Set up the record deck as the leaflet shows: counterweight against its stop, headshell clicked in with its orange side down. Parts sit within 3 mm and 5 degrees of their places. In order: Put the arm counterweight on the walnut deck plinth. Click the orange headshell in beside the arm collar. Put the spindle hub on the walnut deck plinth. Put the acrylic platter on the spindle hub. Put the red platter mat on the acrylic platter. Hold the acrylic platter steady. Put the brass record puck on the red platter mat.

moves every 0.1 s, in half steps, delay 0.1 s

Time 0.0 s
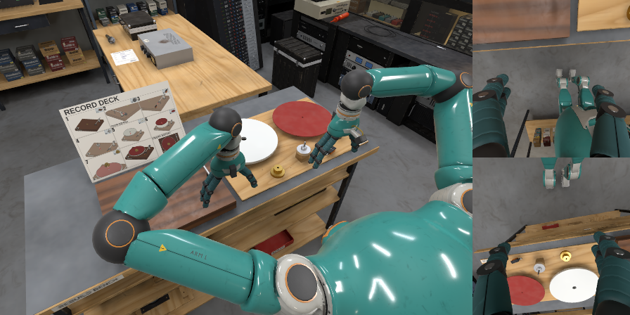C544 R566649399501600500408501462126t500425646i512574647m488574647e638603414 L486654369500600500592500538126t500575645i512426647m488426647e442610311

hold
B504500502
B516498507
B531497514
B544496519
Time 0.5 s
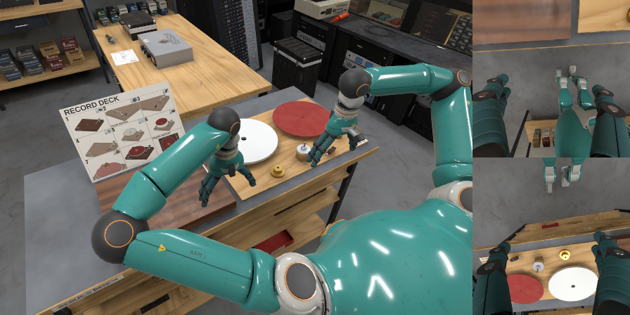C544 R561649406500600500409501459126t500425646i512574647m488574647e633603422 L482653374499600500591500541126t500575645i512426647m488426647e440610314

B553495523
B557495525
B555496524
B548496521
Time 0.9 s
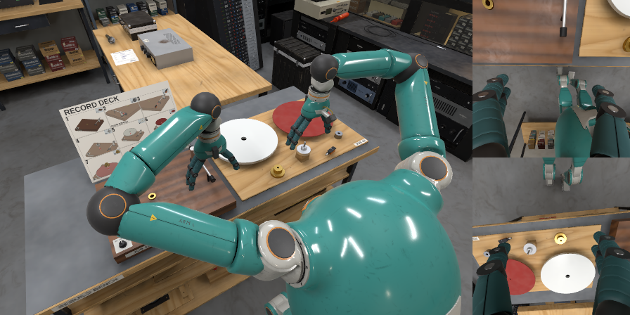C544 R545649429501600500412501453126t500425646i512574647m488574647e617603448 L469654391500600500588500547126t500575645i512426647m488426647e433610327

B537497517
B523498511
B509499504
hold
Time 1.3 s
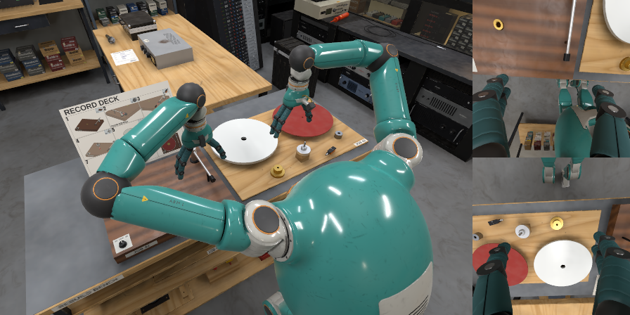C544 R539649437501600500413501450126t500425646i512574647m488574647e609603461 L464654397500600499587500550126t500575645i512426647m488426647e428610333

hold
hold
hold
hold
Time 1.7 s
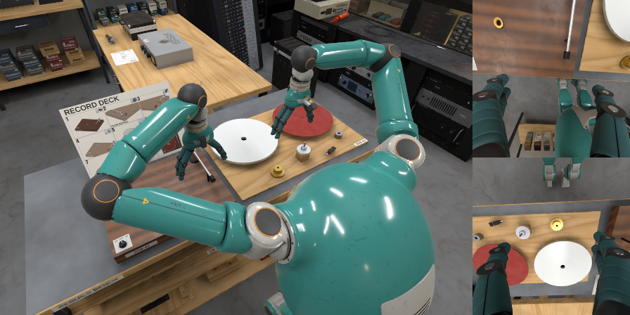C544 R540649435501600500413501450126t500425646i512574647m488574647e609603460 L465654396500600500587500550126t500575645i512426647m488426647e429610333

hold
hold
hold
hold
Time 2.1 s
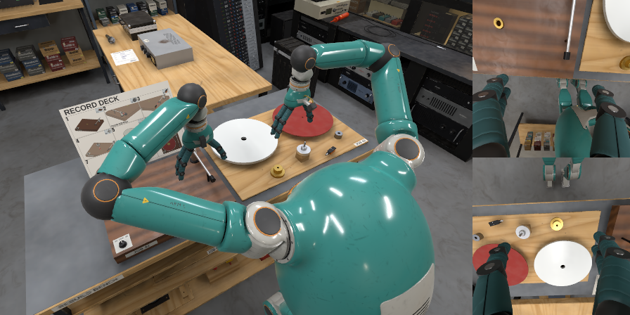C544 R540649435501600500413501450126t500425646i512574647m488574647e609603460 L465654396500600500587500550126t500575645i512426647m488426647e429610333

R519510514503500503500t500505500i500495500m500495500 L485500492
R543522530509500505500t500512500i500488500m500488500 L468500482
R567534545513500506500 L453500472
R582542555516500509500t500510499i500489499m500489499 L442500466
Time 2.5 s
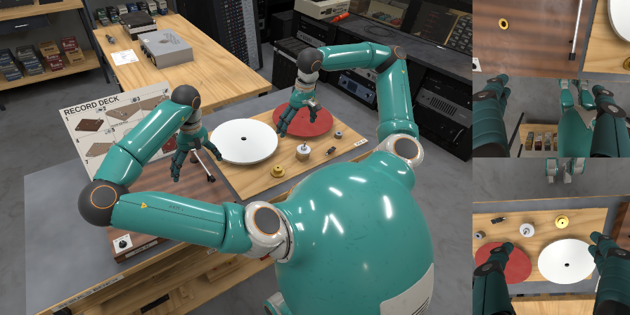C544 R550655443496600507413500450109t500436646i512562647m488562647e620606460 L457654391500600500587500550126t500575645i512426647m488426647e428611327

R586546559516500509500t500507499i500489499m500489499 L437500466
R588544561516500509500t500506500i500489500m500489500e621530459 L435500465
R586544562516500509500t500506500i500488500m500488500e620528445 L437500463
R588546561518500510500t500506500i500487500m500487500e613528431 L437500463
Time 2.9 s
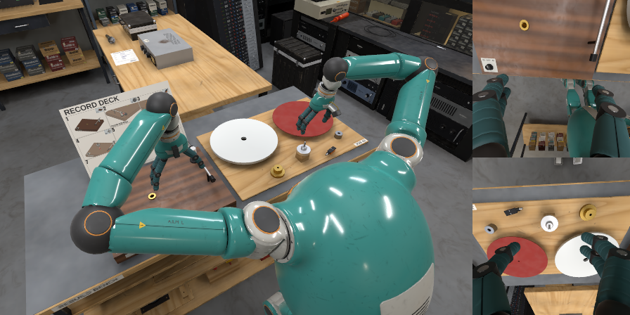C544 R569665457489598519413500450089t500444646i512549647m488549647e647614452 L443654383500600500587500550126t500575645i512426647m488426647e429615314

R588546561519500509500t500507500i500488500m500488500 L437500466
R588544561518500507500t500508500i500489500m500489500 L437498466
R586546559516500509500t500509500i500495500m500495500 L435500465
R586544559518502510500t500509500i500495500m500495500 L435500465
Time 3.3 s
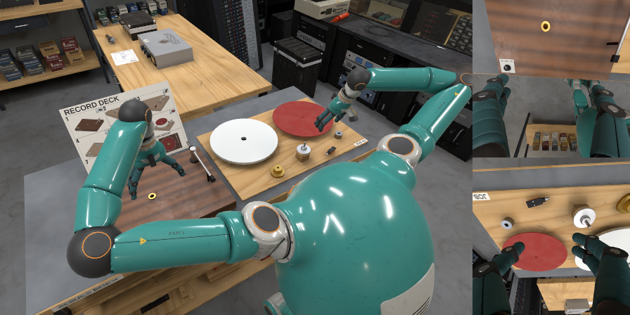C544 R586674469483594529413500450070t500451646i512538647m488539647e668618433 L431654377500600500587500550126t500575645i512426647m488426647e431616305

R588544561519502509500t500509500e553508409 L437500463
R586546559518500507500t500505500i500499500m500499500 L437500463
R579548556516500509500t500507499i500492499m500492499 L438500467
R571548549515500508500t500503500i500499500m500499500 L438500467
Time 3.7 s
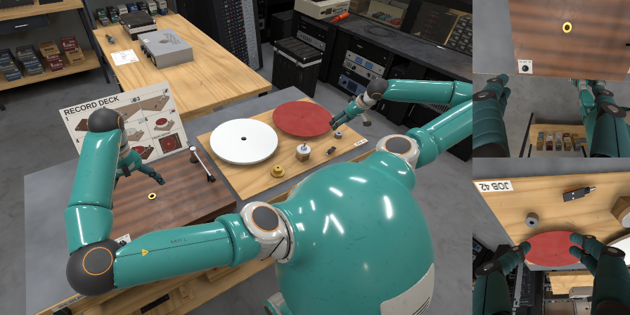C544 R606685484475587542413500450056t500461645i512534646m488534646e678619416 L415654368500600500587500550126t500575645i512426647m488426647e433618300

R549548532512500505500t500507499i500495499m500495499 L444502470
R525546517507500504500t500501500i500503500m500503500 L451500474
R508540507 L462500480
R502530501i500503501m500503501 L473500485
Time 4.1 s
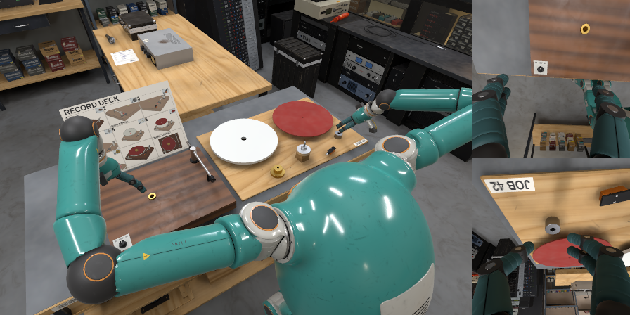C544 R610693487473585546413500450054t500464645i512534646m488534646e678618413 L406654363501600500587500550126t500575645i512426647m488426647e433618298

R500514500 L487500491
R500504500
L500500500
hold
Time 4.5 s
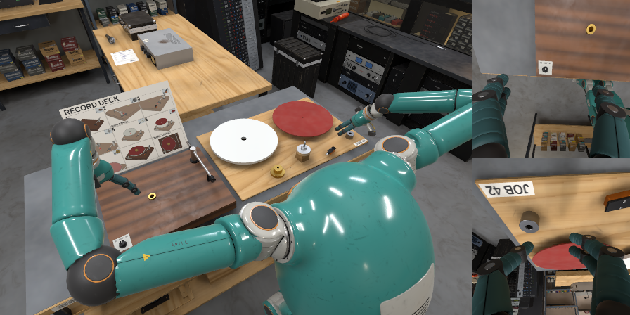C544 R611695487473585546413500450056t500463645i512536647m488536647e678618414 L405654361500600500587500550126t500575645i512426647m488426647e434618297

hold
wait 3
R528492492500518500500e508504475
R556486485500536500500
R560488483500536500500
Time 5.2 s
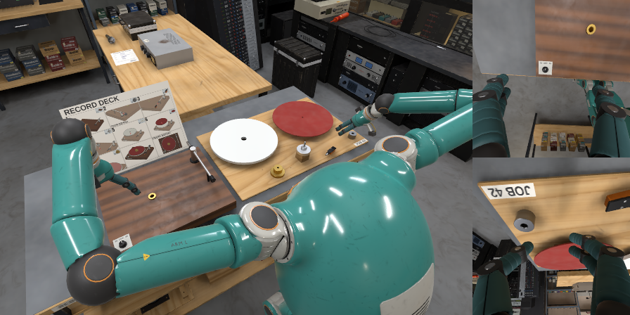C544 R615694486478585548409500458056t500463645i512536647m488536647e680618409 L405654362500600500587500550126t500575645i512426647m488426647e434618297

R550496485500528500500
R529508491500516500500
R511518496
R503516500
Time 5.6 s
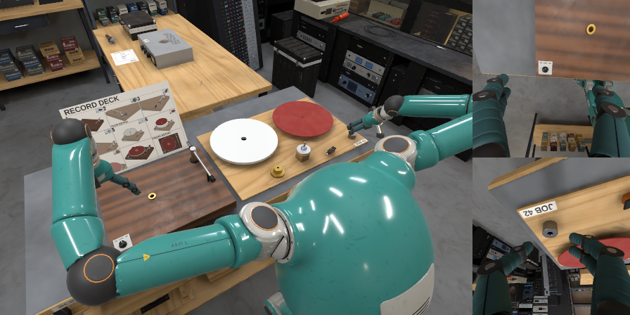C544 R624694484486585551403500475056t500463645i512536647m488536647e680617404 L405654361500600500587500550126t500575645i512426647m488426647e434618297

hold
hold
hold
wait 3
R499508504t500505501i500495500m500495500
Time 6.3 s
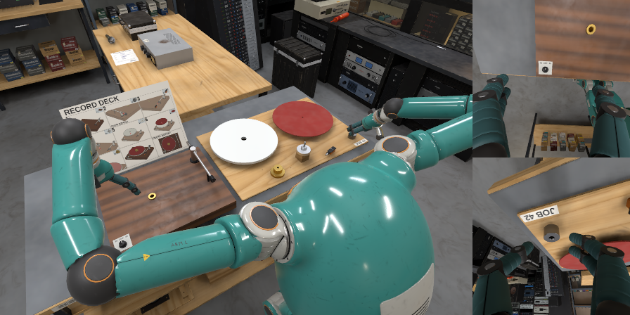C544 R624696484486585551403500475056t500463645i512536647m488536647e680617405 L405654362500600500587500550126t500575645i512426647m488426647e434618297

R498516511
R497526516i500495500m500495500
R496530517t500503499i500497499m500497499
R496528517t500510497i500492498m500492498
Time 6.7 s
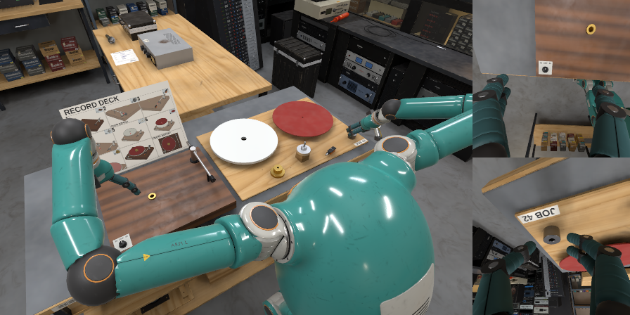C544 R623701487486585551403500474046t500468646i512531647m488531647e679618410 L405654362500600500587500550126t500575645i512426647m488426647e434618297

R495524514t500501500i500499500m500499500
R496518510
R498512509
R499506504
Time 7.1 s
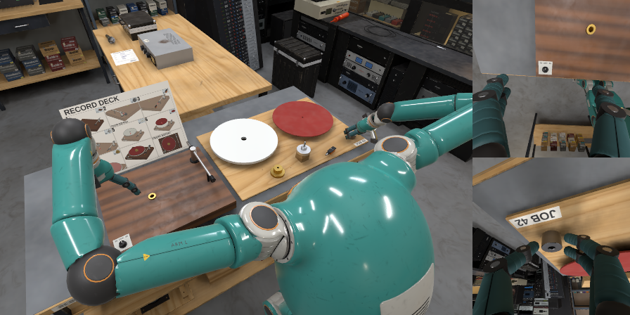C544 R622705489486585551403500475042t500470645i512529646m488529646e678618415 L405654362500600500587500550126t500575645i512426647m488426647e434618297

hold
hold
Rt500505500i500495500m500495500
hold
Rt500505500m500495500
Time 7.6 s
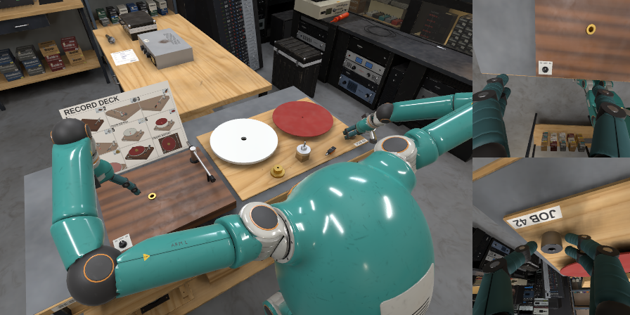C544 R622705489486585551403500474038t500472646i512527647m488527647e678618415 L405654362500600500587500550126t500575645i512426647m488426647e434618297

Rt500505500i500495500m500495500
Rt500505500i500495500m500495500
Rt500505500i500495500m500495500
Rt500501500i500495500m500495500
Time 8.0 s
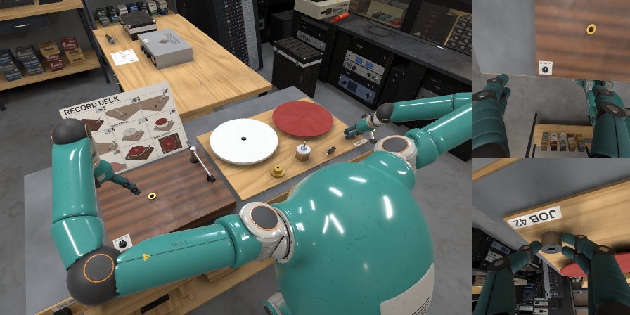C544 R622705489486585551403500475029t500477646i512522647m488522647e678618415 L405654362500600500587500550126t500575645i512426647m488426647e434618297

Ri500495500m500500499
Rt500506498i500496499m500496499
R502502501t500515495i500491497m500490497
Rt500523491i500486495m500484495
Rt500523490i500484494m500483494
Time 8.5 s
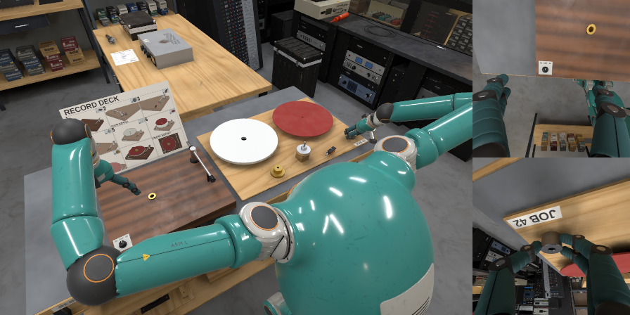C544 R622705489486585551403500475026t500478645i512521647m488521647e678618415 L405654362500600500587500550126t500575645i512426647m488426647e434618297

Rt500520492i500486495m500484495
Rt500515495i500488496m500487496
hold
hold
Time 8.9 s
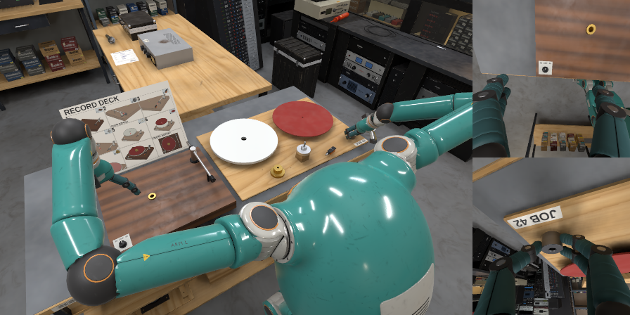C544 R622705489486585551403500475025t500479645i512521646m488521647e678618415 L405654361500600500587500550126t500575645i512426647m488426647e434618297

R500472500e506504484
R494444500498502499500
R466424497489518501500t500517494
R433424492477536502500
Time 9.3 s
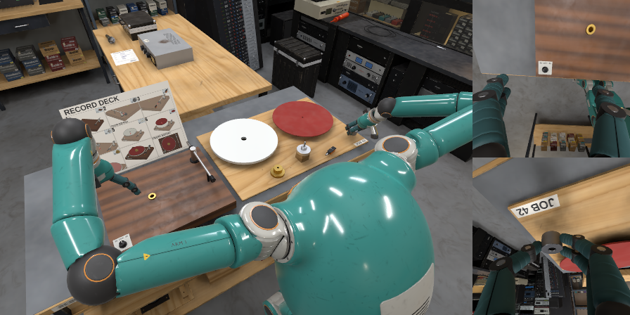C544 R620695489489587549402499480025t500479645i512521646m488521647e678619414 L405654361500600500587500550126t500575645i512426647m488426647e434618297

R403444490473544503500t500519493i500486495m500485495
R384468489471548506500t500521491i500484494m500483494
R379484487472548510500
R379488487474546512500
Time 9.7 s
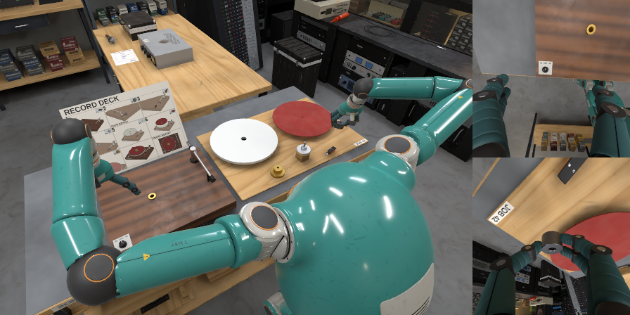C544 R594687486500596529402494520025t500479645i512521646m488521647e665620438 L405654362500600500587500550126t500575645i512426647m488426647e434618297

R380488485475546513500t500521491m500482494e407500594
R381488487477546517500
R381488487480546520500
R383490485480546520500
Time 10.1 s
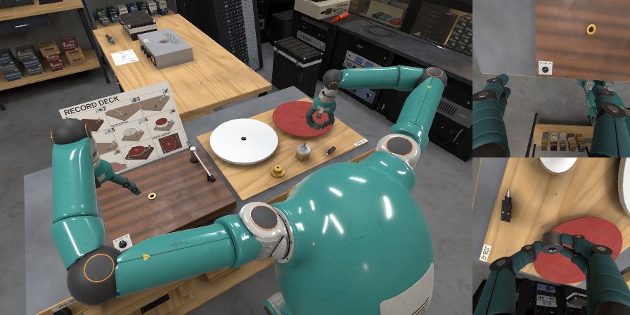C544 R571685483497599515414490549025t500479645i512521646m488521647e645620456 L405654362500600500587500550126t500575645i512426647m488426647e434618297

R386490485482546524500
R384490484485546527500
R384490484488546526500e432498526
R386490485490546526500
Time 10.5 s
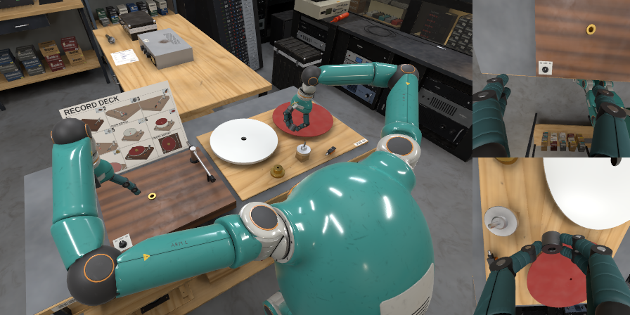C544 R545683479483598506438485577025t500479645i512521646m488521647e629621464 L405654362500600500587500550126t500575645i512426647m488426647e434618297

R386488485493546529500
R385492482495546530500
R385490482498546530500
R385490482501546530500e427496508
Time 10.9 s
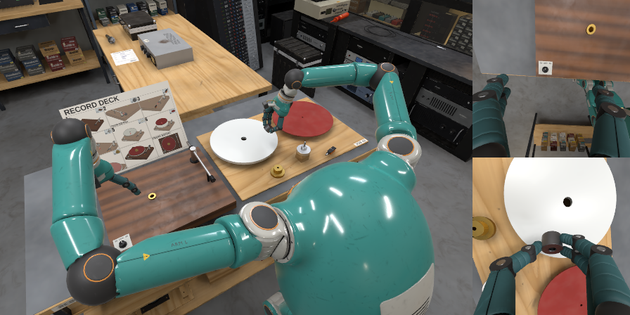C544 R520681475466593511473479594025t500479645i512521646m488521647e614623467 L405654362500600500587500550126t500575645i512426647m488426647e434618297

R384490484503546530500
R383490482506546529500
R384490481510546528500
R384490481513546527500
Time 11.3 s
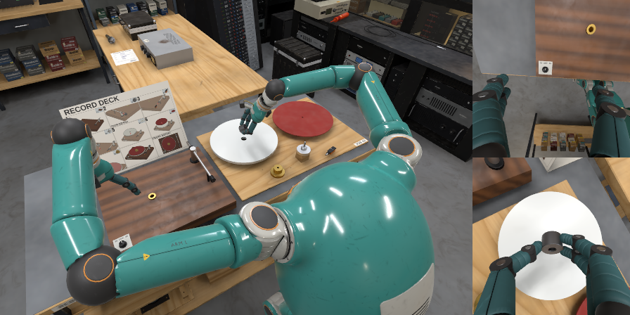C544 R494679471454584529511474596025t500479645i512521646m488521647e594622467 L405654362500600500587500550126t500575645i512426647m488426647e434618297

R384490481516546527500e376502472
R382492480519546524500e364504455
R381488481520546523500e357514439
R383490482521546521500e356518419
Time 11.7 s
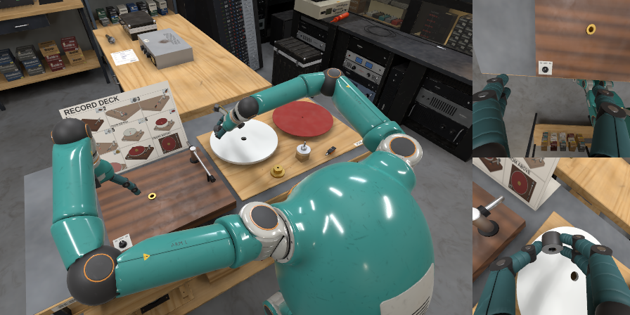C544 R468677467455571554548468582025t500479645i512521646m488521647e565624458 L405654362500600500587500550126t500575645i512426647m488426647e434618297

R395494483522542517500e369522407
R410496485521536513500e387528401
R423500488519530511500e404534397
R441506494516524509500
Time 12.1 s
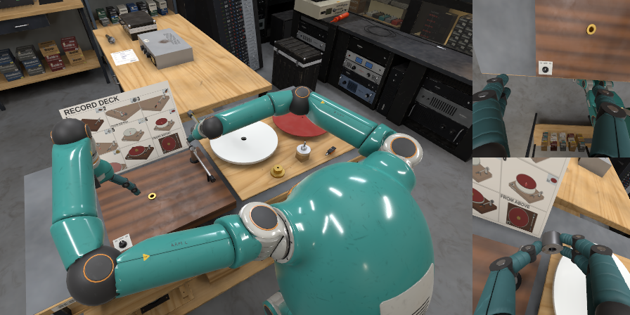C544 R447676464466558574571465561025t500479645i512520646m488521647e540631436 L405654362500600500587500550126t500575645i512426647m488426647e434618297

R457512494514520505500
R463518497511518502500
R473522498510512504500
R489530501509508502500
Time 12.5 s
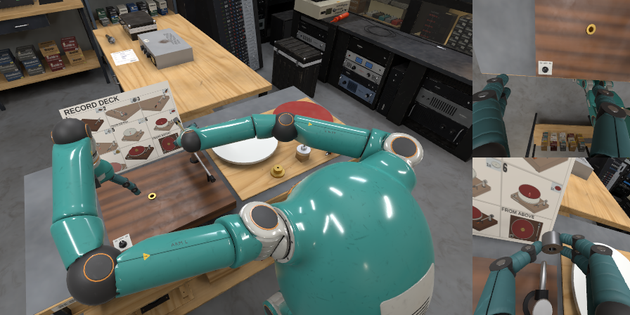C544 R439680462474551582580463548025t500479645i512520646m488521647e529641416 L405654361500600500587500550126t500575645i512426647m488426647e434618297

R499532504
R500524503
R502514501
R500506500
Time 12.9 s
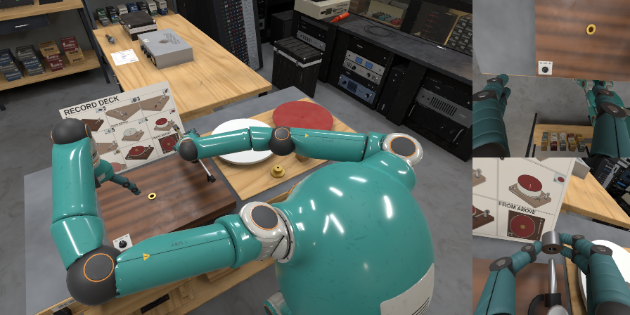C544 R439685463475549583580462546025t500479645i512520646m488521647e527646412 L405654362500600500587500550126t500575645i512426647m488426647e434618297

hold
hold
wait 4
R500498497502502501500
R502496494503502503500
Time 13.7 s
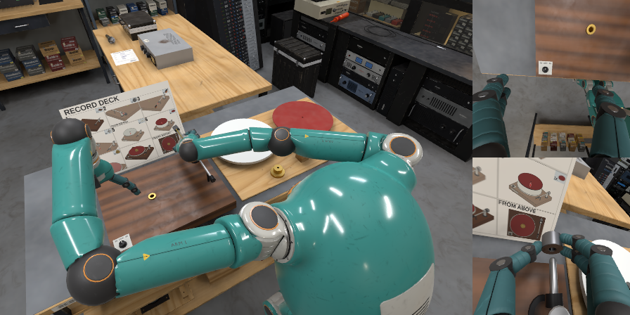C544 R439686463476549584581462545025t500479645i512520646m488521647e527646411 L405654362500600500587500550126t500575645i512426647m488426647e434618297

R505496488505500504500
R506496490505500504500
R505498491503500503500
R504498493
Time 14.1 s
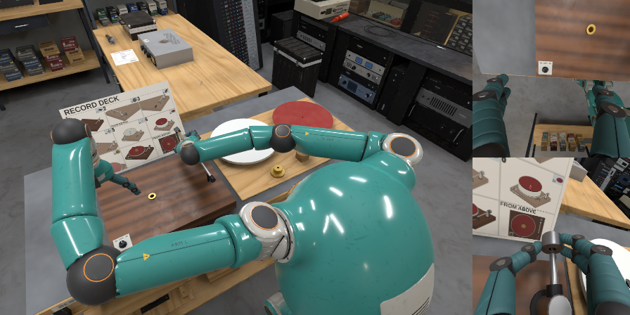C544 R440685461474546585582463544025t500479645i512520646m488521647e528644415 L405654362500600500587500550126t500575645i512426647m488426647e434618297

R504500493
R505500491
R506498490
R506498490
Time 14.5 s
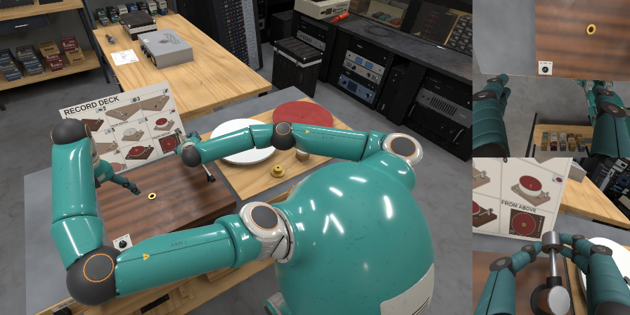C544 R441685459474546585582463544025t500479645i512520646m488521647e529643417 L405654362500600500587500550126t500575645i512426647m488426647e434618297

R505500488
R506500490
R505500491
R505498491
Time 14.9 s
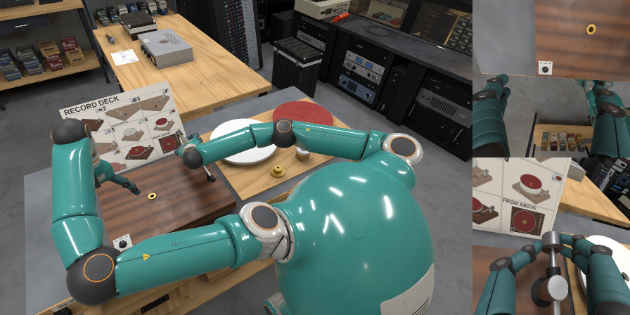C544 R442685457474546585582463544025t500479645i512520646m488521647e529642419 L405654362500600500587500550126t500575645i512426647m488426647e434618297

R506498490
R506500490
R505500488e502490501
R505500488
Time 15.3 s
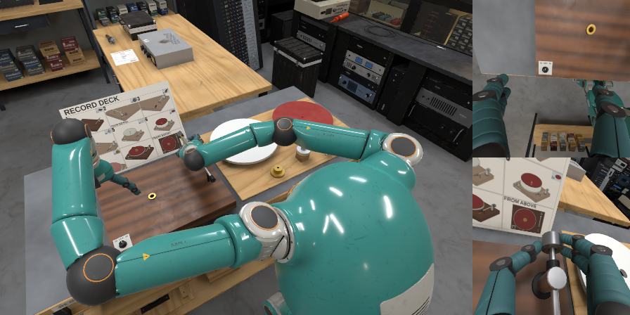C544 R443685454474546585582463544025t500479645i512520646m488521647e530641419 L405654362500600500587500550126t500575645i512426647m488426647e434618297

R505498491
R505498491
R506500490
R506500490e502504507
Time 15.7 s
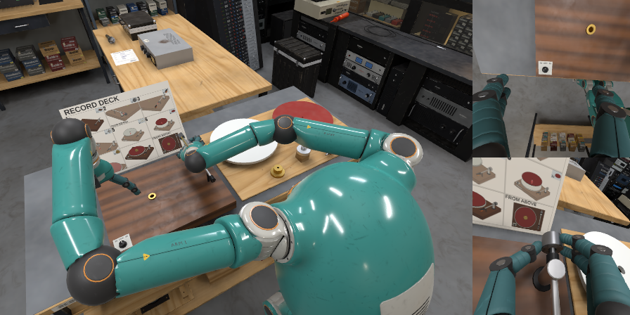C544 R445685452474546585582463544025t500479645i512520646m488521647e530640420 L405654362500600500587500550126t500575645i512426647m488426647e434618297

R506500490e502508507
R505500488e503506505
hold
hold
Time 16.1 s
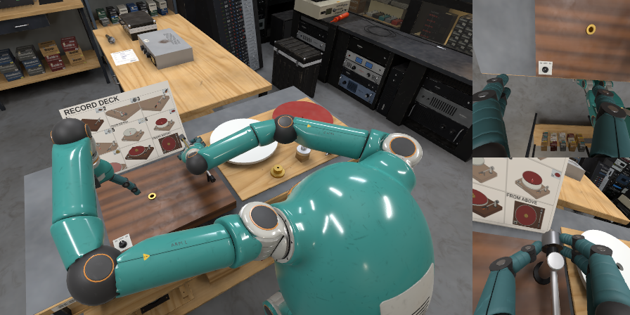C544 R446685451474545585582463544025t500479645i512520646m488521647e531641422 L405654362500600500587500550126t500575645i512426647m488426647e434618297

hold
Rt500513496i500490497m500489496
Rt500502500i500498500m500498500
Rt500499500i500501500m500501500e502508501
Rt500498500i500503500m500503500
Rt500497499i500504499m500503499
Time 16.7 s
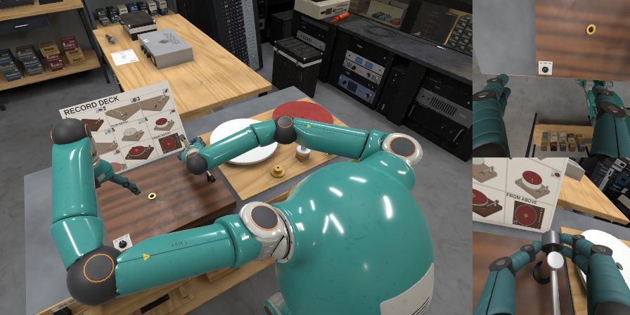C544 R446685451474546585582463544030t500476646i512522647m488523647e531642422 L405654362500600500587500550126t500575645i512426647m488426647e434618297

Rt500495499i500506499m500505499
Ri500505500
Rm500503500
hold
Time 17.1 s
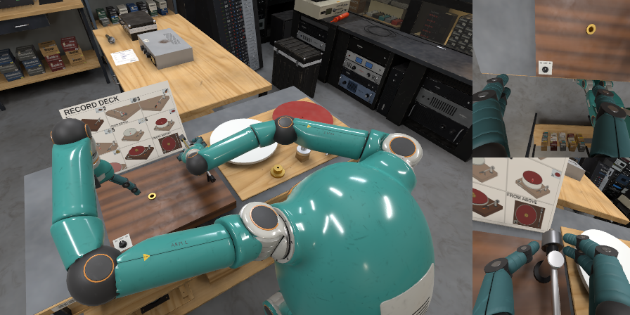C544 R446685450474546585582463544039t500472645i512527646m488527646e531642422 L405654362500600500587500550126t500575645i512426647m488426647e434618297

hold
R500472500t500499500i500501500m500501500
R504444501498498499500
R524434505494490498500e529464558
R544438507487482497500
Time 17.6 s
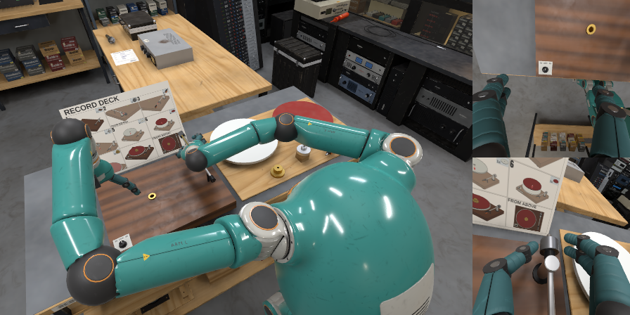C544 R446677450473547584581463546040t500471645i512528646m488528646e534637427 L405654361500600500587500550126t500575645i512426647m488426647e434618297

R565448511484476497500
R584470513483472496500
R600494516481470491500
R610504517479468490500e623492597
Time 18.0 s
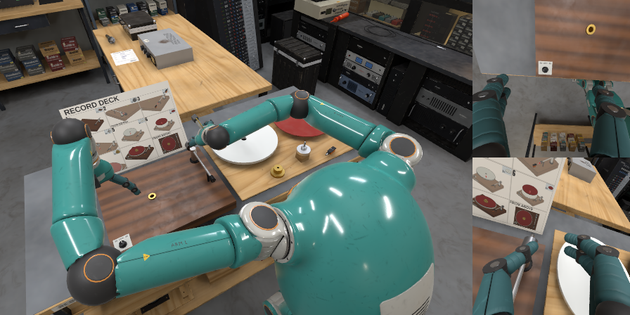C544 R465669453458559570567468567041t500471645i512528646m488528646e553632451 L405654362500600500587500550126t500575645i512426647m488426647e434618297

R617508518479468487500e638490586
R622510519481466486500e645496571
R622512519480466483500e648502555
R620512517480466483500e650500538
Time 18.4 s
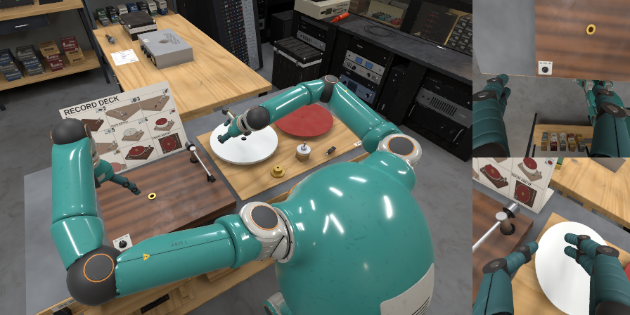C544 R490671456450572549544473585041t500471645i512528646m488528646e584631466 L405654362500600500587500550126t500575645i512426647m488426647e434618297

R620510517482464481500e652496521
R620512517483464480500e645494504
R620510517484464478500
R620512517487464478500
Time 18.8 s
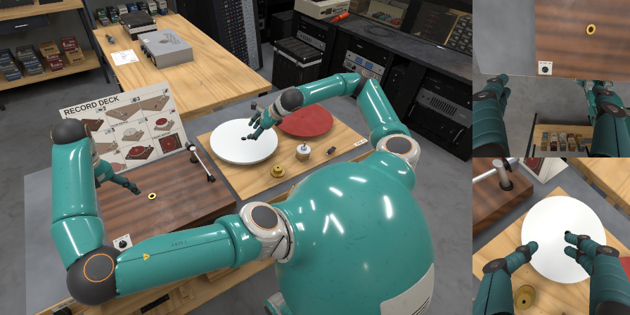C544 R516673459451583526517480596041t500471645i512528646m488528646e615629469 L405654362500600500587500550126t500575645i512426647m488426647e434618297

R619510516489464477500
R619512516490464475500
R617510518491466476500
R617510518494466476500
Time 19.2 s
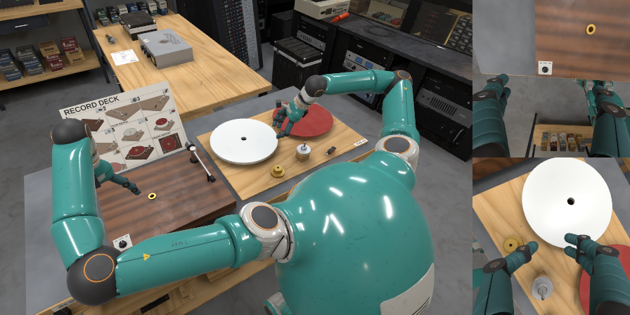C544 R542675463461592508488486598041t500471645i512528646m488528646e639627461 L405654362500600500587500550126t500575645i512426647m488426647e434618297

R617510515495464475500
R617510515497464473500
R616512516500466473500
R614514515501466474500
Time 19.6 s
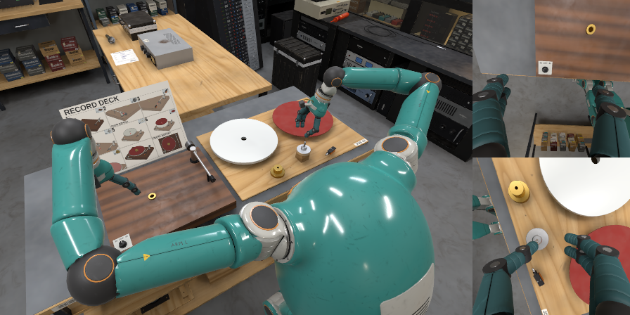C544 R568678466478598499460492592041t500471645i512528646m488528646e654625451 L405654362500600500587500550126t500575645i512426647m488426647e434618297

R613516514503464476500
R601532512505466476500
R584550510506470478500
R551558505504478483500
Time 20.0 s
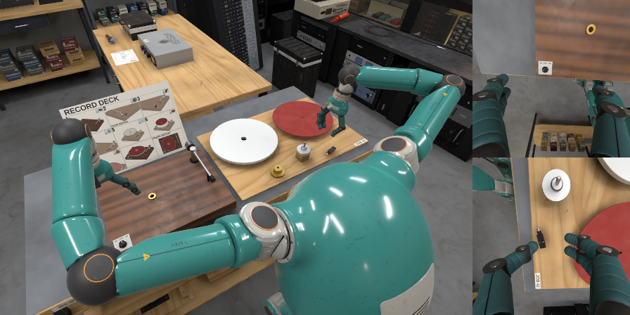C544 R589683468493600498440497580041t500471645i512528646m488528646e663622442 L405654361500600500587500550126t500575645i512426647m488426647e434618297

R521554503504486490500
R504544501502492494500
R500530500
R500514500
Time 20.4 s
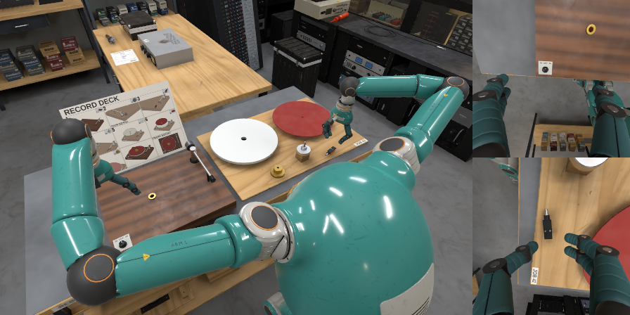C544 R594694469500600500433500574041t500471645i512528646m488528646e663624443 L405654362500600500587500550126t500575645i512426647m488426647e434618297

R500504500
hold
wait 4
R498506496t500504500i500496500m500495500
R497514492
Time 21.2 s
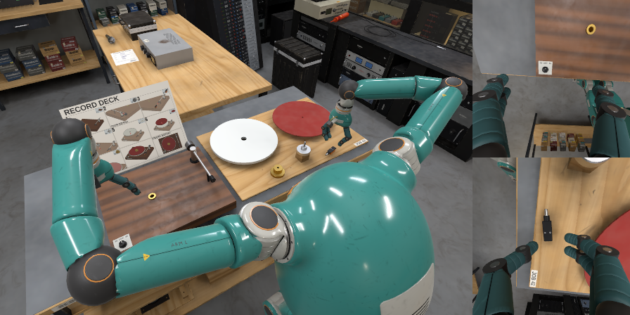C544 R593695469500600500433500574040t500471645i512528646m488528646e663624443 L405654362500600500587500550126t500575645i512426647m488426647e434618297

R498522490i500496500
R498526490t500501500i500499500m500499500
R498528493t500508498i500494499m500494499
R498528496t500502500i500498500m500498500
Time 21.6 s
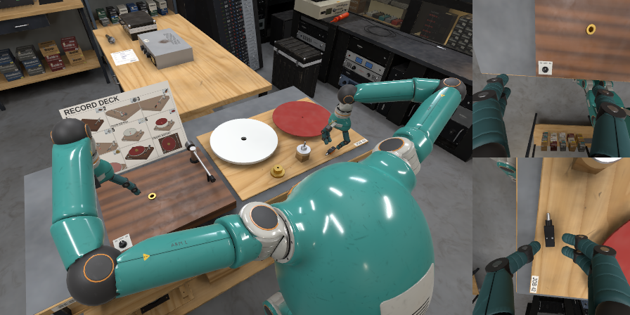C544 R593701467500600500433500574031t500475645i512524646m488523646e662626444 L405654362500600500587500550126t500575645i512426647m488426647e434618297

R500526497t500510497i500492498m500492498
R500522500t500501500i500499500m500499500
R500516500t500498502i500501501m500502501
R500512500t500495502e495496503
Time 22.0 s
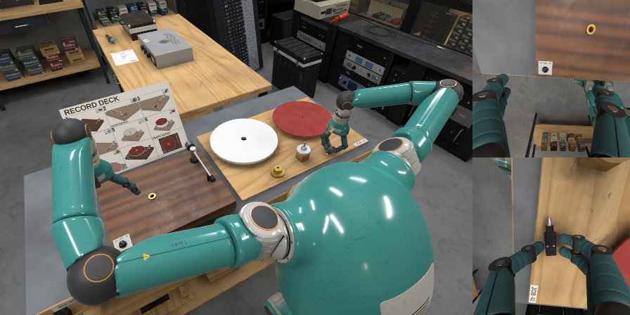C544 R593706466500600500433500574023t500480644i512520646m488519646e662627445 L405654362500600500587500550126t500575645i512426647m488426647e434618297

hold
hold
hold
hold
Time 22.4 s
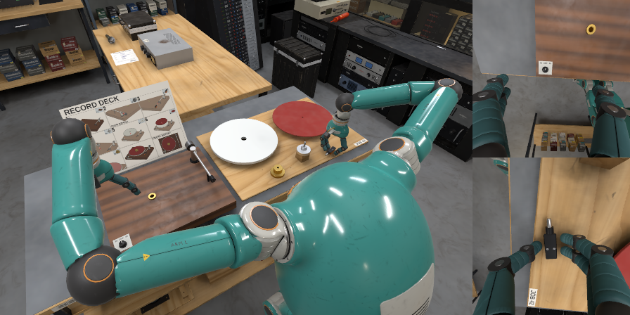C544 R593706466500600500433500574028t500477645i512522647m488522647e661626445 L405654362500600500587500550126t500575645i512426647m488426647e434618297

Rt500505500i500495500m500495500
hold
Ri500495500m500494500
Rt500504500i500495500m500494500
Rt500504500i500495500m500494500
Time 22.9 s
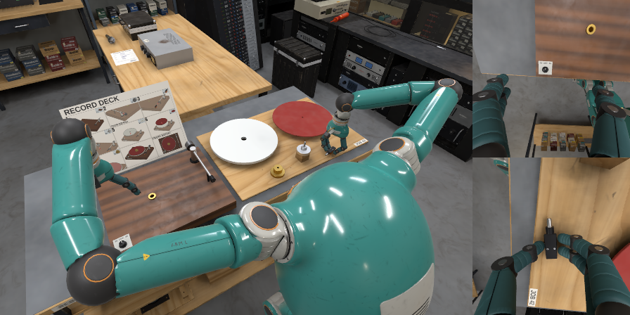C544 R593706466500600500433500574018t500482645i512517647m488517647e661626445 L405654362500600500587500550126t500575645i512426647m488426647e434618297

Rt500504500i500495500m500494500
Rt500502500i500494500m500494500
Rt500504498i500496498m500496498
Rt500513494i500490495m500490495
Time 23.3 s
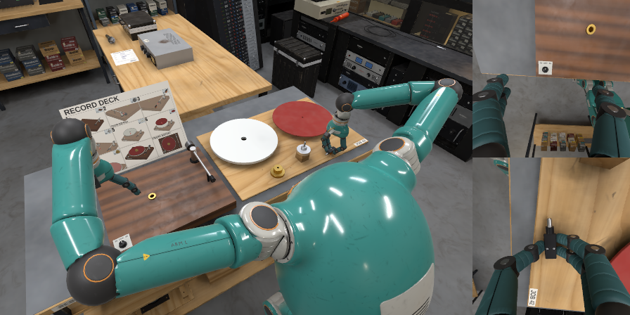C544 R593706466500600500433500574013t500483646i512513647m488513647e661626445 L405654362500600500587500550126t500575645i512426647m488426647e434618297

Rt500522489i500485492m500485492
Rt500523489i500484493m500483492
hold
Ri500484493
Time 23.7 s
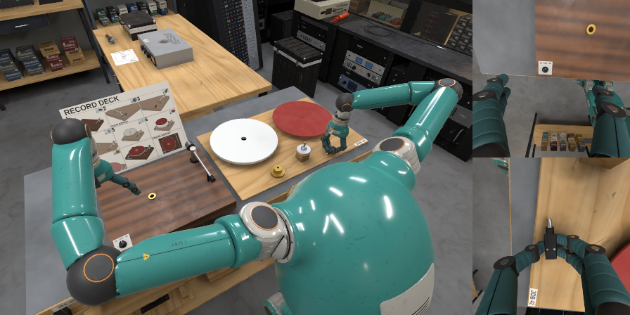C544 R593706466500600500433500574010t500485645i512513646m488512646e661626445 L405654362500600500587500550126t500575645i512426647m488426647e434618297

hold
hold
R500472500500504500500
R494444495500510500500
R468432470499522502500
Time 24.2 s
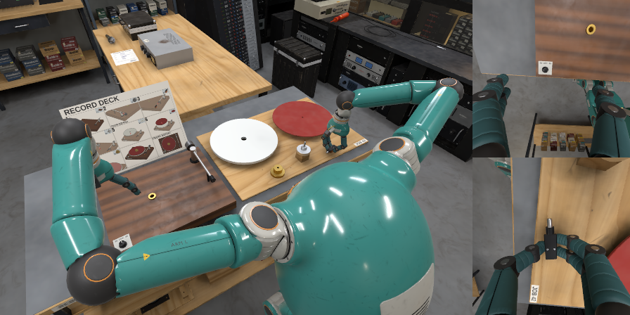C544 R592699465500600500437500578010t500485645i512513646m488512646e662625444 L405654362500600500587500550126t500575645i512426647m488426647e434618297

R442438444499536502500
R424456426500542500500
R417476419498544499500
R414484417497544500500
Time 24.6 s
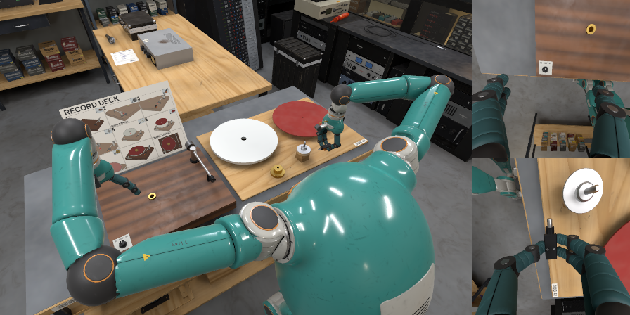C544 R575690449500600500464500593010t500485645i512513646m488512646e652627453 L405654362500600500587500550126t500575645i512426647m488426647e434618297

R414486417499544502500e395510565
R414488417500544500500e379506562
R412488415499544502500e363502550
R412488415499544502500e356494537
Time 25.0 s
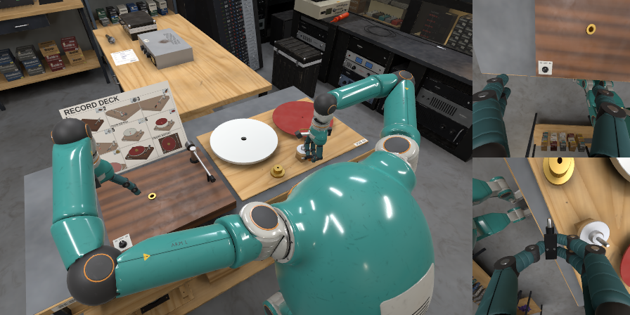C544 R559687433500600501491499600010t500485645i512513646m488512646e625628466 L405654362500600500587500550126t500575645i512426647m488426647e434618297

R413486414497544500500
R412486415497544500500
R412488418499544502500
R408486423499544502500
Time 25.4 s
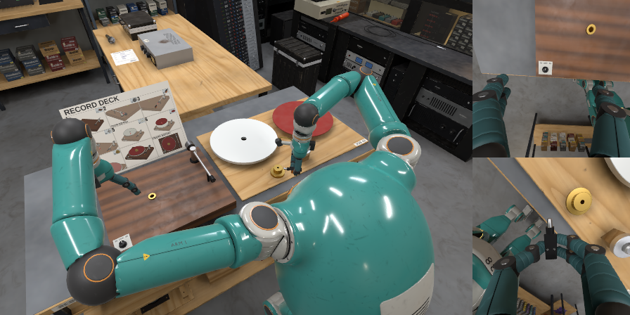C544 R540685414500600500524500597010t500485645i512513646m488512646e592625467 L405654362500600500587500550126t500575645i512426647m488426647e434618297

R406486431499544502500
R414488449500536500500e408448454
R424492465500530500500e440394437
R427490474499528502500e459366419 Le500500500
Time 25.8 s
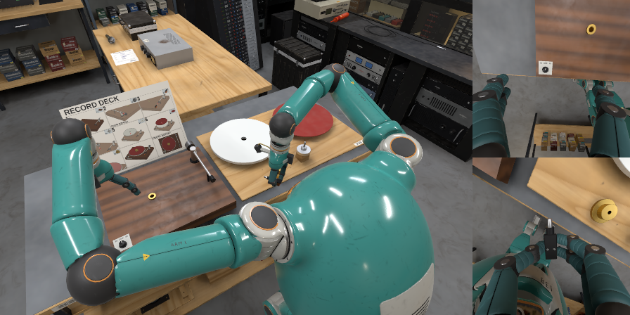C544 R519682402501600501552499585010t500485645i512513646m488512646e571612456 L405654362500600500587500550126t500575645i512426647m488426647e434618297

R413488478497532503500e454382404
R394486482500538503500e442412396
R381486484500542503500e430446394
R381486484499542502500e429472398
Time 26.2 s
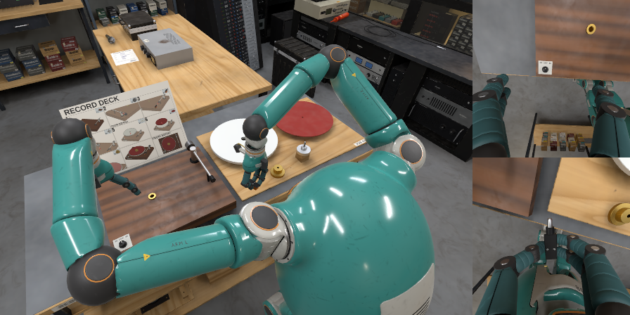C544 R496680398501600500575499566010t500485645i512513646m488512646e558592434 L405654361500600500587500550126t500575645i512426647m488426647e434618297

R396490486499538502500e437492414
R413494487502532501500e445506426
R441508491502520501500e461512450
R470522495499510502500e476514473
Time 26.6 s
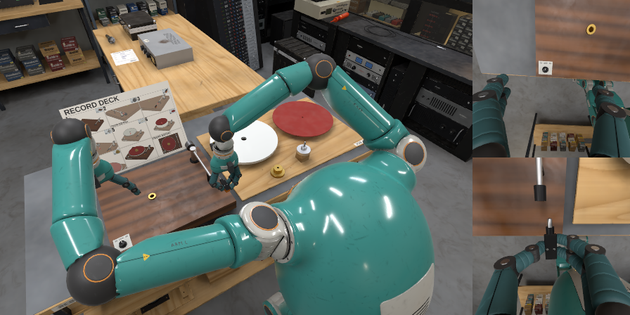C544 R480679395501600500586499551010t500485645i512513646m488512646e545593418 L405654361500600500587500550126t500575645i512426647m488426647e434618297

R487524499499504502500e488508487
R497522500
R500510500
hold
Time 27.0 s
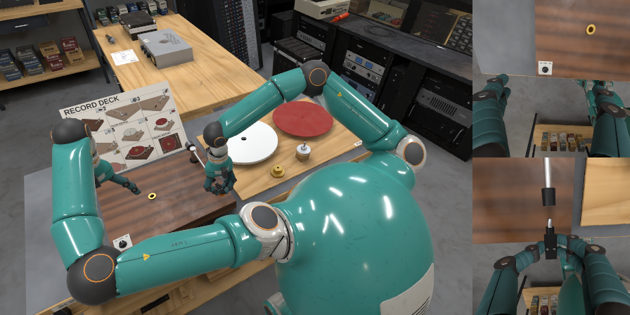C544 R479684395501600500587500549010t500485645i512513646m488512646e543595416 L405654361500600500587500550126t500575645i512426647m488426647e434618297

R500500500
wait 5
R499502502
R498504506501500496500
R495506509502498494500
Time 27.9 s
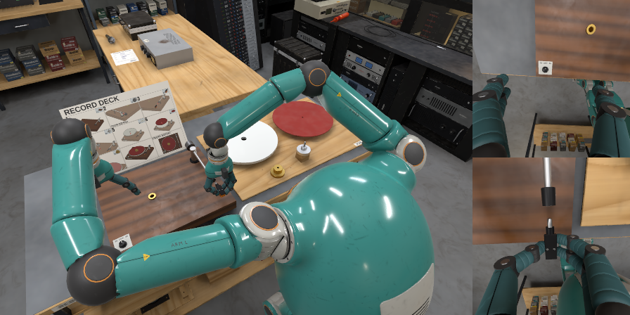C544 R478684395501600500587499549010t500485645i512513646m488512646e543595416 L405654362500600500587500550126t500575645i512426647m488426647e434618297

R495506509502498491500
R496506507502498491500
R496506507
R496502507
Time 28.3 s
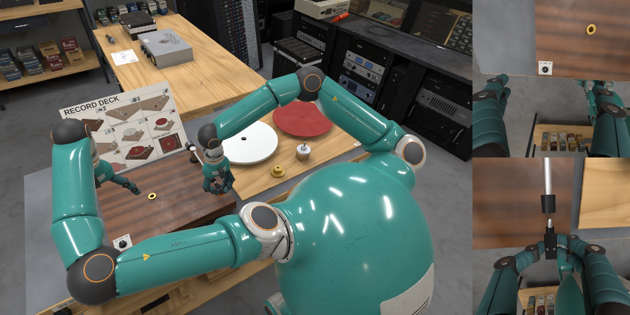C544 R477685397506600502586494550010t500485645i512513646m488512646e540599415 L405654362500600500587500550126t500575645i512426647m488426647e434618297

R496500507
R495500509
R495500509
R495500509
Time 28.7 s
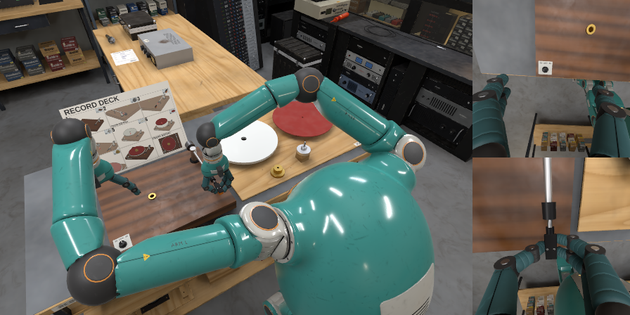C544 R476685399506600502586494550010t500485645i512513646m488512646e540600416 L405654362500600500587500550126t500575645i512426647m488426647e434618297

R495500509
R495500509
R495500509
R495500509
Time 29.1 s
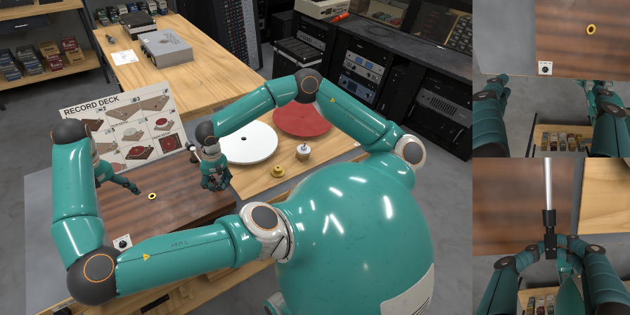C544 R475685401507600502586494550010t500485645i512513646m488512646e540601416 L405654362500600500587500550126t500575645i512426647m488426647e434618297

R495500512
R492500515500500500500
R491500519
R490500521
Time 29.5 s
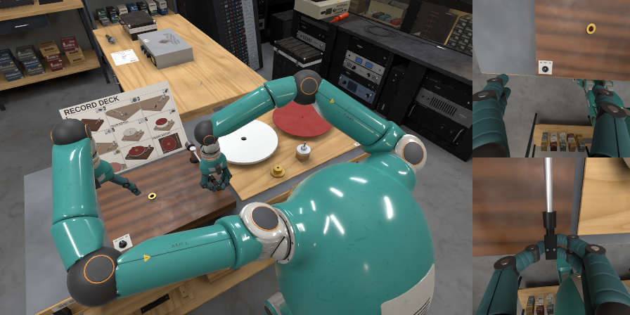C544 R475685401507600501586493551010t500485644i512513646m488512646e539602417 L405654361500600500587500550126t500575645i512426647m488426647e434618297

hold
hold
R495500509
R500500503
R501500498
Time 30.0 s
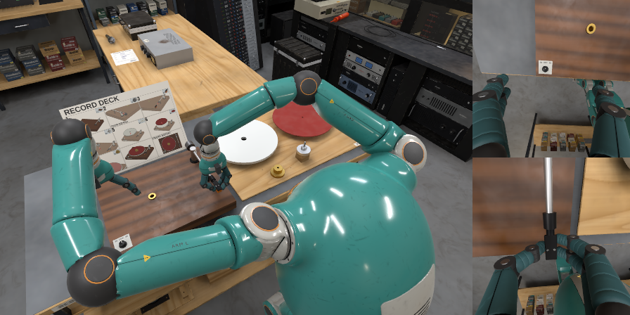C544 R475685401507600501586493551010t500485644i512513646m488512646e539601417 L405654361500600500587500550126t500575645i512426647m488426647e434618297

R504500495
R504500495
hold
hold
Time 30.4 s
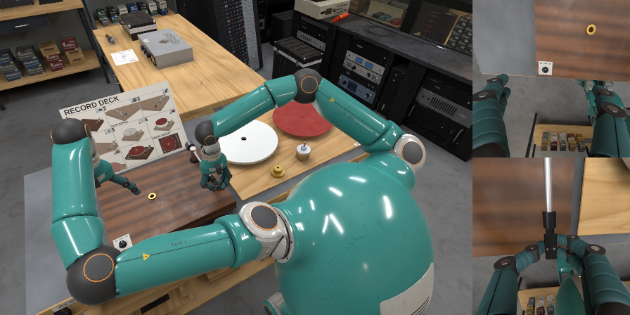C544 R475685401506600502586494550011t500484645i512513646m488513647e540601417 L405654362500600500587500550126t500575645i512426647m488426647e434618297

Rt500511496i500491497m500491497
Rt500501500i500499500m500499500
R502500494t500499500i500501500m500501500
Rt500498500i500503500m500503500
Rt500497499i500504499m500504499
Rt500494500i500507500m500508500
Rt500494500
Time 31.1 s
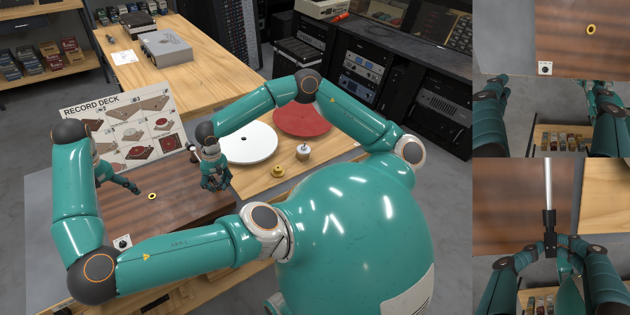C544 R476685400507600502586493550017t500482645i512516646m488516646e540601417 L405654361500600500587500550126t500575645i512426647m488426647e434618297

Rt500497500m500505500
Rt500499500
hold
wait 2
R500476500t500491500i500510500m500509500 L522504514t500492500i500508500m500509500
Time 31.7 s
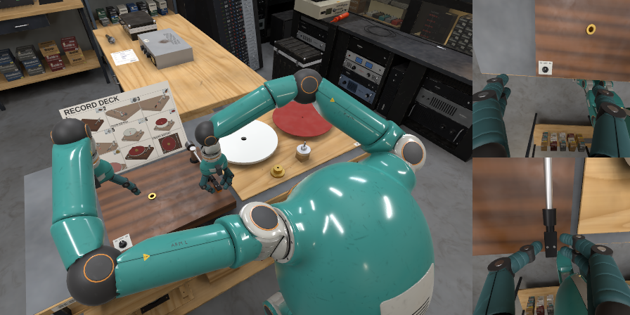C544 R476685400507600502586493551027t500477645i512521646m488522646e540601417 L405654362500600500587500550126t500575645i512426647m488426647e434618297

R505450504t500482500i500518500m500517500e514472493 L547506531t500488500i500512500m500512500
R527434515t500475500i500525500m500525500 L574508546t500489500i500512500m500511500
R550434528t500473500i500528500m500528500 L592512556t500491499i500511499m500511499
R572452539t500474500i500529500m500529500 L599514560t500493500i500511500m500511500
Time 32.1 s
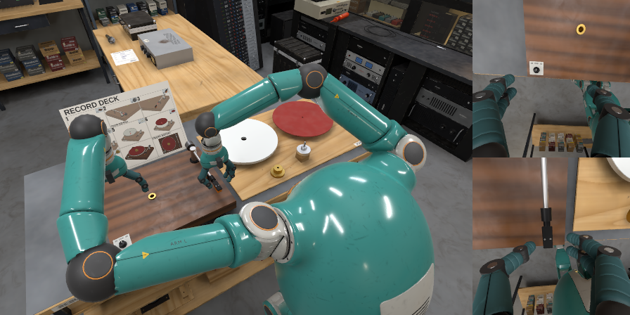C544 R481673403506600502586494550073t500454645i512544647m488544647e547592419 L419656371499600500587501550106t500563646i512440647m488439647e432617301

R585474548t500472500i500528500m500526500 L601512561t500494500i500511500m500511500
R591488553t500479500i500517500m500521499e580458546 L598512561t500494500i500505500m500505500
R591494553t500486499i500512499e581464538 L596514560t500493500i500505500m500505500e487486563
R591496551 L599514560t500493500i500503500m500504500
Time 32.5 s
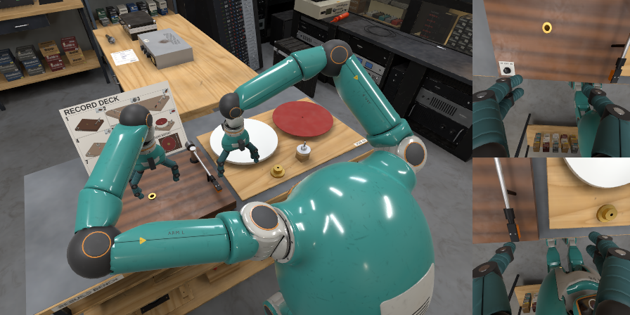C544 R500669414506600501586494550126t500426646i512571647m488572646e565582429 L441659384499600499587501550089t500555646i512449647m488449647e429616313

R591496551t500498500 L599510560t500500501i500504500m500504500
R591494553 L599512560t500488501i500514500m500514500
R591494553e588486529 L599514560t500498500i500501500m500501500
R591496553501500498500t500501500 L599514560t500492499i500505500m500505500
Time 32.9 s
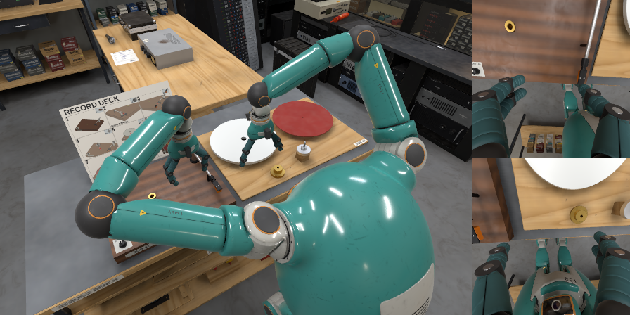C544 R520668426506600501586494550126t500424645i512574646m488574646e584579438 L462661398499600499587501550072t500547647i512458647m488458647e428612333

R591496551 L598512559t500502499i500494500m500494500
R593496552e600520537 L596512560t500502499e528484604
R593494552e605530538 L598512561e537482604
R591494553e607540535 L599514560e545488603
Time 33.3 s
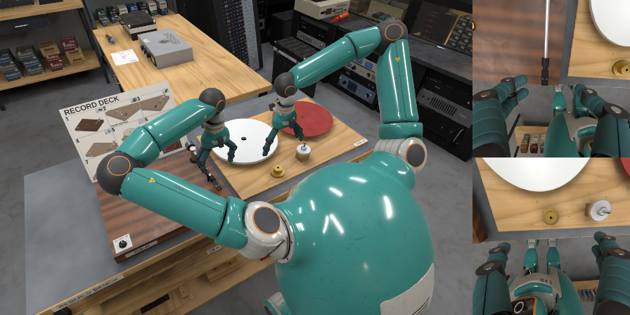C544 R538667436506600501586494550126t500425645i512574646m488574646e607582445 L481664410499600499587501550078t500548646i512453647m488453647e434609357

R591494553e607544524 L599514560e554492600
R593498552e606554518 L598514559e560496598
R593496552e604552506 L596512560e567496590
R593494552e598554498 L596512560e575498584
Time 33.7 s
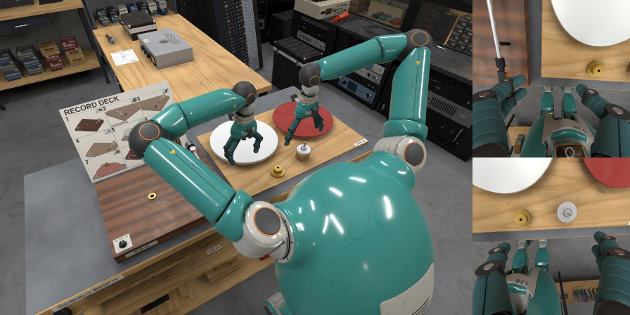C544 R561666449506600501586494551126t500425645i512574646m488574646e631593449 L505667425499600499587501550080t500549645i512452647m488452647e447608379

R591494551e593558491 L599512560e580502578
R593496552e588554481 L599514560e586506572
R593496552501500498500 L598514559e591508566
R593494552 L598512559
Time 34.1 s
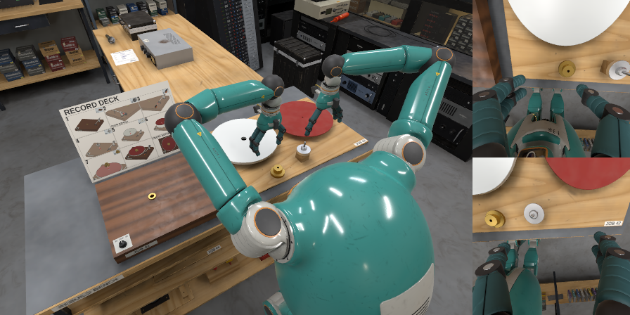C544 R581664460506600501586494551126t500425645i512574646m488574646e651605445 L526670438499600500587501550080t500549645i512452647m488452647e466608395

R593496552 L598514559
R590494552 L598512561
R591496551 L596514560
R591496551 L590518555
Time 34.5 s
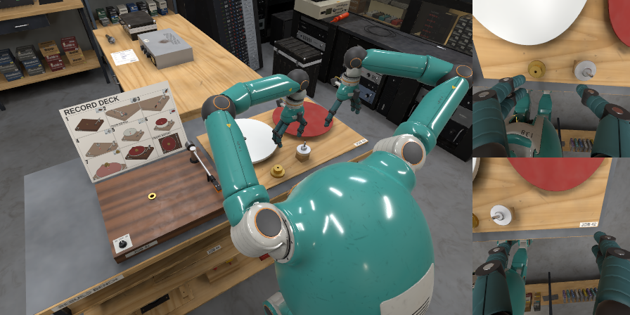C544 R598663470506600501586494551126t500425645i512574646m488574646e664616438 L545672450499600499587501550080t500549645i512452647m488452647e490613406

R591496551 L580522548
R582496545 L555532535
R569496539 L528538519
R553496530 L509536508
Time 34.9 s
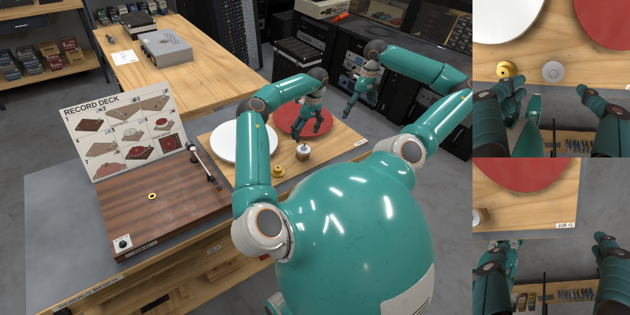C544 R619663482506600501586494551126t500425645i512574646m488574646e670621433 L560679459499600499587501550080t500549645i512452647m488452647e506620409

R537498522 L500528503
R519498511 L499514502
L500504500
R500500500
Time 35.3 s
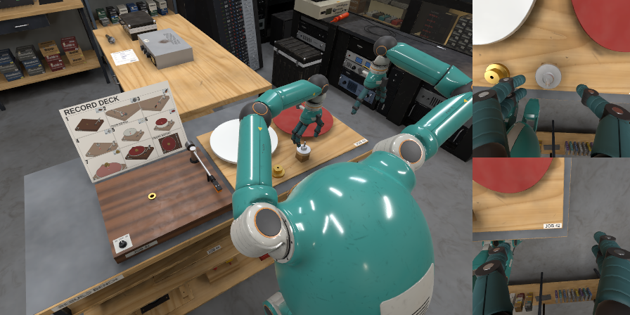C544 R624662485506600501586494551126t500425645i512574646m488574646e671622432 L560683460499600500587500550080t500549645i512452647m488452647e506621410

hold
hold
hold
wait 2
L498510499t500494500i500505500m500505500
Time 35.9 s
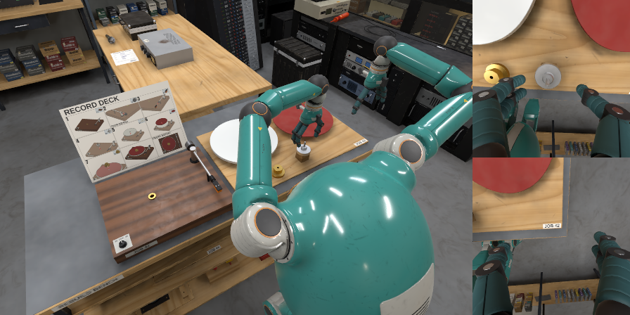C544 R624662485506600502586494551126t500425645i512574646m488574646e671622432 L560683460500600500587500550080t500549645i512452647m488452647e506621410

L497518497
L494526498
L494530498t500497500i500503500m500503500
L497534497t500489499i500509499m500509499
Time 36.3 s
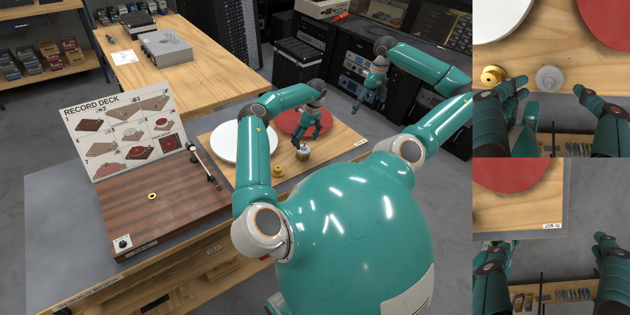C544 R624662485506600502586494551126t500425645i512574646m488574646e671622432 L559688459500600500587500550069t500543645i512457647m488457647e504624410

L498532499t500496500i500503500m500503500
L498530499t500502500i500499500m500499500
L501526498500500497500
L501520498i500497500m500497500
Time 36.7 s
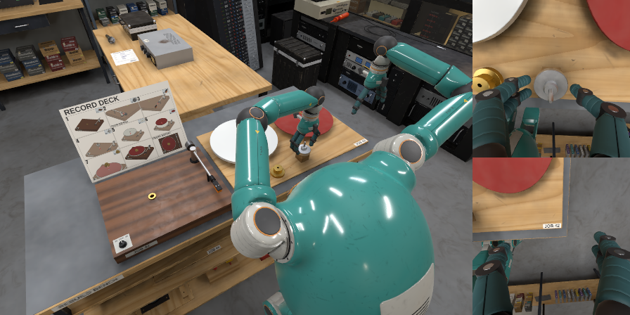C544 R624662485506600502586494551126t500425645i512574646m488574646e671622432 L559695459500600500587500550065t500541645i512459647m488459647e503627411

L499512502500500500500i500499500
L499506502
hold
hold
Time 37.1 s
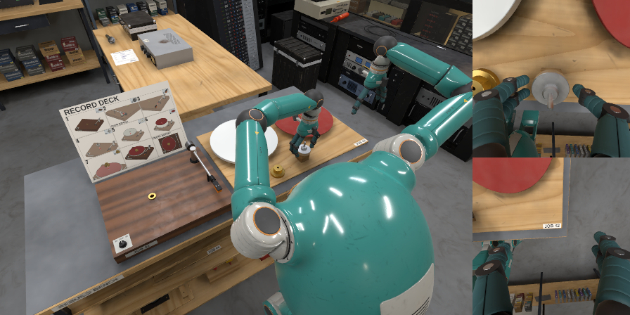C544 R624662485506600502586494551126t500425645i512574646m488574646e671622432 L559697459500600500587500550068t500543645i512458647m488458647e503628411

L500500500
Lt500496500i500504500m500504500
Lt500495500i500505500m500505500
Lt500495500i500505500m500505500
Lt500495500i500505500m500505500
Lt500495500i500505500m500505500
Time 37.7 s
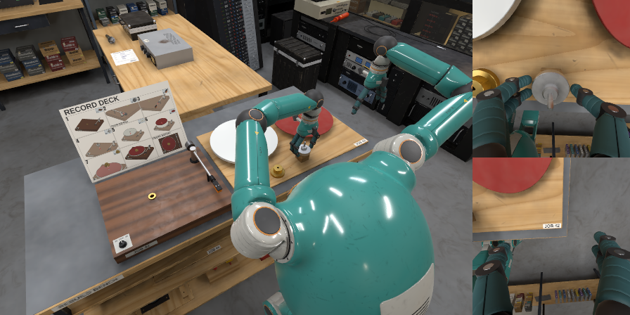C544 R624662485506600502586494551126t500425645i512574646m488574646e671622432 L559697459500600500587500550058t500538645i512463647m488463647e503628411

Lt500495500i500505500m500505500
Lt500495500i500505500m500505500
Lt500499500i500501500m500501500
Lt500493499i500505499m500505499
Lt500486497i500510498m500511498
Lt500482495i500514497m500514497
hold
Lt500482495i500515497m500515497
Lt500482496
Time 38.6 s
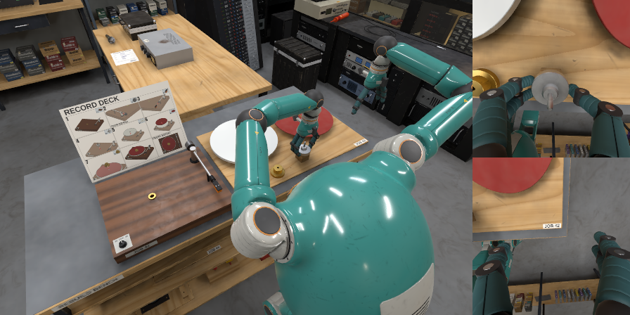C544 R624662485506600502586494551126t500425645i512574646m488574646e671622432 L559697459500600500587500550050t500533645i512467646m488466646e503628411

hold
L500496500
L500472500
L498444499
L493414496
L482398493
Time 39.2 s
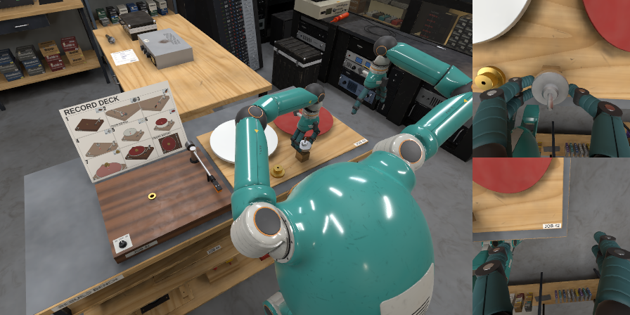C544 R624662485506600502586494551126t500425645i512574646m488574646e671622432 L558683458500600500587500550050t500533645i512467646m488466647e502622410

L455406482
L427430468e420448476
L405458460e397460469
L398478456e391474463
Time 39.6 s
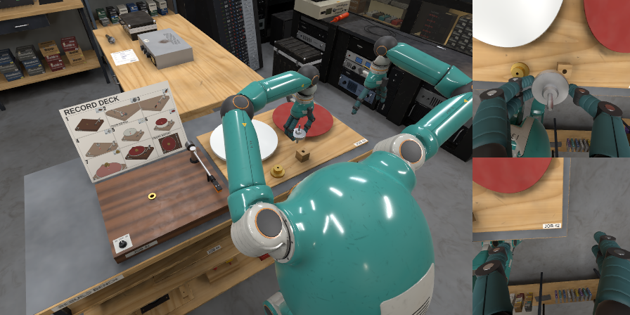C544 R624662485506600502586494551126t500425645i512574646m488574646e671622432 L544670452500600501587499550049t500533645i512467646m488466646e487611405

L393492455
L392496453
L392494453
L393494455
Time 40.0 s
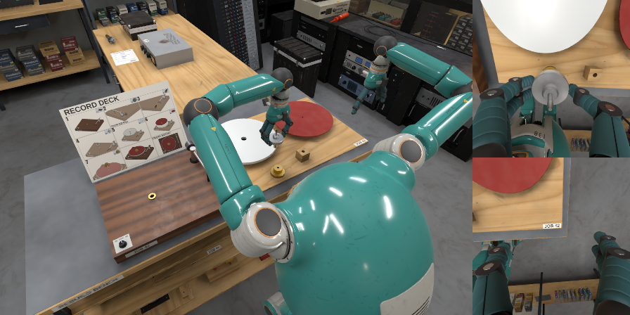C544 R624662485506600502586494551126t500425645i512574646m488574646e671622432 L521668442501600501587499550049t500533645i512467646m488466646e463610394

L393494455
L393494455e420496427
L393494455500500500500
L395494453
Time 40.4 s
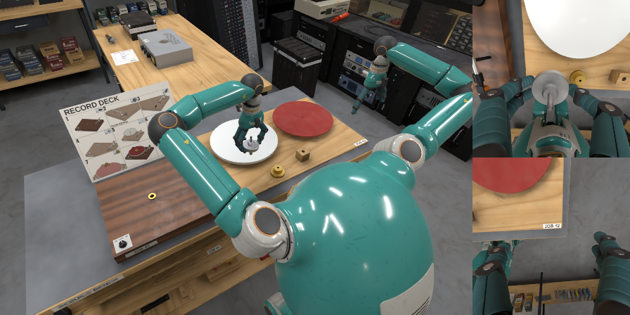C544 R624662485506600502586494551126t500425645i512574646m488574646e671622432 L498667432501600501587499550049t500533645i512467646m488466646e445610378

L395494453
L393492455
L395492456
L393494455e463506412
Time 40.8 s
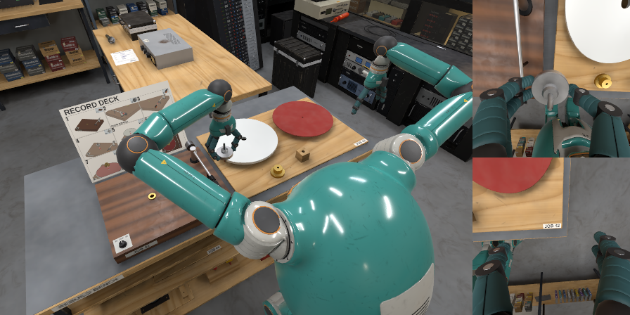C544 R624662485506600502586494551126t500425645i512574646m488574646e671622432 L475666421501600501587499550049t500533645i512467646m488466646e433613359

L393494455e472502414
L393494455
L393492455
L393498455
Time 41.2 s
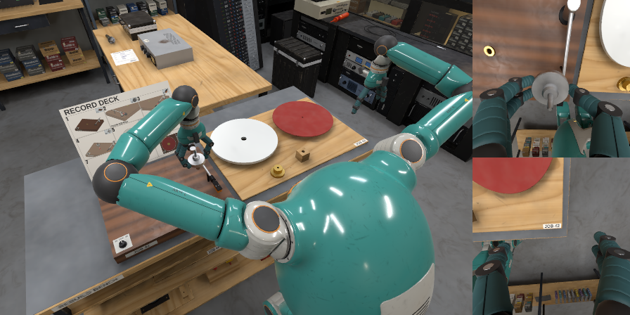C544 R624662485506600502586494551126t500425645i512574646m488574646e671621431 L451665411501600500587499550049t500533645i512467646m488466646e427614341

L393492455
L396496455
L399512457
L407532461
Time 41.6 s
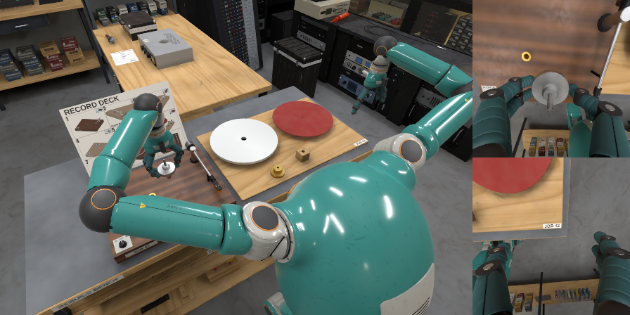C544 R624662485506600502586494551126t500425645i512574646m488574646e671621431 L426666400501600500587499550049t500533645i512467646m488466646e426617327

L436550473
L465560485
L487554494502500501500
L497542497
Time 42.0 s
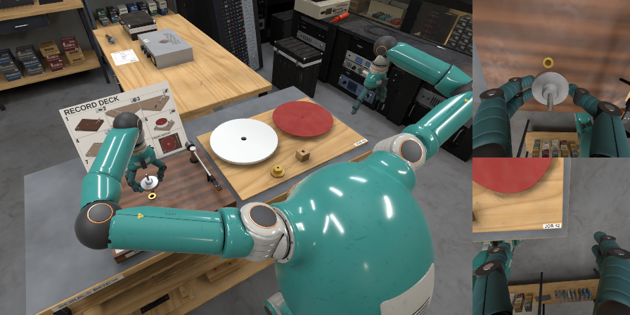C544 R624662485506600502586494551126t500425645i512574646m488574646e671621431 L419678396501600501587499550049t500533645i512467646m488466646e425621322

L501528498
L500520500e502496501
L502510501
hold
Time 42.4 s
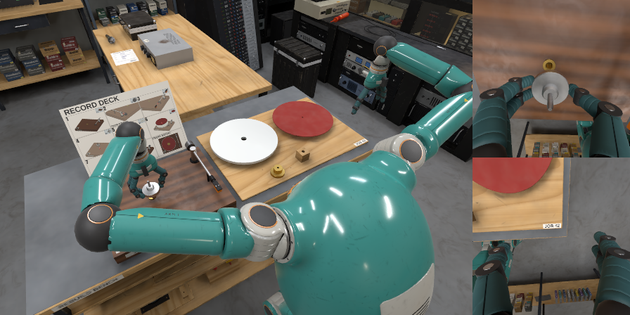C544 R624662485507600502586494551126t500425645i512574646m488574646e671622432 L419682396501600501587499550049t500533645i512467646m488466646e425621322

L500498500
hold
hold
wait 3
L499500502
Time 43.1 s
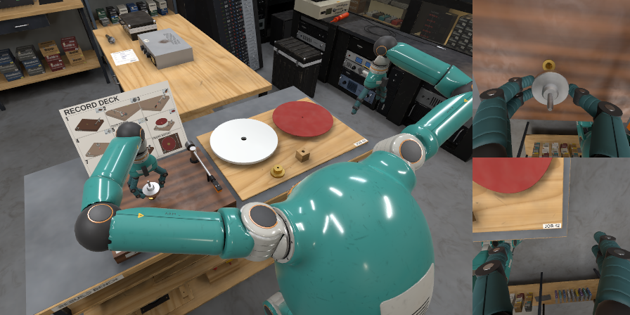C544 R624662485506600502586494551126t500425645i512574646m488574646e671622432 L419682396501600501587499550049t500533645i512467646m488466646e425621322

L496500505499500502500
L493502508
L492502509
L492502509
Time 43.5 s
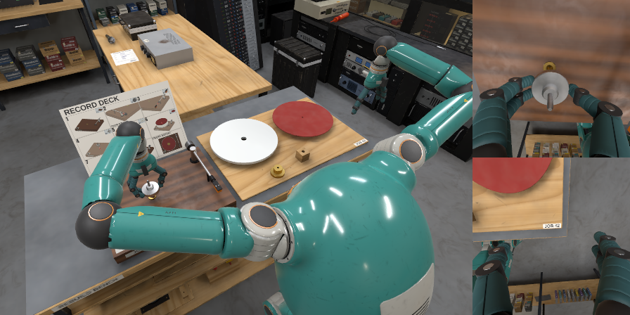C544 R624662485506600502586494551126t500425645i512574646m488574646e671622432 L418682398500600500587500550049t500533645i512467646m488466647e425621324

L492502509
L493502508499500502500
L493502508
L495502509
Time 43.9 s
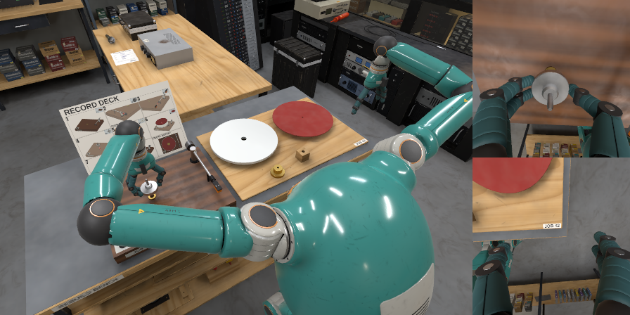C544 R624662485506600502586494551126t500425645i512574646m488574646e671622432 L416683400500600500587500550049t500533645i512467646m488466646e425621326

L495504509
L498504506
L499506502
L500508500
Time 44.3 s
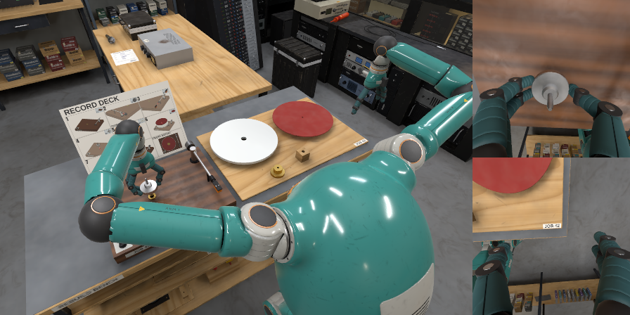C544 R624662485506600502586494551126t500425645i512574646m488574646e671622432 L415684401500600500587500550049t500533645i512467646m488466646e425622327

L501510498
L501510498
L500510500
L500510500
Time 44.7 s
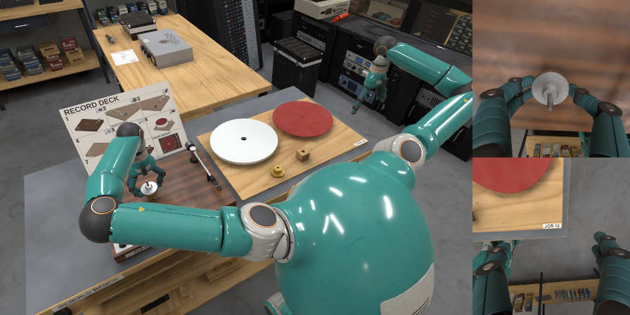C544 R624662485506600502586494551126t500425645i512574646m488574646e671622432 L416687401500600500587500550049t500533645i512467646m488466646e425622327

L500510500
L500510500
L500512500
L500512500
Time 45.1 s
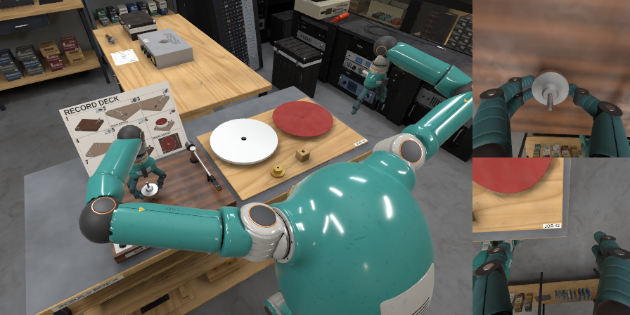C544 R624662485506600502586494551126t500425645i512574646m488574646e671622432 L415689401500600500587500550049t500533645i512467646m488466646e424623328

L500510500
L500510500
L500510500
L500510500
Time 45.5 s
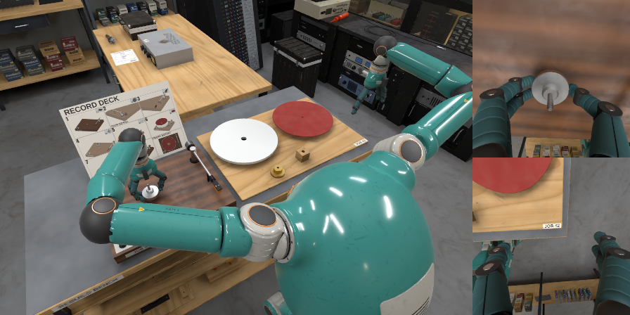C544 R624662485506600502586494551126t500425645i512574646m488574646e671622432 L415692401500600500587501550049t500533645i512467646m488466646e424624328

L500510500
L500510500
L500506500
hold
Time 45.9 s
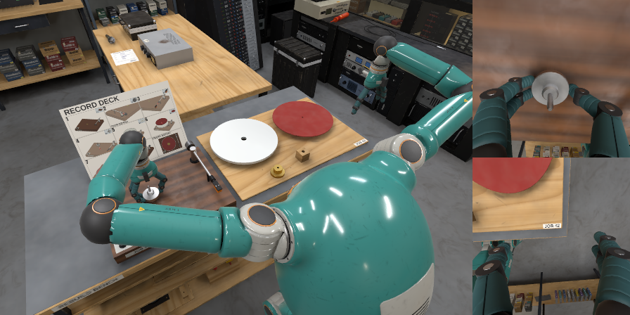C544 R624662485506600502586494551126t500425645i512574646m488574646e671622432 L415693401500600500587500550049t500533645i512467646m488466646e424624328

hold
L500504500t500489498i500509499m500509499
Lt500498500i500502500m500502500
Lt500501500i500499500m500499500
Lt500503500i500498500m500497500
L500502500t500503500i500496500m500496500
Lt500506500i500495500m500495500
Li500495500
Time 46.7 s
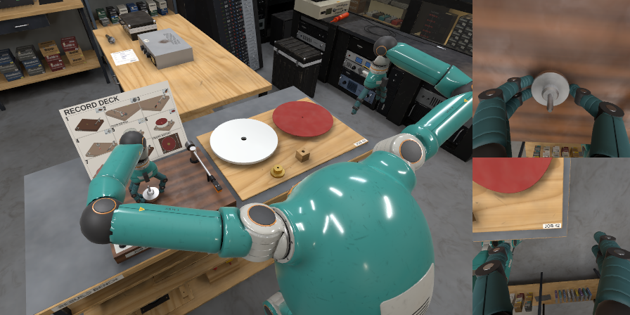C544 R624662485507600502586494551126t500425645i512574646m488574646e671622432 L415694401500600499587501550056t500537645i512464647m488463647e424625328

Li500497500m500498500
hold
hold
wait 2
R478506504500490500500 L500474500t500507500i500493500m500493500
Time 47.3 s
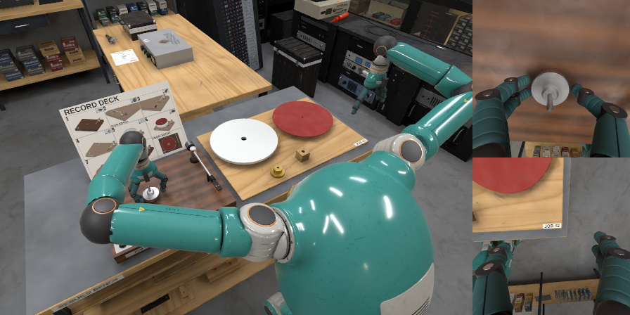C544 R623662485506600502586494551126t500425645i512574646m488574646e671622432 L415693401500600499587501550064t500541645i512460647m488460647e424624328

R451514510502478501500 L502446501500502500500t500515500i500485500m500485500
R426520515503466503500 L508422509500514500500t500520500i500477500m500477500
R410526517502458504500 L519416524503528500500t500526500i500478500m500478500
R403528519502454504500 L540436551503540500500t500519500i500482500m500482500
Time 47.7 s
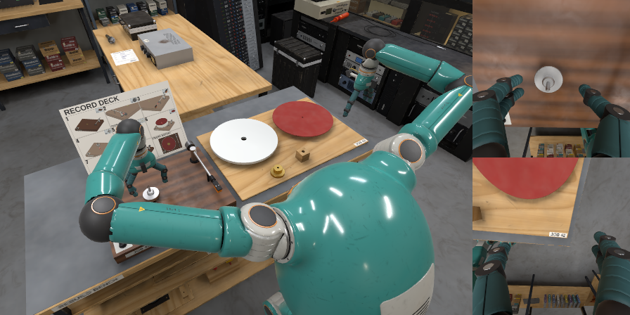C544 R606667488504600504569495572126t500425645i512574646m488574646e664617438 L418677405500600501593500537111t500565646i512437647m488437647e425621329

R402526521502454507500 L559466573504548501500t500513500i500487499m500486499e506486563
R402526521502454507500 L569486585504550501500t500506500i500492500
R404526519502454507500e438472541 L571496586504550501500t500504500i500496500
R403526519502454507500 L570502585506552500500t500502500m500499500
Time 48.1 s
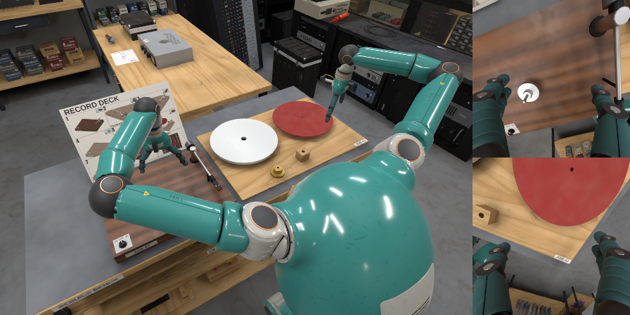C544 R585673492498600505540496592126t500425645i512574646m488574646e651611448 L433674423500600504600500499126t500575646i512426647m488426646e426620344

R401526519500454506500 L570502585507552498500
R402528521499454507500 L570502585505552497500
R402528521499454507500 L568502586504550498500
R403526519499454507500 L569502585506550500500
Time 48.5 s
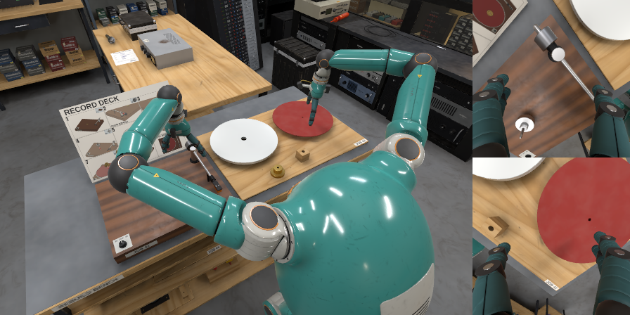C544 R566678496493600502510498599126t500425645i512574646m488574646e634609457 L446674440504600506594499466126t500576646i512426647m488426646e431622363

R403526519499454507500e416508533 L570504585507552498500e541506578
R403526519498456506500 L568512583505552497500
R405528521499456504500 L562526578505550497500
R412530519499458504500 L550550562504546495500
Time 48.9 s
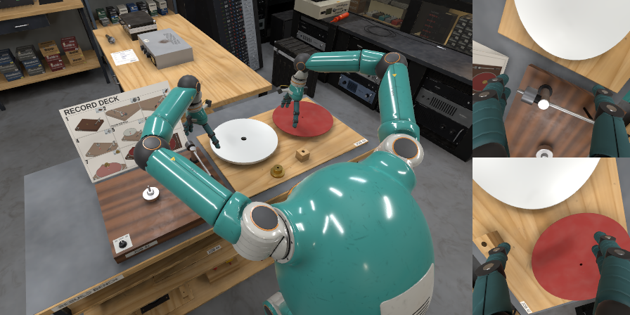C544 R545684500489599497476500597126t500425645i512574646m488574646e615613464 L461677458508599508574499432126t500576646i512426647m488426646e441625381

R426532515499464504500 L533568542504542495500
R451534510499474504500 L517566520504532498500
R475536505500484503500 L506554505503518500500
R490530502 L503540500501508498500
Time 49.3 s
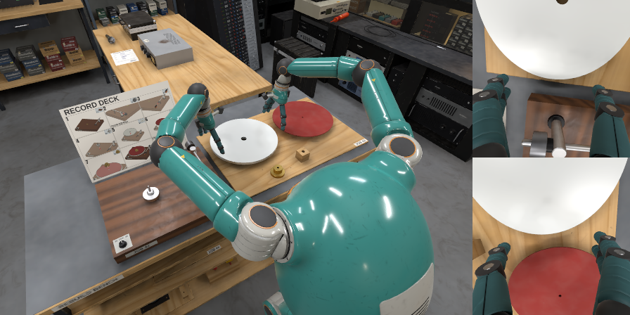C544 R533692502488599493456501590126t500425645i512574646m488574646e603620467 L465691464512599507555499417126t500575646i512426647m488426646e444633387

R499524502 L500528500
R502514501 L500514500
hold
hold
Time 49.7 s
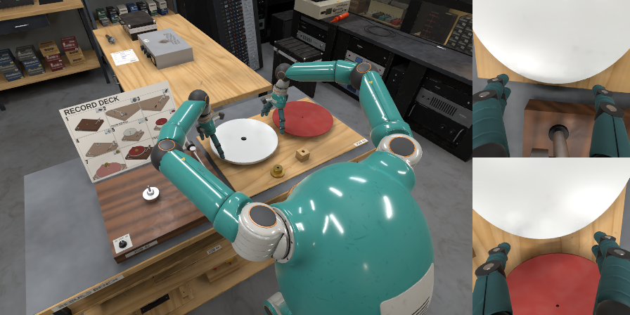C544 R533695502488599494456500590126t500425645i512574646m488574646e603622468 L466694464513599507554499416126t500575646i512426647m488426646e444635387

hold
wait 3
R500512497 L497512500502500501500
R501524496e496504502 L494524500
R500528497 L493530499
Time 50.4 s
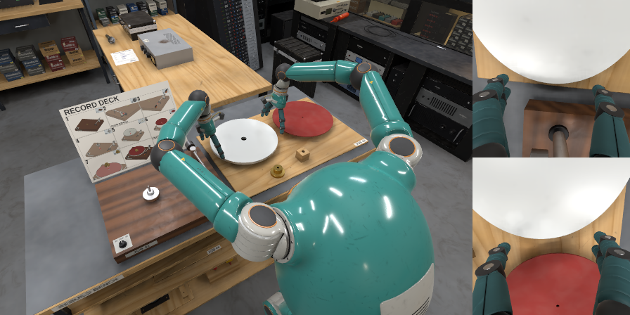C544 R533697502488599494456500590126t500425645i512574646m488574646e602623468 L465696464512599507554500416126t500575646i512426647m488426646e444637386

R498526499500498500500 L494526500
R500526497 L497526500499500502500
R498518499 L502518501
R493510496 L509512505
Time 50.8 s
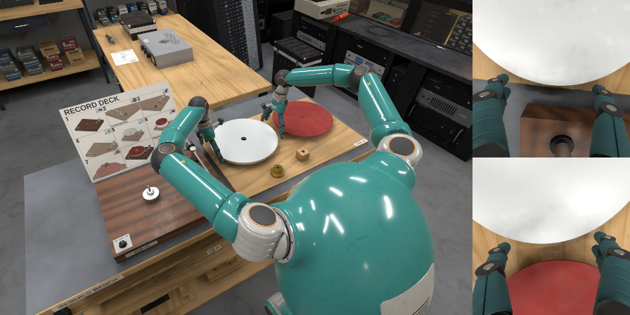C544 R533703501488599493455501589126t500425645i512574646m488574646e602625468 L464702464512599507554500416126t500575646i512426647m488426646e444639387

R485508492 L515508508
R482504490 L518504510
R482502490 L518500510
R482500490 L516500509
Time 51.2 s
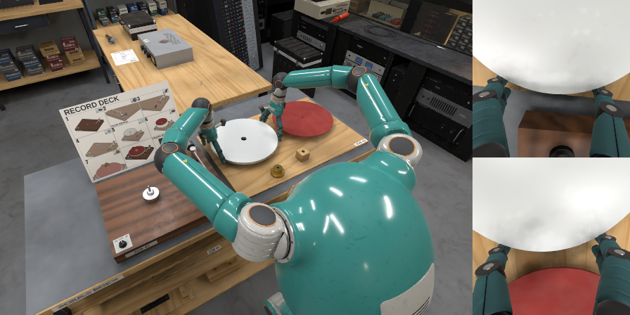C544 R531704500488599494456500590126t500425645i512575646m488574646e600625468 L467703465511599507555500416126t500576646i512426647m488426646e446640389

R481500489 L519498509t500499500
hold
Ri500498501 Li500501500
Lt500499500
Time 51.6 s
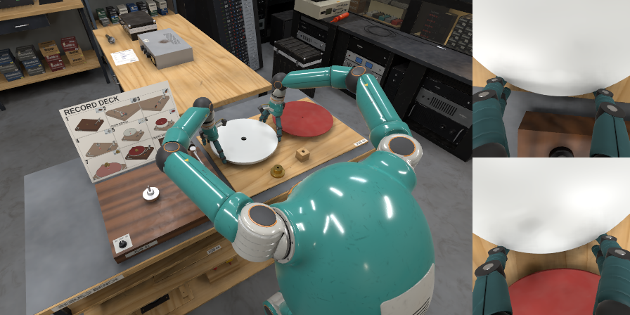C544 R530704500489599494457500590126t500425645i512575646m488574646e600625468 L467704465511599506555500417126t500576645i512425646m488426646e446640389

hold
R482496490t500502501m500498501 L516496509t500498500m500501500
R482480490t500506502i500495502m500495502 L516480509t500493503i500506502m500506502
R482462490t500510503i500492503m500492502 L518460507t500487504i500511503m500510503
R481436489t500512504i500489504m500491503e494466492 L516434506t500485504i500513504m500511503
R482418484e496458489 L516418503t500487504i500513504
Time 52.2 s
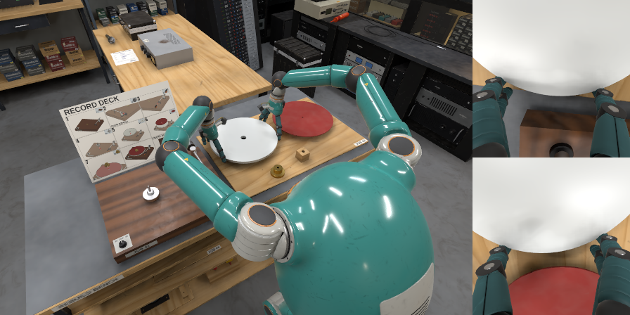C544 R530698500489599494457501590126t500429646i512577645m488567648e600622468 L467697465510599506555499417126t500572646i512424645m488434649e446637389

R476414479t500508502i500488504m500497501e491462489 L508414497t500490503i500513504m500503501
R467420471t500506502i500489504e486464488 L499418489t500493502i500512504m500499500
R458430463t500506501m500501499 L490430481t500495501i500510503m500496499
R453440456t500505501 L485442474t500496501m500496499
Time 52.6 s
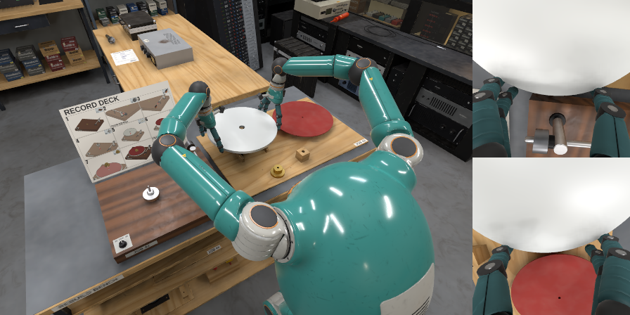C544 R528684498489599494457500590124t500430647i512578645m488564649e599615465 L464683463510599506555499417124t500571647i512423645m488437650e444629385

R454450455t500504501i500490504m500502499 L484452473t500497501i500509503m500496499
R456462456i500490503m500503499 L485462474t500497501i500508503m500497499
R462472464t500502501i500491503m500504499 L492472482t500498501i500507503m500497499
R468476472t500501500i500492502 L498478490m500497499e495482488
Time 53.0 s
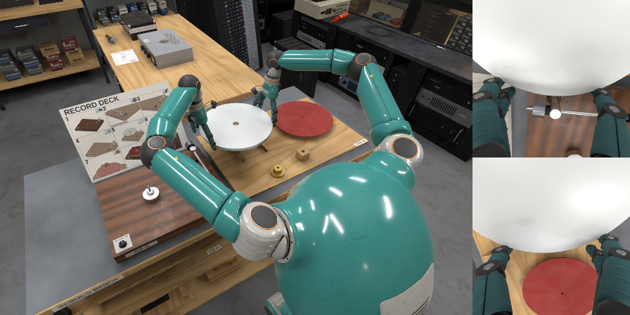C544 R521676490489599494456501590126t500429646i512577645m488567648e595611464 L457676455511599506555499417126t500573646i512424645m488432648e439626379

R477484480t500501500m500503499 L507484498e500486494
Ri500494502 L513488503t500496501m500499500
Rt500501500m500502499 Lt500494502i500508503m500502501
Lt500493502i500509503
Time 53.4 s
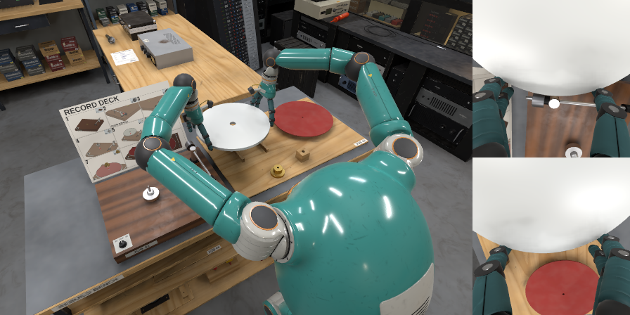C544 R519675489489599494457501590126t500428646i512577645m488570647e594611463 L456675454511599506555499417126t500573646i512424645m488431648e439625377

B500500501
Rt500501500m500501500 B500501507
Lm500501500 B501504519
R485492487 B502506533
L510492504504502498500 B503509545
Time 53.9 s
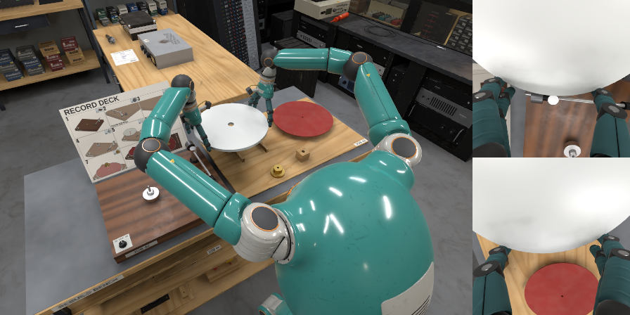C544 R513675487489599494453501588126t500427645i512577645m488571647e587611465 L451674450510599506558499419126t500572646i512424645m488433649e436625370

B503511556
Lt500495501i500508503m500499499 B503512564
Ri500495502 Lt500496501m500498499 B503513570
B504514573
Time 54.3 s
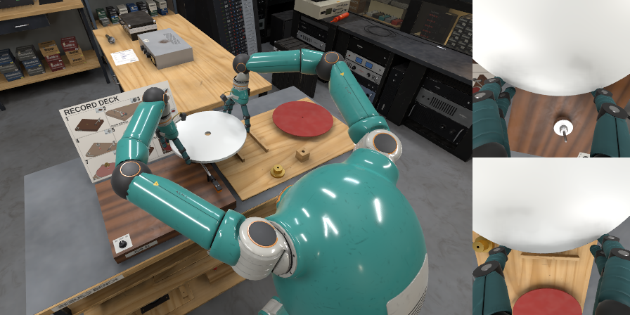C544 R484675475491599492438501579126t500427645i512577645m488571647e559611465 L429675427509599508572500430126t500573646i512424645m488433648e428625344

Lt500497501i500507502m500498499 B504514574
R491492485 Lt500498501i500506502m500498499 B504513572
B503513567
L515490513t500498501i500505502m500498500 B503511559
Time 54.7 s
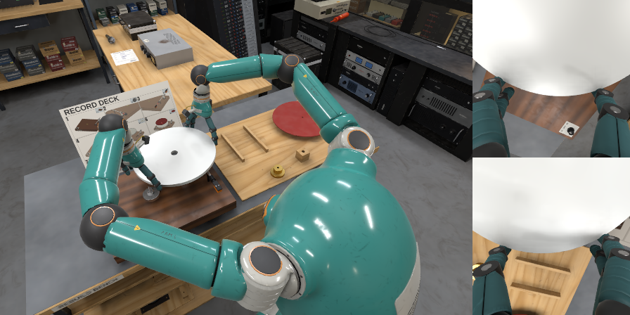C544 R448675449493599490421501561126t500427645i512577645m488571647e527611460 L407675390506599511587500450126t500574645i512424645m488431647e426625313

B502509550
Lm500499500 B502507539
B502505526
Lt500495501i500506502m500502500 B501503513
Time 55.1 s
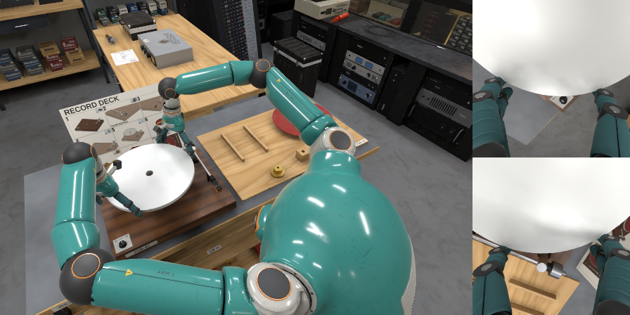C544 R433675433494599489414501551126t500427645i512577645m488571647e509611454 L399675369505599511592500461126t500574645i512425645m488429647e427625296

hold
hold
Lt500497501
Li500506502m500499500
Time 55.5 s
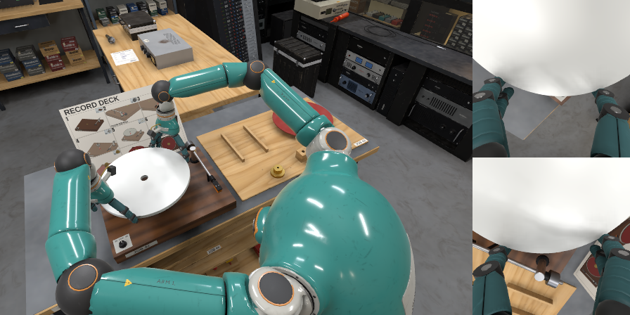C544 R432675433494599489414501551126t500427645i512577645m488571647e509611453 L399675369505599511592500462126t500573645i512424645m488431647e427625295

Lt500498501i500505502m500498500
hold
Lt500498501
hold
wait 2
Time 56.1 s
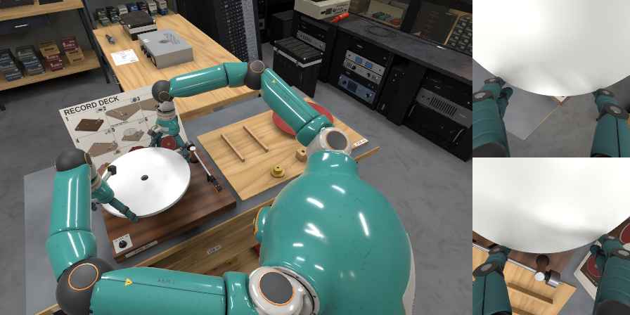C544 R432675433494599489414501551126t500427645i512577645m488571647e509611453 L399675369505599511592500462126t500574645i512424645m488430647e427625295

Lt500497501i500505502m500501500
Lt500496501i500506502
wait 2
R495494483 L510494514t500497501i500505502
R497498482496496501500 L512496513t500498501m500499500
R497502482 L514500515501502498500
R497504482 L512502515
R497504482 L512502515
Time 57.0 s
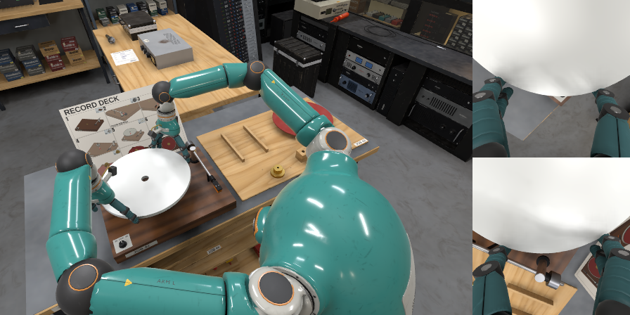C544 R432676433495599489414502551126t500427645i512577645m488571647e509612454 L399676368505599510592499462126t500574645i512424645m488429647e427625295

R495502483496496501500 L512502515t500497501m500501500
R495502481 L512502513t500496501i500506502
R495504481 L510504514
R495504483 L510502516
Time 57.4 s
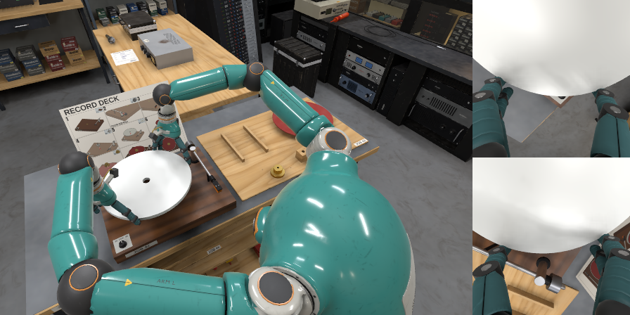C544 R433679433496599488414502550126t500427645i512577645m488571647e508613454 L400678368506599510592499462126t500574645i512425645m488430647e427626295

R495502483 L510502516t500497501i500505502
R495502483 L510502516m500499500
R495502481 L510504514t500498501
R493504481 L510504514i500505502
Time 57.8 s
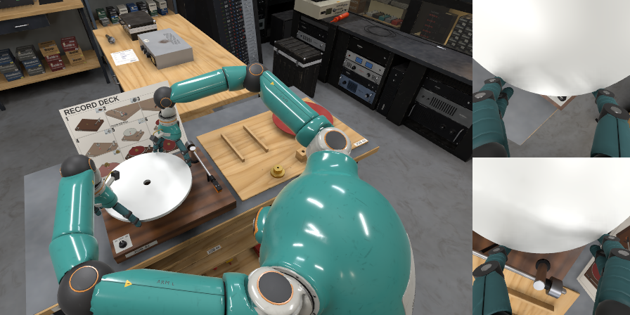C544 R433681433496599488414502551126t500427645i512577645m488571647e508614455 L400681369506599510592499462126t500574645i512424645m488430647e427628295

R493504481 L510504516
R495502483 L510502516
R495502483 L510502516t500497501m500501500
R495502483 L510502516t500496501i500506502
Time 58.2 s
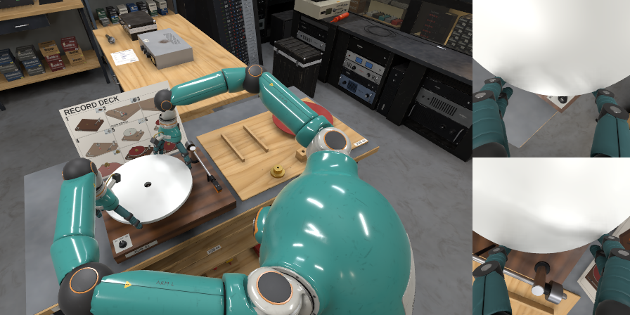C544 R433684433496599488414502550126t500427645i512577645m488571647e508615455 L400683368506599510592499462126t500574645i512425645m488429647e427629294

R495504481 L510502516
R495504481 L510502516
R493504481 L510502516t500497501i500505502
R493502483 L510502516m500499500
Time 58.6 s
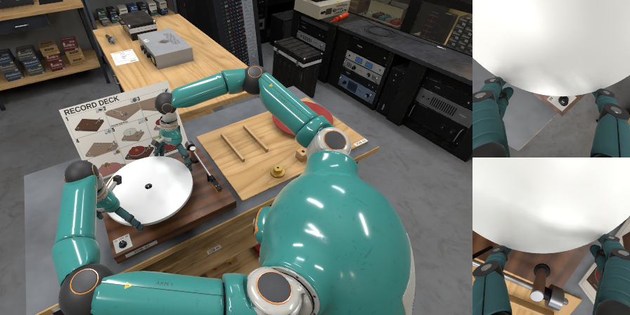C544 R433687433496599488414503551126t500427645i512577645m488571647e508617455 L399686368505599510592499462126t500574645i512425645m488430647e426630294

R495502483 L510504516t500498501
R495502481 L510504516
R493504481 L510502516
R493502483 L510500516
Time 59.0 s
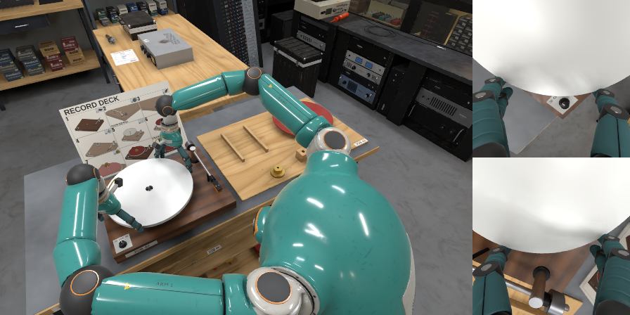C544 R433689433496599488414502550126t500427645i512577645m488571647e507618455 L400688368505599510592499462126t500574645i512425646m488429647e426631294

R495502483 L511502518t500497501
R495502483 L510502516t500496501m500501500
R493504483 L510502516
R493502481 L510502516
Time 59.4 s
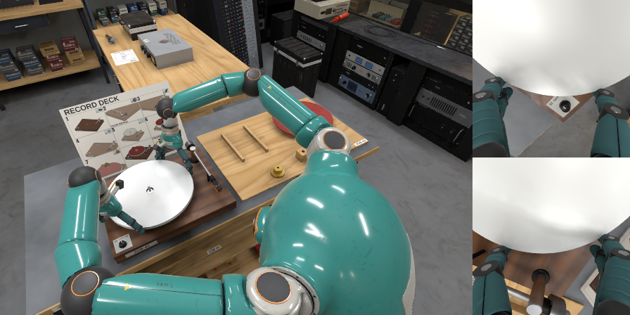C544 R433691433496599488414502550126t500427645i512577645m488571647e507619456 L400691368505599510592499462126t500574645i512424645m488430647e426632294

R493500481 L510500516t500497501
L510498516m500499500
Lt500498501
Li500505502
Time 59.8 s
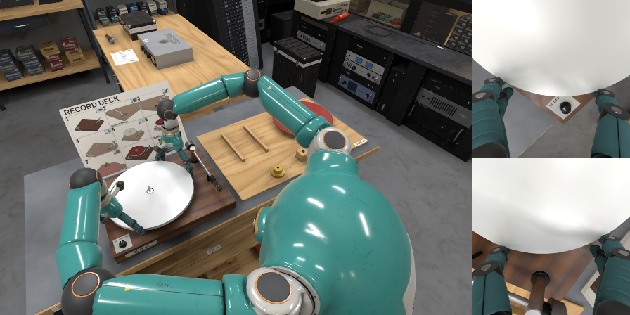C544 R433692433495599488414502550126t500427645i512577644m488571647e507619456 L400692368505599510592499462126t500574645i512424645m488429647e426633294

Rt500500501
R496496485m500501500 L508496514t500498501
R497496490t500499501i500495503m500502500 L507496511t500499501i500503502m500498500
R500498494t500498500i500496502m500502500 L503496505t500501500i500502501m500497499
R501498498i500497502m500502500 L502498501
R502496499i500496502 L500496500t500501500
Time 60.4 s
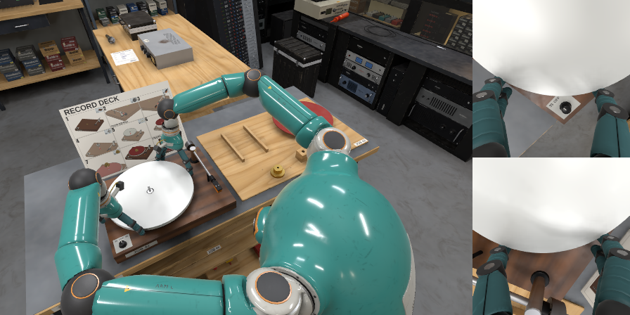C544 R433692433495599487414502550126t500426646i512577645m488573647e508619456 L399691368506599511592499461126t500575645i512424646m488427647e426633293

R502494501500498500500 L499492498i500503502
R505480503i500495502 L499480496
R505462503 L499462496
R502448501i500496502 L499448496i500503501
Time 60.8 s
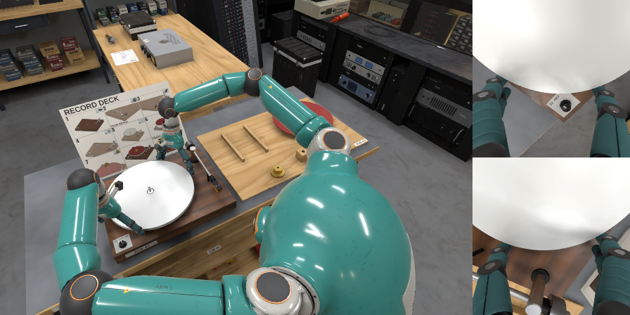C544 R434688433495599487413502550126t500425646i512574647m488574647e509618457 L399687368506599512592499461126t500576645i512426647m488426646e426631293

R500442500i500499501 L499444498i500501500
R501444502i500501500e506472492 L499444498i500499499
R501448502i500502499 L500446500
R502460499 L500458500
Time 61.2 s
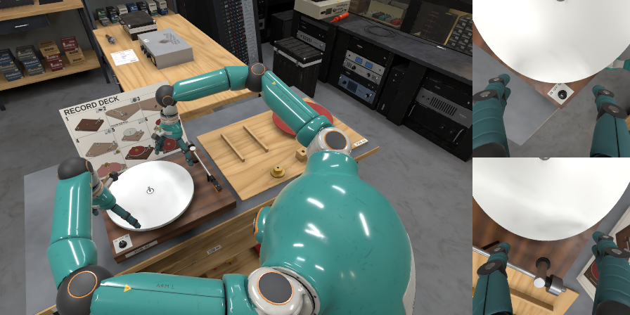C544 R434677434495599487413502549126t500425646i512573647m488574647e510612455 L399677367506599512592499461126t500576645i512427647m488426646e427626293

R500474500 L500476500
R498488501 L500490500
hold
R500500500
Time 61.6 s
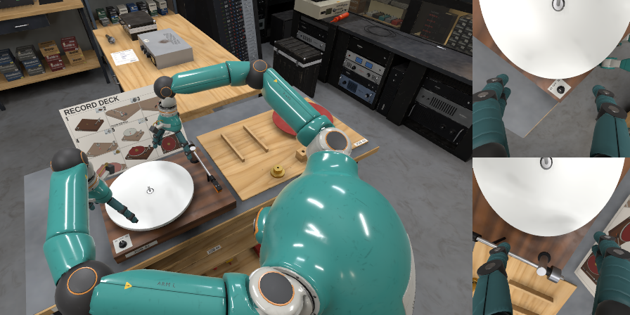C544 R434672434495599487413502549126t500425646i512574647m488574647e510611455 L399672367506599512592499461126t500576645i512426646m488426646e427624294

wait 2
B500499499
B499497497
B498493494
B497490491
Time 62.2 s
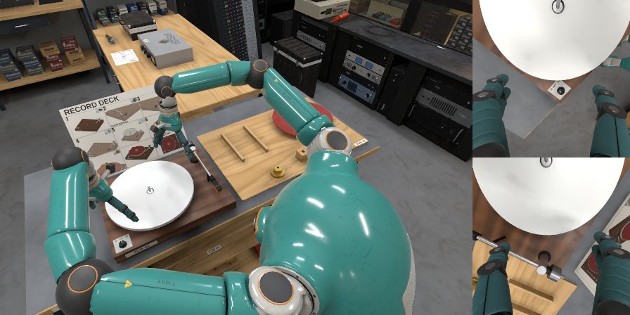C544 R435672436495599487413502550126t500425646i512574647m488574647e512611456 L400672369506599512592499460126t500576645i512426646m488426646e428624296

B495486489
B494483486
B493480483
B493478480
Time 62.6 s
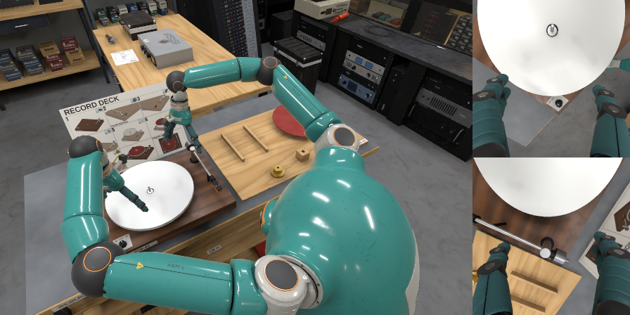C544 R445672445494599487416502554126t500425646i512574647m488574647e523611463 L407672381506599512590499456126t500576645i512426646m488426646e432624306

B492475478
B491473476
B490471475
B489468473
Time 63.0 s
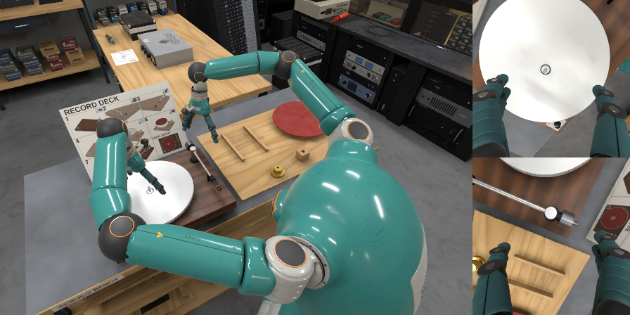C544 R464672463493599488420502560126t500425646i512574647m488574647e541611473 L421672402507599511586499449126t500576645i512426646m488426646e439624323

B488466471
B488465469
B487464468
B487463468
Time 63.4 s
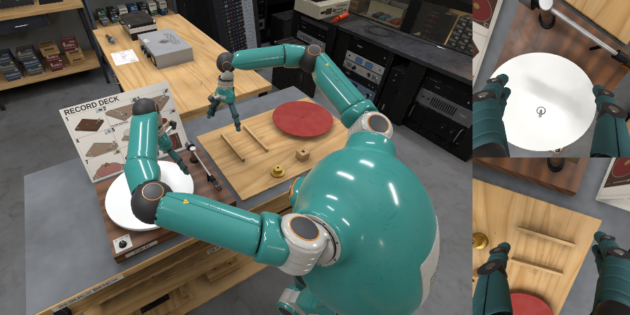C544 R486672480492599488426502567126t500425646i512574647m488574647e565611484 L438672422508599510581499442126t500576645i512426646m488426646e450624345

B487462467
B487462467
B486461466
B486461466
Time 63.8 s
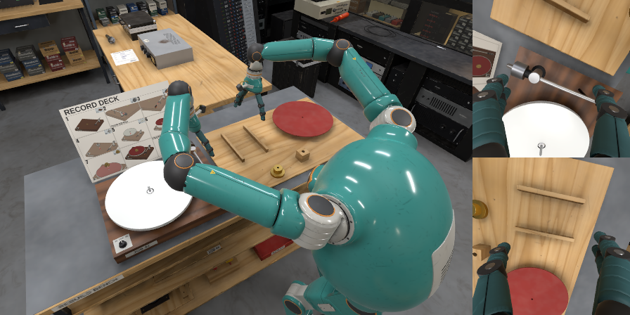C544 R517672500491599489434502575126t500425646i512574647m488574647e593611494 L463672448509599509574499433126t500576645i512426646m488426646e464624367

B487462467
B487463468
B488464469
B488466470
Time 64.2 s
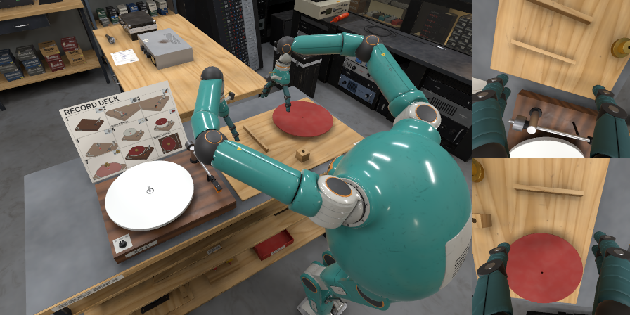C544 R542672512490599490440502580126t500425646i512574647m488574647e621611501 L484672465510599508568499427126t500576645i512426646m488426646e480624387

B488467471
B489468472
B490470474
B491473476
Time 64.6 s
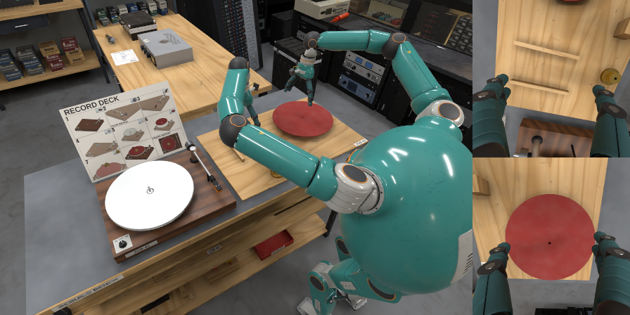C544 R571672523489599491448502586126t500425646i512574647m488574647e645611504 L508672482511599507561499421126t500576645i512426646m488426646e495624403

B492476479
B493478481
B494481484
B495484486
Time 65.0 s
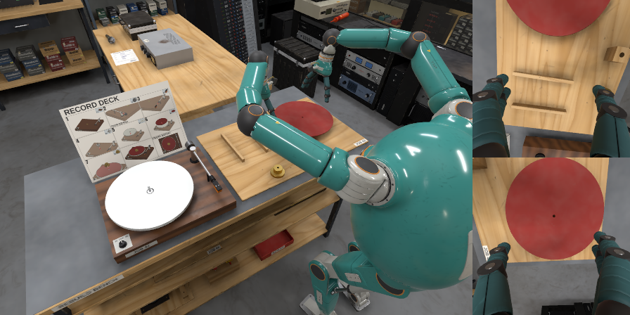C544 R586672528488599492453502588126t500425646i512574647m488574647e662611505 L521672490511599507557499418126t500576645i512426646m488426646e506624413

B496487489
B497490491
B498494494
hold
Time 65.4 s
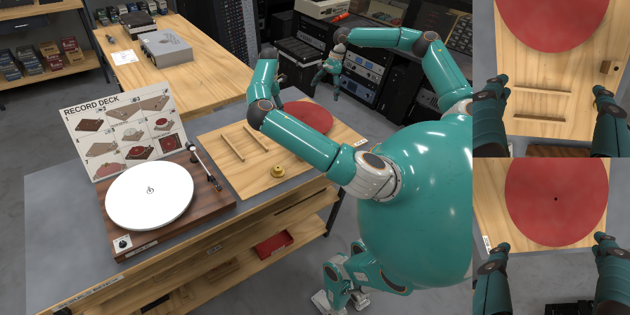C544 R595672530488599492455502589126t500425646i512574647m488574647e670611505 L529672494511599506555499416126t500576645i512426646m488426646e512624418

hold
hold
hold
hold
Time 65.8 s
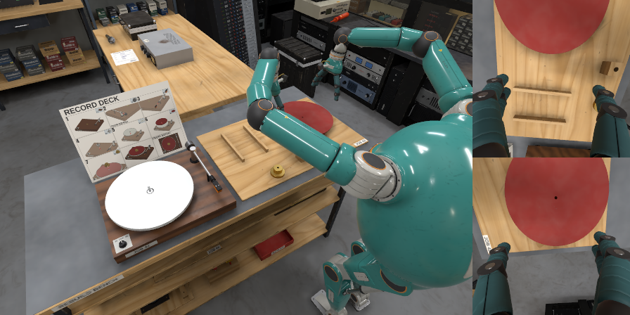C544 R594672530488599492455502589126t500425646i512574647m488574647e670611505 L529672494511599507555499416126t500576645i512426646m488426646e511624417

hold
hold
R511522515 L512522513
R525544532 L527544529
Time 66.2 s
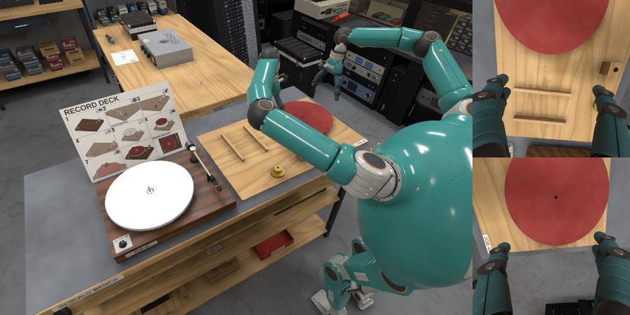C544 R595674531488599492455502589126t500425646i512574647m488574647e671612506 L530673495511599507555499416126t500576645i512426646m488426646e512625419

R537566546502502501500 L540566543
R539574550 L544574547
R531572538503502500500 L535572536501500498500
R517558520e505522507 L520556520
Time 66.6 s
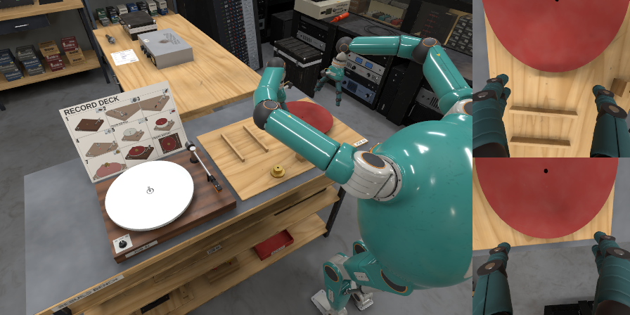C544 R603689541488599493456501590126t500425646i512574647m488574647e675620509 L538688504512599506555499416126t500576645i512426646m488426646e517633427

R506542508e500512503 L506542508503498500500
R502528501 L502530501
R500516500 L500516500
R500506500
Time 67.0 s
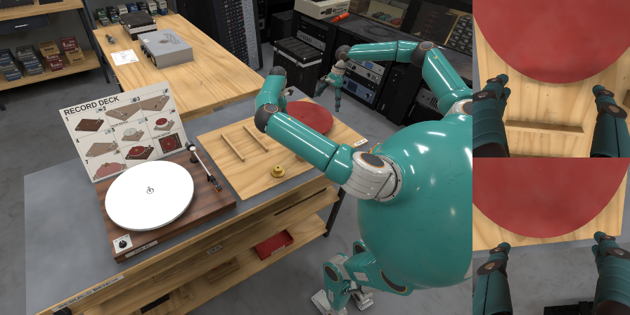C544 R604696542488599494456500590126t500425646i512574647m488574647e675623509 L539695505512599507555500417126t500576645i512426646m488426646e518636428

hold
L498500499
hold
hold
hold
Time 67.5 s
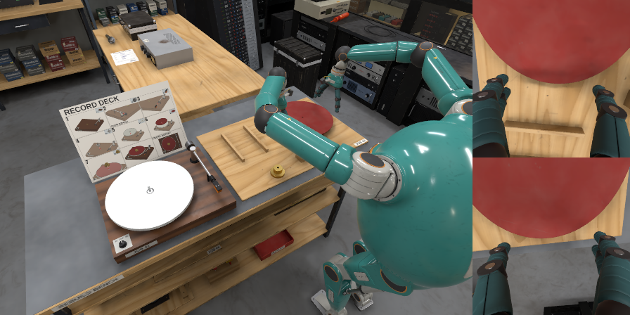C544 R604696542488599494456500590126t500425646i512574647m488574647e675623509 L539695505512599508555500417126t500576645i512426646m488426646e517636428

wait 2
R500512497 L497512500
R500524497 L494524498
R500530497 L494530498
R500528497 L496528499
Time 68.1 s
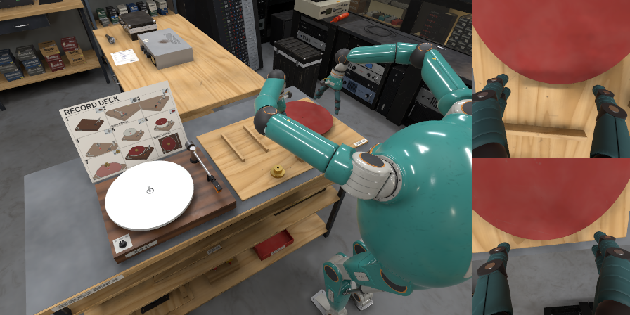C544 R604700541488599494456501590126t500425646i512574647m488574647e675625510 L538699505512599508555500417126t500576645i512426646m488426646e517638427

R500524497499502502500 L498524499
R500518497 L502518501500502500500
R493512496 L509512505
R485508492 L515510508
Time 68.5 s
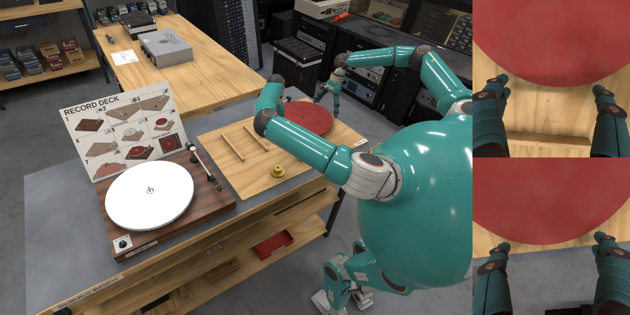C544 R603704540487599493457501590126t500425646i512574647m488574647e674627510 L539704505512599507555500416126t500576645i512426646m488426646e517641428

R481504491 L518504510
R482502490 L518502510
R484500491 L516500509
R484498491i500498501 L517498507t500499501i500503501
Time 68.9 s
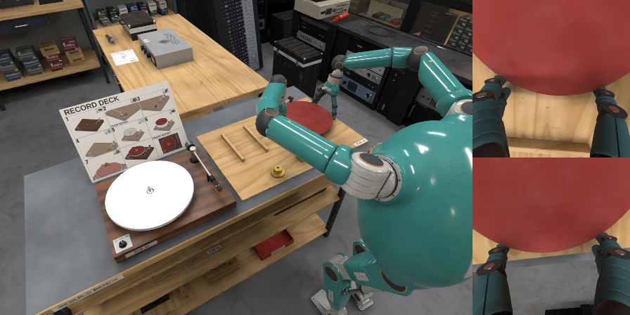C544 R601705539488599493457501590126t500423645i512577645m488574647e672627510 L540704507511599507555500416126t500577644i512422645m488426646e519641430

Rt500502501i500496502 Lt500498501i500505502
Rt500503501i500495502 Lt500496502i500506503
Ri500493503 Li500508504
Rt500505502 Lt500495502i500510504
R488494492m500499500 L514494505i500509504m500501501
R488478492t500509504i500490504m500495502 L514478505t500491503i500511504m500505502
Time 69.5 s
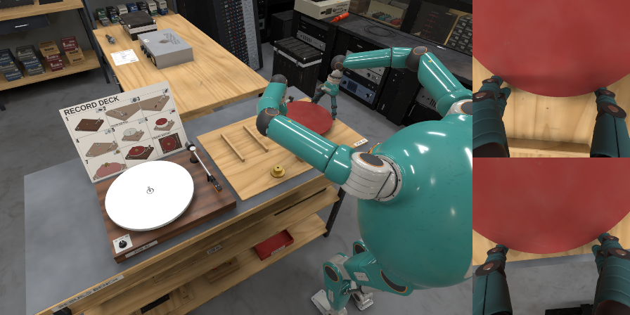C544 R601705539488599493457501590126t500423645i512578645m488574647e672627510 L541704507511599507555500417126t500578644i512420644m488426646e519641430

R487458491t500516505i500485505m500490503e497474495 L514458505t500486505i500515505m500510503
R486434488500498503500t500520506i500481506m500486504e499462492 L513434503t500480506i500519507m500514504
R485420484e502458489 L511420499
R478418470i500482506 L506418487t500485504
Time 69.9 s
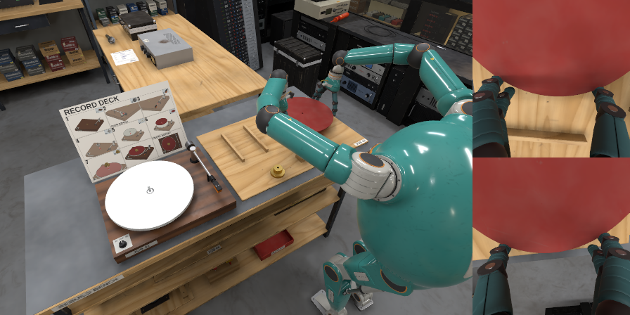C544 R601695539488599494457500591122t500431648i512577645m488563650e673621509 L540695506511599507555500417124t500571647i512423645m488436650e519635429

R473428452t500509502i500484505m500499500 L504428469t500490503i500515505m500501500
R463440436t500506502i500486505m500502500 L496440454t500493502i500513504m500498499
R458454423t500504501i500487504m500504499 L492454442t500495502i500511504m500496499e465470448
R458464418t500503501i500489504m500504499 L490466438t500496501m500496499e465472443
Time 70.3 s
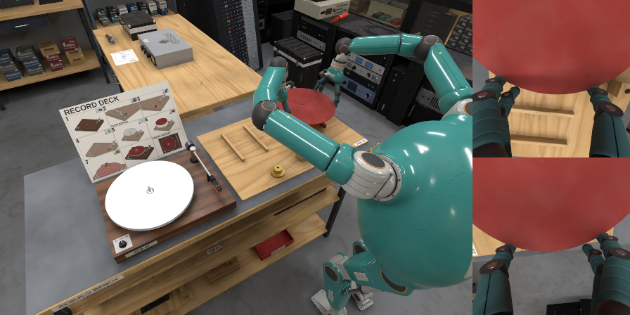C544 R597681529488599494458500591119t500433649i512577645m488562651e674614507 L536680495511599507555500417120t500568648i512424646m488439650e512628419

R458470421t500503501m500504499 L489472440t500497501i500510504m500496499e468480445
R463478427 L492480445
R465480437t500503501 L497482455
R471482451t500504501 L501484469
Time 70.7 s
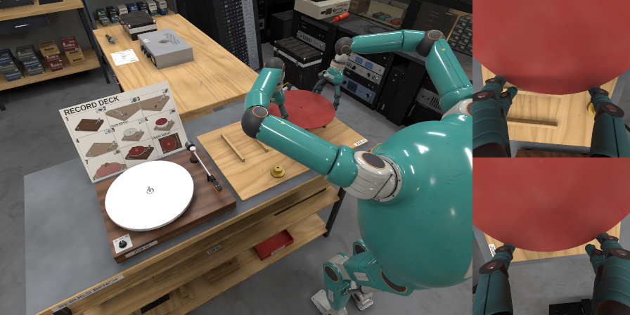C544 R592677517489599495458500591122t500432648i512577645m488565650e672609505 L531676484511599507555500417123t500570648i512424646m488435649e505625407

R476488460t500505501i500488504m500499500 L504488480500502497500
R481492473t500506501 L509492492
hold
Rt500505501i500489504 L516496506t500494502
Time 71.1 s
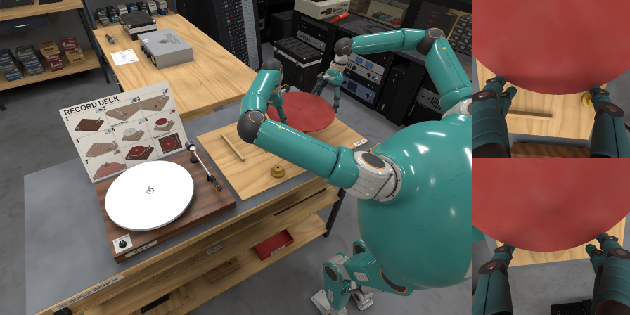C544 R591675512489599494458500591121t500433648i512576645m488564650e671608504 L529675479511599506555499417123t500570647i512425646m488435649e504625403

Rt500503501i500490504m500502499
Rt500499500i500492503m500504499 Lm500501500
Rt500498500i500493503m500505499 B500501500
Rt500498500i500494503m500505499 B500504501
Rt500501500i500493503m500502499 B501506502
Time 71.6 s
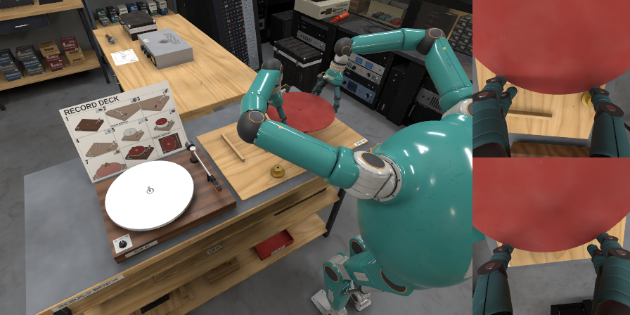C544 R590675511488599494458500591126t500429647i512577645m488569649e670608504 L529675478511599506555499417123t500570648i512425646m488436649e503625403

Rt500506502i500489504m500497501 B501509503
Rt500512503i500485505m500493502 B502511503
Rm500493502 B502514504
Rt500510503 B502516504
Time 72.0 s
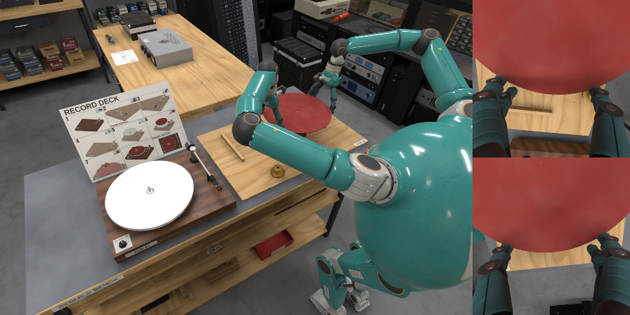C544 R583675509489599494456501590123t500431647i512578645m488563650e665608503 L523675475511599506556499417123t500570648i512424646m488436649e499625400

R485496489m500499500 B502518505
Rt500507502i500486505 B502520506
Rt500506502i500487505m500502500 Lt500495501i500509503m500499500 B502522507
B503525507
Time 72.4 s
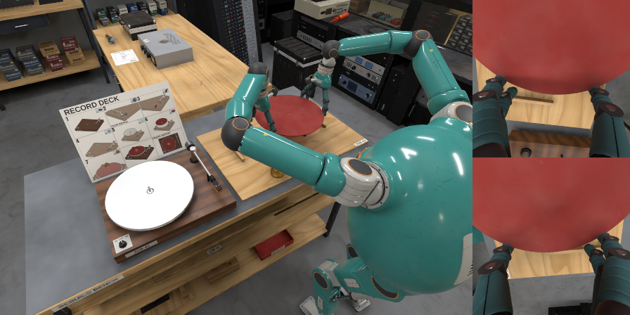C544 R573675504489599494455501589124t500430647i512578645m488564650e655608499 L513675469511599507558499418123t500570648i512424646m488436649e491625394

Rt500506502i500488505m500502500 B503527507
Ri500487505 Lt500496501m500499500 B503529508
Rt500508502i500486505m500499500 Lt500497501i500508503m500499500 B504530509
Ri500485505m500498500 B504531509
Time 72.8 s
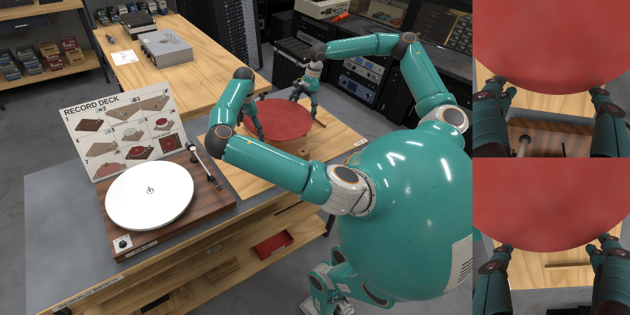C544 R558675497489599493452501588124t500431647i512578645m488565650e640608495 L499675461511599507560499420124t500570647i512424646m488434649e479625386

Rt500509503 Lt500497501m500499500 B504533509
B504535510
Rt500507503i500486505 B504536511
Rt500507502i500487505m500501500 B504537511
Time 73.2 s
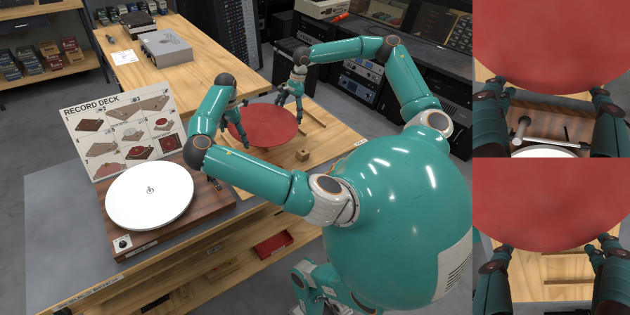C544 R540675489489599493450501586123t500430648i512578645m488563650e623608489 L482675450510599507562499422124t500570647i512424646m488433649e465625375

Lt500495502i500509503m500501500 B504538511
Rt500510502i500485505m500499500 B504538511
Rt500510503 B504539511
Lt500494502i500510504m500501501 B505540511
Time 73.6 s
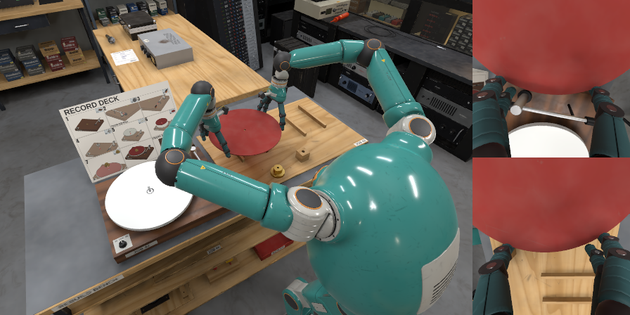C544 R524675480489599493447501585122t500431648i512578645m488563650e604608482 L467675440510599508565499424124t500570647i512425646m488434649e450625362

Rt500508502 B505540511
Rt500507502i500486505m500501500 B505540511
Rm500502500 Lt500492502i500512504m500503500 B504540512
Lt500491502i500513504m500504500 B504540512
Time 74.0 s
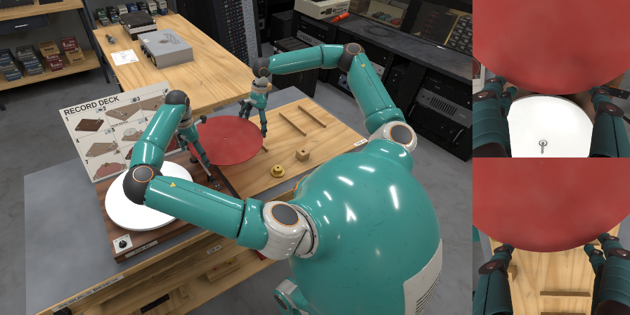C544 R504675469490599492444501583123t500431648i512578645m488563650e585608473 L449675427510599508567499426123t500569648i512424646m488435650e435625349

Rt500506502i500487505 Lt500490502 B504539511
Rt500507502i500486505 Lt500492502m500501500 B505539511
Rt500508502m500499500 Lt500494502i500511504m500498500 B505538511
Ri500485505 Lt500498501i500509503m500496499 B504537511
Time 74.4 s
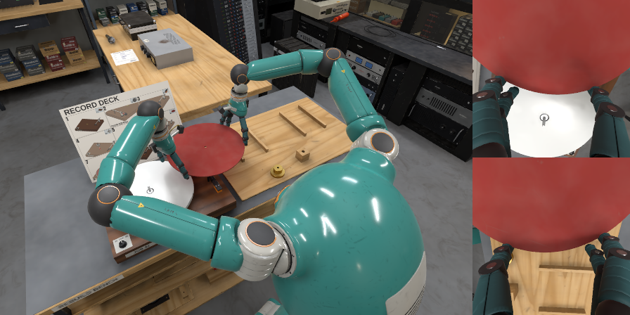C544 R486675457490599492442501581123t500431648i512578645m488564650e566608465 L432675413510599508570499428120t500568648i512424646m488438650e420625335

Rt500509502 Lt500500501i500507503m500494499 B504536510
Rt500508502 B504535510
Rt500507502i500486505 Lt500497501i500508503m500498499 B504534510
Rt500506502i500487505m500501500 Lt500492502i500511504m500503501 B504533509
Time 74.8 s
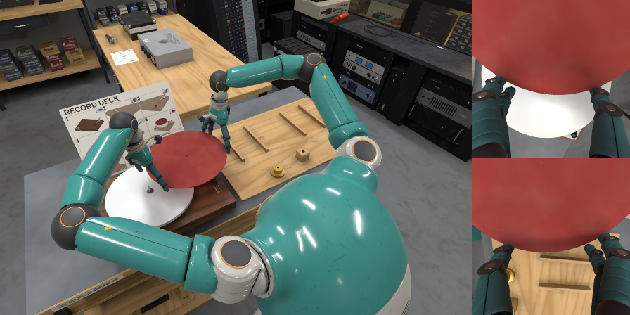C544 R469675446490599492439501579123t500431647i512578645m488563650e549608456 L417675401509599509572499431126t500571648i512424646m488433649e408625322

Rt500505502i500488505m500502499 Lt500487503i500514505m500507502 B503531509
B503529509
Lt500490503m500504501 B503528508
Rt500506502i500487505 Lt500492502i500513504m500501500 B503526507
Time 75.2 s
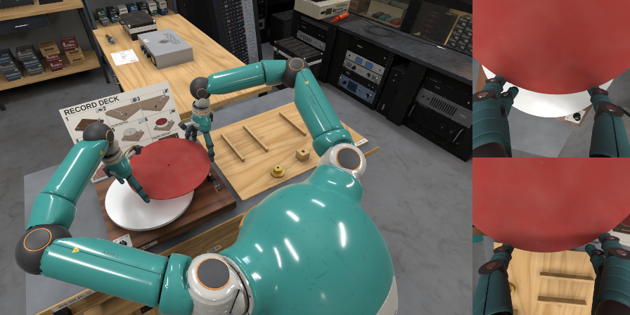C544 R456675436490599492437500578124t500430648i512579645m488565649e535608449 L405675390509599509574499432120t500568648i512424646m488439651e398625311

Lt500493502i500513504m500499499 B503524507
Lt500494502i500512504m500498499 B503522506
Rt500507502i500486505 Lt500495501i500511504m500498499 B502519505
Lt500495501m500497499 B502517505
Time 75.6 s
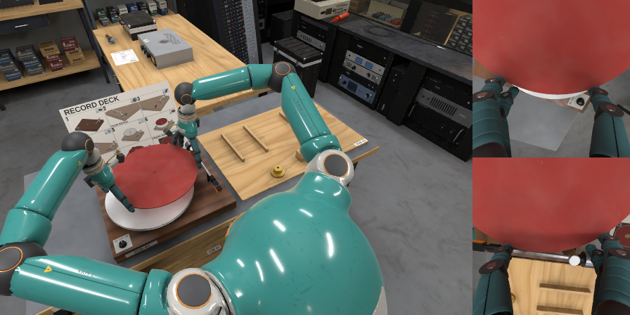C544 R446675429491599491436501576124t500431648i512579645m488565649e525608443 L395675381509599509575499434121t500569648i512424646m488438650e390625302

Lt500496501i500510503 B502515505
Lt500496501i500509503m500497499 B502512504
Lt500498501i500508503m500497499 B501510503
Lt500498501i500507503m500497499 B501508502
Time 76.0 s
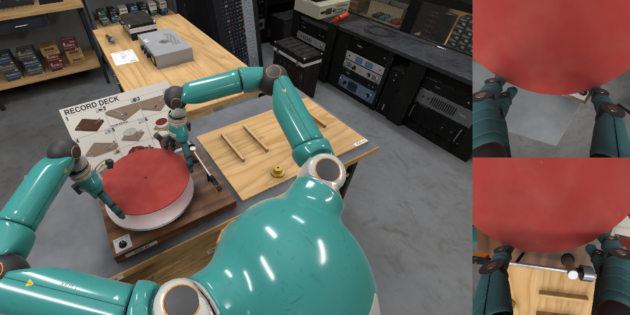C544 R440675424491599491435501576124t500431648i512578645m488565649e519608439 L390675376509599509576499435124t500570647i512424645m488434649e386625297

Lt500499501m500497500 B500505501
Lm500497500 B500502500
Lt500497501m500499500
Lt500493502i500510504m500504501
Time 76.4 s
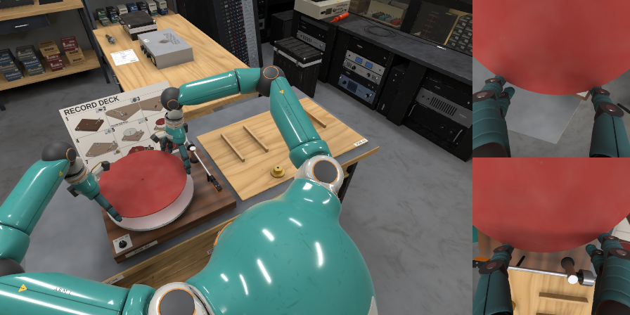C544 R439675424491599491434501575124t500431648i512578645m488565649e518608438 L389675375509599509576499435126t500571647i512424646m488431649e385625296

Lt500488503i500514505m500508502
Lt500488503
hold
Lt500492502i500513504m500501500
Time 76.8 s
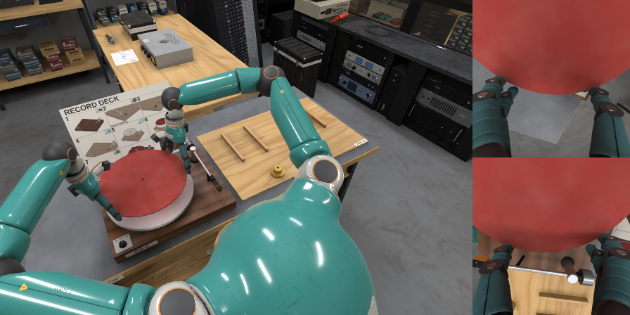C544 R439675424491599491435501576124t500431648i512578645m488565649e518608438 L389675375509599509576499435120t500568648i512424646m488439650e385625296

Lt500493502i500512504m500499500
Lt500495502i500511504m500498500
Lt500496501i500510504m500497499
Lm500497499
Lt500494502i500511504m500499500
hold
Lt500495502
Lt500494502
Lt500492502i500512504m500502500
Lt500490502i500513504m500503500
Li500514504
R494498487 L514500510
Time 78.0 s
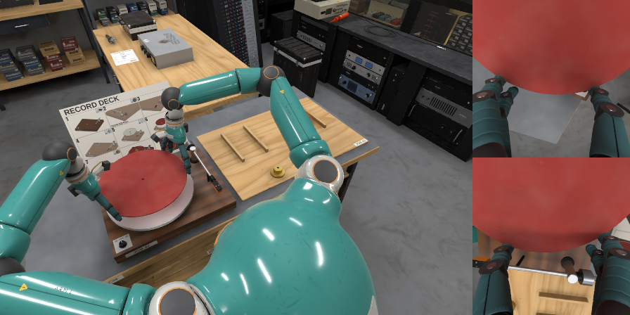C544 R439675424491599491435500576124t500431648i512578645m488565649e518608438 L389675375509599509576499435120t500568648i512424646m488438650e385625296

R498502489497498502500 L515502509t500494502i500512504m500499500
R501504490 L517504508501502497500t500498501i500509504m500495499
R499506491 L515506509t500500501i500507503m500493498
R499506491498498501500 L515506509i500506503
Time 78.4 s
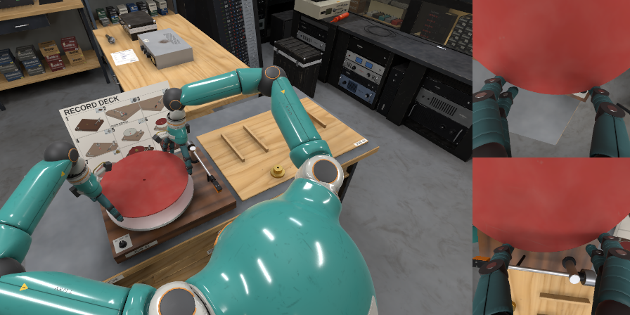C544 R440676424490599490435501576124t500431648i512578645m488565649e520609439 L391676375510599509576498435124t500570647i512424646m488435649e385625296

R499508491497498499500 L514508507t500497501i500508503m500498499
R497508492 L514508507501500497500t500492502i500511504m500503501
R496508493 L512510507t500489503i500513505m500506502
R495508492 L510510508i500513504
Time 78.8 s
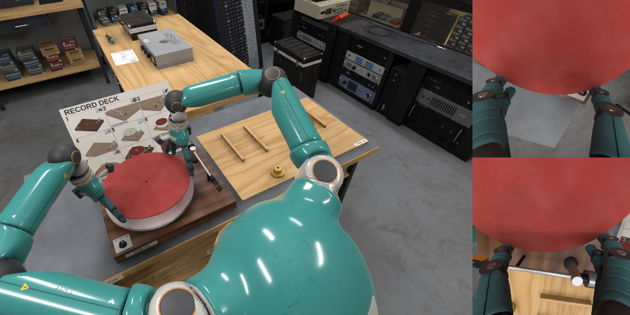C544 R441679424491599490435502576124t500431648i512578645m488565649e520610440 L392679376510599508576497435122t500569648i512425646m488436650e385626297

R493510490 L509510506t500491502
R493510490 L509510506502502499500t500492502i500512504m500501500
R495508492 L510508508
R495508492 L510508508t500494501i500511503m500499499
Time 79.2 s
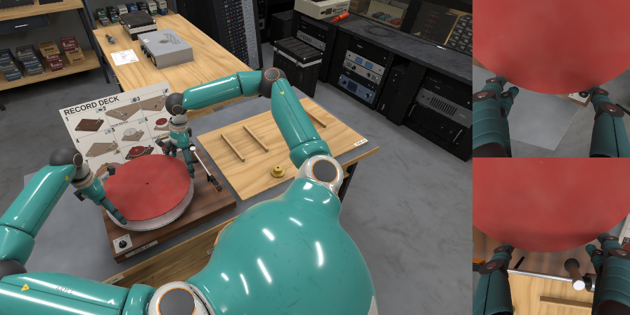C544 R441681424492599490435502576124t500431648i512578645m488565649e520611440 L392681375510599508576497435120t500568648i512425646m488438650e384627297

R495510492 L510510508t500495501i500510503m500498499
R495510492 L509510506t500497501i500509503m500497499
R492510491 L509510506t500498501i500507503m500496499
R492510491 L507510507t500500501i500506502m500495498
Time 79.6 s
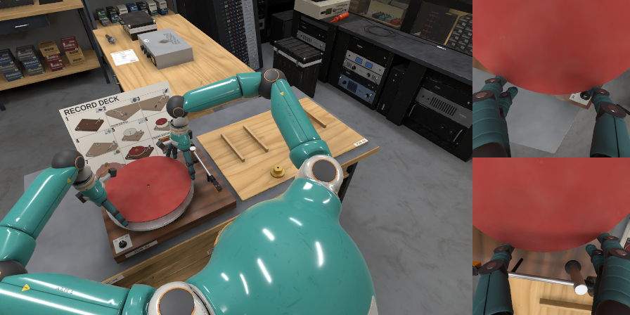C544 R441684424491599490435502576124t500431648i512578645m488565649e519612441 L392683375510599508576497435123t500570647i512425646m488436649e384628296

R495508492 L508510509t500501500i500505502m500495499
R495508492 L510510508t500499500i500506502m500497499
R493510493 L509508506t500495501i500507503m500501500
R493510493 L509508506t500493502i500509503m500504501
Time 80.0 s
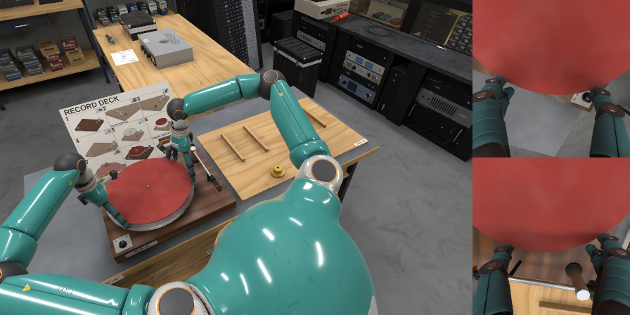C544 R441687424492599489434502576124t500431648i512578645m488565649e519613441 L392686376510599508576498435125t500571647i512425646m488433648e384630296

R493508493 L509510506m500503501
R495510492 L509510506t500496502i500508503m500501501
R495510492 L510510508t500501500i500505502m500496499
R500498500500500500500 L500500500500500500500
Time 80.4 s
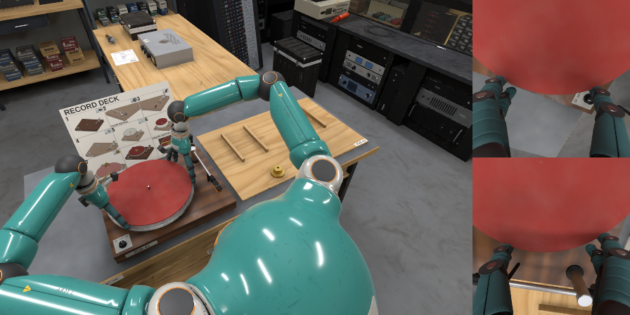C544 R442688424491599489435502576124t500430648i512578645m488565649e519614441 L392687376510599509576498435125t500571647i512425646m488433649e384630296

Li500505502
Lt500499500
Rm500499500
hold
R499500498t500504501m500501500 L503500501
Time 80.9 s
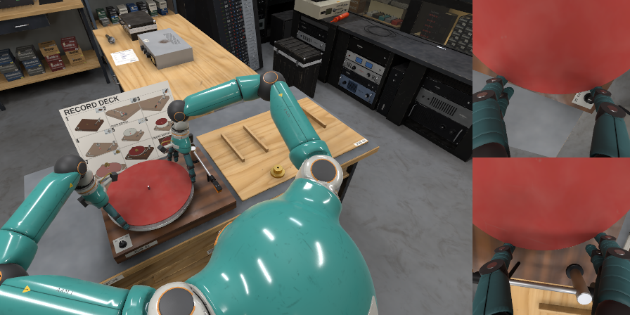C544 R442687424492599489435503576120t500432648i512574646m488564649e519614441 L391687375510599509576498435126t500572647i512426646m488431648e384630296

R500500500t500500499i500494502m500504499 L499500498t500501500i500502501m500498500
R502500503t500495498i500498501m500508498 L498500497t500502499i500501500m500496499
R505500504t500493497i500501500m500508497 L497500495t500503499i500500501m500496499
R507500503t500493498 L497500495
R505500504 L495500496
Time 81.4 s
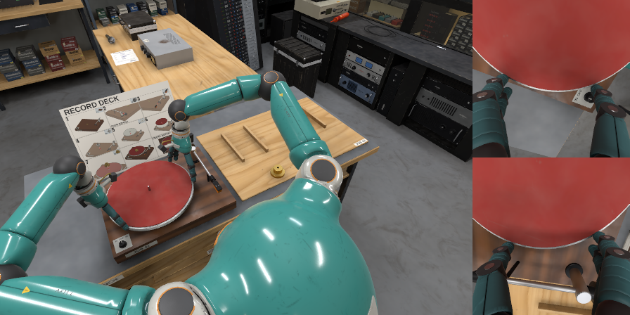C544 R442687425491599489435502576126t500428646i512574647m488571647e520614442 L391687375510599509576498435126t500574646i512426647m488427647e384630295

R503498505 L495496496i500501500
R503494505m500501500 L495494496
R504492502 L496492498
Ri500499500 L499496498
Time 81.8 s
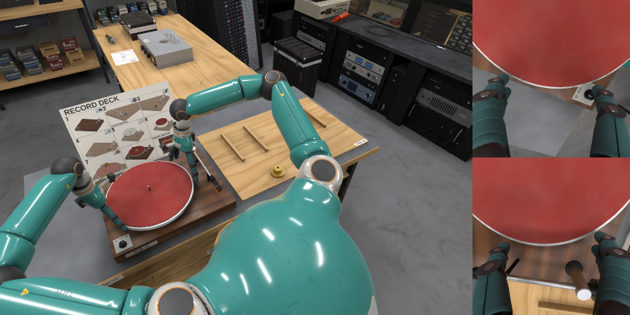C544 R443686426491599489434502576126t500424645i512575647m488574646e521614442 L390686374510599508576498435126t500575646i512427647m488426647e384630295

hold
hold
R498472501t500504500i500497500m500496500 L499490498
R506442501t500512500i500489500m500488500 L499476498
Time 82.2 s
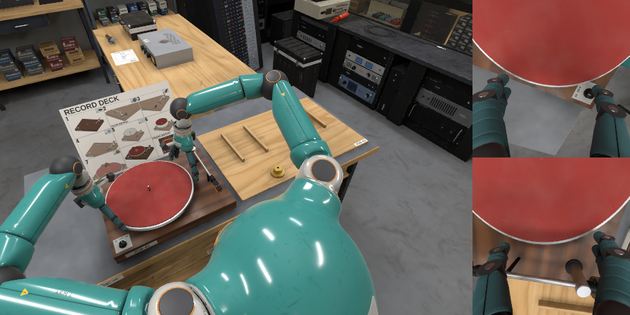C544 R443686426492599489435503576126t500425645i512573647m488574646e522613442 L390686374510599508576498435126t500575646i512427647m488426647e384629294

R534428504502500499500t500512500i500488500m500488500 L500462500
R566436507502500496500t500511500i500489500m500489500e561462499 L500456500
R596464512502500496500t500508500i500490500m500489500 L499454498
R614496514504500495500t500506500i500489500m500489500 L493456493
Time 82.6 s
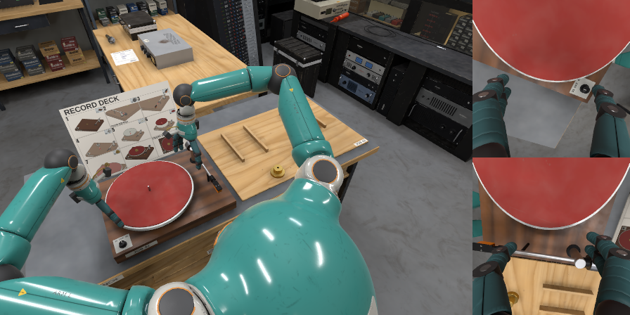C544 R456671428492599491435502576103t500439646i512559647m488559647e535606442 L389676373510599509576498435126t500575646i512427647m488426647e385626294

R621516517504500495500t500505500i500489500m500489500 L484460486
R620518515505500497500t500506500i500489500m500489500 L477466479
R621522514504500495500t500507500i500489500m500489500 L473474472
R621520514t500508500i500489500m500488500 L469478467
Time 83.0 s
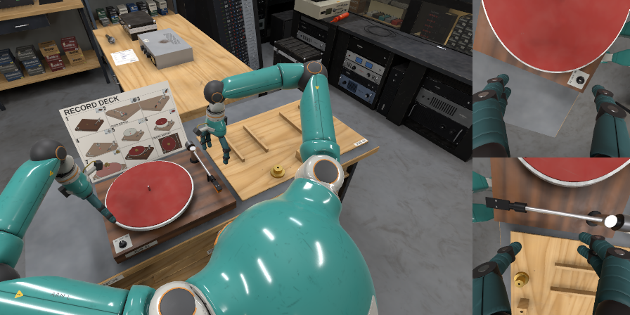C544 R483675431495600495435501576083t500446646i512546647m488546647e560610443 L385668369510599509576498435126t500575646i512427647m488426647e385623291

R620520515502500496500t500508500i500490500m500495500 L469484467
R620520515504500495500t500509500i500495500m500495500 L468488468
R620520515504500495500t500509500i500497500m500497500 L467490467
R618520517504500495500t500509500 L467492467
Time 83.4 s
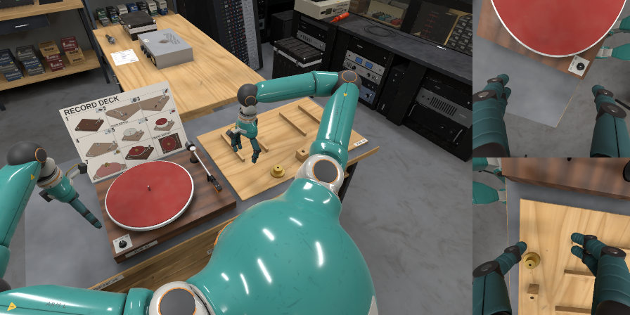C544 R506679434497600497435500576067t500455646i512538647m488539647e586617436 L379665363510599509576498435126t500575646i512427647m488426647e385623285

R611524514504500495500t500500499i500496499m500496499 L468492469e502492477
R601528513504500495500t500508499i500490499m500490499 L469492470
R572534508t500503499i500498499m500498499e556532454 L472492471
R541540504501500497500t500511498i500495499m500494499 L474494474
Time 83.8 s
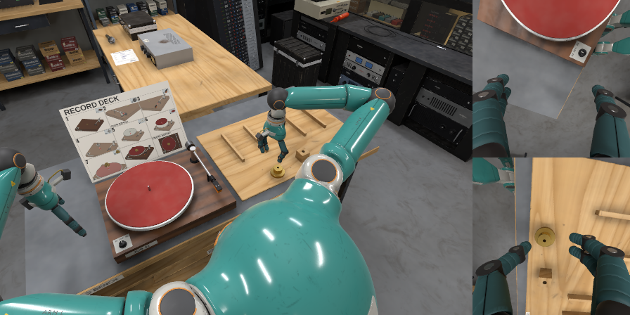C544 R529684438499600499435500576054t500461645i512532646m488533646e604625423 L372664356510599509576498435126t500575646i512427647m488426647e385622280

R517538504t500499500i500505500m500505500 L478498481
R506532501m500504501 L485500488
R498516501i500505501m500505501 L493498493
hold
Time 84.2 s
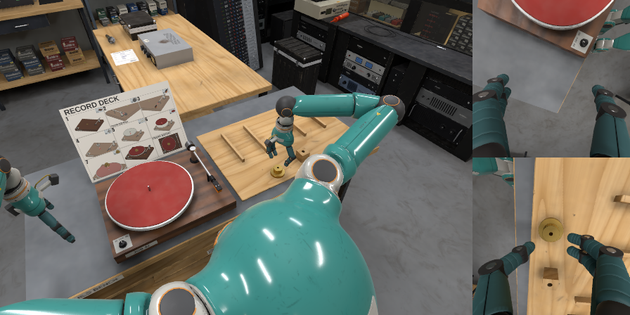C544 R533692438500600499435500576055t500463645i512535646m488535646e605626422 L368663352510599509576498435126t500575646i512427647m488426647e386622278

hold
hold
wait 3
R500508496t500505500i500495500m500495500
R498520494502500499500
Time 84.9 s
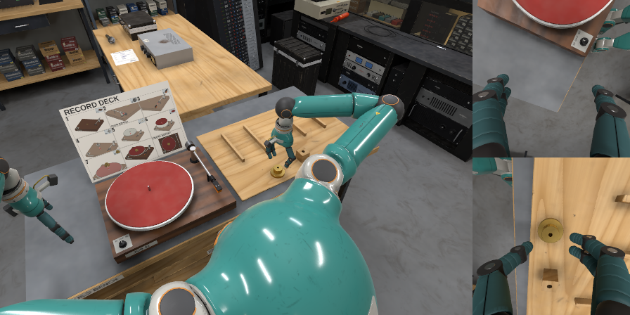C544 R532693438500600500435500576054t500464645i512535647m488535647e605626422 L368663352510599508576498435126t500575646i512427647m488426647e386622278

R500528496i500495500m500495500
R501532497t500503500m500498500
R499532498t500510498i500492498m500493498
R499530498t500503500i500497500m500497500
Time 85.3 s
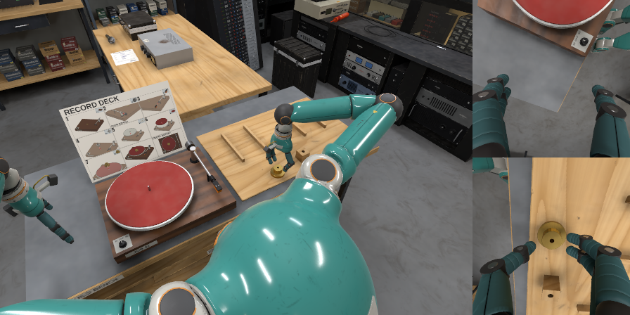C544 R532699437500600500435500576045t500469645i512531647m488531646e604625423 L368663352510599508576498435126t500575646i512427647m488426647e386622278

R500522500t500500501i500499500m500500501
R500514500t500496501i500503501m500502501
R500508500m500502500
hold
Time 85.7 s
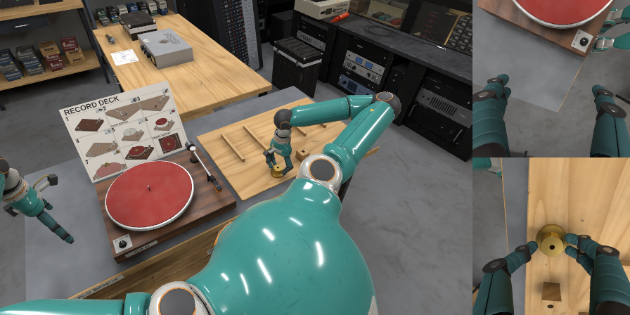C544 R532703437500600500435500576044t500469645i512530647m488530647e603624424 L368663352510599508576498435126t500575646i512427647m488426647e386622278

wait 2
Rt500504500i500495500m500496500
Rt500505500m500495500
Ri500495500
Rt500505500i500495500m500495500
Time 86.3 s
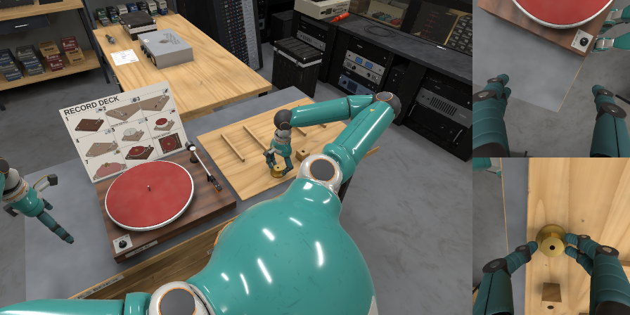C544 R532703437500600500435500576038t500472645i512527647m488527646e603624424 L368663352510599508576498435126t500575646i512427647m488426647e386622278

Rt500505500i500495500m500496500
Rt500505500i500495500m500496500
Rt500502500i500495500m500496500
Rt500499500i500499500m500496500
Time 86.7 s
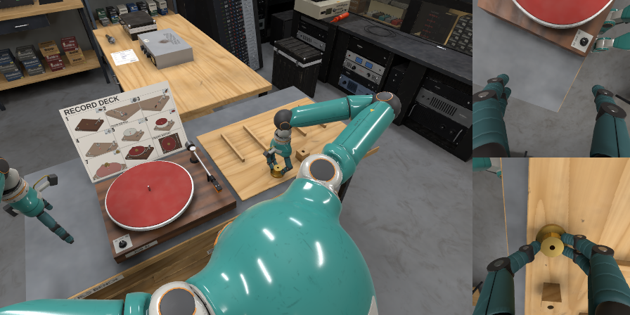C544 R532703437500600500435500576030t500475646i512522647m488522647e603624424 L368663352510599508576498435126t500575646i512427647m488426647e386622278

Rt500505499i500496499m500498500
Rt500514496i500491497m500492498
Rt500522492i500485495m500487496
Rt500522491i500483494m500484494
Rt500522491i500482494m500483494
hold
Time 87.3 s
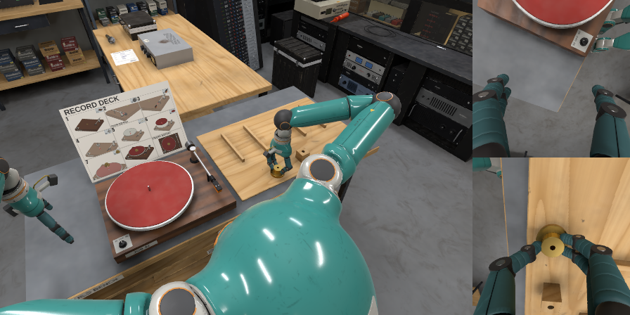C544 R532703437500600500435500576026t500478645i512521647m488521646e603624424 L368663352510599508576498435126t500575646i512427647m488426647e386622278

hold
R500472500
R492442498
R462424489
R432420480
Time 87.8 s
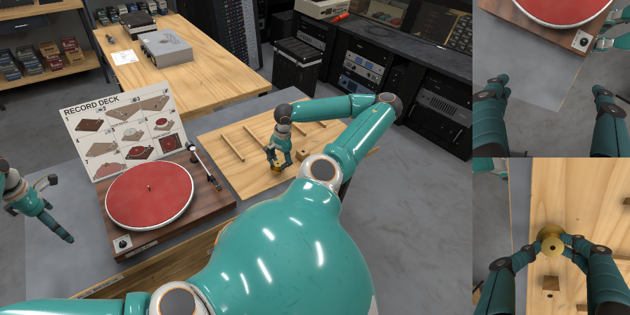C544 R529693436500600500435500576026t500478645i512521647m488521646e602624425 L368663352510599508576498435126t500575646i512427647m488426647e386622278

R407432474
R393450471
R389460469e387456557
R389462469e382452543
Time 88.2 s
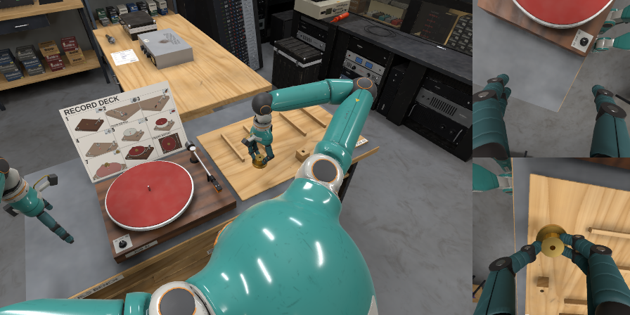C544 R507681430501600500435500576026t500478645i512521647m488521646e581615438 L368663352510599508576498435126t500575646i512427647m488426647e386622278

R389462469e384454530
R389462469e380458518
R389464469e383460507
R389462469
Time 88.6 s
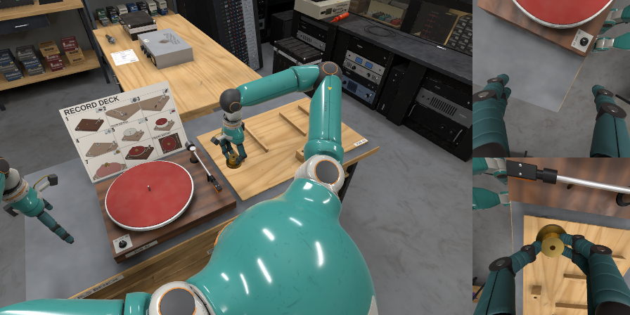C544 R480672422501600501435500576026t500478645i512521647m488521646e554606442 L368663352510599508576498435126t500575646i512427647m488426647e386622278

R389462469 L500500500
R389462469
R389464469e393482474
R389464469e396482465
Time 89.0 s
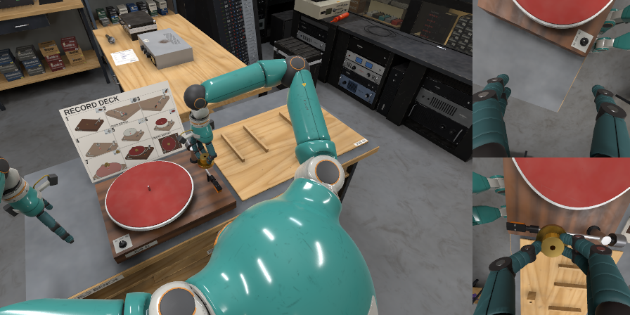C544 R459666416501600501435500576026t500478645i512521647m488521646e529601438 L368663352510599508576498435126t500575646i512427647m488426647e386622278

R392462470e399486458
R392464470e399496454
R392478470e400504448
R396496472e406514447
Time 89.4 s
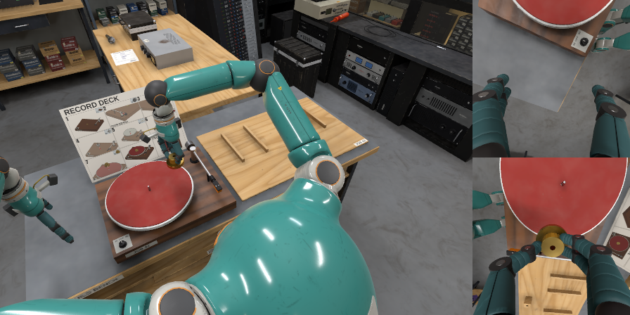C544 R435659409501600500435501576026t500478645i512521647m488521646e507600428 L368663352510599508576498435126t500575646i512427647m488426647e386622278

R422524479e430522462
R455550489e456528483
R480554499e481526500
R494540502e497516507
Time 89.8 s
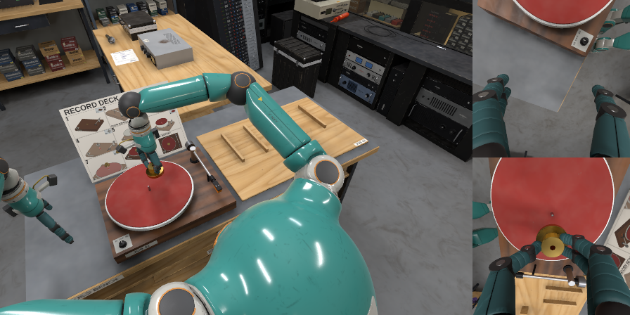C544 R423669406501600501435500576026t500478645i512521647m488521646e495605422 L368663352510599508576498435126t500575646i512427647m488426647e386621278

R501532502e500512507
R500518500e500506504
Re502504503
R502500499
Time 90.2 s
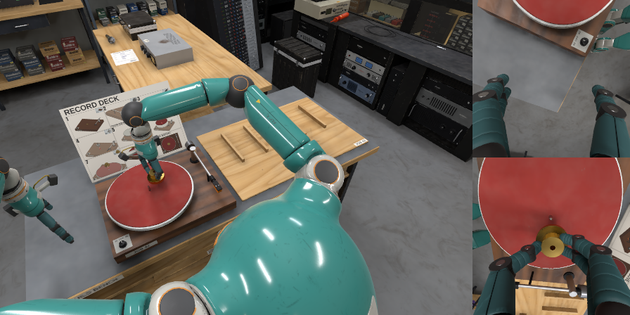C544 R423673406500600501435500576026t500478645i512521647m488521646e495608423 L368663352510599509576498435126t500575646i512427647m488426647e386621278

hold
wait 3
R500496500
hold
hold
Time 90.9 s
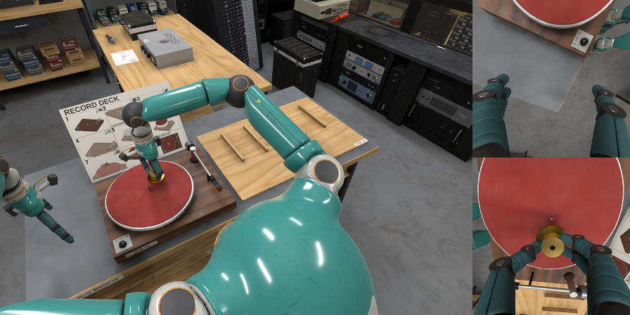C544 R423673406500600501435500576026t500478645i512521647m488521646e495608424 L368663352510599508576498435126t500575646i512427647m488426647e386622278

hold
R495498496
R493498493
R492500491
R492500491
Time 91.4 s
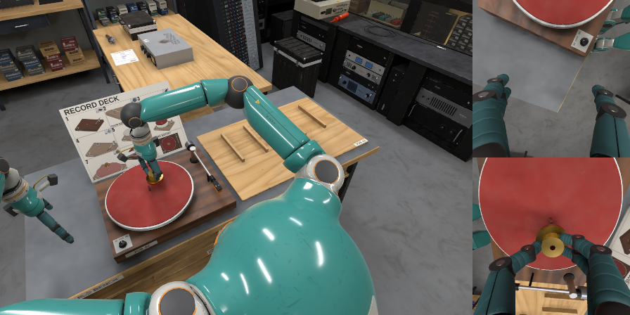C544 R422673405501600501435500576026t500478645i512521647m488521646e494608423 L368663352510599508576498435126t500575646i512427647m488426647e386622278

R491498494
R491498494
R493498493499500503500
R492498491
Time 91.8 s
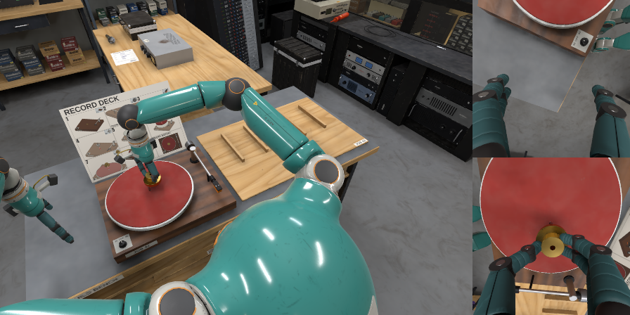C544 R420674404500600501435499576026t500478645i512521647m488521646e492609421 L368663352510599508576498435126t500575646i512427647m488426647e386622278

R493498493
R492500491
R491500494
R491500494
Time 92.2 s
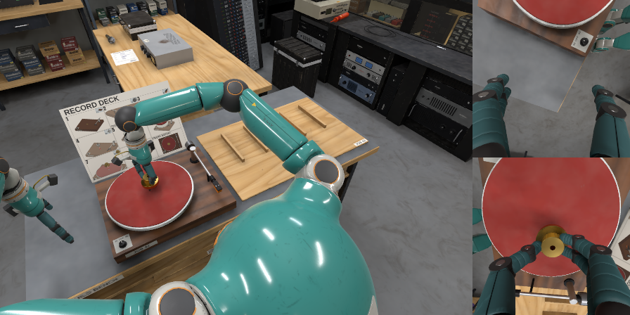C544 R418674402499600501435499576026t500478645i512521647m488521646e491609420 L368663352510599508576498435126t500575646i512427647m488426647e386622278

R493500493
R492500491
R494500494
R499502498
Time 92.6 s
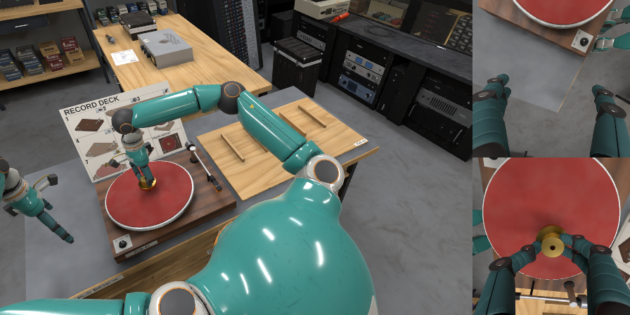C544 R416675400499600501435499576026t500478645i512521647m488521646e489610419 L368663352510599508576498435126t500575646i512427647m488426647e386622278

R500506500
R500508500
R500508500
R500508500
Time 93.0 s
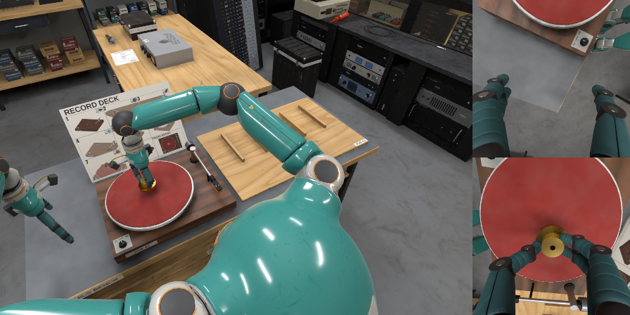C544 R416677401499600501435499576026t500478645i512521647m488521646e489611419 L368663352510599508576498435126t500575646i512427647m488426647e386622278

R500510500e495498496
R502510499
R502508499
R500506500
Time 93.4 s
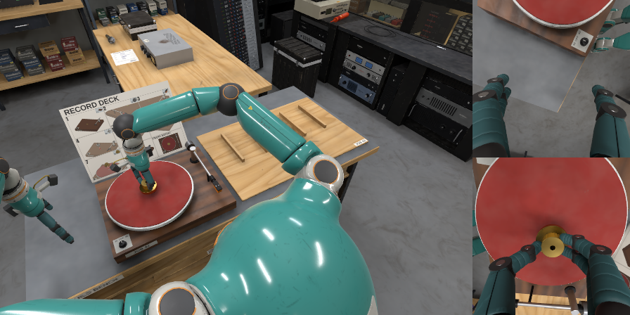C544 R416679401499600501435499576026t500478645i512521647m488521646e489611419 L368663352510599508576498435126t500575646i512427647m488426647e386622278

R500508500
R500510500
R500510500
R500506500
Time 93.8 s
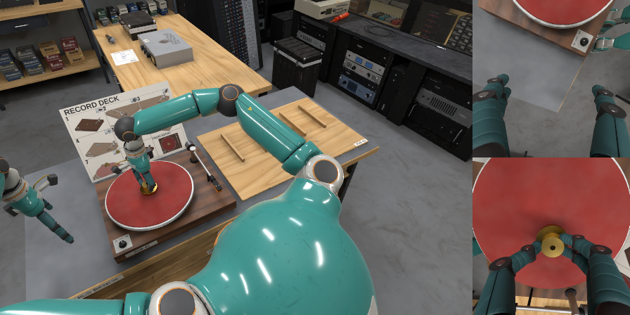C544 R416682401499600501435499576026t500478645i512521647m488521646e488613419 L368663352510599508576498435126t500575646i512427647m488426647e386622278

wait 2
R502500499
R502502499
R500502500
Rt500521492m500482494
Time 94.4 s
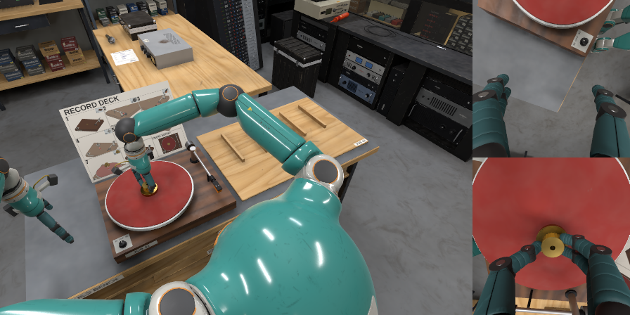C544 R416682401499600501435499576026t500478645i512521647m488521646e488613419 L368663352510599508576498435126t500575646i512427647m488426647e386622278

hold
hold
R500498500
hold
hold
hold
R500498500
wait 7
R500500500t500517494i500486495m500486495
R500502500t500507498i500495498m500494498
R502504499t500499500i500501500m500501500
Rt500498500i500502500m500502500
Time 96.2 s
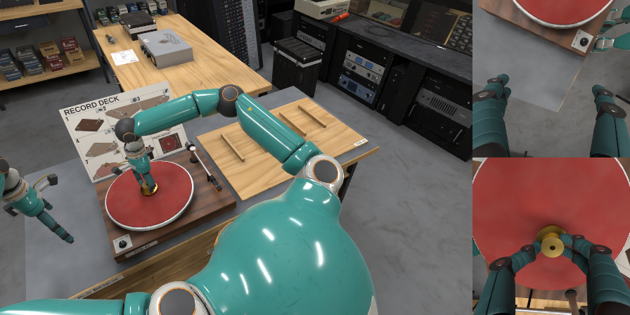C544 R416682401499600501435499576028t500477646i512522647m488522646e488613419 L368663352510599508576498435126t500575646i512427647m488426647e386622278

R500504500t500497500i500503500m500503500
Rt500496500i500504500m500504500
Rt500495500i500506500m500505500
Ri500504500m500503500
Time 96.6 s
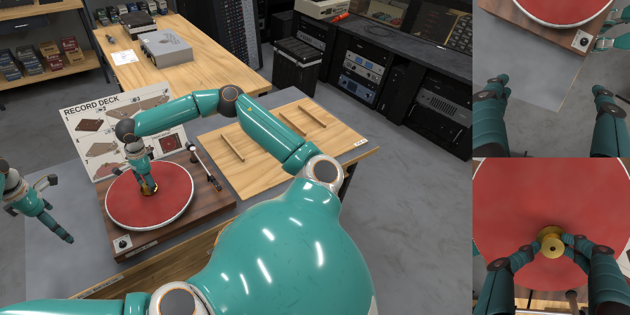C544 R416683401499600501435499576034t500474646i512525647m488526647e488613419 L368663352510599508576498435126t500575646i512427647m488426647e386622278

hold
hold
hold
hold
R500474500t500493500i500507500m500507500
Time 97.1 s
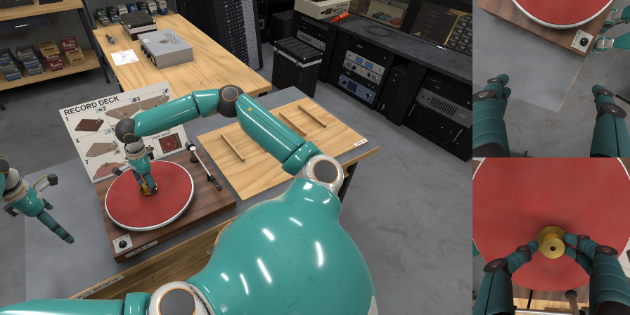C544 R416683401499600501435499576040t500471646i512528647m488528647e488613419 L368663352510599508576498435126t500575646i512427647m488426647e386622278

R503444501t500485500i500516500m500516500
R518418502t500481500i500519500m500519500
R541412504m500515500e540446507
R572428508
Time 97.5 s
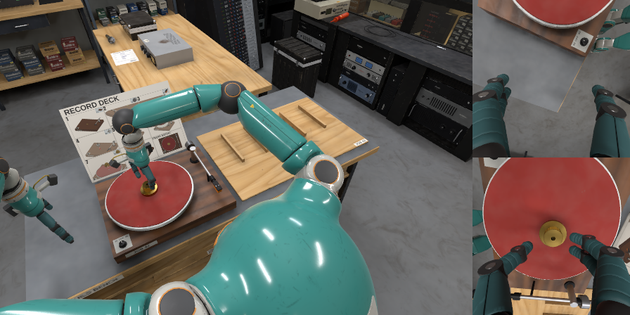C544 R420667401499600501435499576074t500454646i512545647m488545647e493605420 L368663352510599508576498435126t500575646i512427647m488426647e386622278

R597456513
R611476516
R613484517
R613490517e600482537
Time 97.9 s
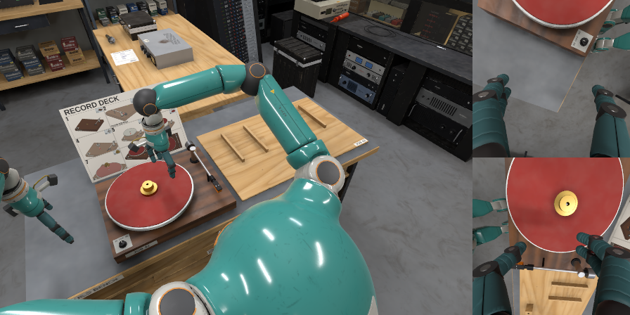C544 R443660404499600501435498576079t500451646i512547647m488548647e514598431 L368663352510599508576498435126t500575646i512427647m488426647e386622278

R610492515
R596492512
R577492512
R556496509501500497500
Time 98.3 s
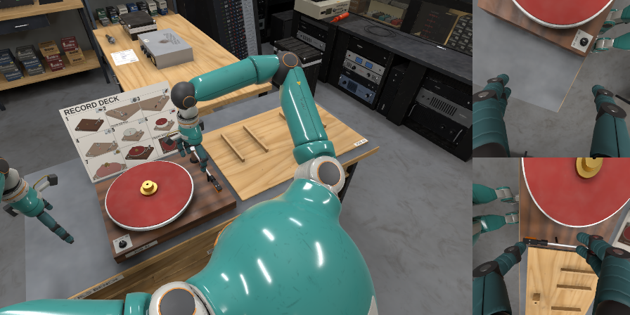C544 R462658407499600501435498576079t500451646i512547647m488548647e533597436 L368663352510599509576498435126t500575646i512427647m488426647e386622278

R538498504
R520498501
hold
hold
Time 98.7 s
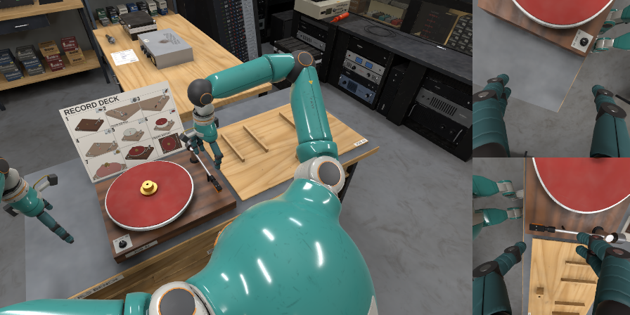C544 R469658408499600501435499576079t500451646i512547647m488548647e538597437 L368663352510599508576498435126t500575646i512427647m488426647e386622278

hold
hold
hold
hold
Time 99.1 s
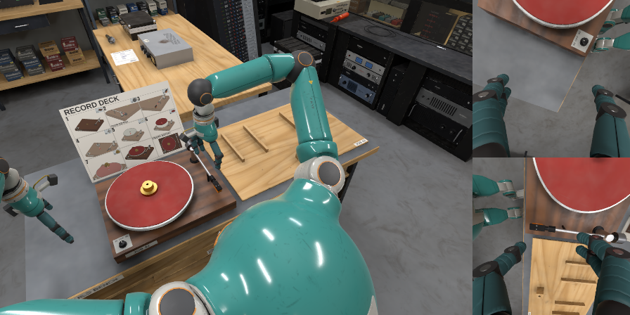C544 R469658408500600501435499576079t500451646i512547647m488548647e538597437 L368663352510599508576498435126t500575646i512427647m488426647e386622278

hold
hold
hold
hold
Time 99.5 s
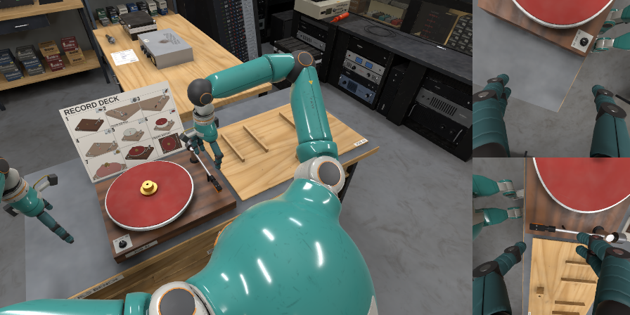C544 R469658408500600501435499576079t500451646i512547647m488548647e538597437 L368663352510599508576498435126t500575646i512427647m488426647e386622278

done
